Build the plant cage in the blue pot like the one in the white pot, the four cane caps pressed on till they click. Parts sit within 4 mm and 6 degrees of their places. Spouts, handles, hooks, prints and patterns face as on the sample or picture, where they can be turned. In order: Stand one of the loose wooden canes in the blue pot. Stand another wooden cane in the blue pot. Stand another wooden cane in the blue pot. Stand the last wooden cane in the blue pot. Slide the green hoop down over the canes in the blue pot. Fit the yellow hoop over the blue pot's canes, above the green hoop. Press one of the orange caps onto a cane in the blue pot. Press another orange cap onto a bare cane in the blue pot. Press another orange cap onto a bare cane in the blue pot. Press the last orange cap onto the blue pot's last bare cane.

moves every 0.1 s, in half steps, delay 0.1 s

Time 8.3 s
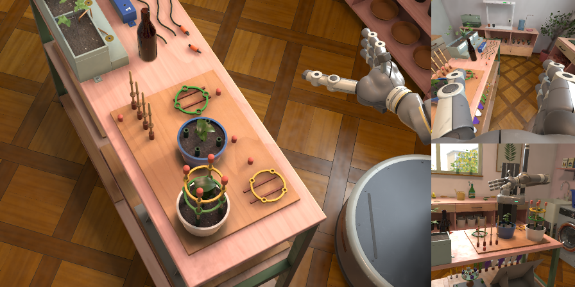C560 R592790476446529579582501557152t500408676i530590678m500590678r470590678e708771360

hold
B505500500
B517500500
B533500500
B546500500
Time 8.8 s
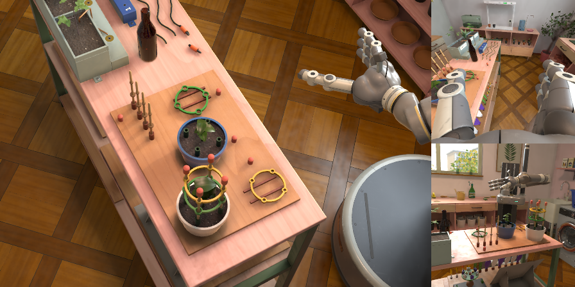C560 R590789476445529579582501557152t500408676i530590678m500590678r470590678e705771360

B552500500
B551500500
B545500499
B533500499
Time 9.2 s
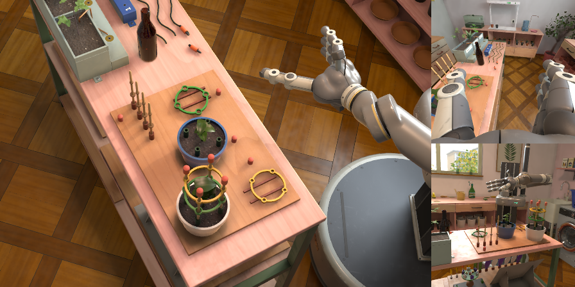C560 R565790477446529579582501557152t500408676i530590678m500590678r470590678e683771361

B518500500
hold
hold
hold
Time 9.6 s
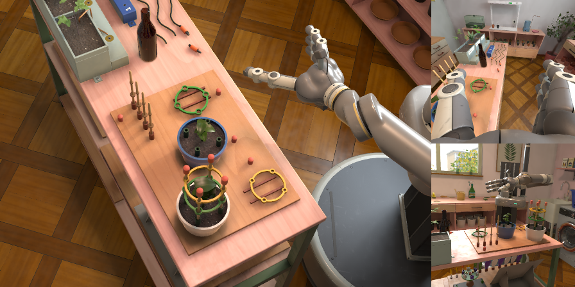C560 R559790477446529579583501556152t500408676i530590678m500590678r470590678e673771361

hold
hold
hold
Ri500503499r500503499
Ri500513494r500513494
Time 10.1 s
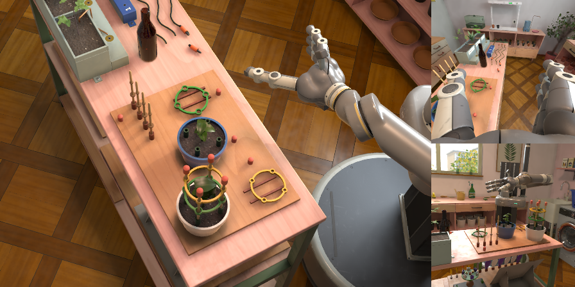C560 R559790477446529579582501557152t500408676i530590678m500590678r470590678e674771361

Ri500520490r500520490
Ri500528482r500528482
Ri500522485r500522485
Ri500515489r500515489
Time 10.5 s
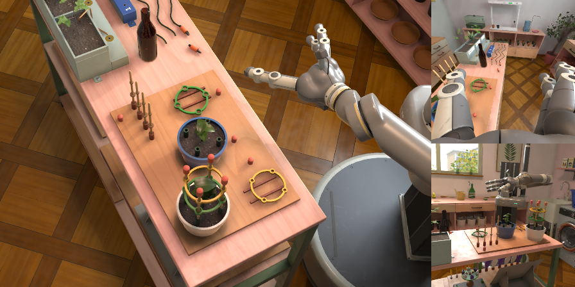C560 R559790477446529579582501557152t500407676i530613666m500590678r470613666e674771361

Ri500508494r500508494
hold
Rt500501500m500499500
R494502497t500509500m500491500
R484504494498496498500t500512500m500488500
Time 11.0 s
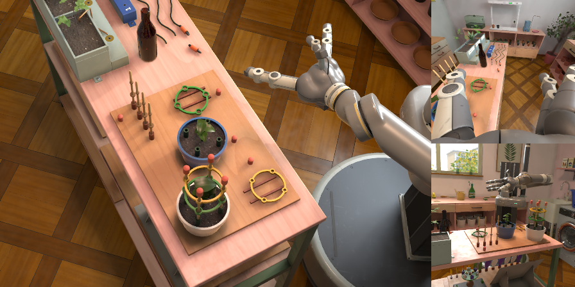C560 R559790477446529579582501557152t500408676i530625657m500589678r470625657e674771361

R477506494498494496500t500511500m500489500
R475506493498496496500t500509499m500490499
R473506491498496498500t500508499m500489499
R473508491496494498500t500507500m500489500
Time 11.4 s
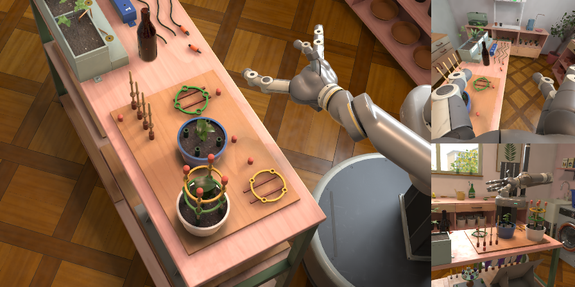C560 R553791475444531577581499559130t500421676i530625657m500574678r470625657e671767362

R475508493496494498500t500507500m500488500
R475506493498494496500t500507500m500487500
R475506491498494496500t500507500m500488500
R475508491498494498500t500508500m500488500
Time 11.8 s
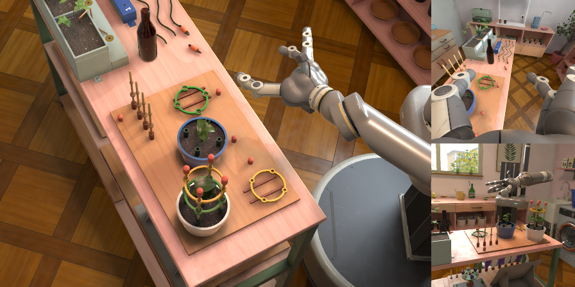C560 R548793474442534574578498562107t500429676i530625657m500559678r470625657e667762363

R475508491498494498500t500508499m500488500
R473506491498494496500t500509500m500488500
R473506493496494496500t500510500m500488500
R475508493t500510500m500488500
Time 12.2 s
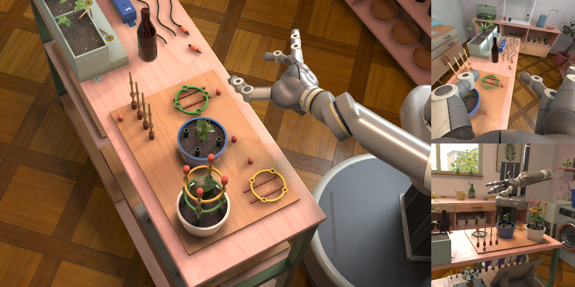C560 R542794472440537571575497566085t500438676i530625657m500546678r470625657e664758365

R475506491498496498500t500510500m500488500
R473506491498494496500t500509500m500488500
R475508493498494496500t500511500m500488500
R475508493498494498500t500512500m500489500
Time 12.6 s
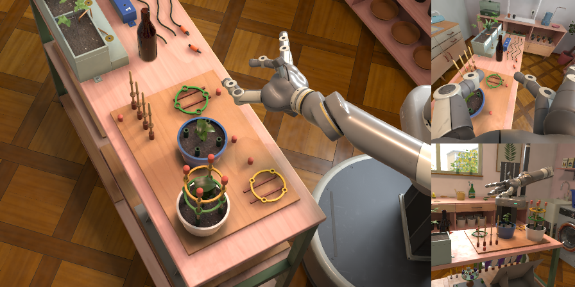C560 R536796470438539568573496568060t500448676i530625657m500532678r470625657e659754367

R475506491496494498500t500512500m500495500
R475506491496494496500t500512500m500495500
R475506491498494496500t500512500
R475506493498494498500t500513500m500498500
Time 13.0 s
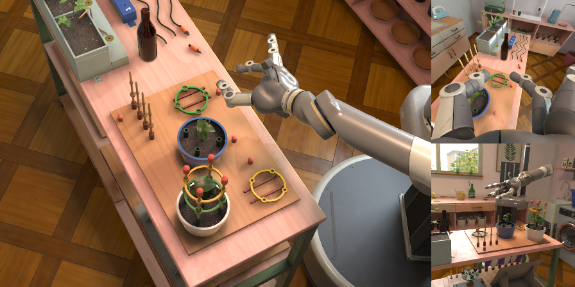C560 R531798468437542565570496571041t500460676i530625657m500524678r470625657e655750369

R473506491498494498500t500513500
R475508493498496496500t500507498i500498502m500489496r500498502
R473508491498494496500t500504500i500499500m500499500r500499500
R475508491496494498500t500505498i500499501m500493498r500499501
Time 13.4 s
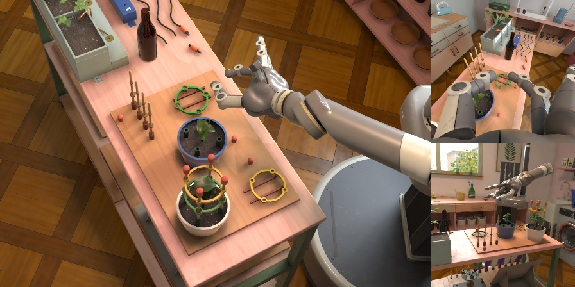C560 R524799466435544562567495574021t500474676i530624657m500518677r470624657e651747372

R475506493496494498500t500502501i500501499m500505502r500501499
R473506491498494498500i500504496r500504496
R475508493498494496500t500500501i500503497r500503497
R475506493498494496500
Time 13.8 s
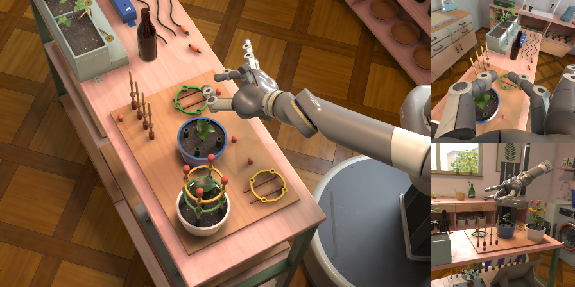C560 R518801464434547558564495577021t500476676i530623659m500520678r470623659e646743375

R475506493496496498500i500503497r500503497
R473506491496496498500m500501500
R475508491498494496500
R475508491498494496500
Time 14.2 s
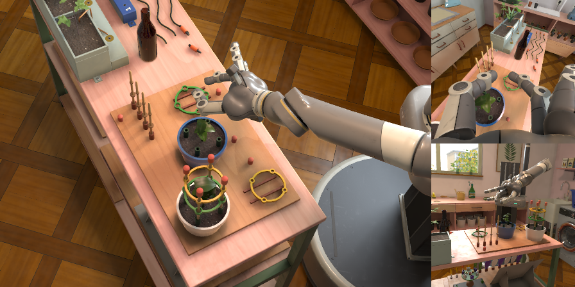C560 R512803462433550555561494579023t500476676i530622659m500522678r470622659e642740378

R475506493498494498500
R473506491498494498500
R475506493496494498500
R475508491496494496500
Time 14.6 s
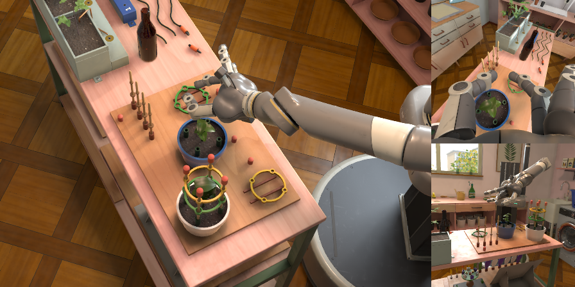C560 R506804460432552552557494582023t500476676i530622659m500522678r470622659e637738381

R475506493498496496500
R473506491498494498500
R473506493498494498500
R475506493496494496500
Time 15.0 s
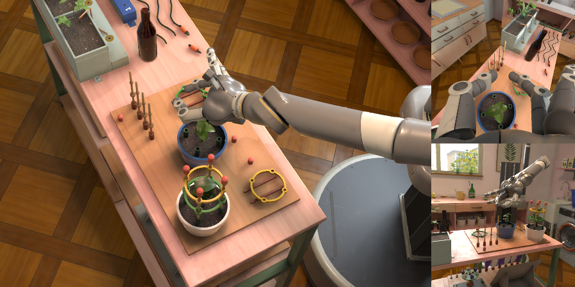C560 R500806458431554548554494584023t500476676i530622659m500522678r470622659e633736385

R475508491496494496500
R475506491498494498500e480488522
R475508493498496498500e480490522
R473506493498496498500e478492520
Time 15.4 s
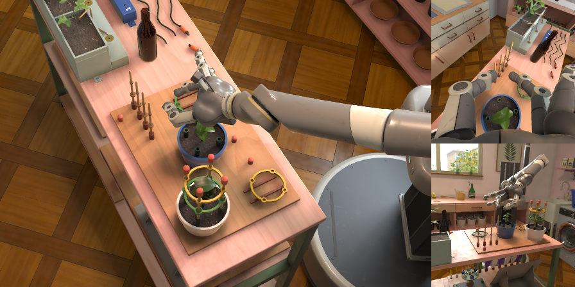C560 R495808457431557545551494586023t500476676i530622659m500522678r470622659e628734389

R475506493498494496500e478494518
R477506492496494496500
R483504494
hold
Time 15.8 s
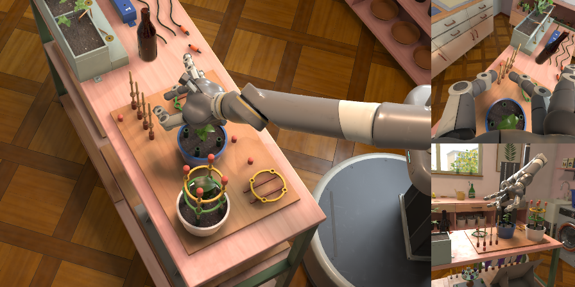C560 R489809455431560541548494588023t500476676i530622659m500522678r470622659e623733393

R498500498500498500500
hold
Rt500501500i500503497m500499500r500503497
R489516509t500506500m500495500
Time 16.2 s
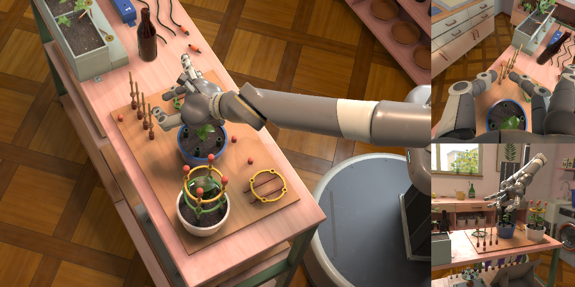C560 R488809455431560541547494588023t500476676i530622659m500522678r470622659e622732394

R470542519
R459554524t500506500i500503497m500495500r500503497
R464546520t500506500m500495500
R481528512t500506500m500495500
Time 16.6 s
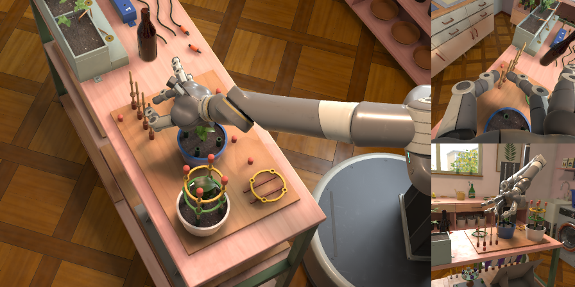C560 R482818459431560541547494588012t500481676i530621660m500517678r470621660e615736396

R491512505t500505500m500495500
Rt500506500m500495500
Rt500503500m500498500
Rt500506497i500502498m500491496r500502498
R500500500t500510494i500499501m500482491r500499501
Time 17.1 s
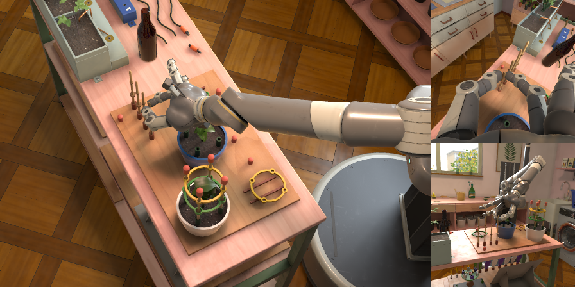C560 R480820460431560541547494588003t500487677i530621660m500513679r470621660e611738398

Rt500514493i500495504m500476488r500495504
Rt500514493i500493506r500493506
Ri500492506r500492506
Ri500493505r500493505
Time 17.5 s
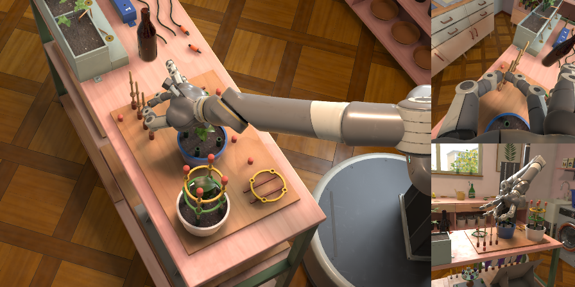C560 R480820460431560541547494588000t500488675i530617664m500511677r470617664e611738398

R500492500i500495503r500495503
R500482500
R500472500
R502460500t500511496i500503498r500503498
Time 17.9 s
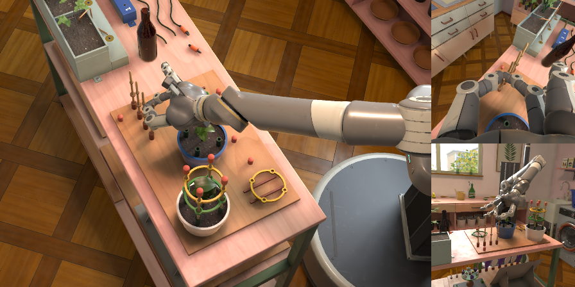C560 R480819460431560541547494588000t500492674i530605672m500503675r470605672e611738398

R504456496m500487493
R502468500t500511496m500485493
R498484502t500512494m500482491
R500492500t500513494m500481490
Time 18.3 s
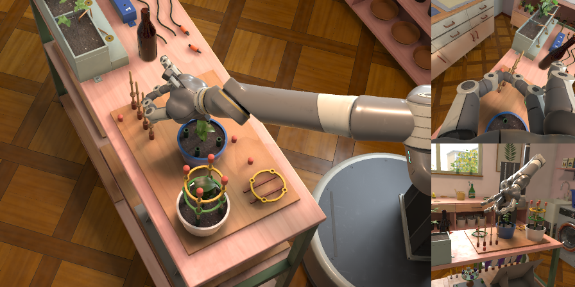C560 R480811460431560541547494588000t500490675i530604673m500507676r470604673e614735398

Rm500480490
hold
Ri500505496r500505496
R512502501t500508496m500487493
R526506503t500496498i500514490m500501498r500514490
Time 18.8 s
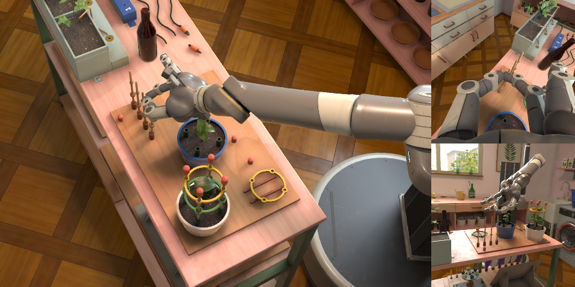C560 R480810460431560541547494588000t500490675i530604673m500507677r470604673e614735398

R522504502t500486500i500520485m500514501r500520485
Rt500484501i500521484m500516502r500521484
R500502500t500487502i500513489r500513489
Rt500494501i500505496r500507493
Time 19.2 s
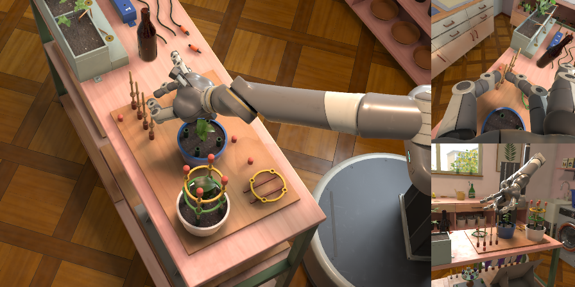C560 R484811460431560541547494588013t500481675i530618663m500517677r470618663e617733398

R500500500t500501500i500502498m500499500r500503497
R496518502500500502500t500504500m500496500
R492538501497500506500
R492544503497500506500t500504500m500496500
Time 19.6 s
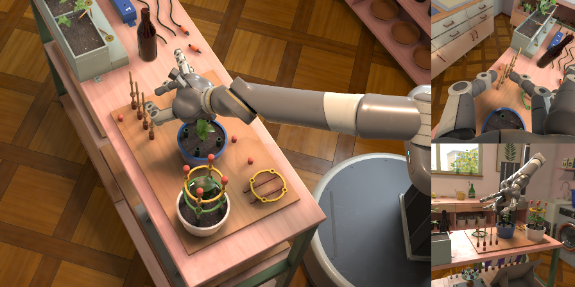C560 R483813460430559541547494588022t500477676i530624658m500521678r470621661e616733398

R494534503497500506500t500504500m500495500
R496520500t500504500m500495500
R498508500t500504500m500495500
Rt500504500m500495500
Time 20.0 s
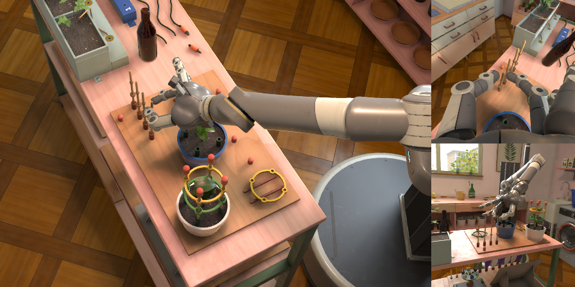C560 R482820460428557540547498588012t500481676i530624657m500516678r470621660e612735399

Rt500504500m500495500
Rt500504500m500495500
Rt500501500m500498500
Rt500503499i500499501m500493497r500503497
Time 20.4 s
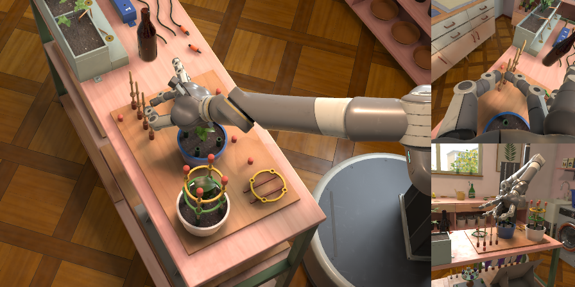C560 R482820460428557540547498588004t500485676i530624657m500512679r470621660e612735399

Rt500508496i500493505m500486493r500499501
Rt500513494i500493506m500480489r500495504
Ri500492506m500481491r500492506
Ri500492506r500492506
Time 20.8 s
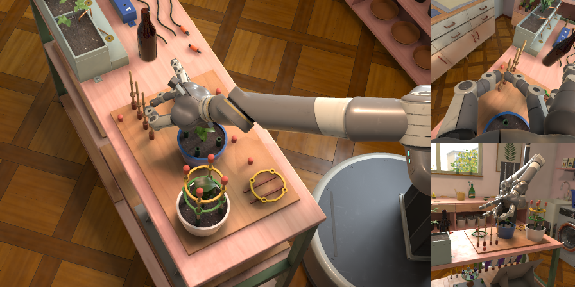C560 R482820460428557540547498588001t500486675i530619661m500510677r470619662e612735399

R502492500i500492506r500492506
R502482500i500492505r500492505
R502470500i500492505r500494504
R502462500i500492505r500498501
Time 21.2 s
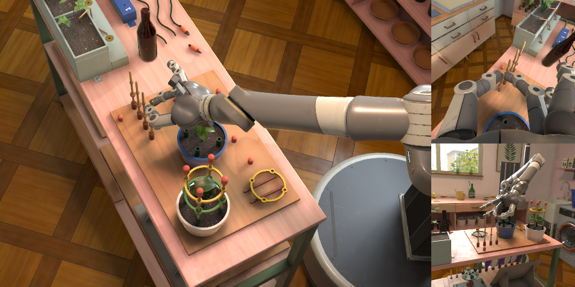C560 R482819460428557540547498588000t500486675i530611668m500510677r470609669e613735399

R502464500i500492505r500496502
R502472500i500492505
R500484500
Ri500496502r500496502
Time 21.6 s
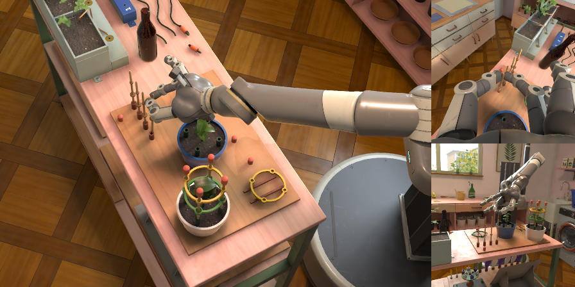C560 R482811460428557540547498588000t500486675i530601674m500510677r470604672e616732399

hold
Rr500496502
R500498500
R503490492i500499500r500497501
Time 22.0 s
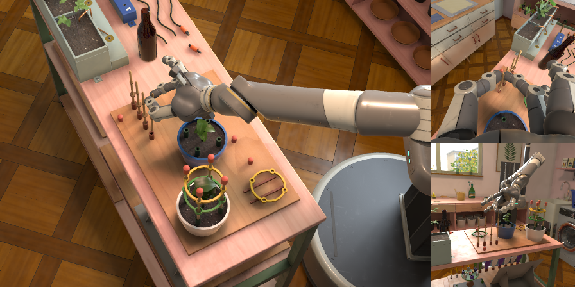C560 R482811460428557540547498588000t500486675i530597676m500510677r470600674e616732399

R506480481
R511466467i500498500r500497501
R515452455
R522442444500500498500
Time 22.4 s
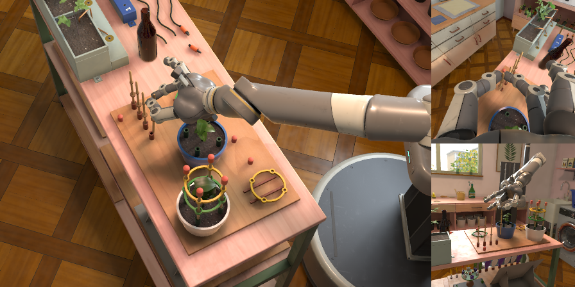C560 R484805455428557539547498588000t500486675i530595676m500510677r470596676e620732396

R531436437
R552448441500500498500
R574466447500500496500
R591482457
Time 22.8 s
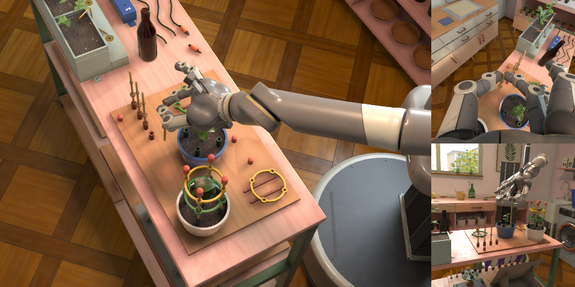C560 R493793442429558539546497589000t500486675i530595676m500510677r470596676e633731388

R596494466502502498500
R598502486502502496500
R594502508e584480503
R573504536500500496500e556468520
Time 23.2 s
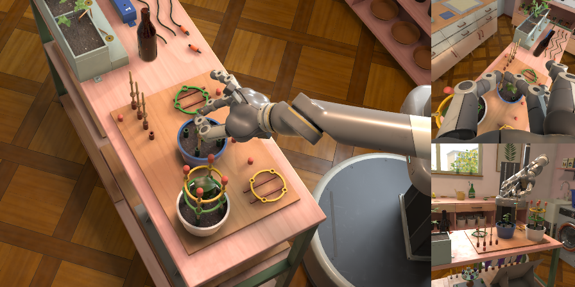C560 R514791436430559540546496588000t500486675i530595676m500510677r470596676e653730383

R546508557e523466529
R523516551e502476524
R513524531500502498500e495490514
R507518513
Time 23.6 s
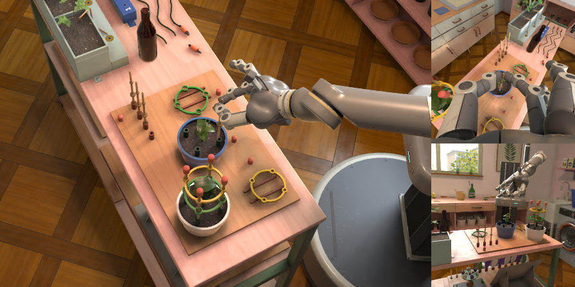C560 R523794446431560539546495589000t500486675i530595676m500510677r470596676e661723388

hold
hold
hold
R498504500
R498508500
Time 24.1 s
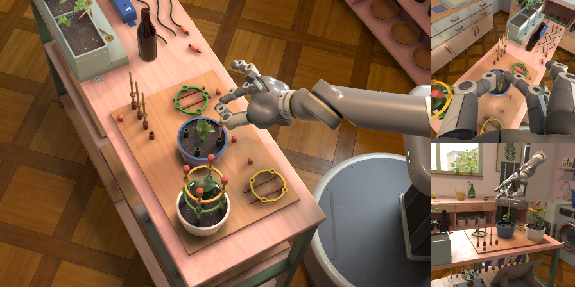C560 R524795447431561540547495588000t500486675i530595676m500510677r470596676e660722389

R498510500
R500510500
R500514500
R500518500
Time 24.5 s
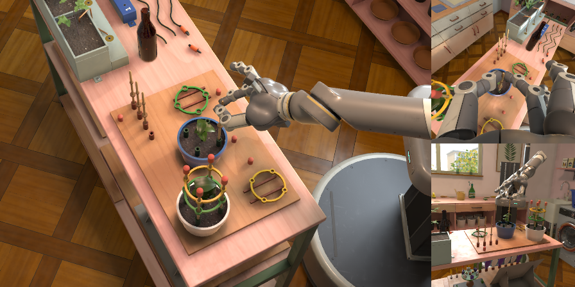C560 R524797447431561540547495588000t500486675i530595676m500510677r470596676e659723388

R500520500
R502522502
R502520502
R500516500
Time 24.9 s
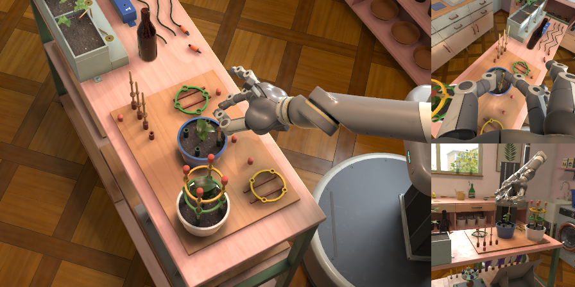C560 R524802447431561540547495588000t500486675i530595676m500510677r470596676e658724388

R500512498
R500510500
hold
hold
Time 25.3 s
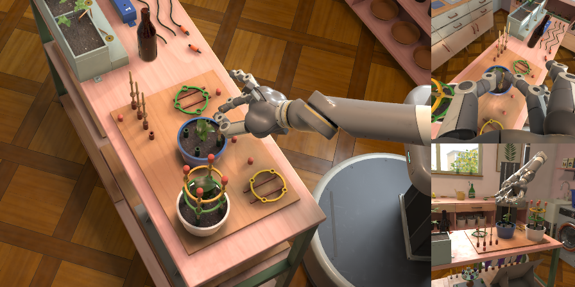C560 R524805447431561540547495588000t500486675i530595676m500510677r470596676e657724388

hold
R500498500t500506497m500491496
Rt500499500m500499500
Rt500498500m500501500
R500498500t500497500m500503500
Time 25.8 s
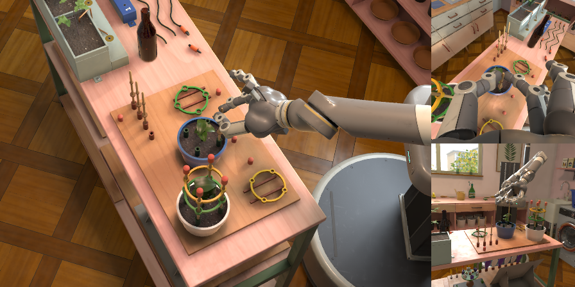C560 R524805447431561540547495588003t500485675i530595676m500511678r470596676e657724388

Rt500497500m500504500
Rt500492500i500509496m500510500r500508496
Ri500516492r500517491
Ri500517491r500517490
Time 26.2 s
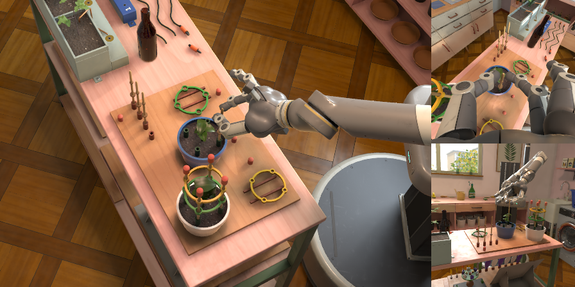C560 R524804447431561540547495588014t500480675i530599674m500517678r470599674e657724388

Ri500516490r500516489
Ri500515489r500513490
Ri500512491r500511491
Rr500507494
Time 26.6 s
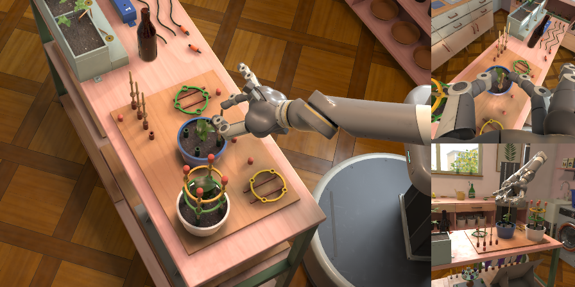C560 R524804447431561540547495588022t500476675i530619662m500521678r470619661e657724388

Ri500503497r500504497
R502492500
R504478496i500503497
R492466497
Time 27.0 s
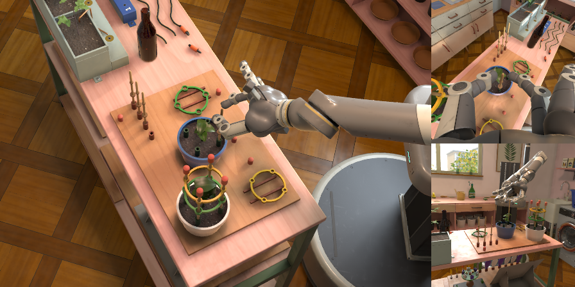C560 R524803447431561540547495588022t500476675i530621660m500522678r470625657e657724388

R468460501
R437470510502500500500
R412486517
R397498522
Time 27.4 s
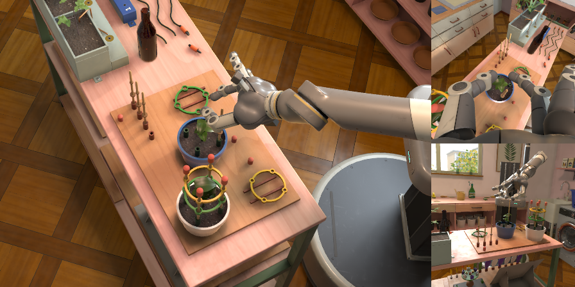C560 R514796448431560541547494588022t500476675i530622659m500522678r470625657e653724388

R395504523500500502500
R402516530
R414536539
R431550547
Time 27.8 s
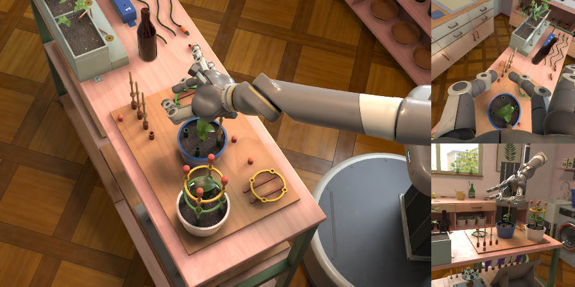C560 R492799454431560541547494588022t500476675i530622659m500522678r470625657e631729392

R453558547502498504500
R472552537
R483540526
R490524517
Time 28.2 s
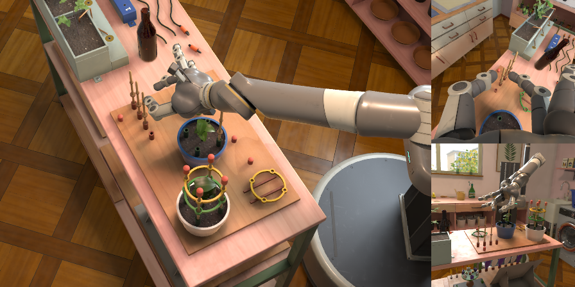C560 R482810463430559541547494588022t500476675i530622659m500522678r470625657e616733398

R495510508
hold
hold
hold
R487520509t500504500i500502498m500496500
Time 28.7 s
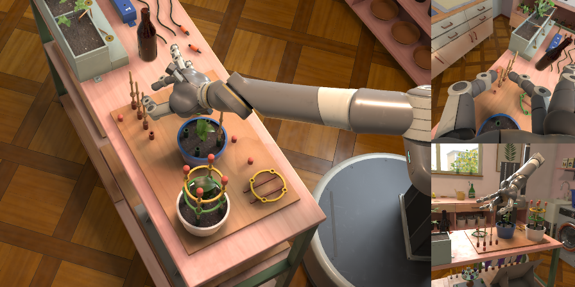C560 R481812464430558541547494588022t500476675i530622659m500522678r470625657e614733400

R474538515
R472542517m500496500
R481530512t500504500i500503497m500495500
R491516505
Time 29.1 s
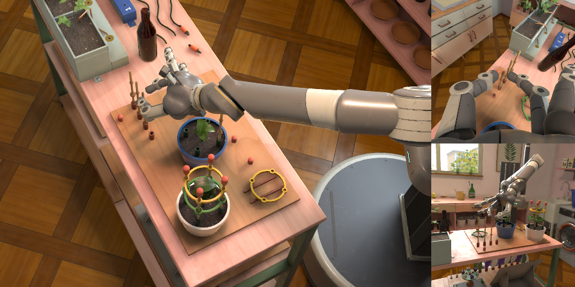C560 R477818467430559541547494588016t500479675i530621660m500518678r470625657e608737403

R496506502t500503500m500496500
Rt500503501m500495500
Rt500503501
Rt500504500m500495500
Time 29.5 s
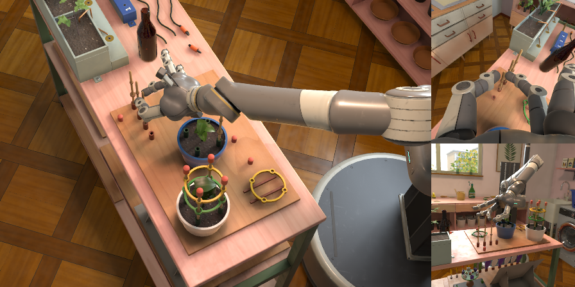C560 R476821468430558541547494588008t500482675i530621660m500514678r470625657e606738403

Rt500505500m500495500
Rt500502499m500496499
R500498500t500507497i500501499m500488494r500497502
R500490500t500513494i500497502m500480489r500493506
R500478500t500515493i500493505m500478488r500492507
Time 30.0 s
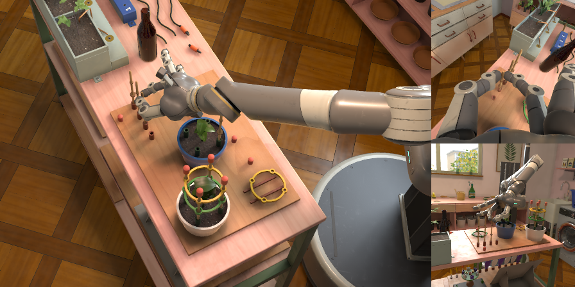C560 R476821468430558541547494588002t500485676i530621661m500510678r470624658e606738404

R500466500t500515493i500493505r500492506
R500462500i500496503r500492506
R500466500i500499501r500492506
R500474502r500492505
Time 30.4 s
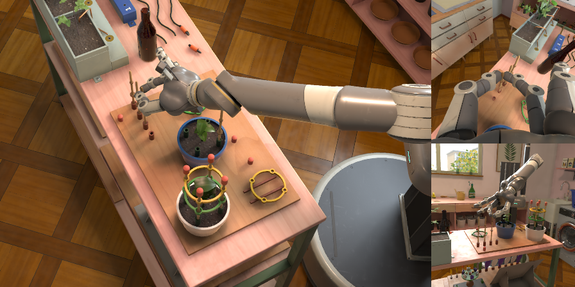C560 R476814468430558541547494588000t500486675i530608670m500509677r470614666e608736404

R500486502i500501499r500492505
Rr500496503
Rr500495503
Ri500497502r500496502
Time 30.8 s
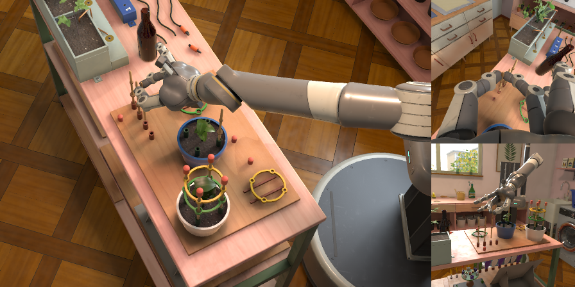C560 R476810468430558541547494588000t500486675i530608670m500509677r470606671e609734404

R502498500i500495503r500501499
R511494495500498500500
R521486490500492500500i500498501
R534478483498488500500i500498501
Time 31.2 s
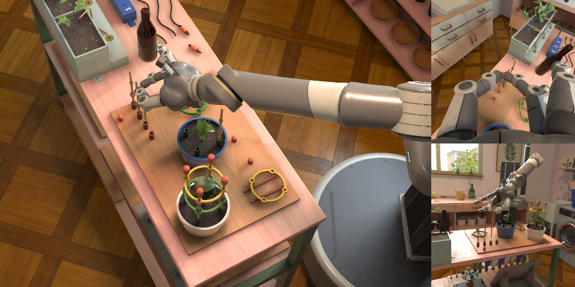C560 R477810467430558541546494588000t500486675i530604672m500509677r470601675e610733404

R544470480498484500500
R555462474500480500500
R564456468500478500500i500498501
R568454467498476500500
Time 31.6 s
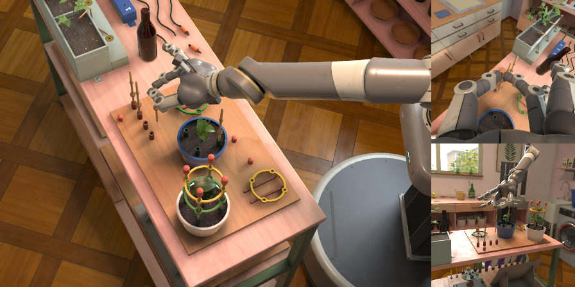C560 R486804463425558532535494593000t500486675i530603673m500509677r470603674e621719412

R565458471498474500500
R553470477498478500500
R536482482498484500500i500498501m500479490
R524498486
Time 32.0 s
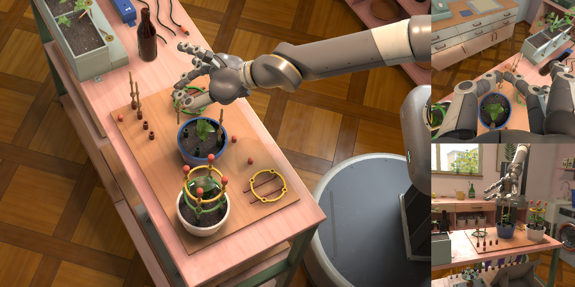C560 R500795456420558517518495598000t500486675i530601674m500509677r470603674e638704429

R517508492
R509508495500498500500
hold
hold
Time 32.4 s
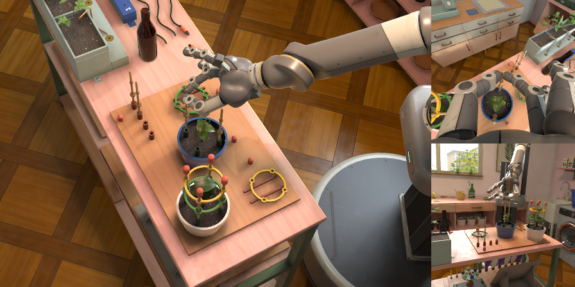C560 R504795453420558514514495599000t500486675i530600675m500509677r470603674e641702433

hold
R500504498
R500508500
R500510500
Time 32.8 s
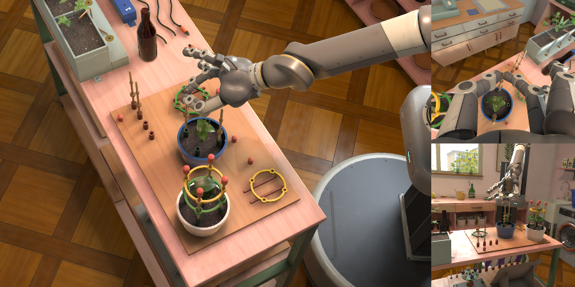C560 R503796453420558514514495599000t500486675i530600675m500509677r470603674e641702433

R500510500
R500514500
R500518500
R500520500
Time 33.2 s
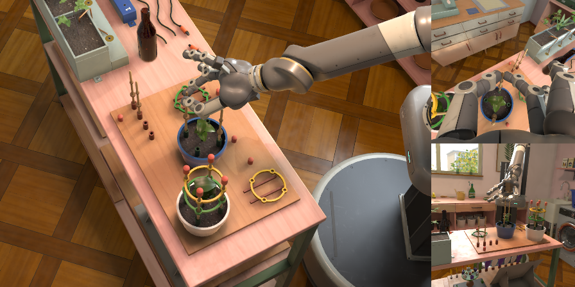C560 R503798454420558514514495599000t500486675i530600675m500509677r470603674e640702433

R502522500
R502522500
R500518500
R500512500
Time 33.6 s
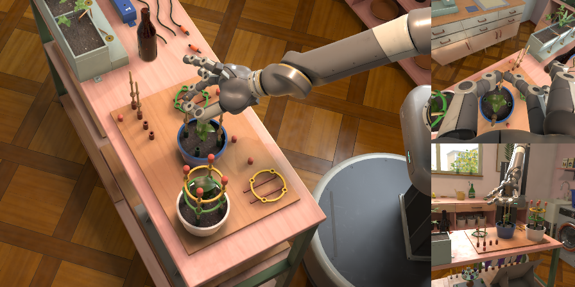C560 R504803453420558514514495599000t500486675i530600675m500509677r470603674e637703434

R500508500
hold
hold
hold
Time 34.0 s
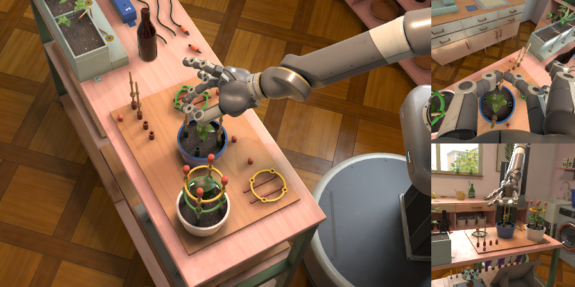C560 R503805453420558514514495599000t500486675i530600675m500509677r470603674e636703434

R500498500t500507497m500489495r500503498
R500496500t500501500m500499500r500501500
Rt500498500m500501500
Rt500497500m500502500
Rt500496499m500503499
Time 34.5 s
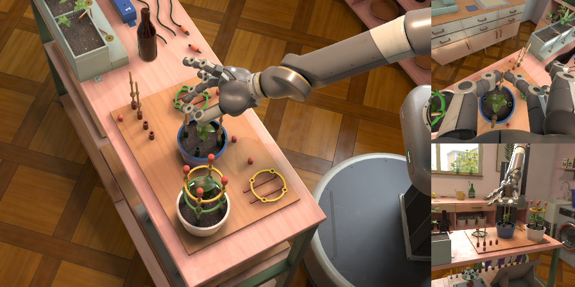C560 R504805453420558514514495599004t500484676i530600675m500511678r470603674e636703434

Rt500492500i500507496m500510500r500506496
Rt500492500i500515491m500510500r500514491
Rt500495501i500515490r500516488
Ri500513491
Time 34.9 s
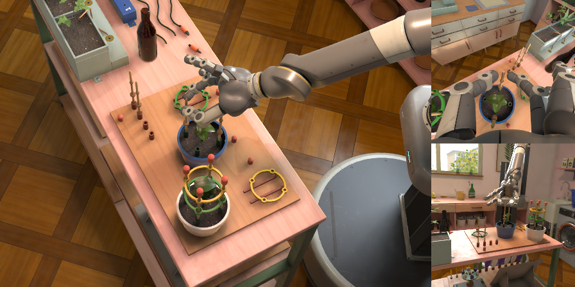C560 R503805453420558514514495599019t500477676i530609669m500519678r470611668e636703434

Rr500510492
R500498500i500507494
R504486500i500505496r500505496
R506472501i500505496
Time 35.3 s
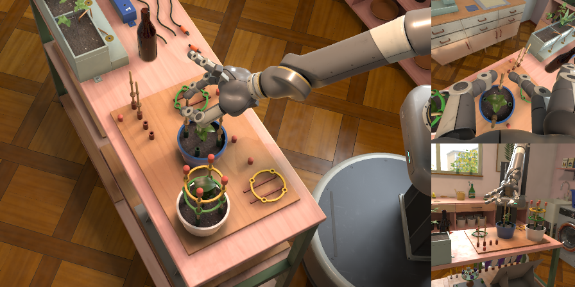C560 R504804453420558514514495599022t500476676i530617663m500522678r470623658e636703434

R487462507
R460462514i500505496
R448482521i500504496
R445500524
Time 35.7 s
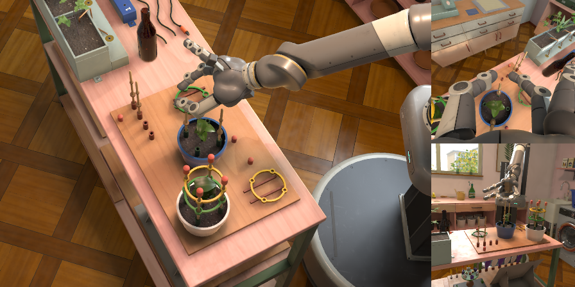C560 R498797455420558514514495599022t500476676i530622660m500522678r470625657e637703435

R445508526
R448522535e444518518
R455536544502500500500e443522526
R454550556e434528537
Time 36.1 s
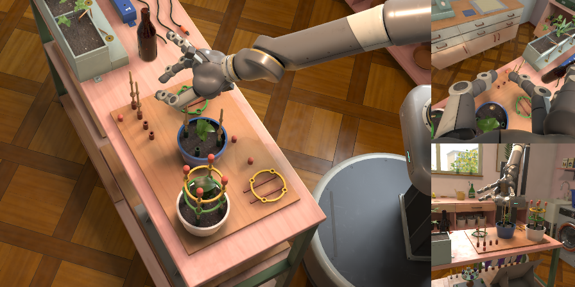C560 R488799461420558514514495599022t500476676i530624657m500522678r470625657e627706438

R458554558
R471544549
R482534538500500502500
R485526527
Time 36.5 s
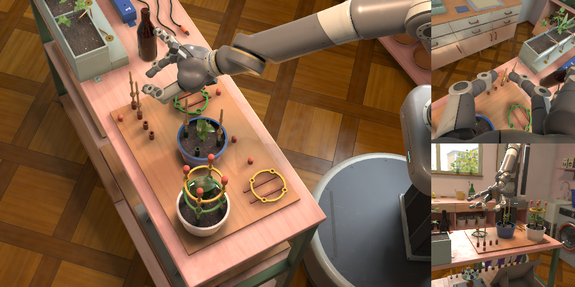C560 R480810473420558515514494599022t500476676i530624657m500522678r470625657e614711446

R495512512
R500502502
hold
hold
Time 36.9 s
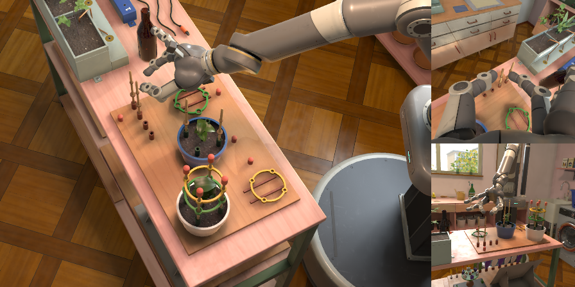C560 R478812475420558515514494599022t500476676i530624657m500522678r470625657e611713449

R484520502t500506500m500496501
R469538505
R467542505m500496500
R477530504t500506500m500494500
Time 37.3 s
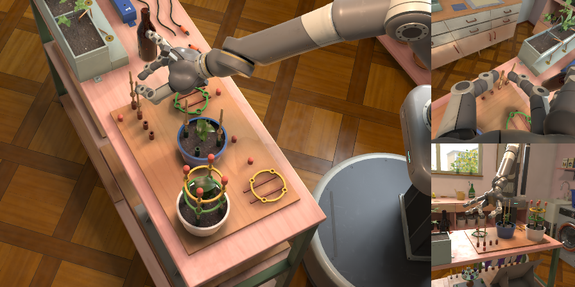C560 R474818476420558515514494599015t500480676i530624657m500519679r470625657e607716450

R488516501t500506500m500494500
Rt500506500
R500500500t500506500m500494500
Rt500506500m500494500
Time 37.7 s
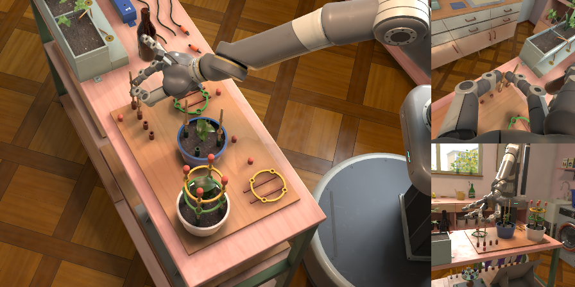C560 R471821476420558515514494599004t500486676i530624657m500514679r470625657e603720450

Rt500503498i500500501m500493497
Rt500508495i500495505m500485492r500496503
Rt500513492i500493506m500477487r500492507
R500498500t500515493i500491508m500477488r500492507
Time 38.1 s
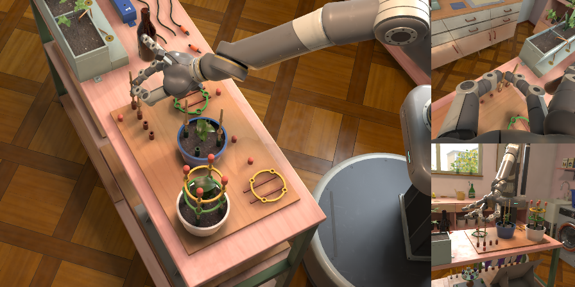C560 R471821476420558515514494599000t500487676i530623659m500511678r470622659e603720450

R500490500i500491507r500492506
R500478500i500492506r500492506
R500466500i500492506r500493505
R500462500i500493505r500492505
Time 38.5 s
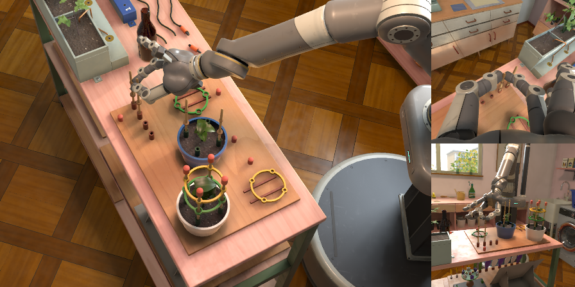C560 R471817476420558515514494599000t500488675i530612667m500511677r470613667e604719450

R500466500r500493505
R500474500i500499501r500494504
R500486500r500495503
Rr500500499
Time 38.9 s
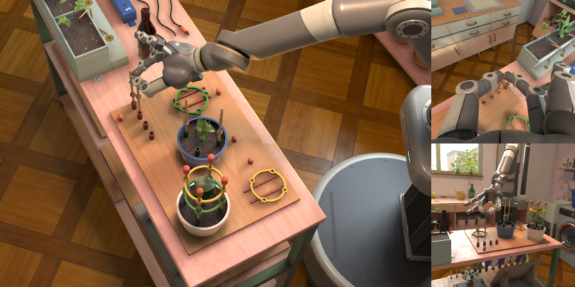C560 R471811476420558515514494599000t500488675i530607671m500511677r470606671e607716451

Rr500500499
Ri500501499r500498501
R500498500r500494503
R505492492500496500500
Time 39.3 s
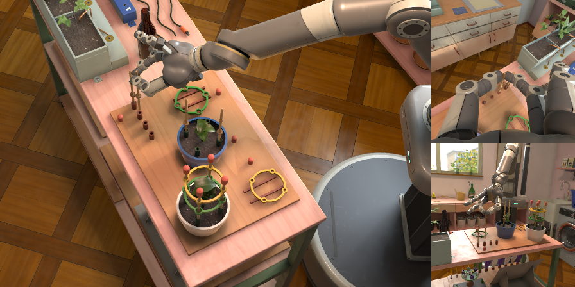C560 R471811476420558515514494599000t500488675i530606672m500511677r470603673e608716451

R512484481500492500500
R521474470500486500500r500496502
R526468460500482500500
R529462457500480500500
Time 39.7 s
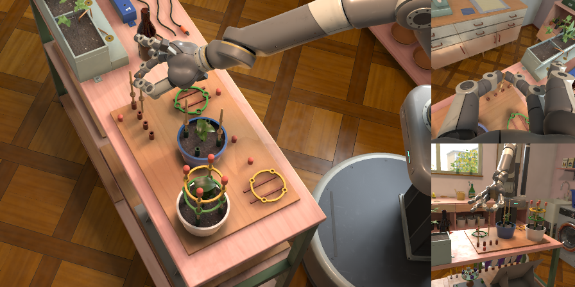C560 R475807471419558509506494600000t500488675i530603673m500511677r470597675e611713454

R529460453500478498500
R529462453500478498500
R530466459498480500500
R530472461498480500500
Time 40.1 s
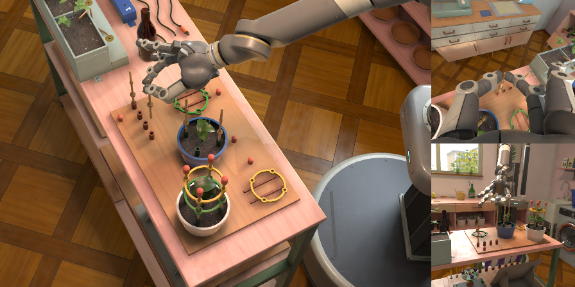C560 R481798461419558497491493599000t500488675i530603673m500511677r470596676e621708464

R530472461498482500500
R547476457500486500500
R566482448
R578490448
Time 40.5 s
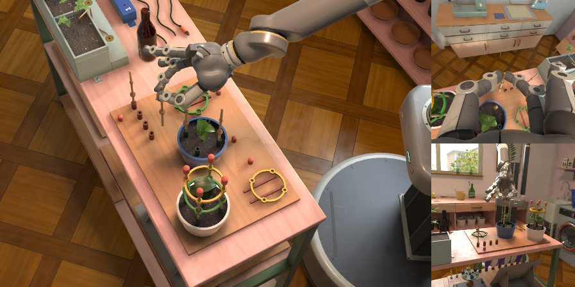C560 R490793452419558488480493598000t500488675i530603673m500511677r470596676e630704472

R577498454498498498500
R568506463
R557512472
R536518478
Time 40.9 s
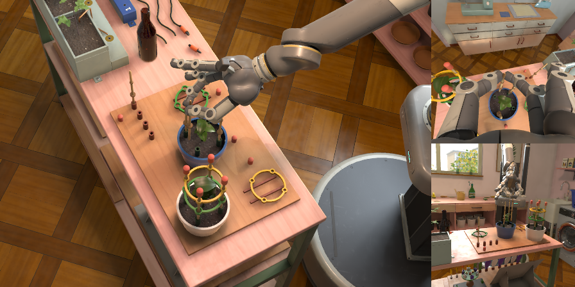C560 R507792442420558486479494598000t500488675i530603673m500511677r470596676e643699464

R517520490
R504514496
R502506498
hold
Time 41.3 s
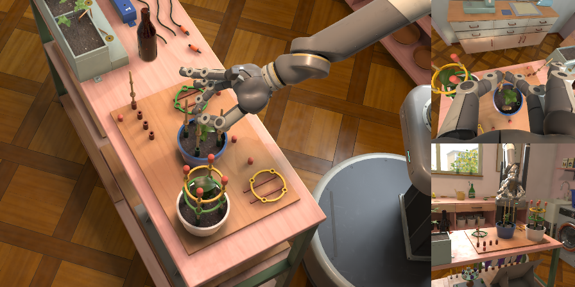C560 R510796440420558486479494598000t500488675i530603673m500511677r470596676e646698461

hold
R498504502
R498510502502500500500
R500512502e493500487
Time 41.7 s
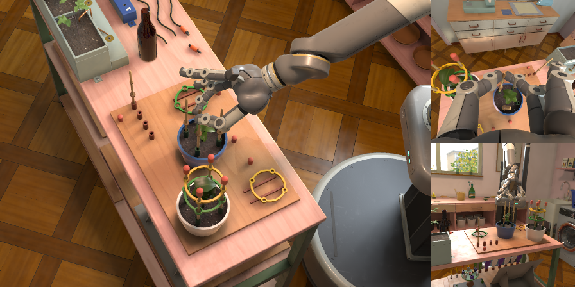C560 R510796440420558486479494598000t500488675i530603673m500511677r470596676e645698461

R500510500
R500512500
R500518502
R500520500
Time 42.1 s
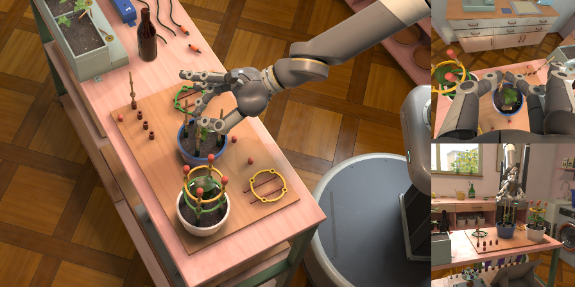C560 R510799440420558487479494598000t500488675i530603673m500511677r470596676e643698459

R500520500
R500520500
R502518500
R502512500
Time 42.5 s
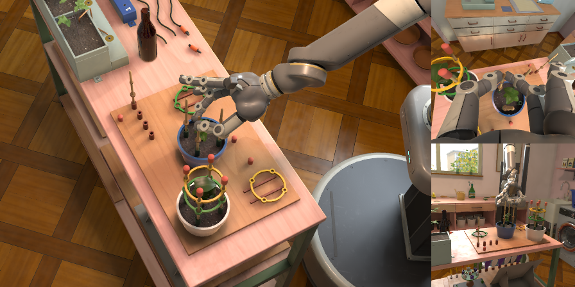C560 R510804440420558487479493598000t500488675i530603673m500511677r470596676e640699459

R500508500
hold
R500502500
hold
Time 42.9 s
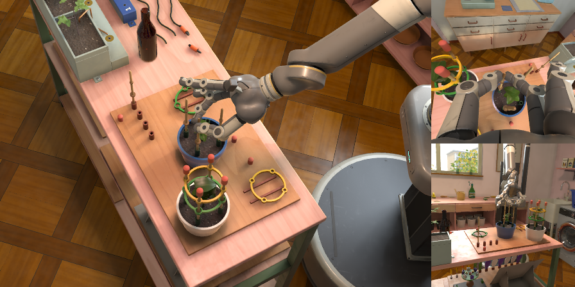C560 R510805440420558487479493598000t500488675i530603673m500511677r470596676e639700459

hold
R500498500t500511496i500504498m500483493r500499500
R500494500t500504499i500501499m500494498
Rt500499500i500499500m500501500r500501500
Rt500498500i500499501m500502500r500501500
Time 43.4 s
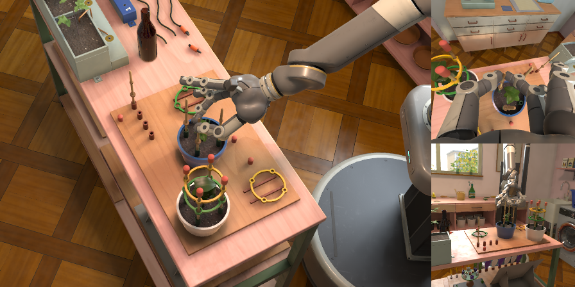C560 R510805440420558487479493598000t500488676i530605672m500511678r470595676e639699459

Rt500497499m500502499
Rt500496499m500503499
Rt500489500i500510494m500509500r500514492
Rt500491500i500511492r500521487
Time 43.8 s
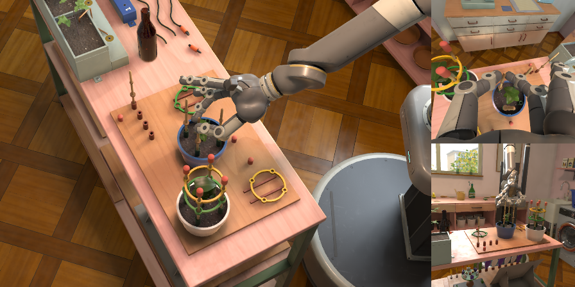C560 R510805440420558487479493598005t500486675i530604673m500514678r470596676e639699459

Rt500493501i500517488r500520487
Rm500502500r500515489
Ri500510492r500510492
Ri500506495r500507494
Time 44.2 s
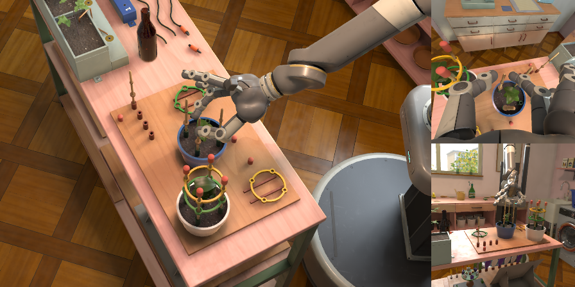C560 R510805440420558487479493598022t500477676i530618662m500522678r470617663e639699459

hold
Rr500502498
hold
R502498500r500501499
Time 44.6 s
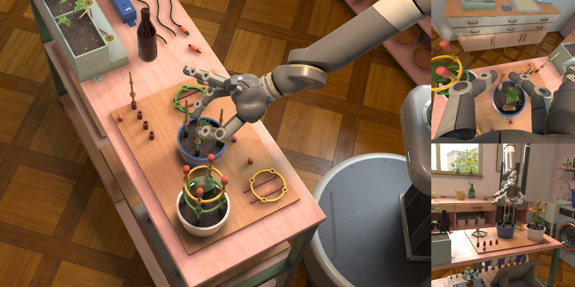C560 R510805440420558487479493598022t500476676i530624657m500522678r470624658e639699459

R506486501
R510472503
R512464505
R510460505
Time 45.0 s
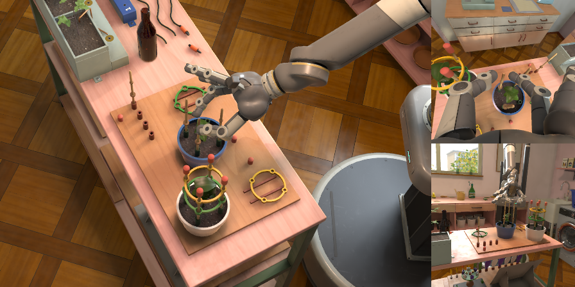C560 R511802440420558487479493598022t500476676i530624657m500522678r470624657e643699459

R508458505
R496466516
R477482532
R459490544
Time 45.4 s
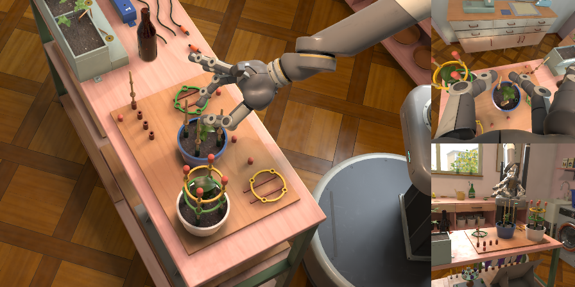C560 R513793442420558487479493598022t500476676i530624657m500522678r470625657e649697460

R452492551498500502500
R445494565
R434498574
R429500581
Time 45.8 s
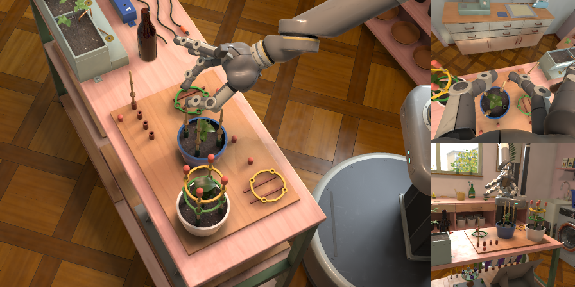C560 R503791454419558487479494598022t500476676i530624657m500522678r470625657e642700473

R431504579e455552602
R434512576e454558596
R438530572
R445554561500500502500
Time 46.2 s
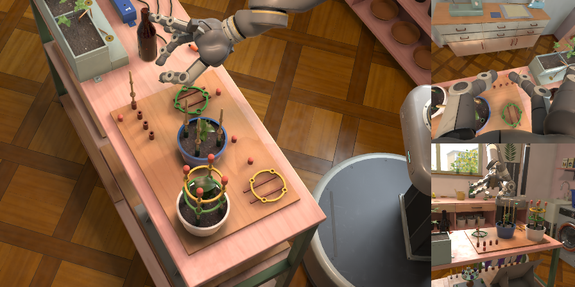C560 R487793471420558487479494598022t500476676i530624657m500522678r470625657e631712496

R455568550
R464568540
R473558531
R482542520
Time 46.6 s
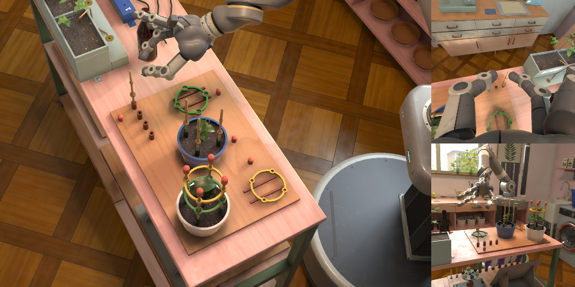C560 R477804482419558486479494598022t500476676i530624657m500522678r470625657e620723505

R489526513
R495510506
hold
hold
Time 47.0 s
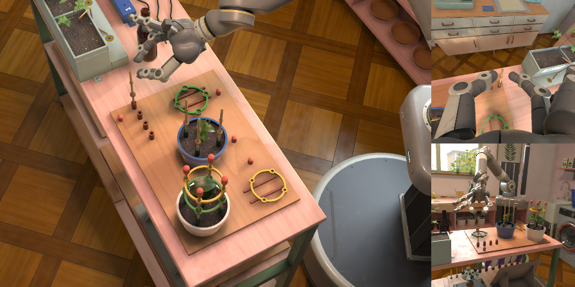C560 R473812487419557486479494598022t500476676i530624657m500522678r470625657e616727507

R500500500
R494508499t500505500m500495500
R481526494
R471538491t500505500
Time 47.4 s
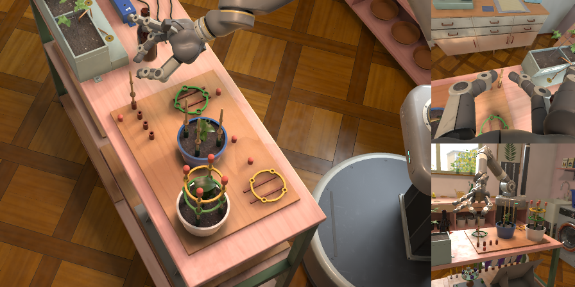C560 R473813487419557487479494598021t500477676i530624657m500521678r470625657e616727506

R473536491t500505500m500495500
R480524496t500505500m500495500
R490512499t500505500m500495500
Rt500505500m500495500
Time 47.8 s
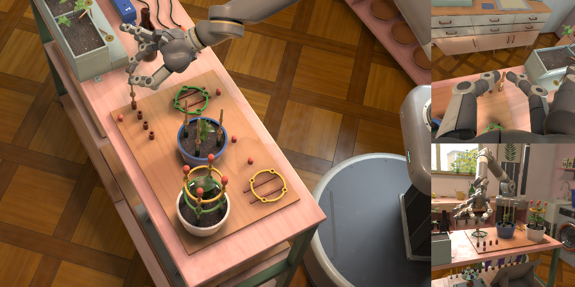C560 R468820485419557486479494598009t500483676i530624657m500515678r470625657e608731503

Rt500505500m500495500
Rt500501499m500498499
Rt500506497i500497503m500489495r500496503
Rt500512494i500493506m500481490r500494505
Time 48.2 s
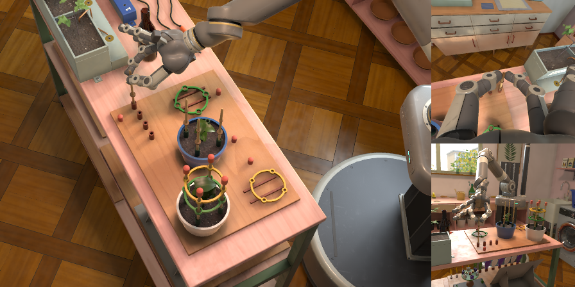C560 R467821485419557487479494598003t500486676i530624657m500512679r470625657e608731503

Rt500515493i500493506m500478489r500492506
Ri500492506r500492506
Ri500492506r500492506
R500496500i500492506m500478490r500492505
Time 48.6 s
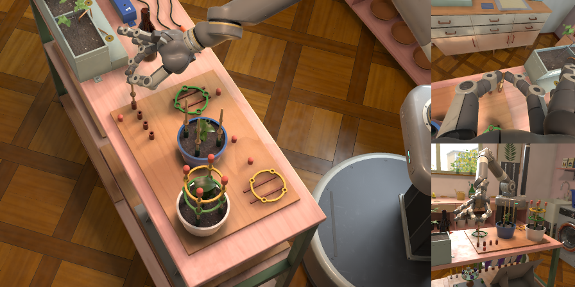C560 R467821485419557487479494598000t500487675i530617663m500511677r470617663e608731503

R500486500i500492505r500492505
R500476500i500492505r500492505
R500464500
R500462500i500493504r500494504
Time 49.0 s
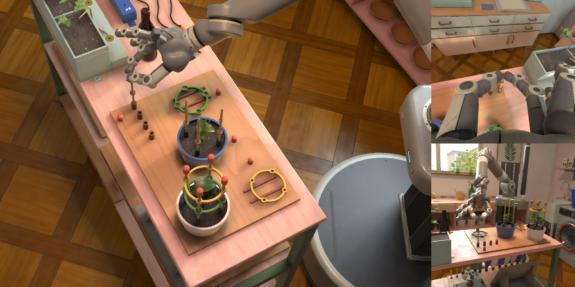C560 R467818485419557487479494598000t500487675i530607670m500510677r470608669e609731504

R500468500i500494503r500494504
R500478500i500495503r500493504
R500488500i500496502r500493504
Ri500496502r500494503
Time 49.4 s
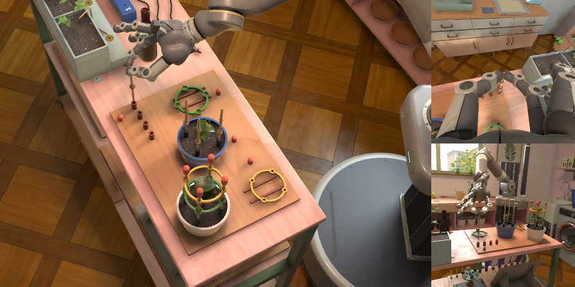C560 R467811485419557487479494598000t500487675i530601674m500510677r470601673e612730506

hold
hold
R513496493500496500500
R529490487500492500500
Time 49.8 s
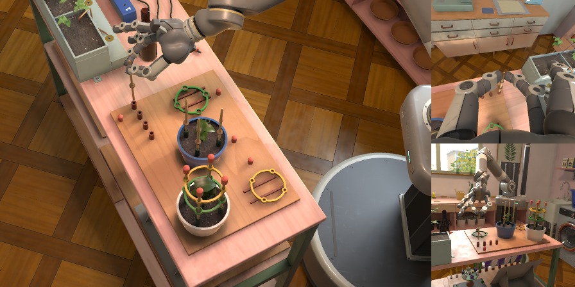C560 R467811485419557487479494598000t500487675i530597676m500510677r470595676e612730506

R548482481500488500500i500498500e544500541
R561476472500484500500
R576470468498480500500
R587466461498476500500
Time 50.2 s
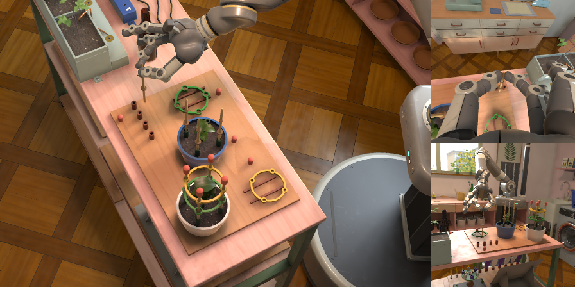C560 R477807481421557480471493596000t500487675i530595676m500510677r470595676e621729513

R590464461500476500500
R591464459500476500500e574530564
R589466457498474500500
R587466461498474500500
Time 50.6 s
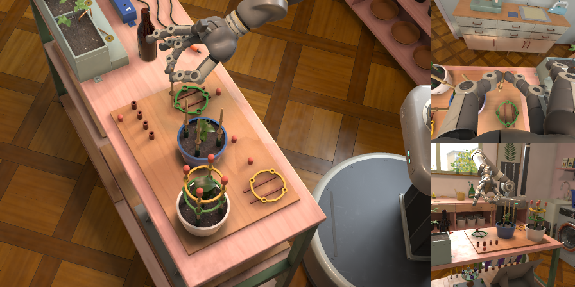C560 R496799471425557467456493589000t500487675i530595676m500510677r470595676e638732525

R576474466498476500500
R559484472498480498500
R540500480498486498500
R526512487
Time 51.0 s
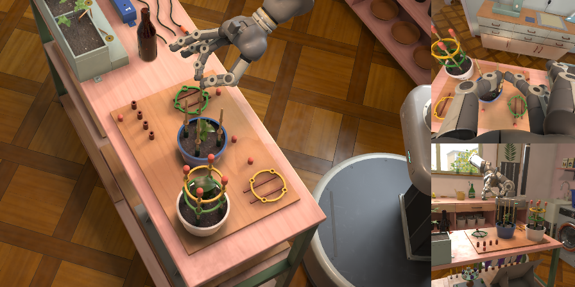C560 R513794464431557456442493581000t500487675i530595676m500510677r470595676e649739535

R513512491
hold
hold
hold
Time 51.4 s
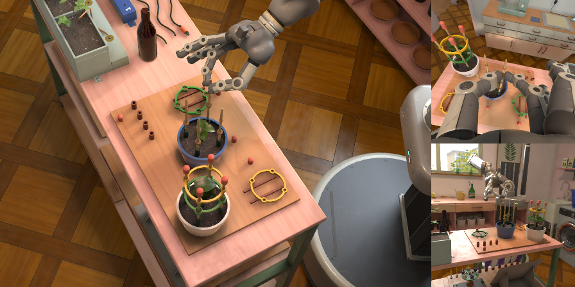C560 R516796462432557453440494580000t500487675i530595676m500510678r470595676e651740536

R500504500
R500508500
R500510500
R500510500
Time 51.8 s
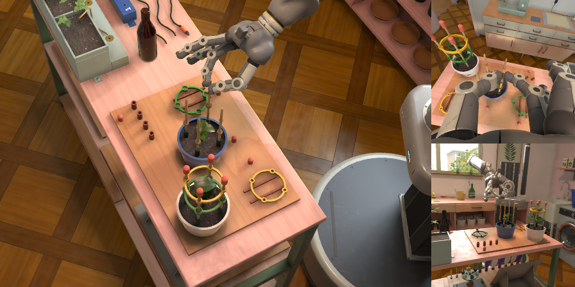C560 R516797462433557453440494579000t500487675i530595676m500510678r470595676e651741536

R500512500
R500516500
R500522500
R500524500
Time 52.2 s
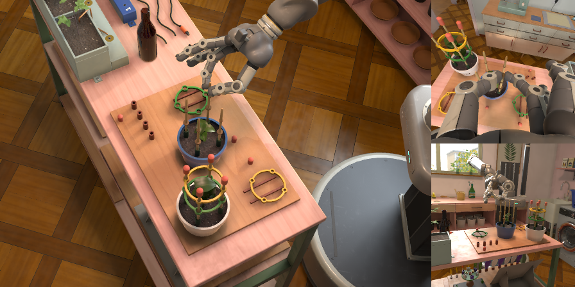C560 R516799462433557453440494579000t500487675i530595676m500510678r470595676e650741536

R500520500e496504502
R500516500e498502500
R500512500e498502500
R500508498e498500500
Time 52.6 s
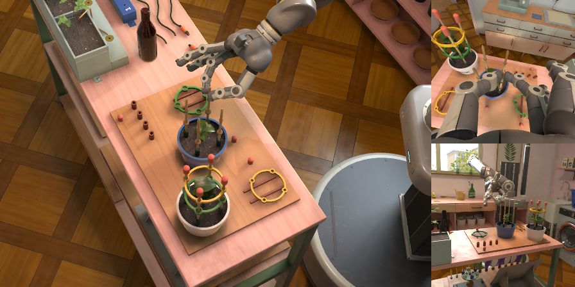C560 R516804462433557453440494579000t500487675i530595676m500510678r470595676e649742537

Re500498500
hold
hold
R500498502t500507497m500489495
R500496500t500501500m500499500
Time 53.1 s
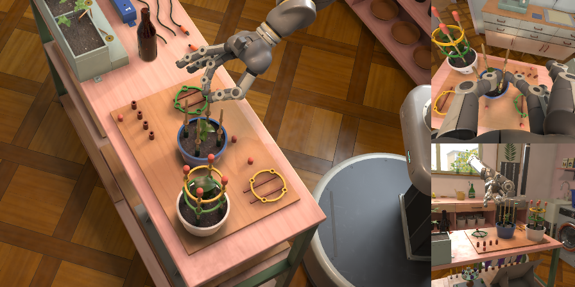C560 R516805462433557453440494579000t500487675i530595676m500510677r470595676e649742536

Rt500498500m500501500
Rt500497500m500502500
Rt500496499m500503499
Rt500492500i500508496m500508500r500508496
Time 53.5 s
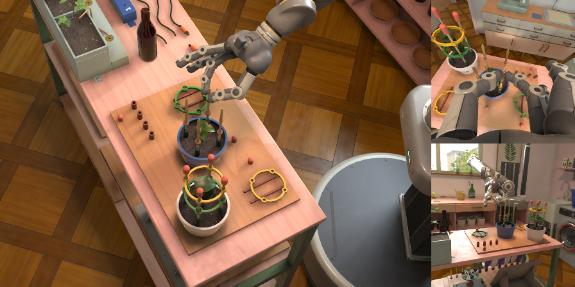C560 R516805462433557453440494579004t500485676i530595676m500513678r470595676e649742536

Rt500491500i500516491m500509500r500517491
Rt500493501i500522487r500520488
Ri500519488r500516489
Ri500514490r500514489
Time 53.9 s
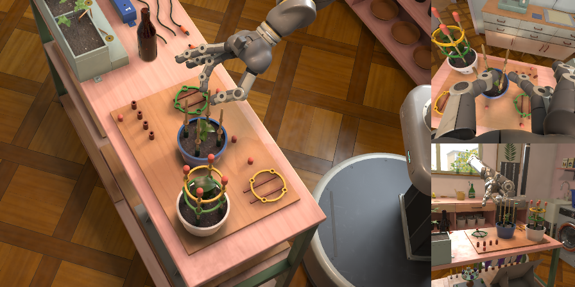C560 R516805462433557453440494579020t500477675i530609668m500521678r470609669e649742536

Ri500509493r500510492
R502498502t500495500m500504500
R506488505t500487500m500513500r500504497
R507478511t500479500m500520500
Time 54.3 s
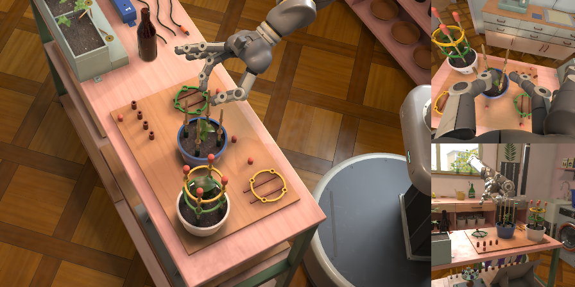C560 R516805462433557453440494579024t500475676i530623658m500523678r470623658e649742537

R506484521502496498500t500474500m500526500e512524517
R501498532506492497500t500472500m500528500e503542526
R492522537511484491500t500474500m500525500e479556526
R484544535513476487500e458558520
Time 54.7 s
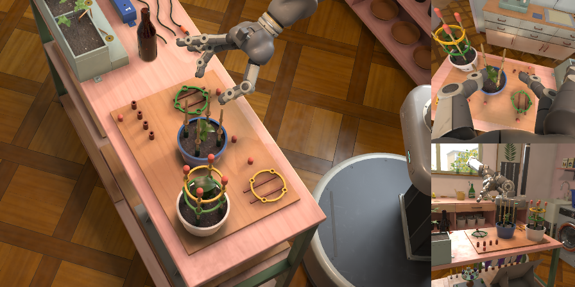C560 R518802467435559453437493578074t500451676i530624657m500549678r470625657e652746540

R476562538514472485500
R474570542516472486500
R475574544516472486500
R475576544516474486500
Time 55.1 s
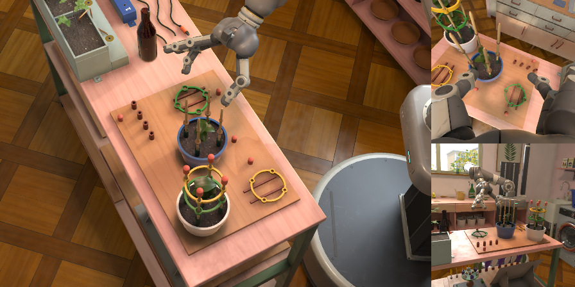C560 R514814475451570448422493563107t500434676i530624657m500564678r470625657e640759543

R473576543518474486500
R474572542517474488500e428526476
R476564538517474488500e428526473
R481558532515474488500
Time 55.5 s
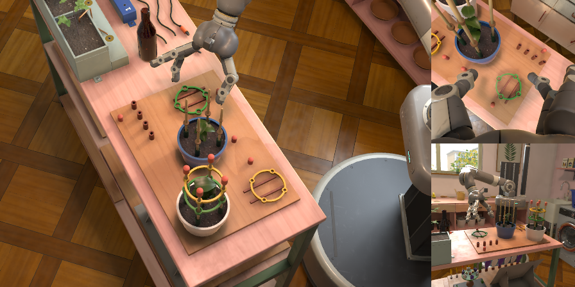C560 R508831485470580448410495544108t500433676i530624657m500565678r470625657e625766539

R483552524513482491500
R488548519509490495500
R495540514
R497532508
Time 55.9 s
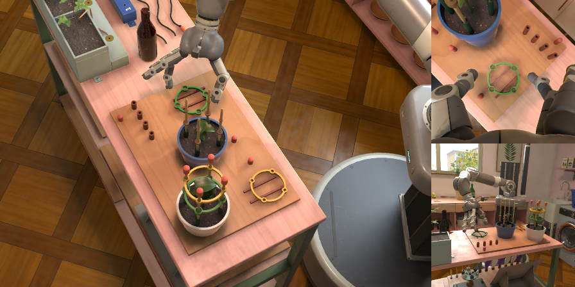C560 R505843491484586452405499530108t500433676i530624657m500565678r470625657e614770534

R498518502
hold
hold
hold
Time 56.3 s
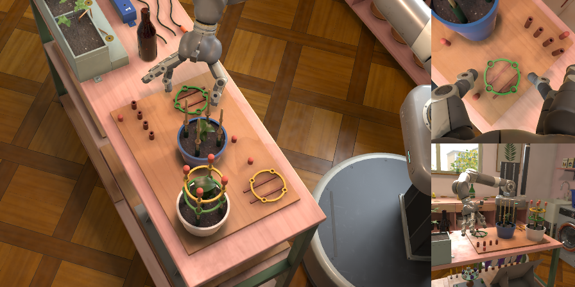C560 R504848492484586452405499530108t500433676i530624657m500565678r470625657e613772533

R502514502t500507500m500495500
R504528500
R504530500m500495500
R504522500t500502500m500495500
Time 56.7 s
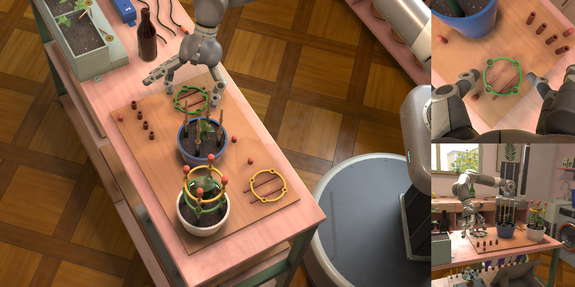C560 R505852492484586452405499530099t500438676i530624657m500561678r470625657e613773534

R502512500m500495500
Rm500495500
R500504498t500502500m500495500
Rt500503500m500495500
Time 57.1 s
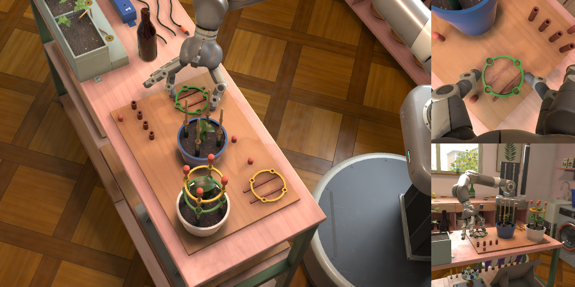C560 R505854492484586452405499530093t500440676i530624657m500556678r470625657e613775534

Rt500504500m500495500
Rt500499500m500499500
Rt500504500i500499501m500493500r500498502
R500502500502502500500t500508500i500493506m500486499r500494505
Rt500512499m500481498r500493506
Rt500512500i500492506r500492506
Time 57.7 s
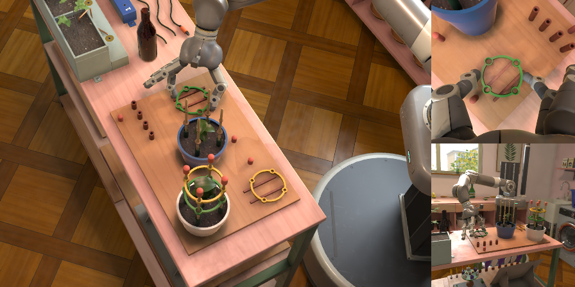C560 R505854492484587452405499531088t500440676i530623659m500552678r470623658e613774534

R500494500t500515499i500492506m500482498r500492506e502502502
R500482500i500492506r500492506e504498502
R500472500i500492505r500492505
R500466500t500513500i500492505m500481498r500492505
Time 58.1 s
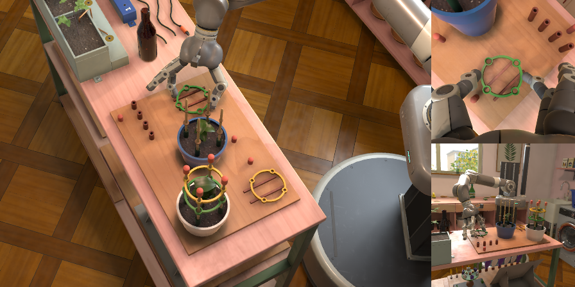C560 R505852492484587453405499531086t500442676i530613666m500551678r470613666e613774534

R500468498i500492505r500492505
R500476498i500492505r500492505
R500488500i500492504r500492505
hold
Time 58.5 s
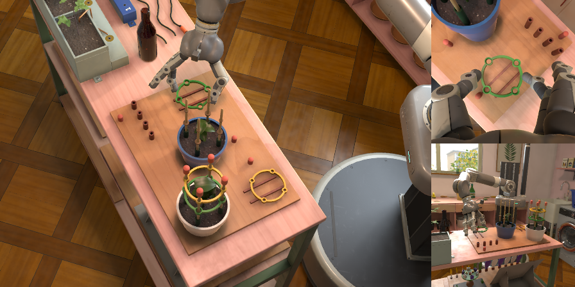C560 R505846492484587453405499531086t500442676i530604672m500551678r470604672e614771534

hold
R500484498500502500500i500496501
R501466494500508500500
R503444490500514500500
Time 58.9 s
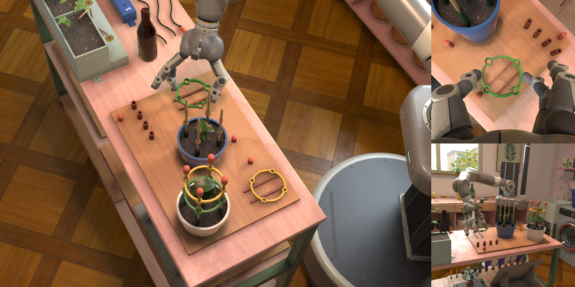C560 R505844492483587453405499532086t500442676i530597675m500551678r470599675e614770534

R505428486500518500500e524460502
R506410484500522500500
R504398482498524500500
R506394481498524500500
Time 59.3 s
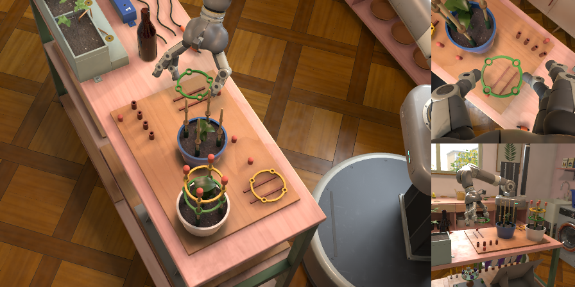C560 R506829489477587456410499545086t500442676i530594676m500551678r470598675e619760534

R506396479500524500500e528438483
R504394480500524500500e526440479
R504396476500526500500e525438474
R508412459500528500500
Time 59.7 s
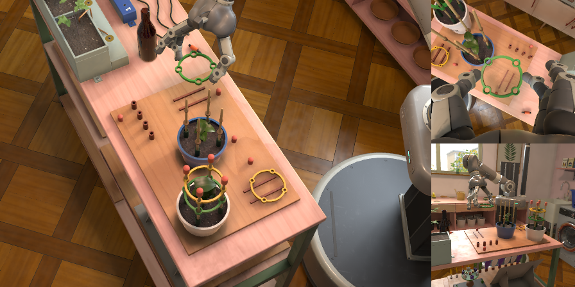C560 R507805485469587461421499561086t500442676i530594676m500551678r470598675e626745530

R512432439500530500500
R517466415500528500500
R518498401498526500500
R516514407498522500500e506462462
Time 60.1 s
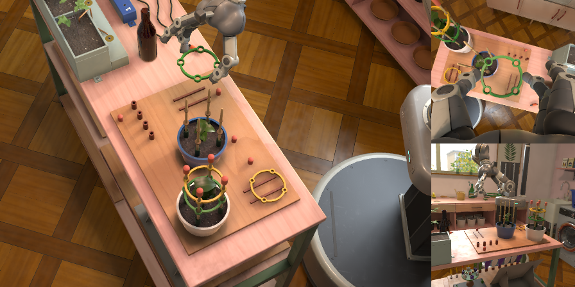C560 R509791472461587469436499577086t500442676i530594676m500551678r470599675e631731522

R514514421500520500500e502468464
R512510439500514500500
R508506459500510502500
R504502480
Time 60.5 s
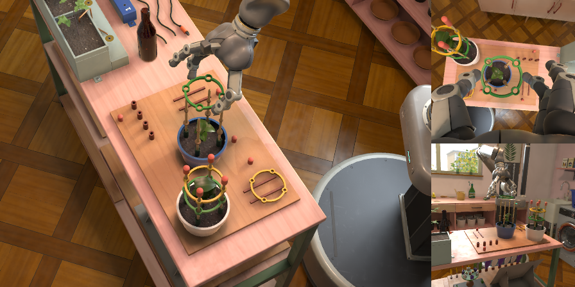C560 R512793454457587475448499586086t500442676i530594676m500551678r470598675e631723513

hold
hold
hold
R498506500
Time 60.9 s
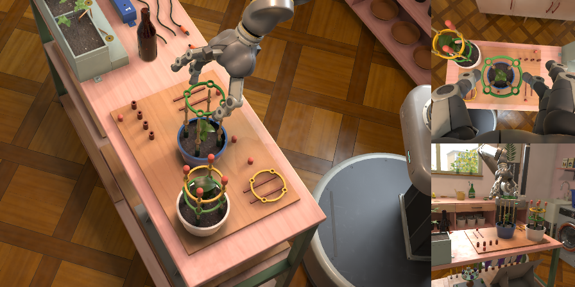C560 R513794452455586476450498587086t500442676i530594676m500551678r470598675e632721511

R498510498500502498500
R498510498
R500508500
R500512500
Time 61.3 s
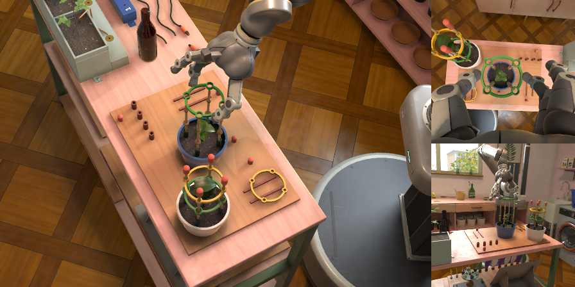C560 R512795452456587477451499587086t500442676i530594676m500551678r470598675e631722511

R500516500
R500520498
R500522500
R500526502
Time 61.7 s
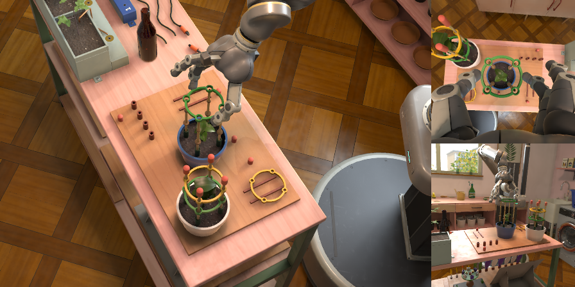C560 R512799451456587476451499587086t500442676i530594676m500551678r470598675e630722511

R500528500e493506505
R500530500e493508505
R502530500502502500500e494506503
R500526500e494506503
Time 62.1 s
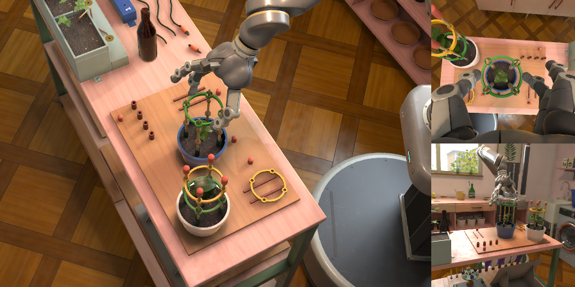C560 R512805452456587476451499587086t500442676i530594676m500551678r470598675e628724512

R500524500e494504501
R500528500
R500530500
R500532500
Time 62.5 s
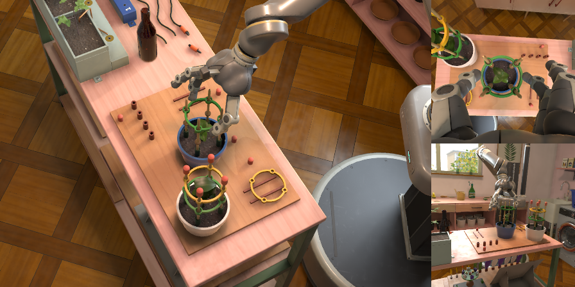C560 R512811452456587477452498588086t500442676i530594676m500551678r470598675e627725512

R500534500
R502534500
R502530500
R500524500
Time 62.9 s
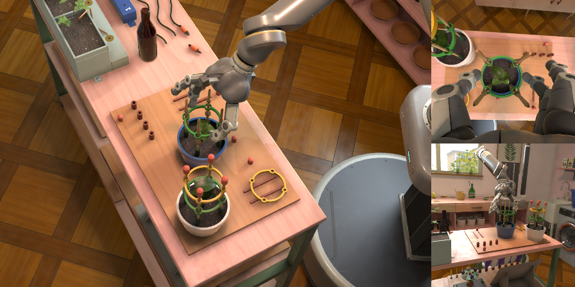C560 R512819452456587477452498588086t500442676i530594676m500551678r470598675e625726513

R500518500
R500510500
hold
hold
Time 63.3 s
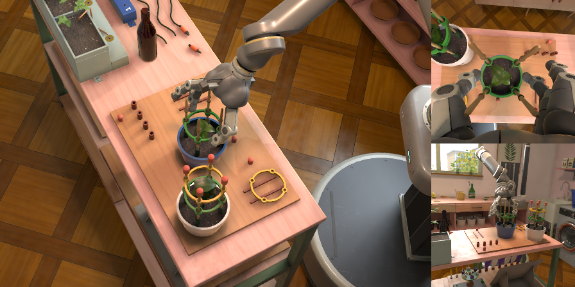C560 R512823452456587477452498588086t500442676i530594676m500551678r470598675e623727512

R500498500t500510500m500486499
R500496500t500503500m500495500
Rt500499500m500501500
Rt500498500m500502500
Rt500497501m500503500
Rt500496501m500504500
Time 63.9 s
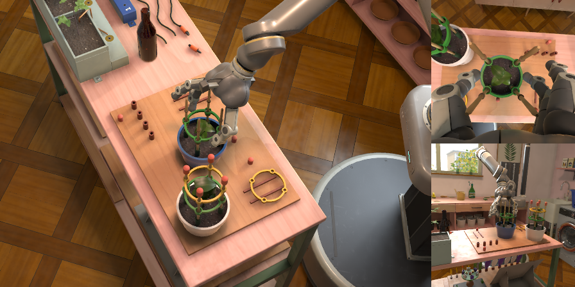C560 R512822452456587478452498588090t500440676i530594676m500553678r470598675e623727512

Rt500487501i500513493m500514500r500513492
Rt500488500i500517491m500514500r500519488
Rt500491499i500521488r500519487
R506494503t500501499i500521486m500496500r500517487
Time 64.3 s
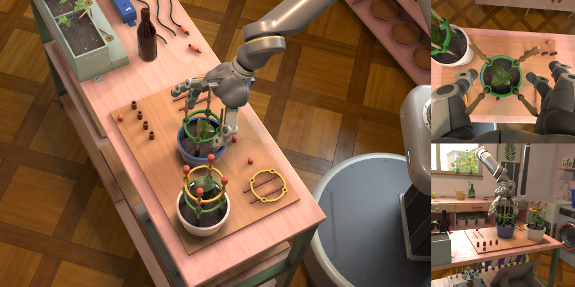C560 R512822452456587478452498588110t500431677i530604671m500564678r470608670e623727512

R515486508t500506499m500490500
R529476513m500490500e535492516
R547466517t500508499m500495500r500502498
R564476507t500508500m500498500
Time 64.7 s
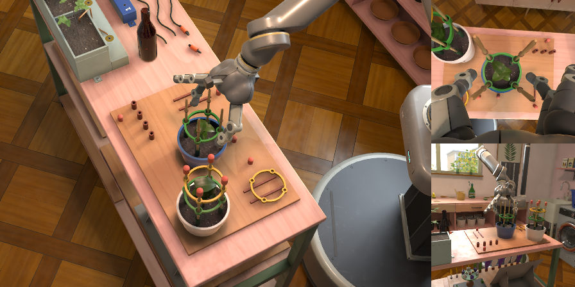C560 R516819453456587478452498588103t500432676i530624658m500559678r470624657e628726514

R578506482500500496500t500498500m500497500
R580536462503500494500t500501501i500498501m500490500r500497503
R577550452503500494500t500503500i500500499m500499500r500500499e513472469
R574556447503500494500t500506500i500501499r500500499
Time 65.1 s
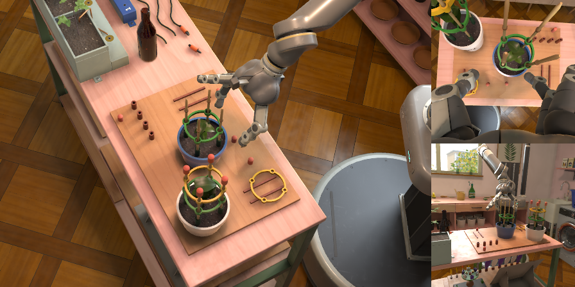C560 R532820450457588479452498588096t500435676i530624658m500555678r470624657e638718511

R572556449501500494500t500505499r500502498
R572556449501500494500r500502499
R574556449503500494500
R569556451503500494500e483472428
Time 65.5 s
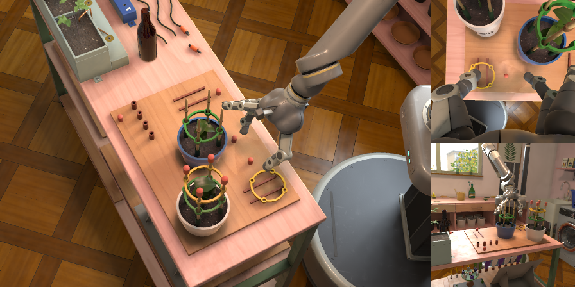C560 R548832439460590480452499588092t500441676i530625657m500556678r470625656e638711501

R557554458503500494500
R541548472
R524540482
R511528491
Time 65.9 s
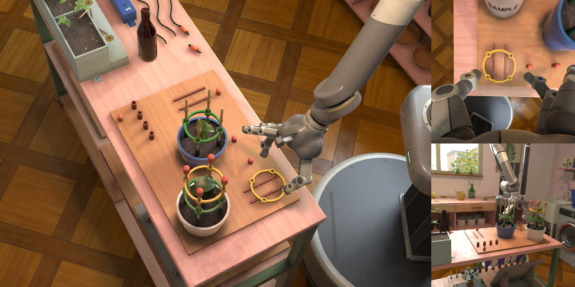C560 R560844430463591481453499588091t500441676i530625657m500556678r470625657e634706484

R504512498
hold
hold
hold
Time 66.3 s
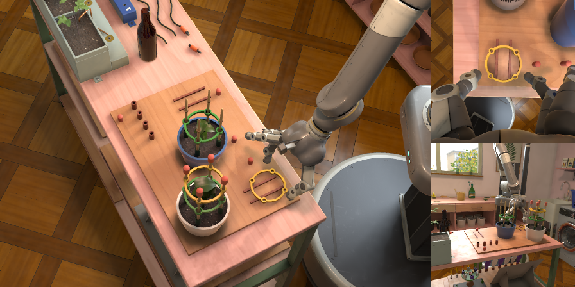C560 R562848429463591481453499588091t500441676i530625657m500556678r470625657e632705479

R500516500t500504500m500495500
R500530500
R500532498m500495500e465520512
R500524500t500505500m500495500e469522529
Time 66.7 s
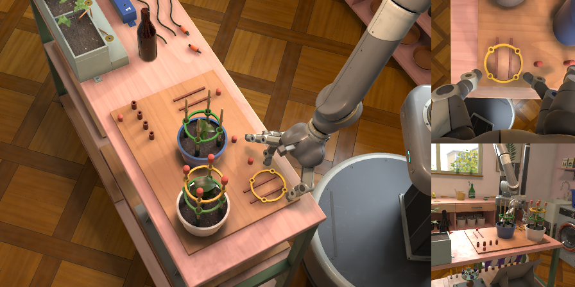C560 R562851429464591481452499588086t500443676i530625657m500553678r470625657e629706478

R500512500t500505500m500495500e481516524
Rm500495500e492510517
Rt500505500m500495500
Rt500505500
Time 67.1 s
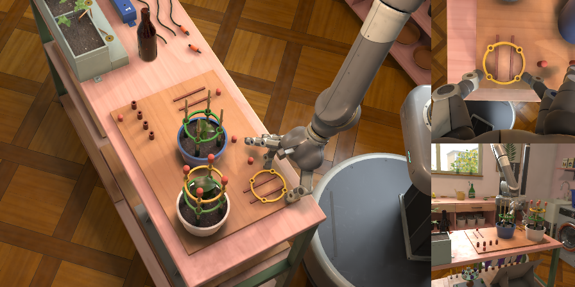C560 R562854429463591481452499588081t500446675i530625657m500550678r470625657e625709482

Rm500495500
Rt500506500
hold
R498504502m500499500
R498496502
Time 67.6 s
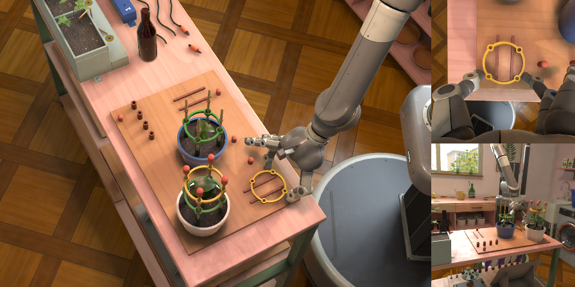C560 R562854429463591481452499588079t500447675i530625657m500550678r470625657e625709483

R498486502t500502500m500497500
R500472500t500504500i500497503m500492500r500498502
R500466500t500507500i500493506m500486499r500493506
R498470500t500505500i500500499m500495500r500500499e531484493
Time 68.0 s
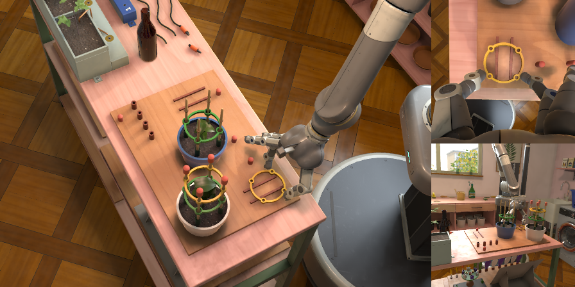C560 R562851429463591481453499588073t500451676i530625657m500547678r470625657e629706479

R498478500t500505500i500502498m500495500r500502498e522492504
R500486500t500505500m500496501e511498507
Re504500504
R500500500t500505500m500496500
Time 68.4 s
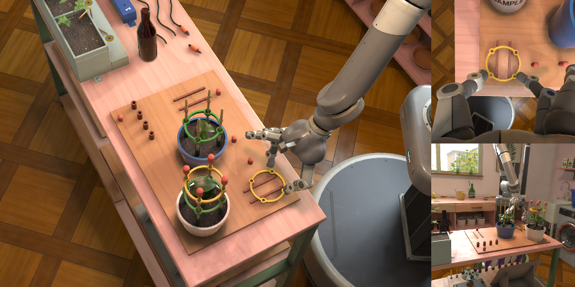C560 R562846429463591482453499588058t500457676i530624657m500538678r470625657e634704479

Rt500505500m500495500
Rt500505500m500495500
Rt500505500m500495500
Rt500505500m500495500
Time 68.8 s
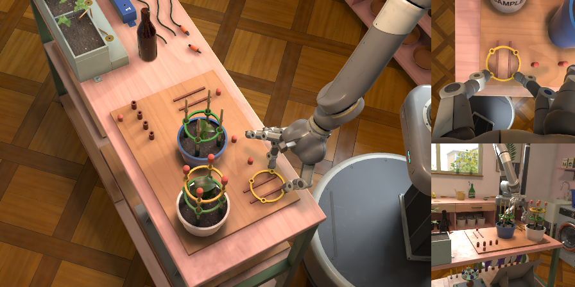C560 R562846429463591481453499588048t500462676i530625657m500533678r470625656e634704479

Rt500505500m500495500
Rt500505500m500495500
Rt500505500m500495500
Rt500504500m500495500
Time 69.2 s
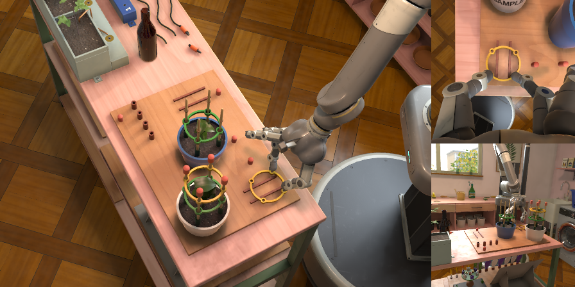C560 R562846429463591481453499588037t500467676i530625657m500527678r470625656e634704479

Rt500504500m500495500
Rt500504500m500495500
Rt500504500m500495500
Rt500504500m500495500
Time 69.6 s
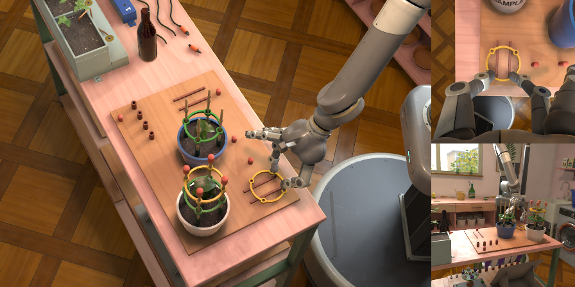C560 R562846429463591481453499588026t500472676i530625657m500521678r470625656e634704479

Rt500504500m500495500
Rt500504500m500495500
Rt500504500m500495500
Rt500504500m500495500
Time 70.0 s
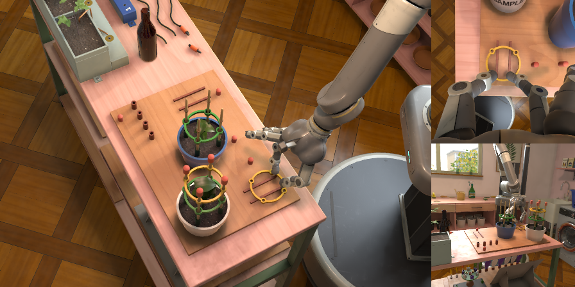C560 R562846429463591481453499588016t500476676i530625657m500516678r470625656e634704479

Rt500504500m500495500
Rt500504500m500495500
Rt500504500m500495500
Rt500504500
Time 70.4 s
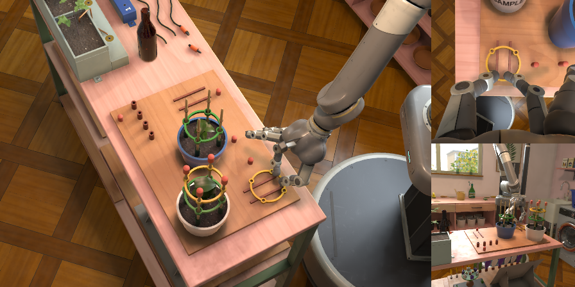C560 R562846429463591481453499588007t500480675i530625657m500510678r470625656e634704479

Rt500504500
R498502500500504500500t500497500m500511500
R492504495500512502500t500488500m500520500
R487506491500518502500t500479500m500527500e488494457
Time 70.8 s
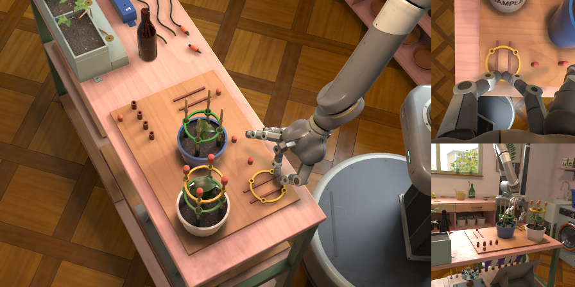C560 R562846429463591482454499589001t500484676i530625657m500508678r470625656e634704478

R485508488500522504500t500474500m500528500e482502476
R487512493500522502500t500471500m500529500e463522526
R485508490498522504500t500470500m500528500e448544579
R481502490497522506500t500473500m500526500e444558599
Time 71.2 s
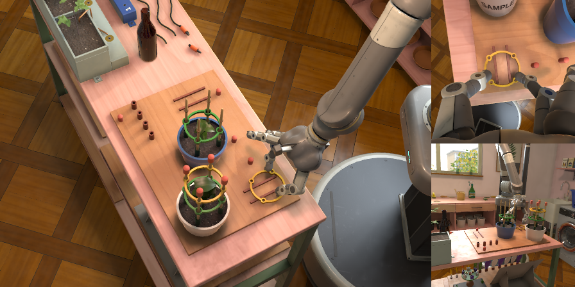C560 R559848427459591487467499595057t500459676i530625657m500540678r470625656e629705475

R485500492497518506500e451558581
Re473534543
hold
hold
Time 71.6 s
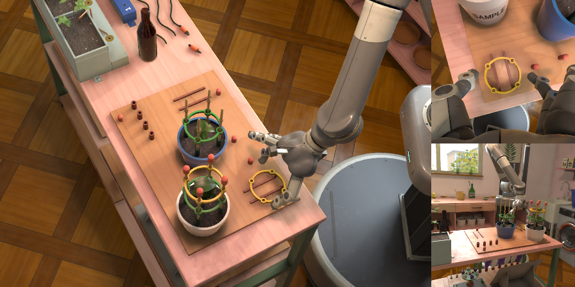C560 R556848425455589491480499598107t500434676i530625657m500565679r470625657e620716491

R500500500
R500506500t500508500m500496500e493510509
R500518500t500508500e473534529
R500526498t500506500e462548538
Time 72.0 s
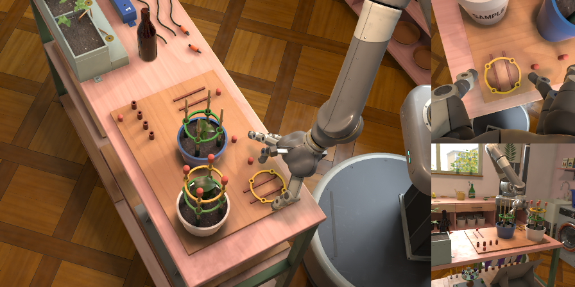C560 R556849425455589491479499598108t500434676i530625657m500565678r470625657e619716492

R500526498t500501500m500496500e464546533
R502520498m500496500e473536525
Rt500501500m500496500e486526519
R500504502t500502500m500495500
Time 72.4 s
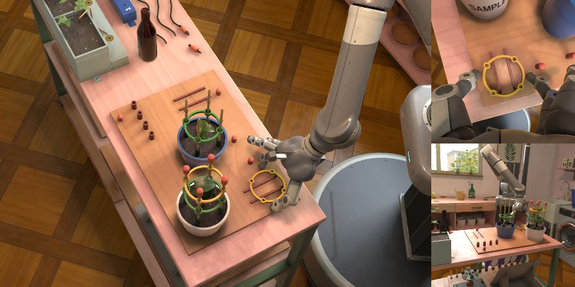C560 R556854425455589491479499598099t500439676i530625657m500561678r470625657e612726500

Rt500503500e497510508
Rt500499500m500495500
Rm500495500
Rm500495500
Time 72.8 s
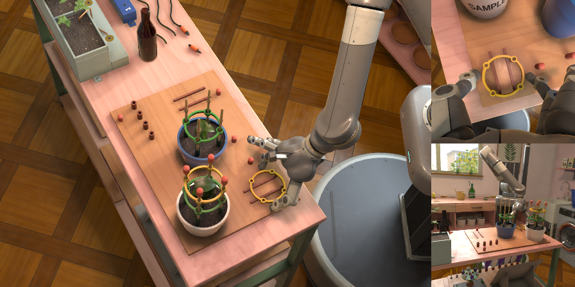C560 R556854425455589492479499598098t500439676i530625657m500559678r470625657e611727501

Rm500494500
R500500498
R500490498t500502500m500497501e505504511
R500480498t500508500i500497503m500491500r500496503e510506521
R502470500t500509500i500493506m500491500r500493506e515508528
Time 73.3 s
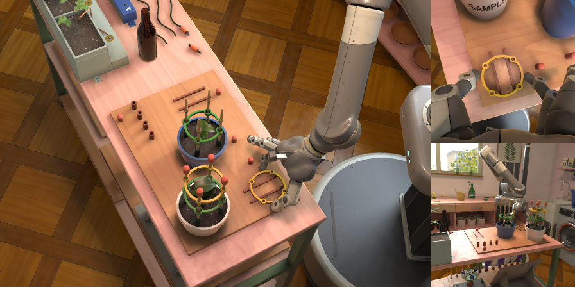C560 R556853425455589492479499598094t500438676i530625657m500555678r470625657e612728502

R500468500t500501500i500500499m500499500r500501500e517506526
R500472500t500502500i500502498m500495500e517498514
R500480500t500502500m500495500e512494505
Rt500504500m500495500
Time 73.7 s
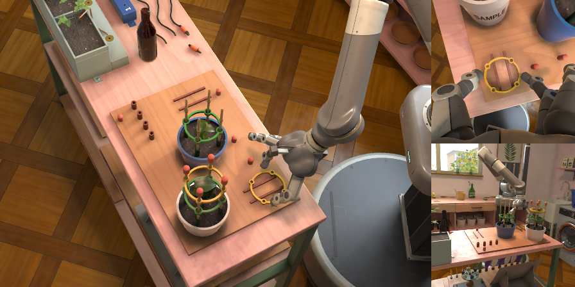C560 R556847425455589491479499598083t500443676i530622659m500549678r470623658e615728507

Rt500504500m500495500
Rt500505500m500495500
Rt500505500m500495500
Rt500505500m500495500
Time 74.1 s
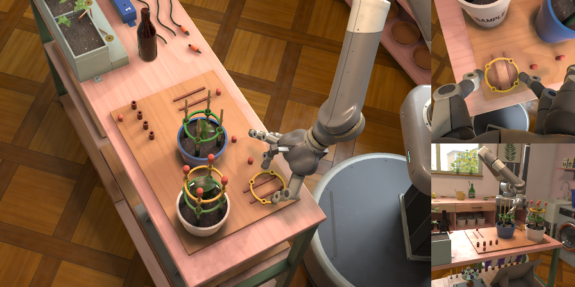C560 R556846425455589491479499598074t500446676i530625657m500544678r470624657e616728507

Rt500505500m500495500
Rt500505500m500495500
Rt500505500m500495500
Rt500505500m500495500
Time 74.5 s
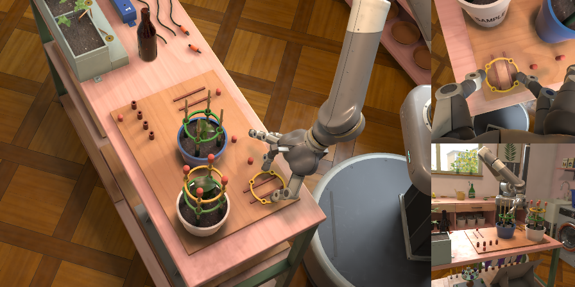C560 R556846425455589491479499598062t500452676i530625657m500537678r470624657e616728507

Rt500505500m500495500
Rt500505500m500495500
Rt500505500m500495500
Rt500505500m500495500
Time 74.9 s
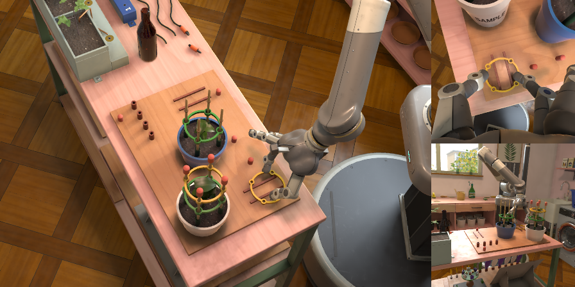C560 R556846425455589491479499598051t500457676i530625657m500531678r470624657e616728507

Rt500505500m500495500
Rt500506500m500495500
Rt500506500m500495500
Rt500506500m500495500
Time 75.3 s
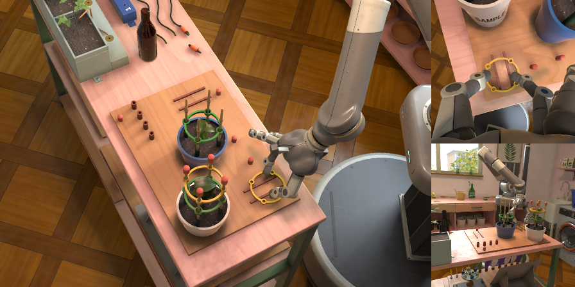C560 R556846425455589491479499598041t500462676i530625657m500526678r470624657e616728507

Rt500506500m500495500
Rt500506500m500495500
Rt500506500m500495500
Rt500506500m500495500
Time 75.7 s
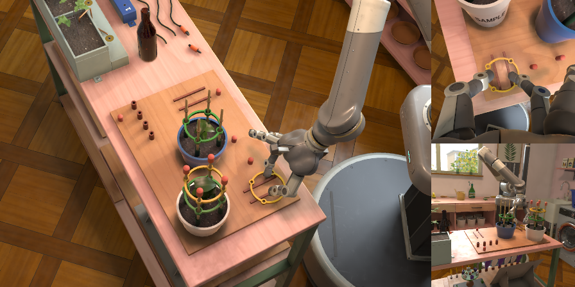C560 R556846425455589491479499598028t500469676i530625657m500520678r470624657e616728507

Rt500506500m500495500
Rt500506500m500495500
Rt500506500m500495500
Rt500506500m500495500
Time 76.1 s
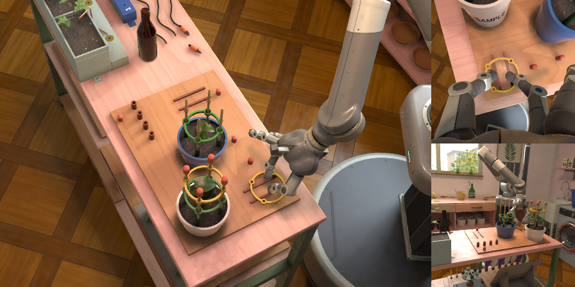C560 R556846425455589491479499598015t500476676i530625657m500514678r470624657e616728507

Rt500506500m500495500
Rt500506500m500495500
Rt500506500
R500502500t500494500m500513500
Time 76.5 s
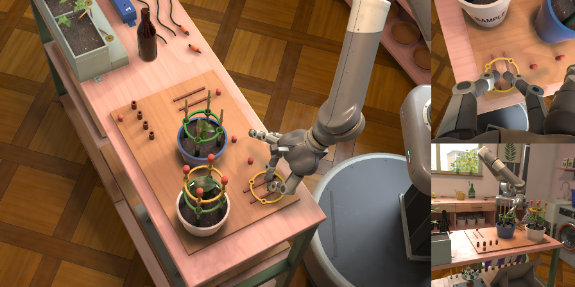C560 R556846425455589491479499598003t500482676i530625657m500509678r470624657e616728507

R500506500t500484500m500522500
R500514498t500475500m500529500
R500522498t500472500m500529500
R500520498t500471500m500529500
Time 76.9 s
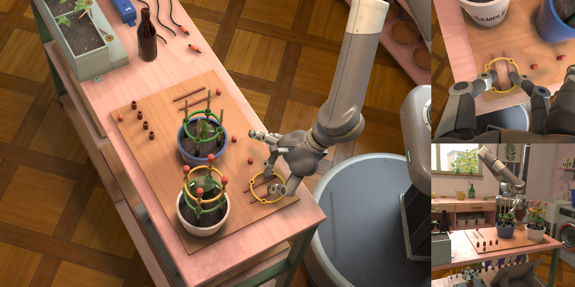C560 R556847425455589491479499598031t500472676i530625657m500526678r470624657e614729507

R500508500498500500500t500470499m500529499
hold
hold
Rm500505500
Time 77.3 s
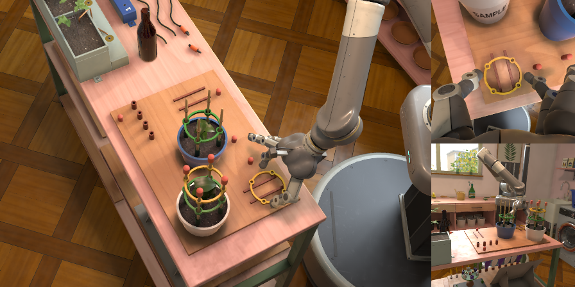C560 R556850425455589490479500598096t500440676i530625657m500559678r470624657e613730507

hold
hold
R500514498t500508500m500495500e485522509
R500524498t500509500e474542517
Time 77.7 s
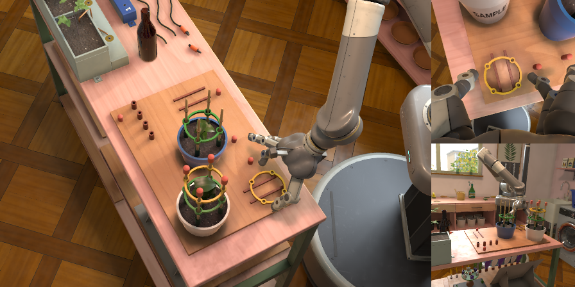C560 R556850425455589490479500598106t500435676i530625657m500564678r470624657e613730507

R500522498t500507500m500495500e478540518
R502510500t500502500m500495500e488528515
R502504500t500499500m500495500e493514507
Rt500499500m500495500e496506502
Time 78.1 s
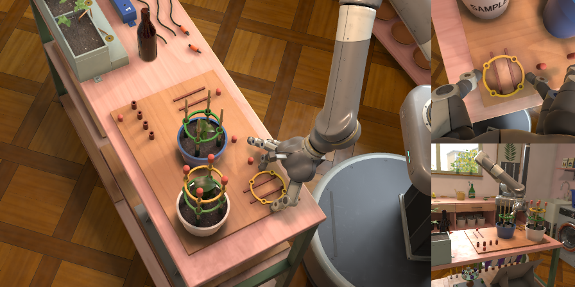C560 R556854424455589490479500598094t500442676i530625657m500559678r470624657e609738511

Rt500502500m500494500
Rt500503500
Rt500504500m500494500
Rt500499500m500494500
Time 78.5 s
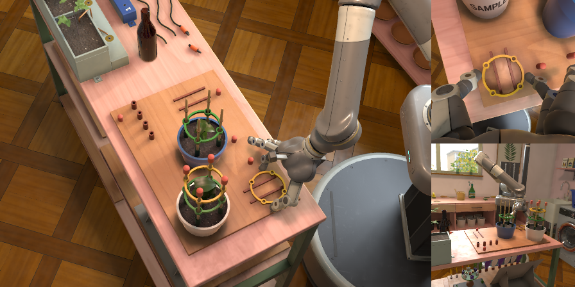C560 R556854425455589491479500598091t500442676i530625657m500556678r470624657e608738511

hold
Rt500503500i500499501m500493500r500499501
Rt500508500i500493506m500486500r500494505
R500500498t500513500m500480499r500493506e499510506
Ri500492506r500492506e497516512
Rt500513499i500492506m500479498r500492506
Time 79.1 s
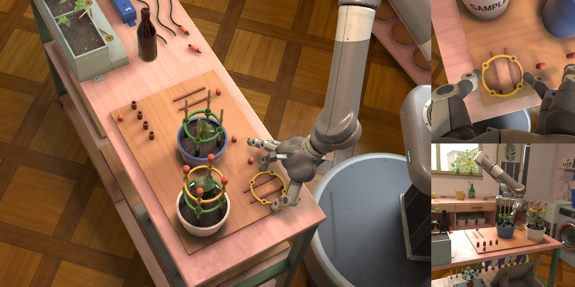C560 R556854425455589491479500598087t500443676i530620661m500553678r470620660e608739511

Ri500492506r500492506
R500500500i500492505r500492505
Ri500492505r500492505
R500498500i500492505r500492505
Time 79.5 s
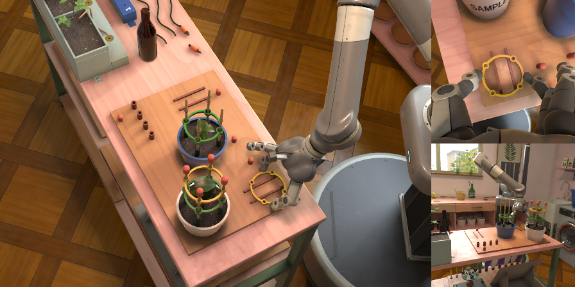C560 R556854425455589491479500598086t500444676i530611668m500553678r470612667e608740512

R500490498i500492505r500492505
R500482498i500492505r500492505
R500472500i500494503r500492505
R498468502r500492504
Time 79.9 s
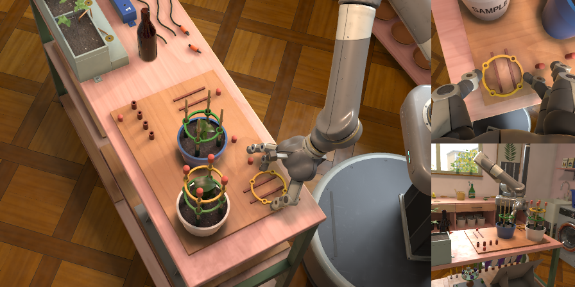C560 R556852424455589491479500598086t500444676i530601674m500553678r470604672e609739512

R500470500
R500478500i500497501
R500488500i500497501r500497501
hold
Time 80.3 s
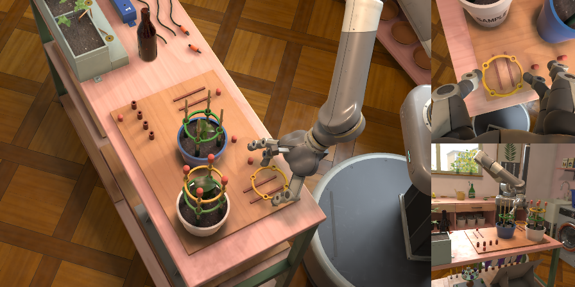C560 R556845424455589490479500598086t500444676i530597675m500553678r470596676e613736513

hold
hold
R496486504
R491472509
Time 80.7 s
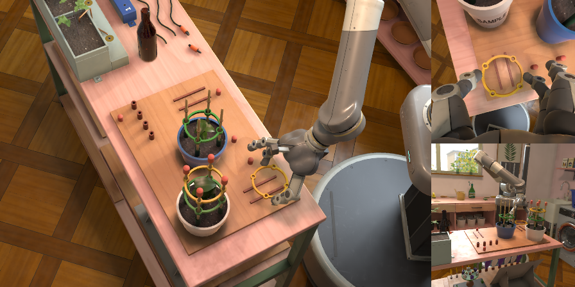C560 R556845424455589490479500598086t500444676i530595676m500553678r470594676e613735513

R486456515
R482440518
R477424524e548484519
R475414528e548490519
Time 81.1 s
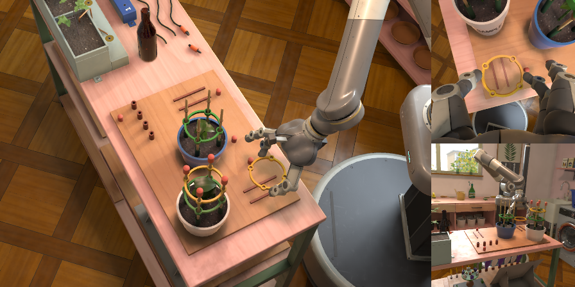C560 R553836427455589490479500598086t500444676i530595676m500553678r470594676e620732516

R473410529e547488517
R473410527e541488512
R473410527e535488508
R471410529e530490505
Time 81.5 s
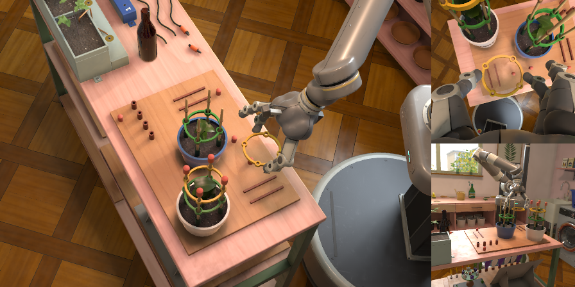C560 R548816433455589490479500598086t500444676i530595676m500553678r470594676e631729520

R471410529502500500500e524490500
R469412529e517490496
R455426531
R436446534
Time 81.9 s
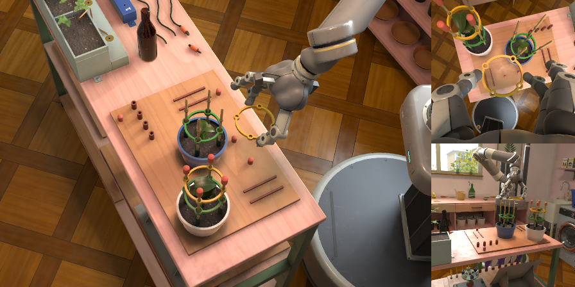C560 R541796440455589491479499598086t500444676i530595676m500553678r470594676e637727520

R420482534
R414510531e451516491
R421522526e448522493
R433522521e457520491
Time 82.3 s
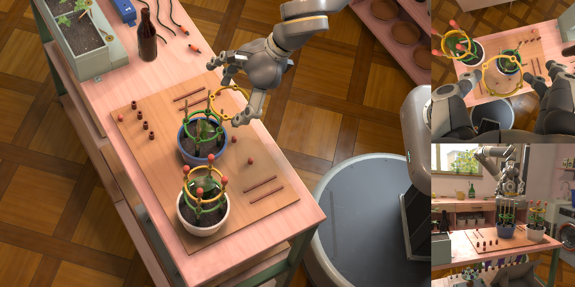C560 R525790447456589491479500598086t500444676i530595676m500553678r470594676e630728518

R450516517e469516493
R467510511e478510496
R483506506
R496502502
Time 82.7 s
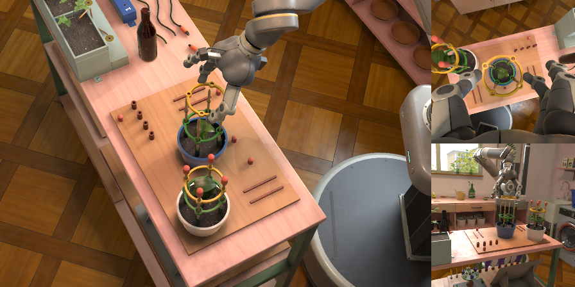C560 R513794451456589491479500598086t500444676i530595676m500553678r470594676e623732517

hold
hold
R500504498502500500500
R500508498
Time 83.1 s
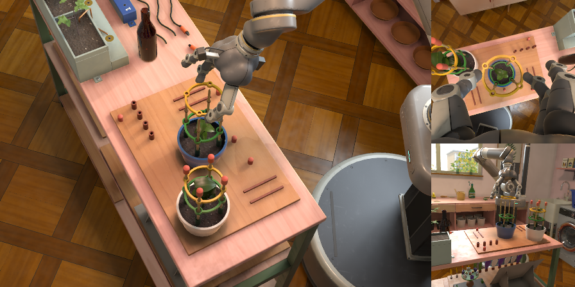C560 R513794451455589491479499598086t500444676i530595676m500553678r470594676e622732517

R500508498
R502508500
R502510500
R500516500
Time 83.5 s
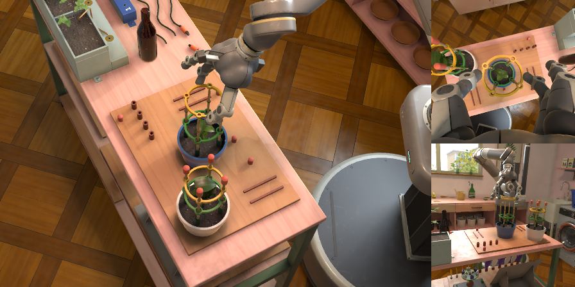C560 R513796451455589492479499598086t500444676i530595676m500553678r470594676e622732517

R500520500
R500524498
R500528498
R500532500
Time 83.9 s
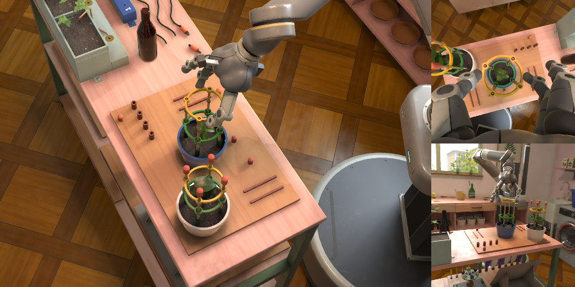C560 R513800451455589492479499598086t500444676i530595676m500553678r470594676e621733517

R500532502e491514505
R500530500e489514505
R502528500e492510503
R500520500502500500500e494508501
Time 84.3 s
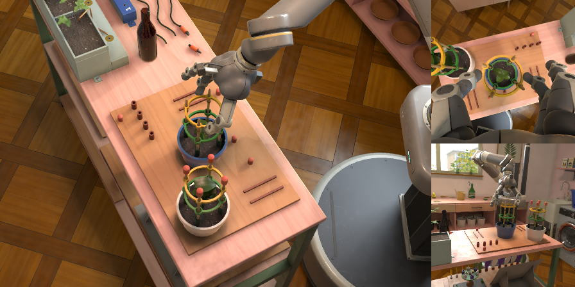C560 R513807451456589492479499598086t500444676i530595676m500553678r470594676e620735519

R500510500e496504500
hold
hold
hold
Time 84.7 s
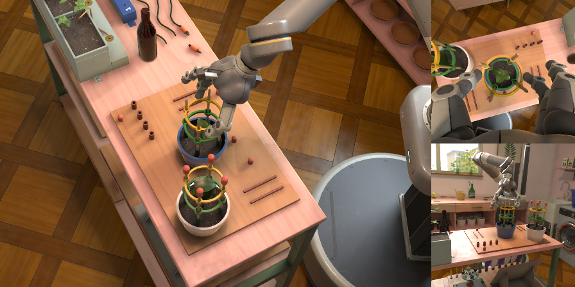C560 R513810451455589493479498598086t500444676i530595676m500553678r470594676e619736519

R500498500t500510500m500484499
R500496500t500503500m500495500
Rt500499500m500501500
Rt500498500m500502500
Rt500497501m500503500
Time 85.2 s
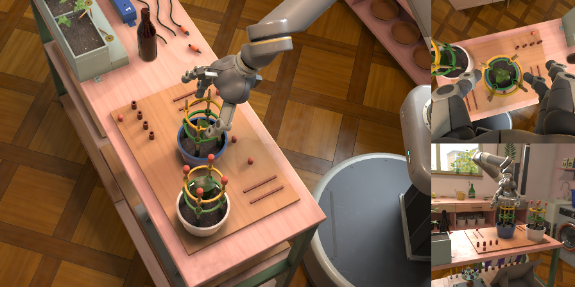C560 R513809451455589493479498598087t500443676i530595676m500553678r470594676e619736519

Rt500496501m500504500
Rt500487501i500514492m500514500r500514493
Rt500488500i500517491m500512500r500517491
Ri500517490r500521488
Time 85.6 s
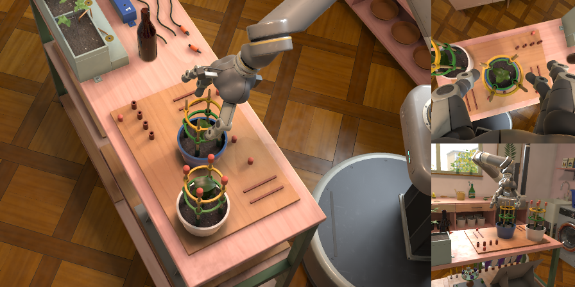C560 R513809451455589493479498598099t500438677i530597675m500559678r470596675e619736519

Rt500496499i500515490r500517488
Rt500500499i500513490r500513490
Ri500511492r500509493
hold
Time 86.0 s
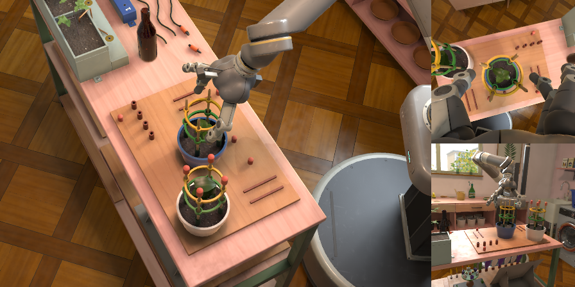C560 R513809451455589493479498598116t500429676i530620661m500568678r470621660e619736519

Ri500503497
Rr500501499
R502494500t500507500i500501499m500492500
R506480503t500511500m500488500
R512468503t500511500m500488500
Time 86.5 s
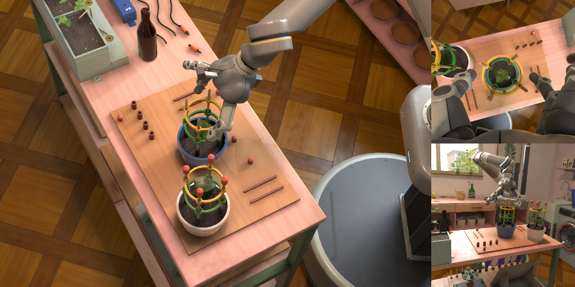C560 R513809451455589493479498598113t500431676i530624657m500567678r470624657e619736519

R516460504t500508500m500488500
R518462504t500505500m500488500
R521464508t500505500m500488500
R529474513t500506500m500488500e531494513
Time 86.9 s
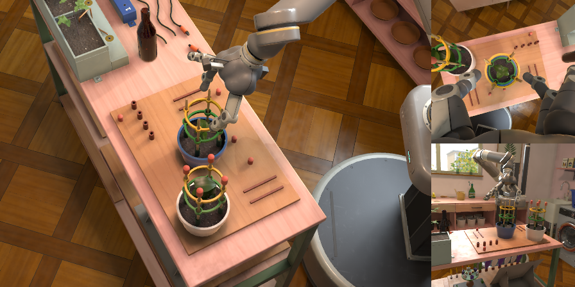C560 R516801452455589493479498598087t500441676i530625657m500552678r470625657e624732518

R537488516498498504500t500508500m500488500
R539504516497494506500t500510500m500488500
R536516518499494506500t500512500m500488500
R533526515499496506500t500512500m500488500
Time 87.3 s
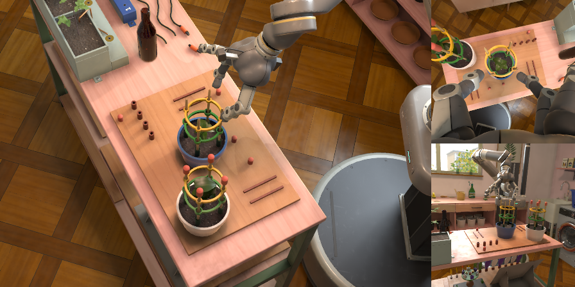C560 R524798455453588491477498597066t500449676i530625657m500538678r470625657e633732523

R527532515497496506500t500512500m500495500
R523536512497496506500t500512500m500495500
R517540510499496506500t500512500e517524526
R513544507499494506500t500501500m500498500
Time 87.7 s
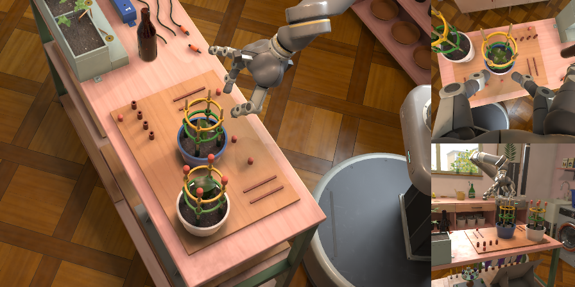C560 R530805458449585488474498597043t500462676i530625657m500528678r470625657e640735529

R510546505499494506500t500503499i500497502m500492498r500498502
R508544505499496506500t500505500i500499500m500499500r500499500
R506542503497496506500t500505499i500499501m500495499r500499501
R506546503497496506500t500502500i500502499m500503501r500501499
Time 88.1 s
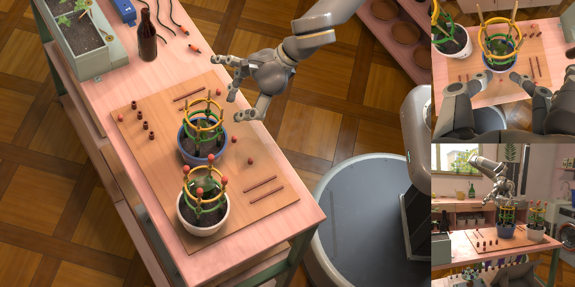C560 R532814459446583486471497596032t500467676i530623658m500523677r470624658e642740534

R506546503499496506500t500501500m500499500
R506544503499496508500t500505499i500496503m500494498r500497503
R506544505499496506500t500500501i500499500m500501500r500501500
R506544505499496506500t500502501i500501499m500503501e500532518
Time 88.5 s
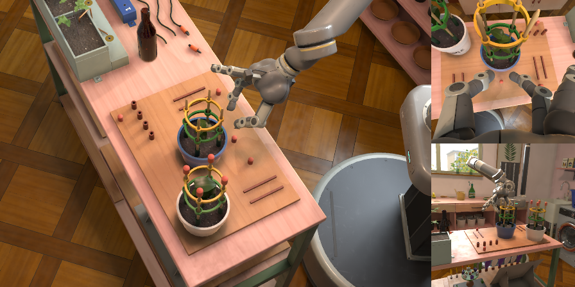C560 R533824459442580483467496594028t500471675i530624658m500522677r470624657e643745537

R504544502499496506500t500500501
R506546503497496508500t500501500m500503501
R506546503497494508500
R506544503499496508500
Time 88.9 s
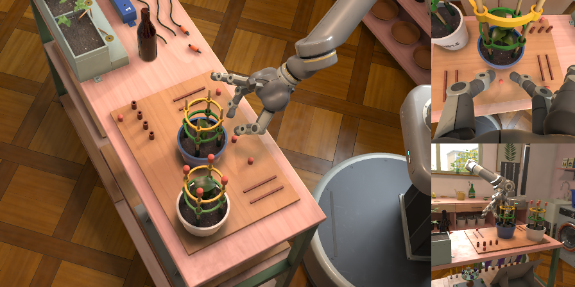C560 R534834460439577480464496593029t500472676i530625656m500524678r470624658e643753541

R506544503500498504500
R504542500500498502500
R502538500
R500528500
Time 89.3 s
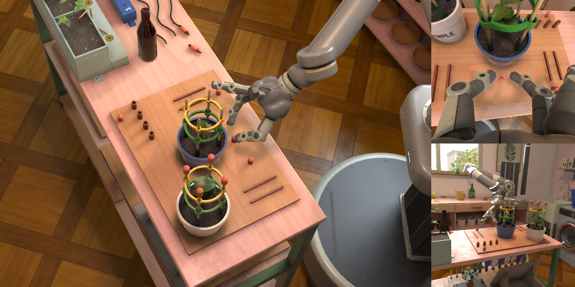C560 R535844461437574478462495592029t500472676i530625657m500525678r470624658e643761544

R500512500
hold
hold
hold
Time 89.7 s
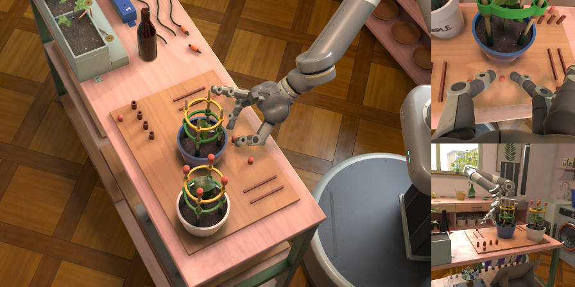C560 R535848461437574478462495592029t500472676i530625657m500525678r470624658e641764545

R502514500t500504500m500497500
R502528500t500505500m500495500
R502530500t500505500
R502524500t500505500m500495500
R502512500t500505500m500495500
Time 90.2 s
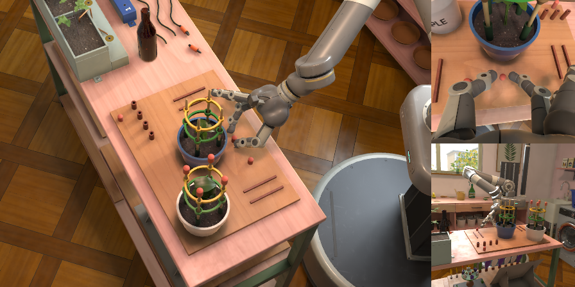C560 R535852461437574478462495592022t500476676i530625657m500521678r470624658e641768546

Rt500505500m500495500
Rt500505500m500495500
Rt500505500m500495500
Rt500501500m500499500
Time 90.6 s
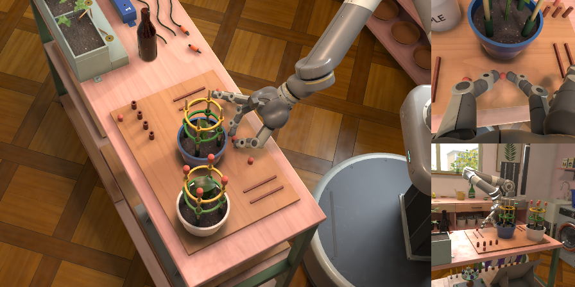C560 R536854461436574478462495592013t500480676i530625657m500516678r470624658e640769546

Rt500510496i500496503m500484493r500499501
Rt500519491i500493506m500470484r500495504
Rt500527486i500493506m500461476r500491507
Rt500526487i500492506m500463478r500491507
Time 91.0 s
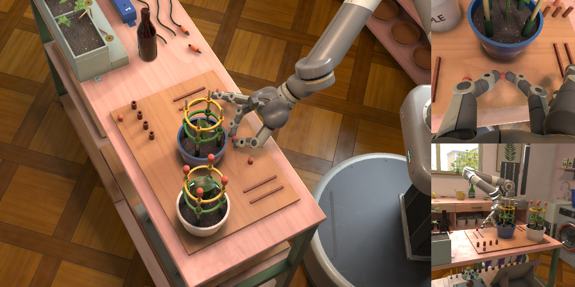C560 R536854461437574478462495592008t500482676i530622659m500514678r470623659e640769546

R500492500t500521490i500492506m500468483r500492506
R500482500t500515494i500492506m500476489r500492505
R500472500t500511496i500492505m500482493r500492505
R500466500i500492505r500492505e509468493
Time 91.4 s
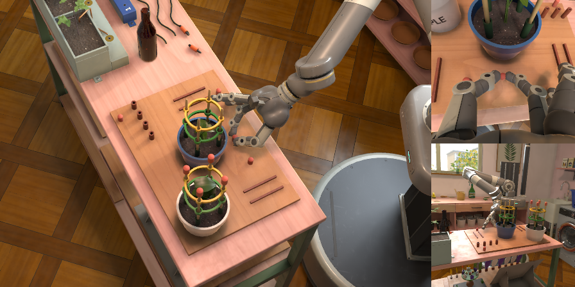C560 R536852461437574478462495592008t500483675i530613666m500514677r470612667e641768546

R500470500i500492505r500492505e509468493
R500478498i500492505m500481492r500492505
R500488498i500492504r500492504
R500496500
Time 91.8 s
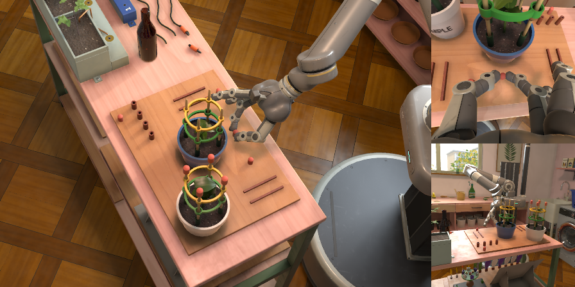C560 R536846461437574478462495592008t500483675i530603672m500514678r470602673e642762544

hold
Ri500496501r500497501
R500496500
R498484500
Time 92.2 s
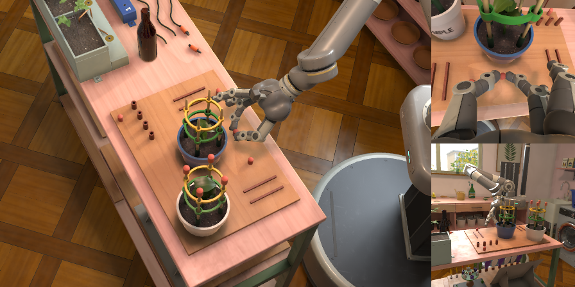C560 R536845461437574478462495592008t500482675i530596676m500514678r470596676e643761544

R494468499
R492448497
R490430497
R488412499
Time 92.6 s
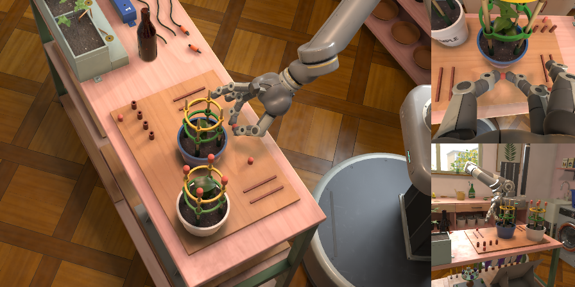C560 R534836460437574478462495592008t500482675i530594676m500514678r470595676e644757543

R486400499
R486396499t500513495m500479491
R484396498t500516493m500475488
R482398498t500518492m500472486
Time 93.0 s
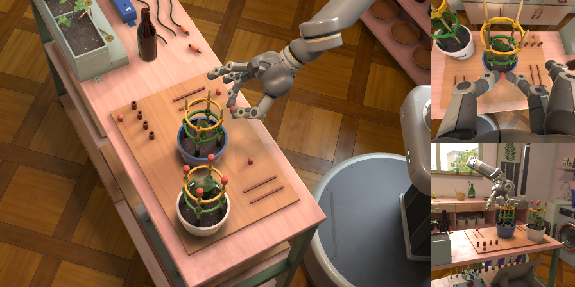C560 R532817460437574478462495592008t500483675i530594676m500514678r470595676e649745538

R476402496t500521490m500468483e495480485
R451422491t500523489m500465480
R425446488t500526487m500462477
R417474487t500523489i500500501m500464480r500499500
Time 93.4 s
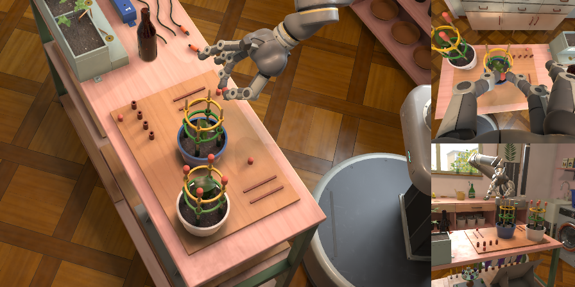C560 R523795459437574478462495592007t500483675i530594676m500514678r470595676e647740535

R425492488t500519491i500499501m500470484r500498501
R443500490t500522490i500499501m500467482r500499500e448506483
R460500494500502502500t500524488m500463478e465508490
R480500498t500523489m500464480
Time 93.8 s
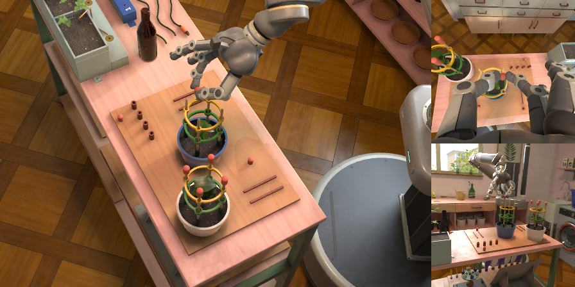C560 R508793456437575478462495592007t500483675i530594677m500514678r470593677e633739529

Rt500518492i500498501m500472485r500498501
Rt500513495i500496501m500480491r500496502
Rt500511496i500498501m500482492r500498501
R498502500i500501500r500501500
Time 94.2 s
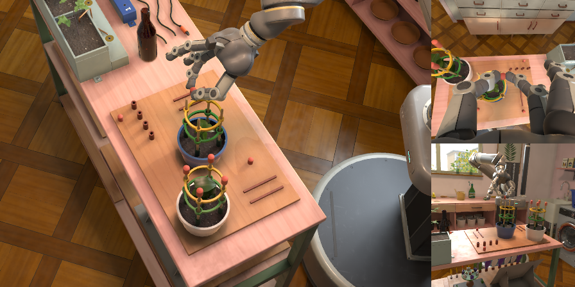C560 R507793456436574478463495593008t500483675i530591678m500514678r470591677e631740529

R490506495i500503499r500503499
R483508490
R483506490
R486506495
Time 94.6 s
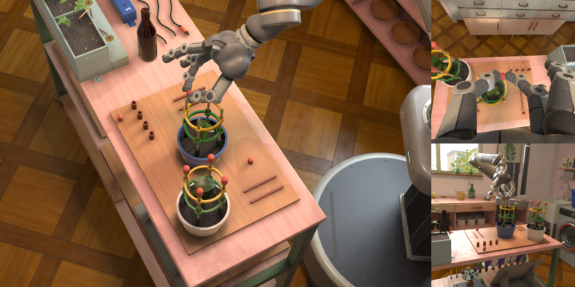C560 R504794455437574478463495593008t500482676i530593677m500514678r470593677e629740528

R494510497
R498516500
R500518500
R502520500
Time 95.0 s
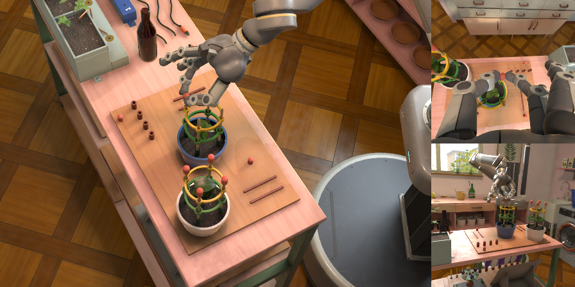C560 R503797454436574478463495593008t500482676i530593677m500514678r470593677e627741527

R502518500
R500518502t500513495i500501499m500480491r500501499
R498516502t500516493m500476488
Rt500518492m500472486
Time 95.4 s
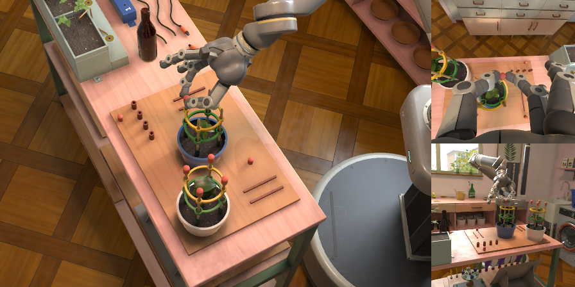C560 R503799454436573478462495593008t500483675i530594677m500514677r470593677e626741528

Rt500521490m500468483r500501500
Rt500523489m500465480
Rt500518492m500471486
R500508502t500506498m500490496r500499500
R500504502t500499500m500501500
R498502500t500497500m500502500
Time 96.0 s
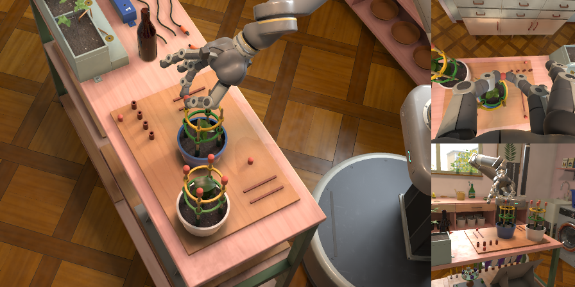C560 R503799454436573478462495593007t500483675i530594676m500514677r470595676e627741528

Rt500496500m500503500
Rt500496500m500503500
Rt500491500i500514493m500509500r500514493
Rt500493500i500520489r500517491
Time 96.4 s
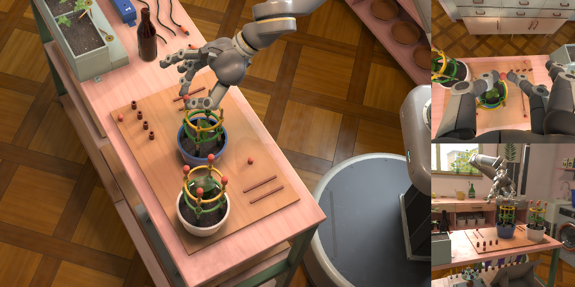C560 R503799454436574478463495593014t500480675i530594676m500517678r470594676e626741527

Rr500521488
Rt500498501i500515489r500515490
R502494502i500512491r500512491
R502482502i500510493r500510493
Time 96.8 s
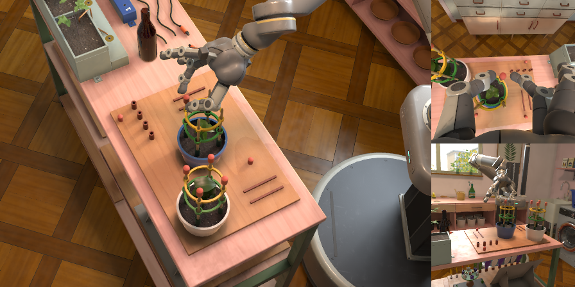C560 R503799454436574478463495593029t500473675i530614665m500525678r470614665e626741527

R507470513
R515466534500504500500i500502498r500504497e529496511
R526472555500508500500e546498521
R537486574500510500500i500503497e562500526
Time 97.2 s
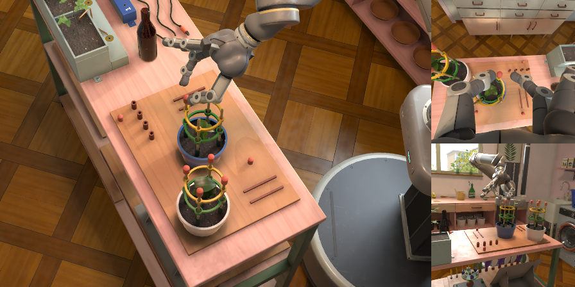C560 R505793458436574479464495593030t500473676i530623659m500526678r470624657e630740528

R540506583500510500500i500503497e567504529
R540530581500512500500e561510528
R533552568500512498500e550514525
R527574553500512498500i500503497e534518520
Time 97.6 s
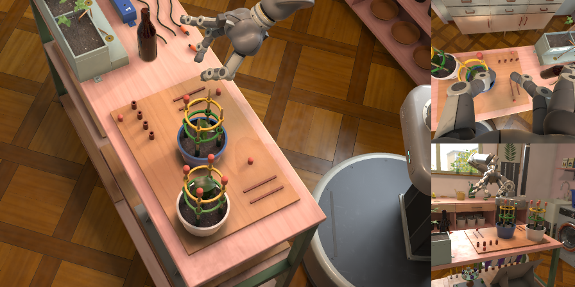C560 R513794475434574485472495596030t500473676i530621661m500526678r470624657e644741535

R522588544500512500500e522518516
R518590538500512500500i500503497e514520516
R518590538500512500500i500503497e510522515
R520590538500512500500e509526515
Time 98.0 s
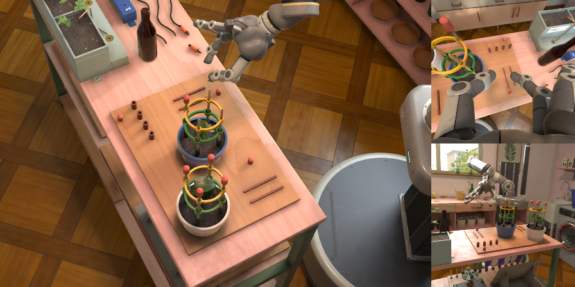C560 R518812486433574490480495598030t500473676i530619662m500526678r470624657e650745539

R520588538500512500500i500503497e506530517
R520588536500512500500i500507494e504538519
R517584534502512498500i500507494e498540518
R513576528502510498500e494538516
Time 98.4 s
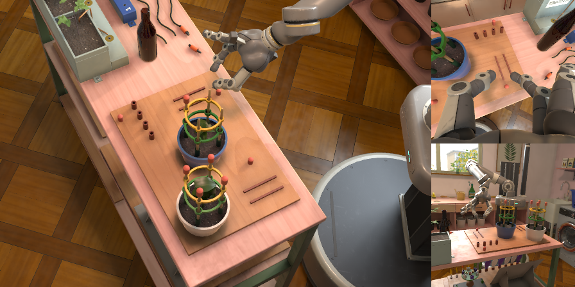C560 R522832494433574496489496599030t500473676i530618663m500526678r470624657e652753543

R510562517500506500500
R505544509
R504528504
hold
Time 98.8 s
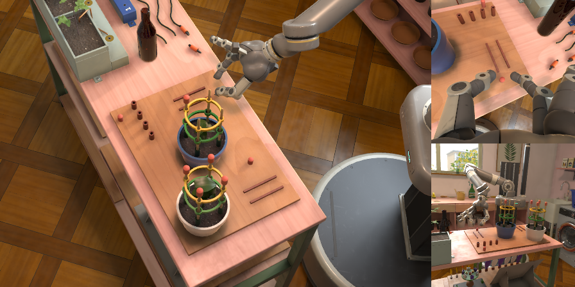C560 R524846499433574499494495600030t500473676i530624657m500526678r470624657e651761546

R500502500
hold
hold
R502514500t500506500m500496501
R504528498
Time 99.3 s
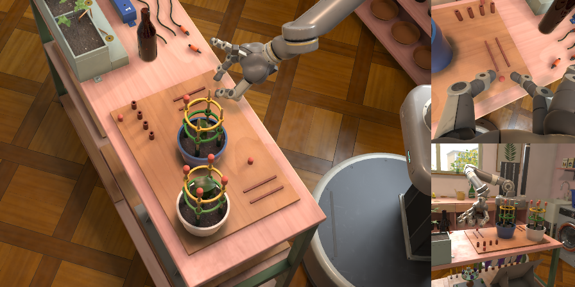C560 R525848499433574499494495600030t500473676i530625657m500526678r470624657e651762546

R502530498m500496500
R502522498t500506500m500494500
R502512500t500506500m500494500
Rt500506500
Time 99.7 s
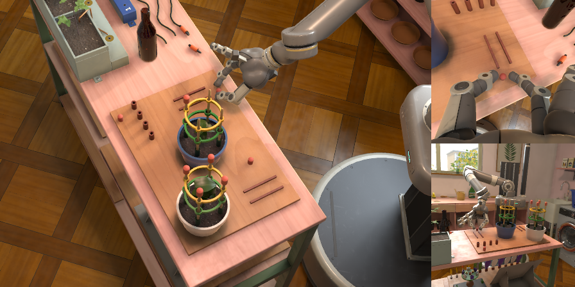C560 R525853499433574499494495600019t500479676i530625657m500521678r470624657e650766548

Rt500506500m500494500
Rt500503500m500497500
Rt500510496i500498501m500484493r500497502
Rt500519490i500495504m500470484r500493506
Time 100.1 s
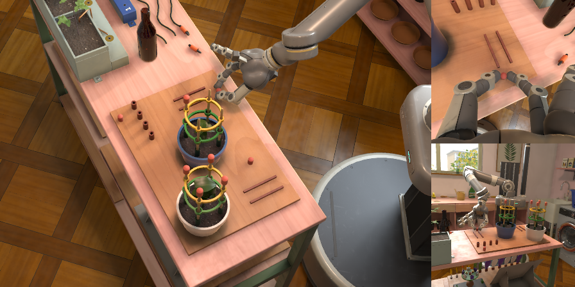C560 R525854499433574499494495600011t500483677i530625657m500517679r470624657e650767548

Rt500527485i500492506m500460475r500493506
Rt500526486i500492506m500461477r500492506
R500492500t500521490i500492506m500467482r500492506
R500482500t500515494i500492505m500474488r500492506
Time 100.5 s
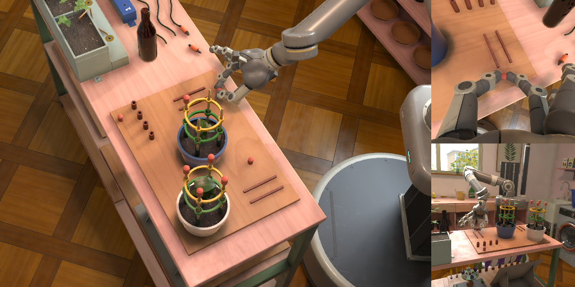C560 R525854499433574499494495600007t500485675i530617663m500515678r470617663e650767548

R500472498t500511496i500492505m500480492r500492505
R500466500i500492505r500492505
R500468500i500492505r500492505
R500478500i500492505r500492505
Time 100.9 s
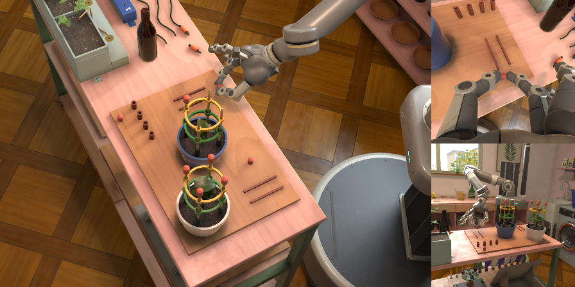C560 R525848499433574500494495600008t500484676i530608669m500516678r470607670e651763547

R498488500i500492504r500492504
Ri500492504r500495502
Ri500493503r500497501
Rr500496501
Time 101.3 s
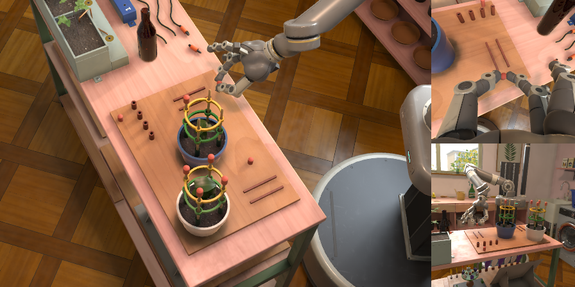C560 R525845499433574500494495600008t500484676i530599674m500516678r470598675e652760546

R500498498
R501488492500502500500
R502474484500504500500
R503458474500508500500
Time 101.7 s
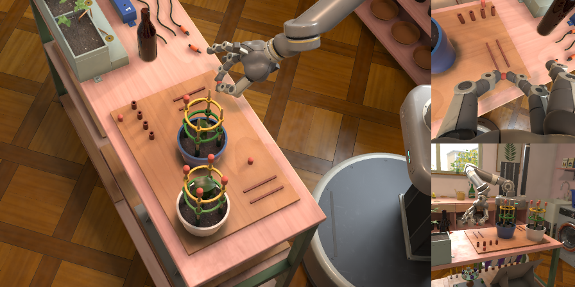C560 R525844498433574500495495600008t500484676i530595676m500516678r470594676e652760546

R502442464500510500500
R503428454500512498500t500515494m500476489r500501500
R503418448500514498500t500517492m500472486
R504414446500514500500t500520491m500468484
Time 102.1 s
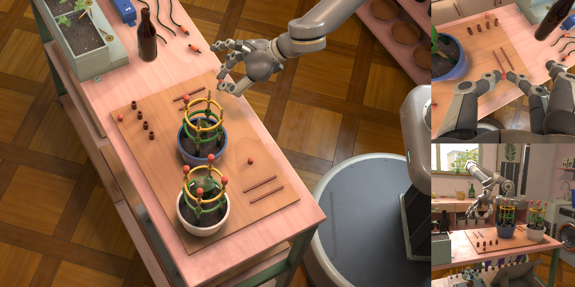C560 R526832491433574505502496600008t500484676i530595676m500516678r470594676e649751542

R502414446502514500500t500522489m500465481
R502414446502514500500t500524488m500462478
R502414444500514500500t500526487m500460477
R502416444500514500500
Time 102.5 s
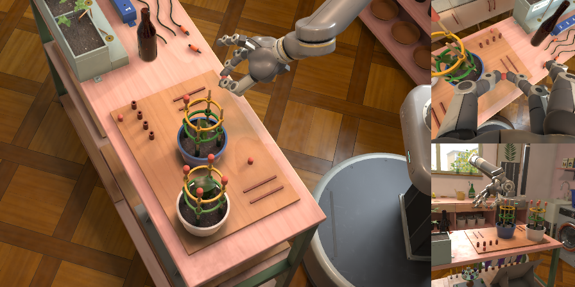C560 R526815480434574512512495599007t500485675i530595676m500515678r470595676e645737532

R498420441500516500500t500525487
R485436428500514500500
R474456417500514500500
R467480414500514500500
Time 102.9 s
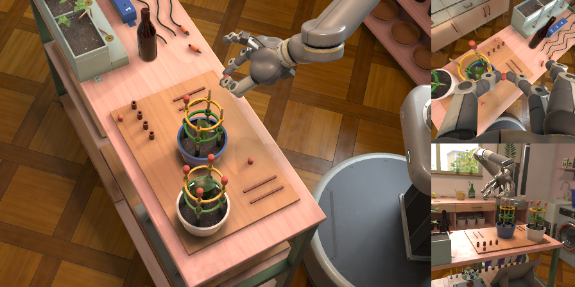C560 R526796465436574520524495597007t500485675i530594676m500515678r470595676e639725520

R465494414500514500500e431466408
R466498422500512500500
R469498428500510500500
R475500445500508500500t500524488m500461478r500499500
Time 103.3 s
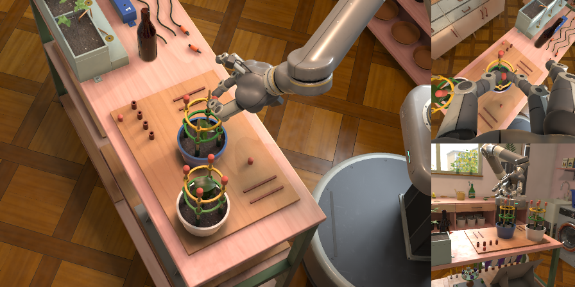C560 R518793447439574527535495594007t500485675i530594676m500515678r470595676e624718501

R482500462t500519491i500498501m500468483r500497501
R492500481500502502500t500513494i500495502m500476489r500495502
Rt500511496i500497502m500480491r500497501
R500500500i500500501r500500501
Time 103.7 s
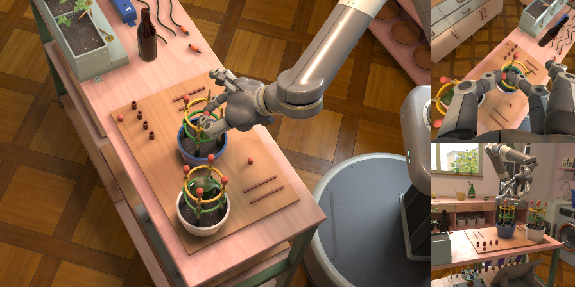C560 R514793438440574530539495592008t500485675i530593677m500516678r470593677e616718492

Ri500502499r500502499
hold
R492504503
R481506506
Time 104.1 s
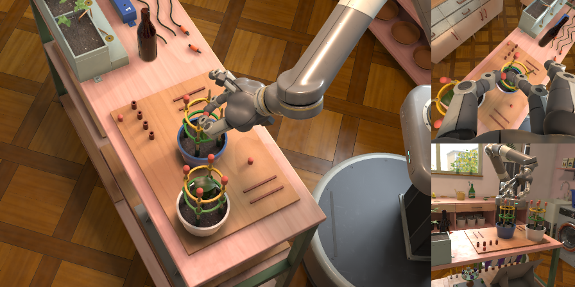C560 R514793438439574530539495592008t500484676i530593677m500515678r470593677e616718492

R479506506
R485506505
R494508501
R498514500
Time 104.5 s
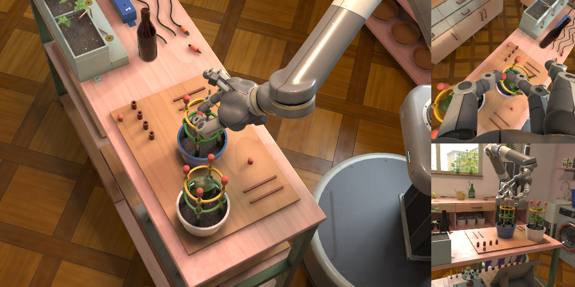C560 R510794439439574529539495592008t500484676i530593676m500515678r470593676e614719492

R500520500
R502522502
R500518502
R500516502t500513495i500501500m500479491r500501500
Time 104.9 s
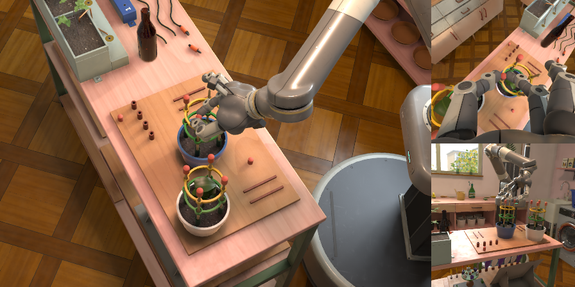C560 R510798439439574529539495592008t500484676i530593676m500515678r470593676e613720492

R500516500t500516493m500475488
Rt500519491i500501500m500471485r500501500
Rt500521490m500467483
Rt500523489m500464480
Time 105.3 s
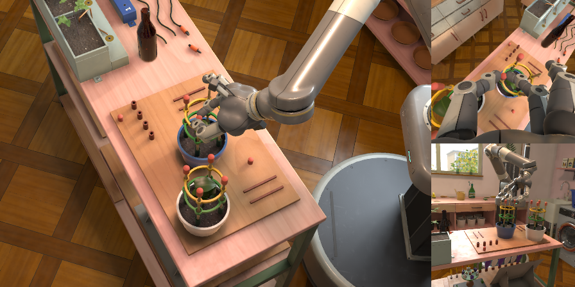C560 R510799439439573529539496592008t500484676i530594676m500515678r470594676e612721492

Rt500521490m500467482
R500510504t500509496m500485494
R500504502t500499500m500500501
R498502502t500498500m500502500
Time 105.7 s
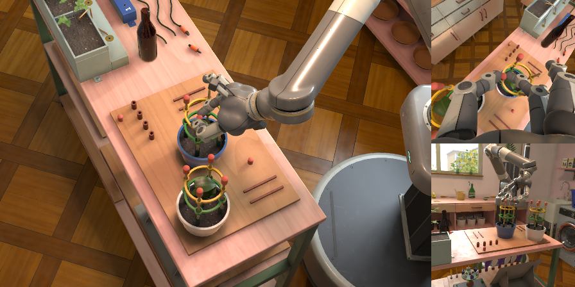C560 R510799439439573530539495592008t500485675i530595676m500516678r470594676e613721492

Rt500497500m500503500e493508505
Rt500496500m500503500
Rt500490500i500512494m500508500r500512494
Rt500490500i500517491r500517491
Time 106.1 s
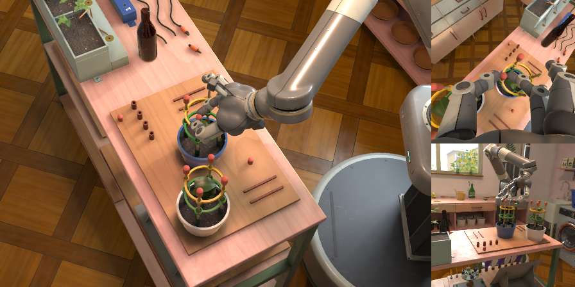C560 R510799439439574529539495592015t500481675i530595676m500519678r470595676e612721492

Rt500493500i500520488m500505500r500517490
Ri500516489r500516489
R502496500i500514490r500514489
R504484498i500510492r500511492
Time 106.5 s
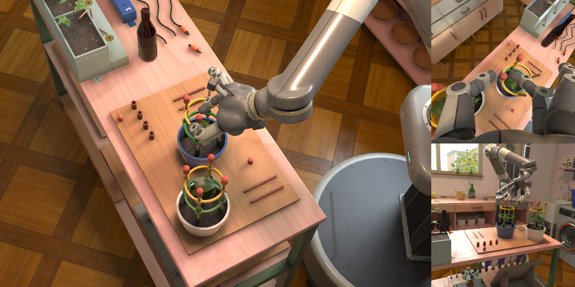C560 R510799439439574529539495592029t500473675i530616664m500525678r470615665e612721492

R512476497r500507494
R533478491
R556494484
R572520481i500501499
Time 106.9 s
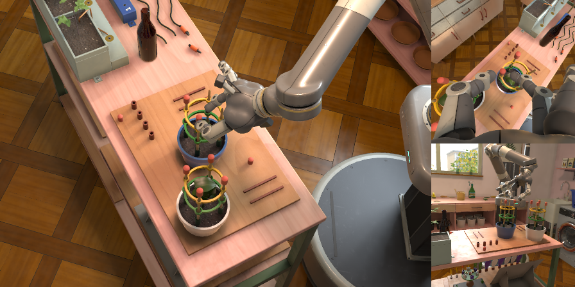C560 R515795438439574529539495592029t500473675i530624658m500525678r470621660e616719492

R576544486r500503497e517494508
R567562495r500503497
R552572505500500498500r500503497e490514517
R537572512r500503497e464544538
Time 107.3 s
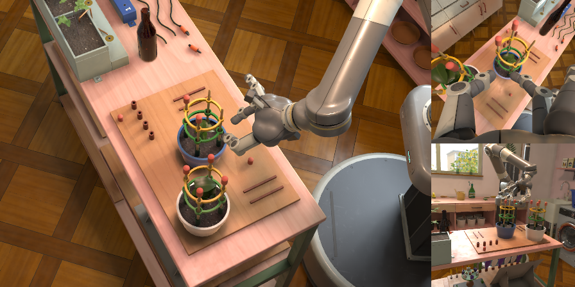C560 R531805435439573529539495592029t500473675i530625657m500525678r470618663e620717493

R529570513r500503497e443576561
R527574515e437596566
R530582517r500505496e440604558
R532588519500498500500e451602549
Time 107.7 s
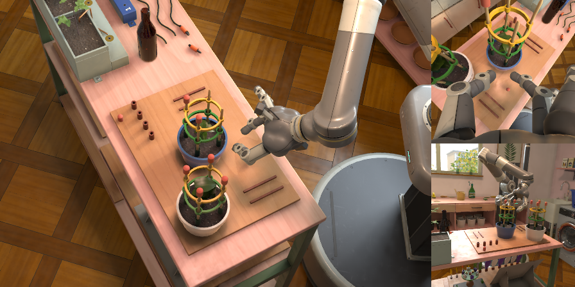C560 R537819438439574529539495592029t500473675i530625657m500525678r470616665e609732504

R532588519e461598542
R530580517r500505496e469588531
R523570510r500505496e472576519
R515556508e479558510
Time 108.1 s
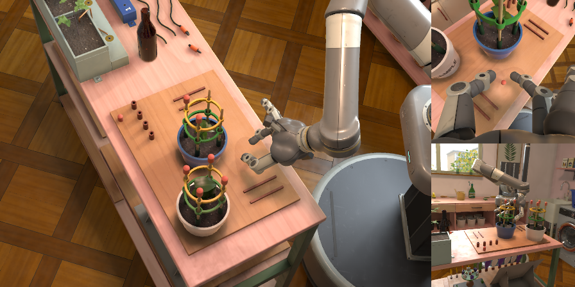C560 R544840442439574528538496593029t500473675i530625657m500525678r470622660e600753514

R508542505e485542505
R504524502e492522501
Rr500502498e496510500
hold
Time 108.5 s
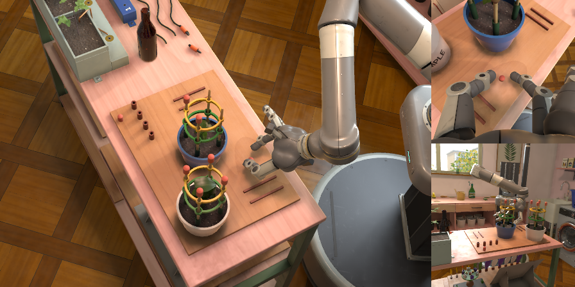C560 R546848443439574529538495592029t500473675i530625657m500525678r470623659e597763516

hold
R500502500m500499500r500502498
R500514498t500504500m500495500
R500528498e488526497
R500528498m500495500e488532499
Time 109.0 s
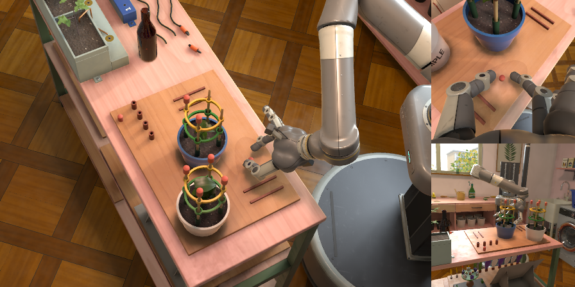C560 R546849443439574529538495592028t500473675i530625657m500524678r470622659e596764516

R500522500t500504501m500495500e492524499
R500512500t500504501m500495500e496512500
Rt500504500m500495500e498504498
Rt500505500m500495500
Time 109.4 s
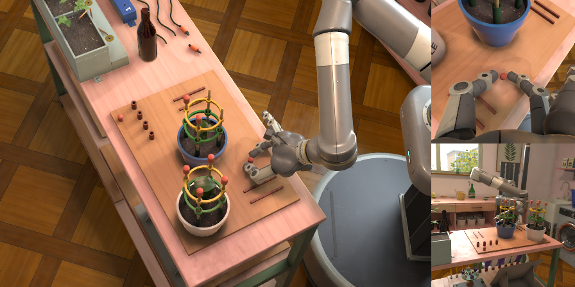C560 R546854443439574528538496592017t500478676i530625657m500518678r470622660e594769516

Rt500506500m500495500
Rm500495500
Rt500509496i500497503m500485493r500501499
Rt500518491i500493506m500471484r500498502
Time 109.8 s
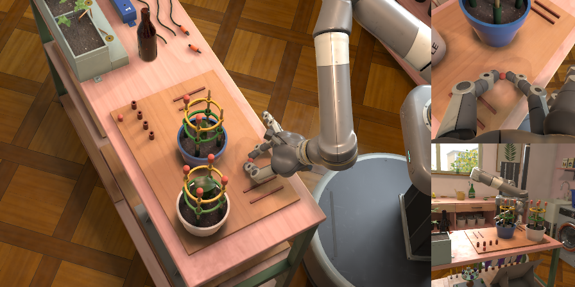C560 R546854443439574528538496593011t500481677i530625657m500515679r470622660e594769516

Rt500526486i500493506m500460475r500494505
R500494502i500492506m500463477r500492506
R500482502t500526487i500492506m500462477r500491506
R500472500t500521491i500492506m500468483r500493505
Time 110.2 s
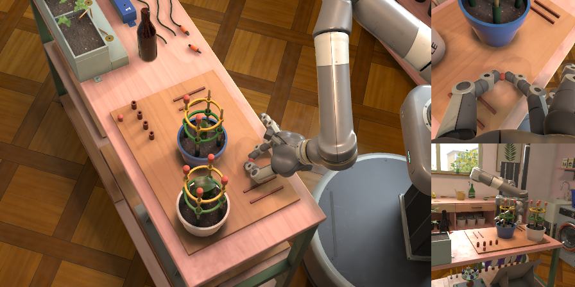C560 R546853443439574528538496592007t500482675i530618663m500512677r470616665e595769516

R500468500t500516494i500492505m500476489r500495503
R500470500t500511496i500492505m500482492
R500476500i500492505r500502499
R500488500t500512495i500492505
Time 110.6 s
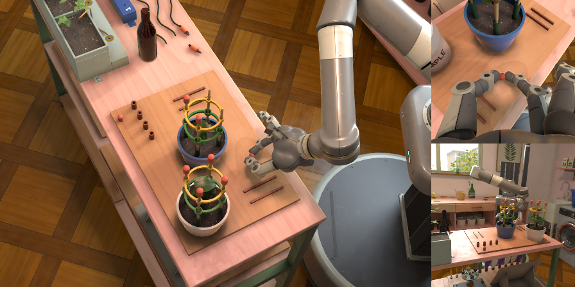C560 R546847443439574528538495592008t500482676i530608669m500513678r470602674e597765517

R500496500i500492505
hold
hold
R495488508500496500500
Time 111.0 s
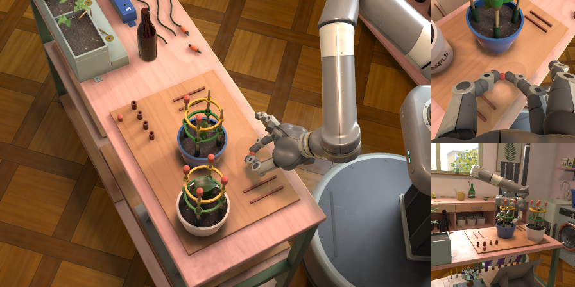C560 R546845443439574528538495592008t500481676i530599675m500513678r470606672e597764517

R490476515500490500500i500500499
R485460525500482500500
R481446530500478500500e570500566
R476432538500472500500t500515494i500497501m500478490r500502499e587510575
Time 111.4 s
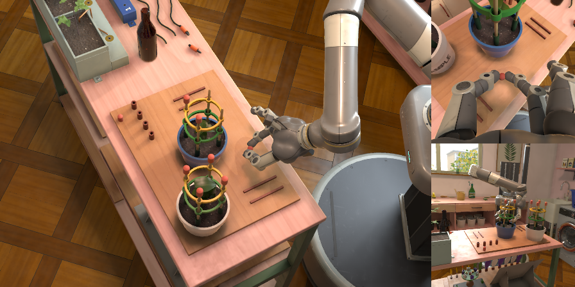C560 R544840446437574524531495595008t500481676i530597675m500513678r470606672e604763523

R471422545500468500500t500518492m500474487e599514575
R469418547500466502500t500520491m500470484e600520567
R469420547500466502500t500523489m500467481e591526556
R469424543500466500500t500525488m500463479e576528544
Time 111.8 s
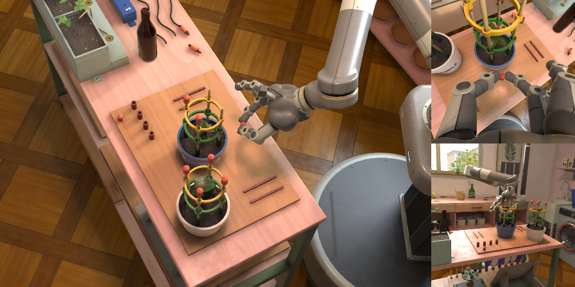C560 R538824455434574509508495600008t500482676i530595676m500513678r470607671e624766538

R468428539500466500500t500526487m500462477
R463428530498468500500
R458428522498470502500
R455436511500474502500
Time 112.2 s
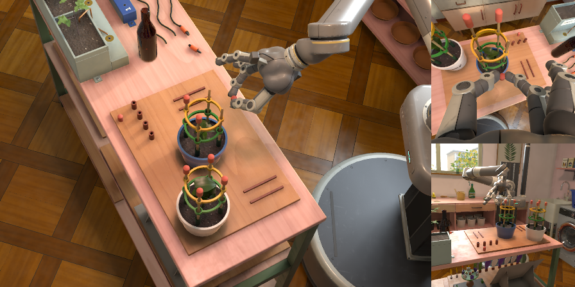C560 R530807463434575492482495598007t500482675i530595676m500513677r470608670e636770545

R455444503500476500500
R466458498500482500500
R476472500500488502500e483504494
R488486499500494502500t500524489m500465480
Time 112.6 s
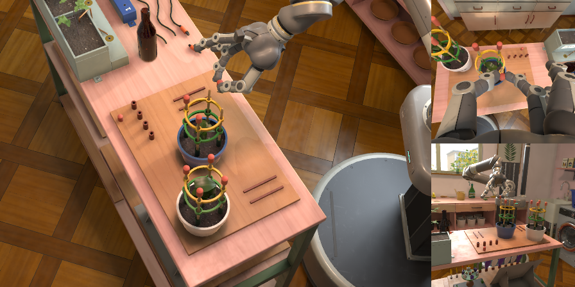C560 R521795464436575480465495594007t500482675i530595676m500513677r470608670e634769544

Rt500518492i500497501m500472486r500498501
Rt500513495i500495502m500480491r500497502
Rt500511496i500497501m500482492r500498501
R498502500i500500501r500498501
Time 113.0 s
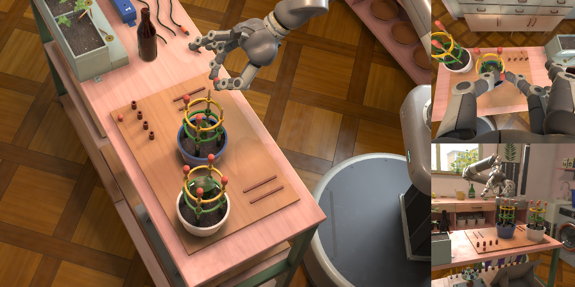C560 R520793464436574478463495593008t500482675i530593677m500513678r470606671e633770544

R490504495t500512495i500502499r500501499
R483508490i500502499r500499500
R483508490r500498501
R488506495
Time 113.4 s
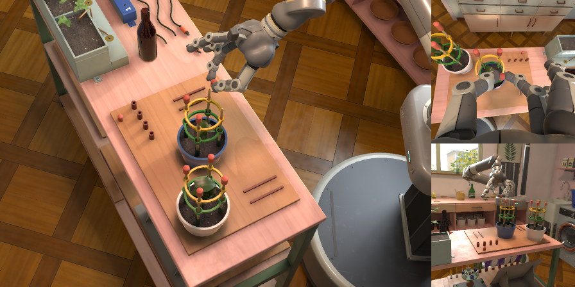C560 R518794463436574478463495593008t500481676i530593677m500513678r470605672e631770543

R494508497i500501500r500496502
R498514498
R500520500
R500520502r500497501
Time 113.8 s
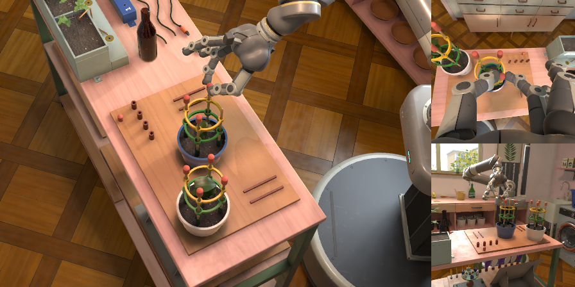C560 R516796462436574478463495593008t500481676i530594676m500513678r470601674e629771542

R500518502
R500518500t500514495m500480491r500497501
R500516500t500516493m500475488r500497501
Rt500518492m500472486r500497501
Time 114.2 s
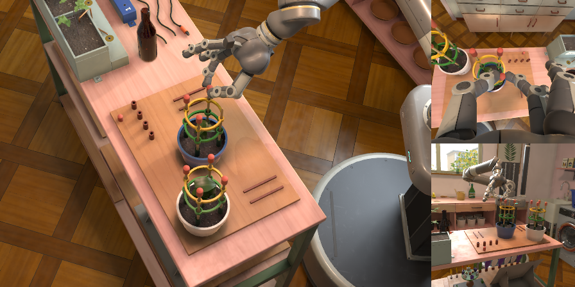C560 R516799462436573478463495593008t500482675i530594677m500513678r470597675e630772543

Rt500521491m500468483
Rt500523489m500465480
Rt500518492m500471485
R498508500t500506498m500490496
R498504498t500499500m500501500
R498504498t500498500m500502500
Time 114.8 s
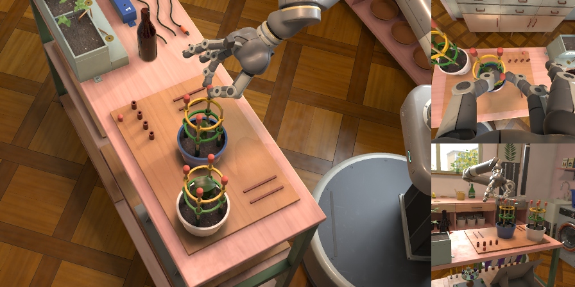C560 R516799462436573478463495593008t500482675i530594677m500513677r470595676e630772543

Rt500496500m500503500
R500504500t500496500m500503500
Rt500490500i500515492m500510500r500514493
Rt500492500i500519489r500517491
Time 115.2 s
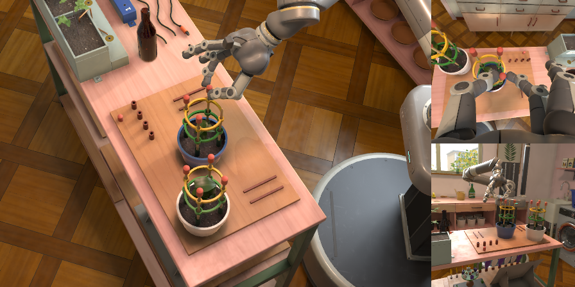C560 R516799462436574478463495593014t500479675i530594677m500516678r470595676e630772543

Rt500496500i500520488m500507500r500517490
R500496500i500516489r500516489
R498482502i500512491r500514490e496498498
R489470505i500509493r500511492
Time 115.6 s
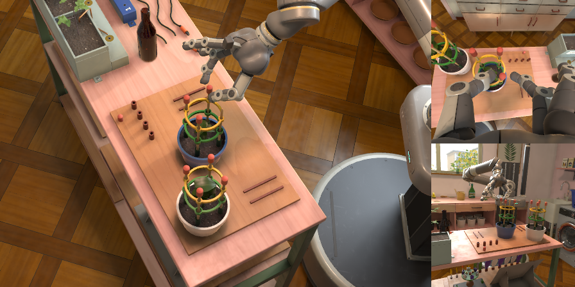C560 R516799462436574478463495593030t500472675i530616664m500525678r470613666e630772543

R468466515500500498500r500506495
R443470528
R421484540502502498500
R409498545502502496500e451498473
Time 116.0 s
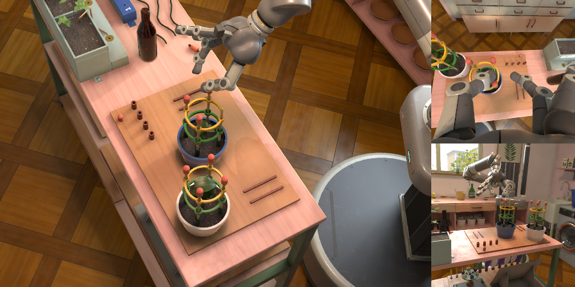C560 R509792465437575478463495593030t500473675i530625657m500525678r470623658e626769540

R405514542502502496500r500502498e443510470
R408532537502504498500
R421558522502504500500
R433578509502504498500
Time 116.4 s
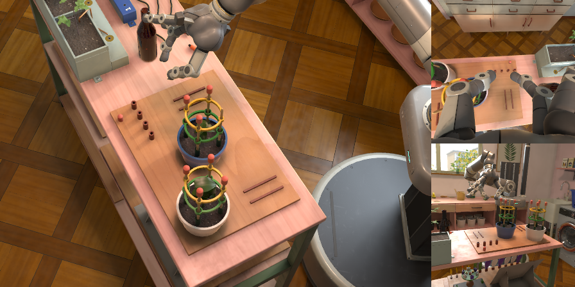C560 R489795475439577480464495593030t500473675i530625657m500526678r470623659e614769534

R439590502e454546477
R444594498502502498500e458552478
R444596498502504498500e458552474
R444594496502504498500
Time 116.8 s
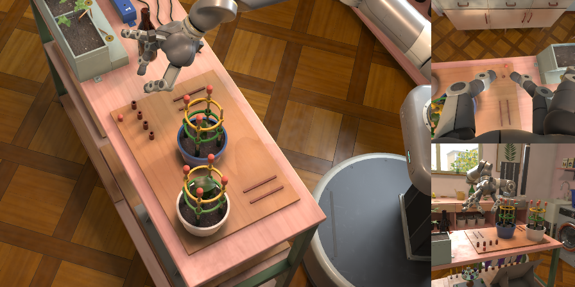C560 R475814476441579482465495594030t500473675i530625657m500526678r470623659e604778528

R444594496502502498500
R448592499502502498500
R456586497e465546466
R466574497502502500500e475544473
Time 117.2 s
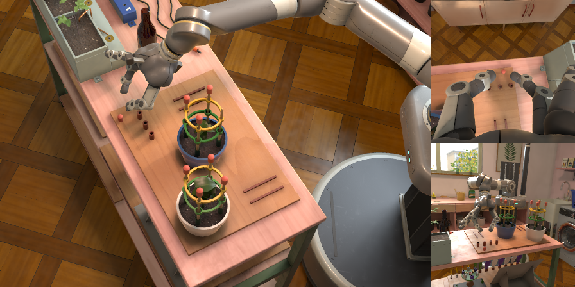C560 R463834476443580484467495594030t500473675i530625657m500526678r470623659e595787520

R478556498e486534482
R490538499500502500500
R498520500
hold
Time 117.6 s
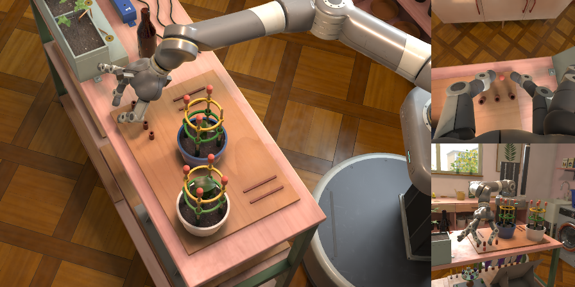C560 R458846475443581485467495594030t500473675i530625657m500526678r470623659e591795516

hold
hold
R502514500t500504500m500496500r500502498
R504528498
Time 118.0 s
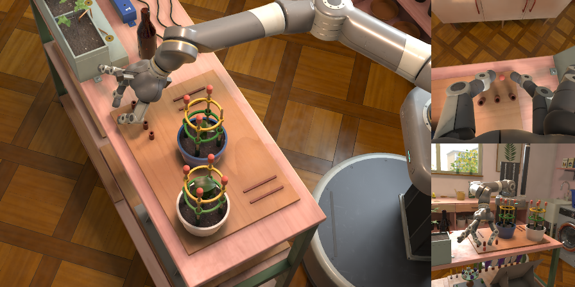C560 R457848475443581485468495594030t500473675i530625657m500526678r470623659e591795516

R504530498m500496500
R502522498t500504500m500496500
R502512500m500496500
R500504500t500504500m500496500
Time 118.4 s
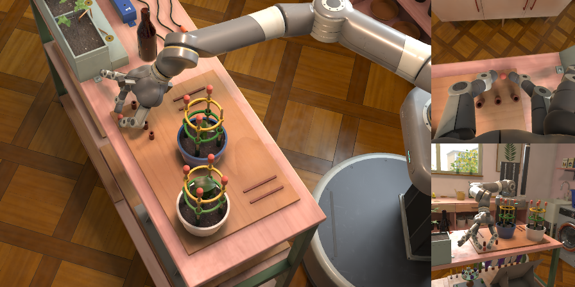C560 R458853475443581485468495594022t500477675i530625657m500521678r470622659e591798516

Rm500496500
Rt500504500m500496500
Rm500496500
Rt500504500m500496500
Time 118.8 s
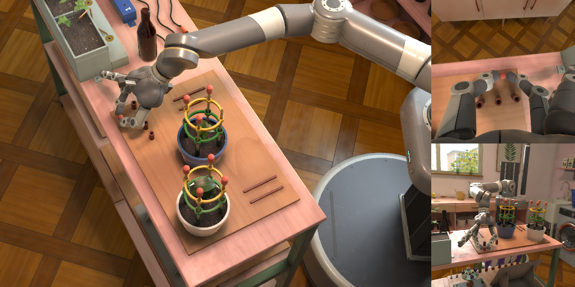C560 R458854475443581485468495594014t500480675i530625657m500517678r470622659e591798516

Rt500503499m500494498r500502498
Rt500513495i500497503m500479490r500499500
R500494500t500522490i500493506m500466481r500496504
R500482500t500523489i500491508m500466481r500493506
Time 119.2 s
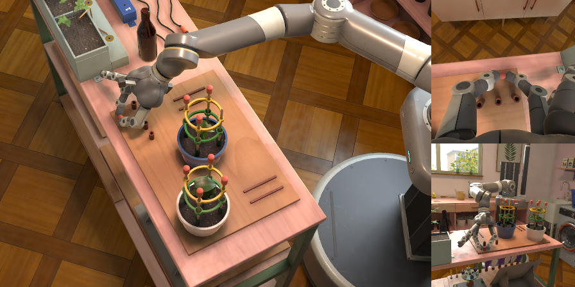C560 R458854475443581485468495594010t500481675i530624658m500514678r470621661e591798516

R500470500t500518492i500492507m500473487r500492506
R500466500t500512495i500492506m500481492r500492506e500490500
R500470500t500510496i500491506m500483493r500492505
R500476498r500495503
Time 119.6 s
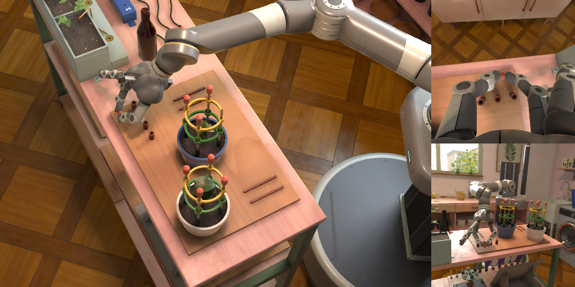C560 R458848475443581485468495595008t500483675i530614666m500514677r470612668e591795516

Ri500493504
R500496500i500493504r500495503
hold
R500500500i500494503r500495503
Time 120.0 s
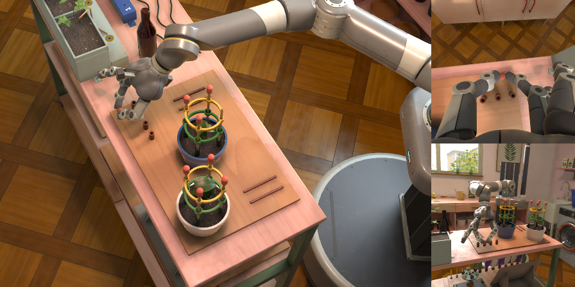C560 R458845475443581485468495594008t500482675i530605671m500514677r470606671e591794516

R502498498
R506488497i500496502
R513474495i500496502
R523456492500502500500
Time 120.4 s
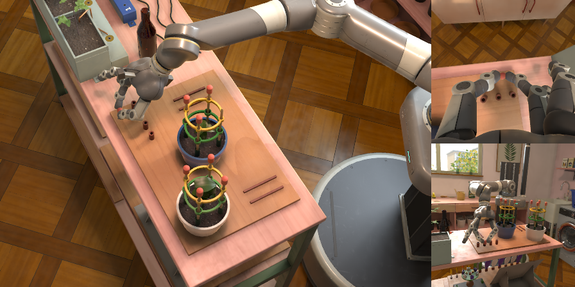C560 R459844475443581485468495594008t500482675i530600674m500514677r470602674e592793517

R531440489
R538424486500502500500t500512495i500498501m500480491r500499500e522458520
R542416482500502500500e522454518
R546412483t500515494m500476489r500499500e522448516
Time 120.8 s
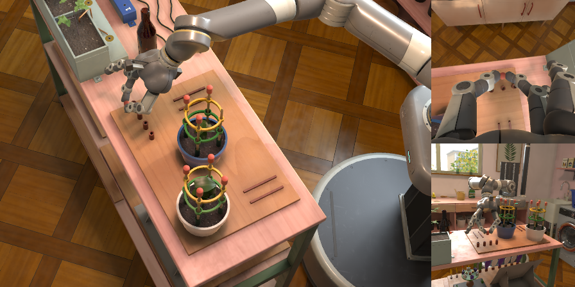C560 R465831472442581486469494595008t500482675i530597676m500514677r470601674e595785521

R546410483500502498500t500517492i500499500m500473486r500497501e523446512
R546410483500504498500t500520491m500469484r500496501e523442508
R546412481t500522490i500499500m500466481r500496502e523446506
R546410483500502500500t500524488m500462478r500497501e524446504
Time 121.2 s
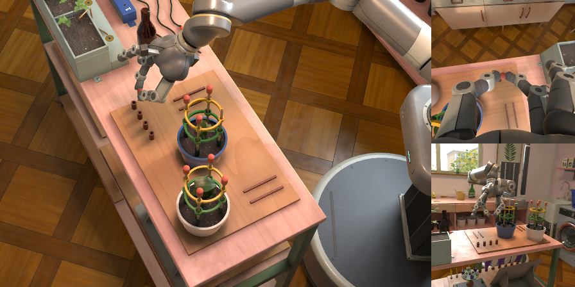C560 R475812469442581488471494596008t500483675i530595676m500514677r470598675e601774524

R544410482498504500500e522444500
R544410482m500463478e521444496
R548414481500502498500t500524488e522446496
R561430476500502498500e528454501
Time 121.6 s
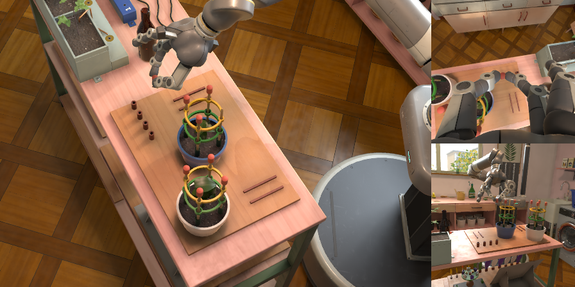C560 R485792465441580489474495596007t500483675i530594676m500513677r470595676e606762525

R571450471500504498500e535464510
R582488468e538482520
R586520467500502500500e539496528
R586536469500504500500e537504528
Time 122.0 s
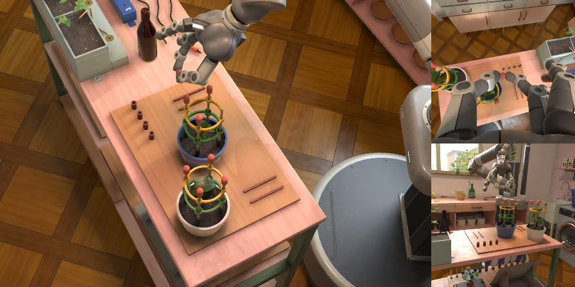C560 R501782459442581490476494597007t500483675i530594676m500513677r470595676e613754527

R586538469e532506523
R578534470500502498500e526504519
R565530475e519504514
R548524481
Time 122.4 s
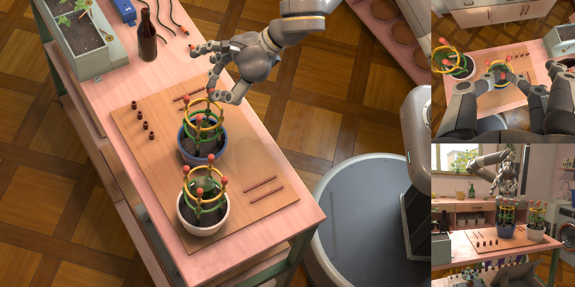C560 R519789452441580492479494598007t500483675i530594676m500513677r470595676e621755532

R531514487t500522490m500466481r500499501
R517506494t500520491i500499500m500469483
Rt500514494i500496501m500477489r500496502
Rt500510496i500497501m500483492
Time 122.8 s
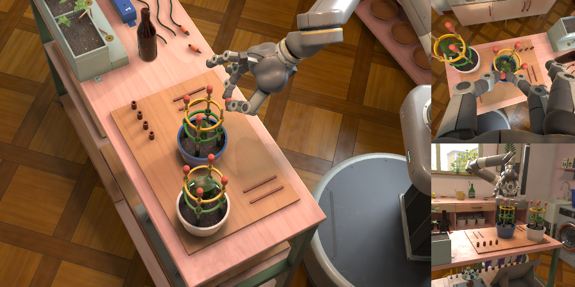C560 R527793449441580492479494598007t500483675i530594676m500513677r470594677e623755534

Ri500500501r500499500
R498502500500502500500i500502500r500501499
R490504497
R483508494
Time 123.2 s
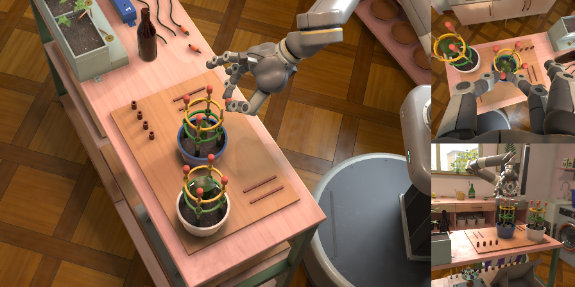C560 R527793449441581492479494598008t500482675i530593677m500514677r470592677e623755534

R483506494
R490506497i500501499r500502500
R496510498
R498516498
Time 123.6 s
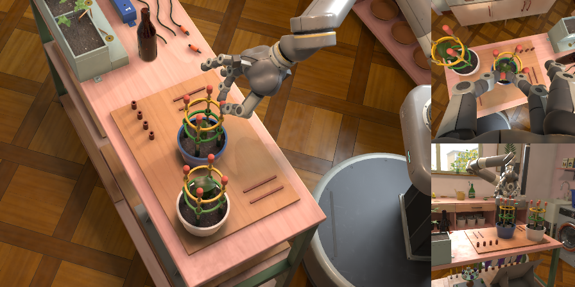C560 R524794448441581493480494598008t500482675i530593677m500514677r470593677e621755532

R500520500
R500520500
R500516500
R500518500t500512495m500480491
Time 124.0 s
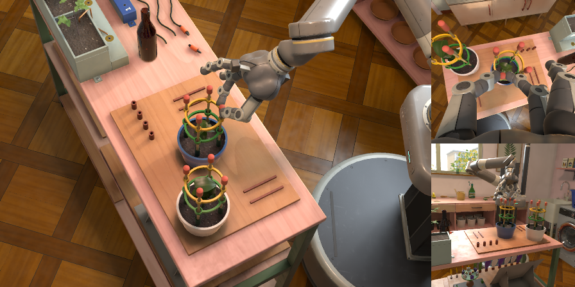C560 R524798448441581492480494598008t500482675i530594676m500514677r470595677e620757533

Rt500514494m500476489
Rt500517493m500472487
R500514500t500519492m500469484
Rt500521490m500465481
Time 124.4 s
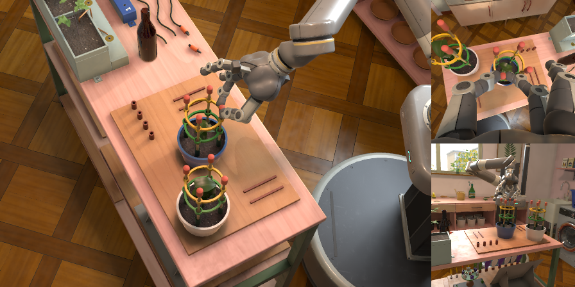C560 R524799447441580492480494598008t500483674i530594676m500514677r470595677e620757533

R500512500t500517492m500472486
R500508500t500506498m500490497
R500504500t500499500m500501500
Rt500498500m500502500
Rt500496500m500503500
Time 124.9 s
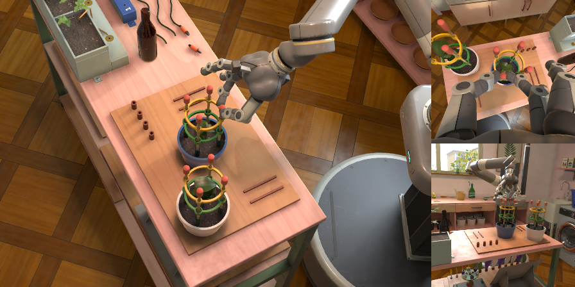C560 R524799447441580492480494598010t500482675i530594676m500516677r470595677e620757533

Rt500495500m500503500
R500500500t500491501i500514493m500508500r500515492
Rt500493501i500517491r500517491
Ri500517490m500506501r500517490
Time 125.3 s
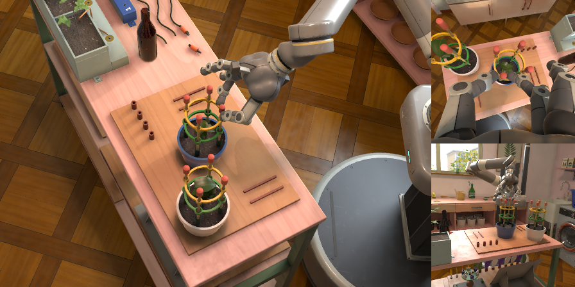C560 R524799448441581492480494598022t500476675i530600674m500521677r470602674e620757533

Ri500516489r500513491
R500490500t500490501i500514490m500510501r500509493
R502478500t500482500i500511492m500517500r500509493e500498500
R512462501t500480500i500506495m500519500r500507494
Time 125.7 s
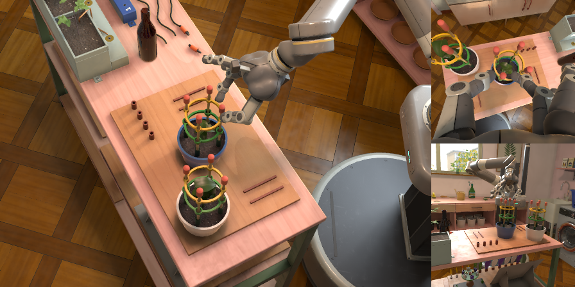C560 R524798448441581492480494598036t500470676i530621660m500529678r470618663e620756533

R526450503r500506495
R548442503t500492500i500501499
R566442505i500503497
R570446505
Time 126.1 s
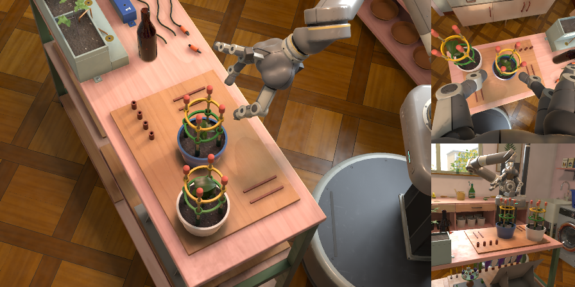C560 R532786448441580492480494598068t500453676i530622659m500545678r470624657e625752533

R564454503i500503497e537488510
R550466501i500503497
R536476502
R522486502
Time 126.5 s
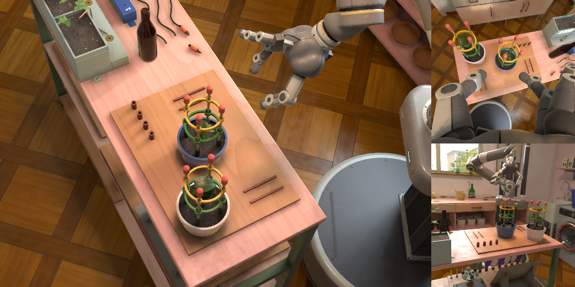C560 R544777449441580492480494598069t500453676i530622659m500545678r470624657e634749535

R508496501
hold
hold
hold
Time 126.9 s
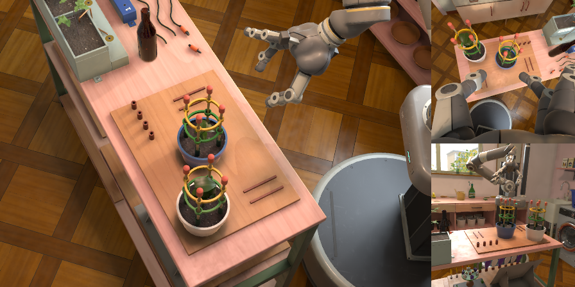C560 R546776449441581493480494598069t500453676i530622659m500545678r470624658e635748536

hold
hold
hold
hold
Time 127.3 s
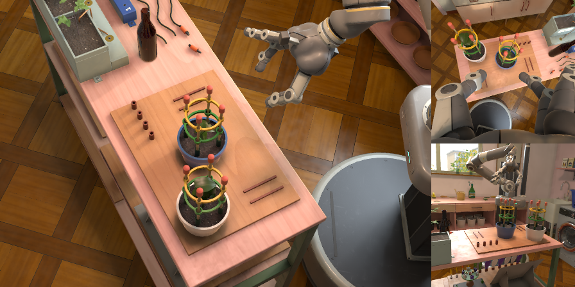C560 R546776449441581493480494598069t500453676i530622659m500545678r470624658e635748536

hold
hold
hold
hold
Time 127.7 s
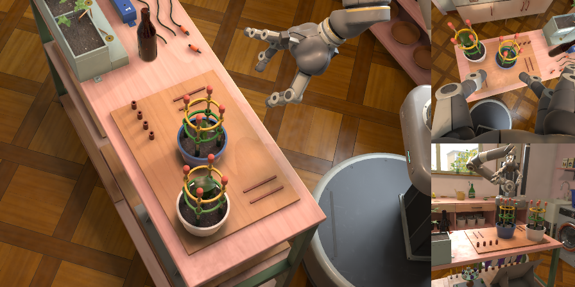C560 R546776449441581493480494598069t500453676i530622659m500545678r470624658e635748536

done
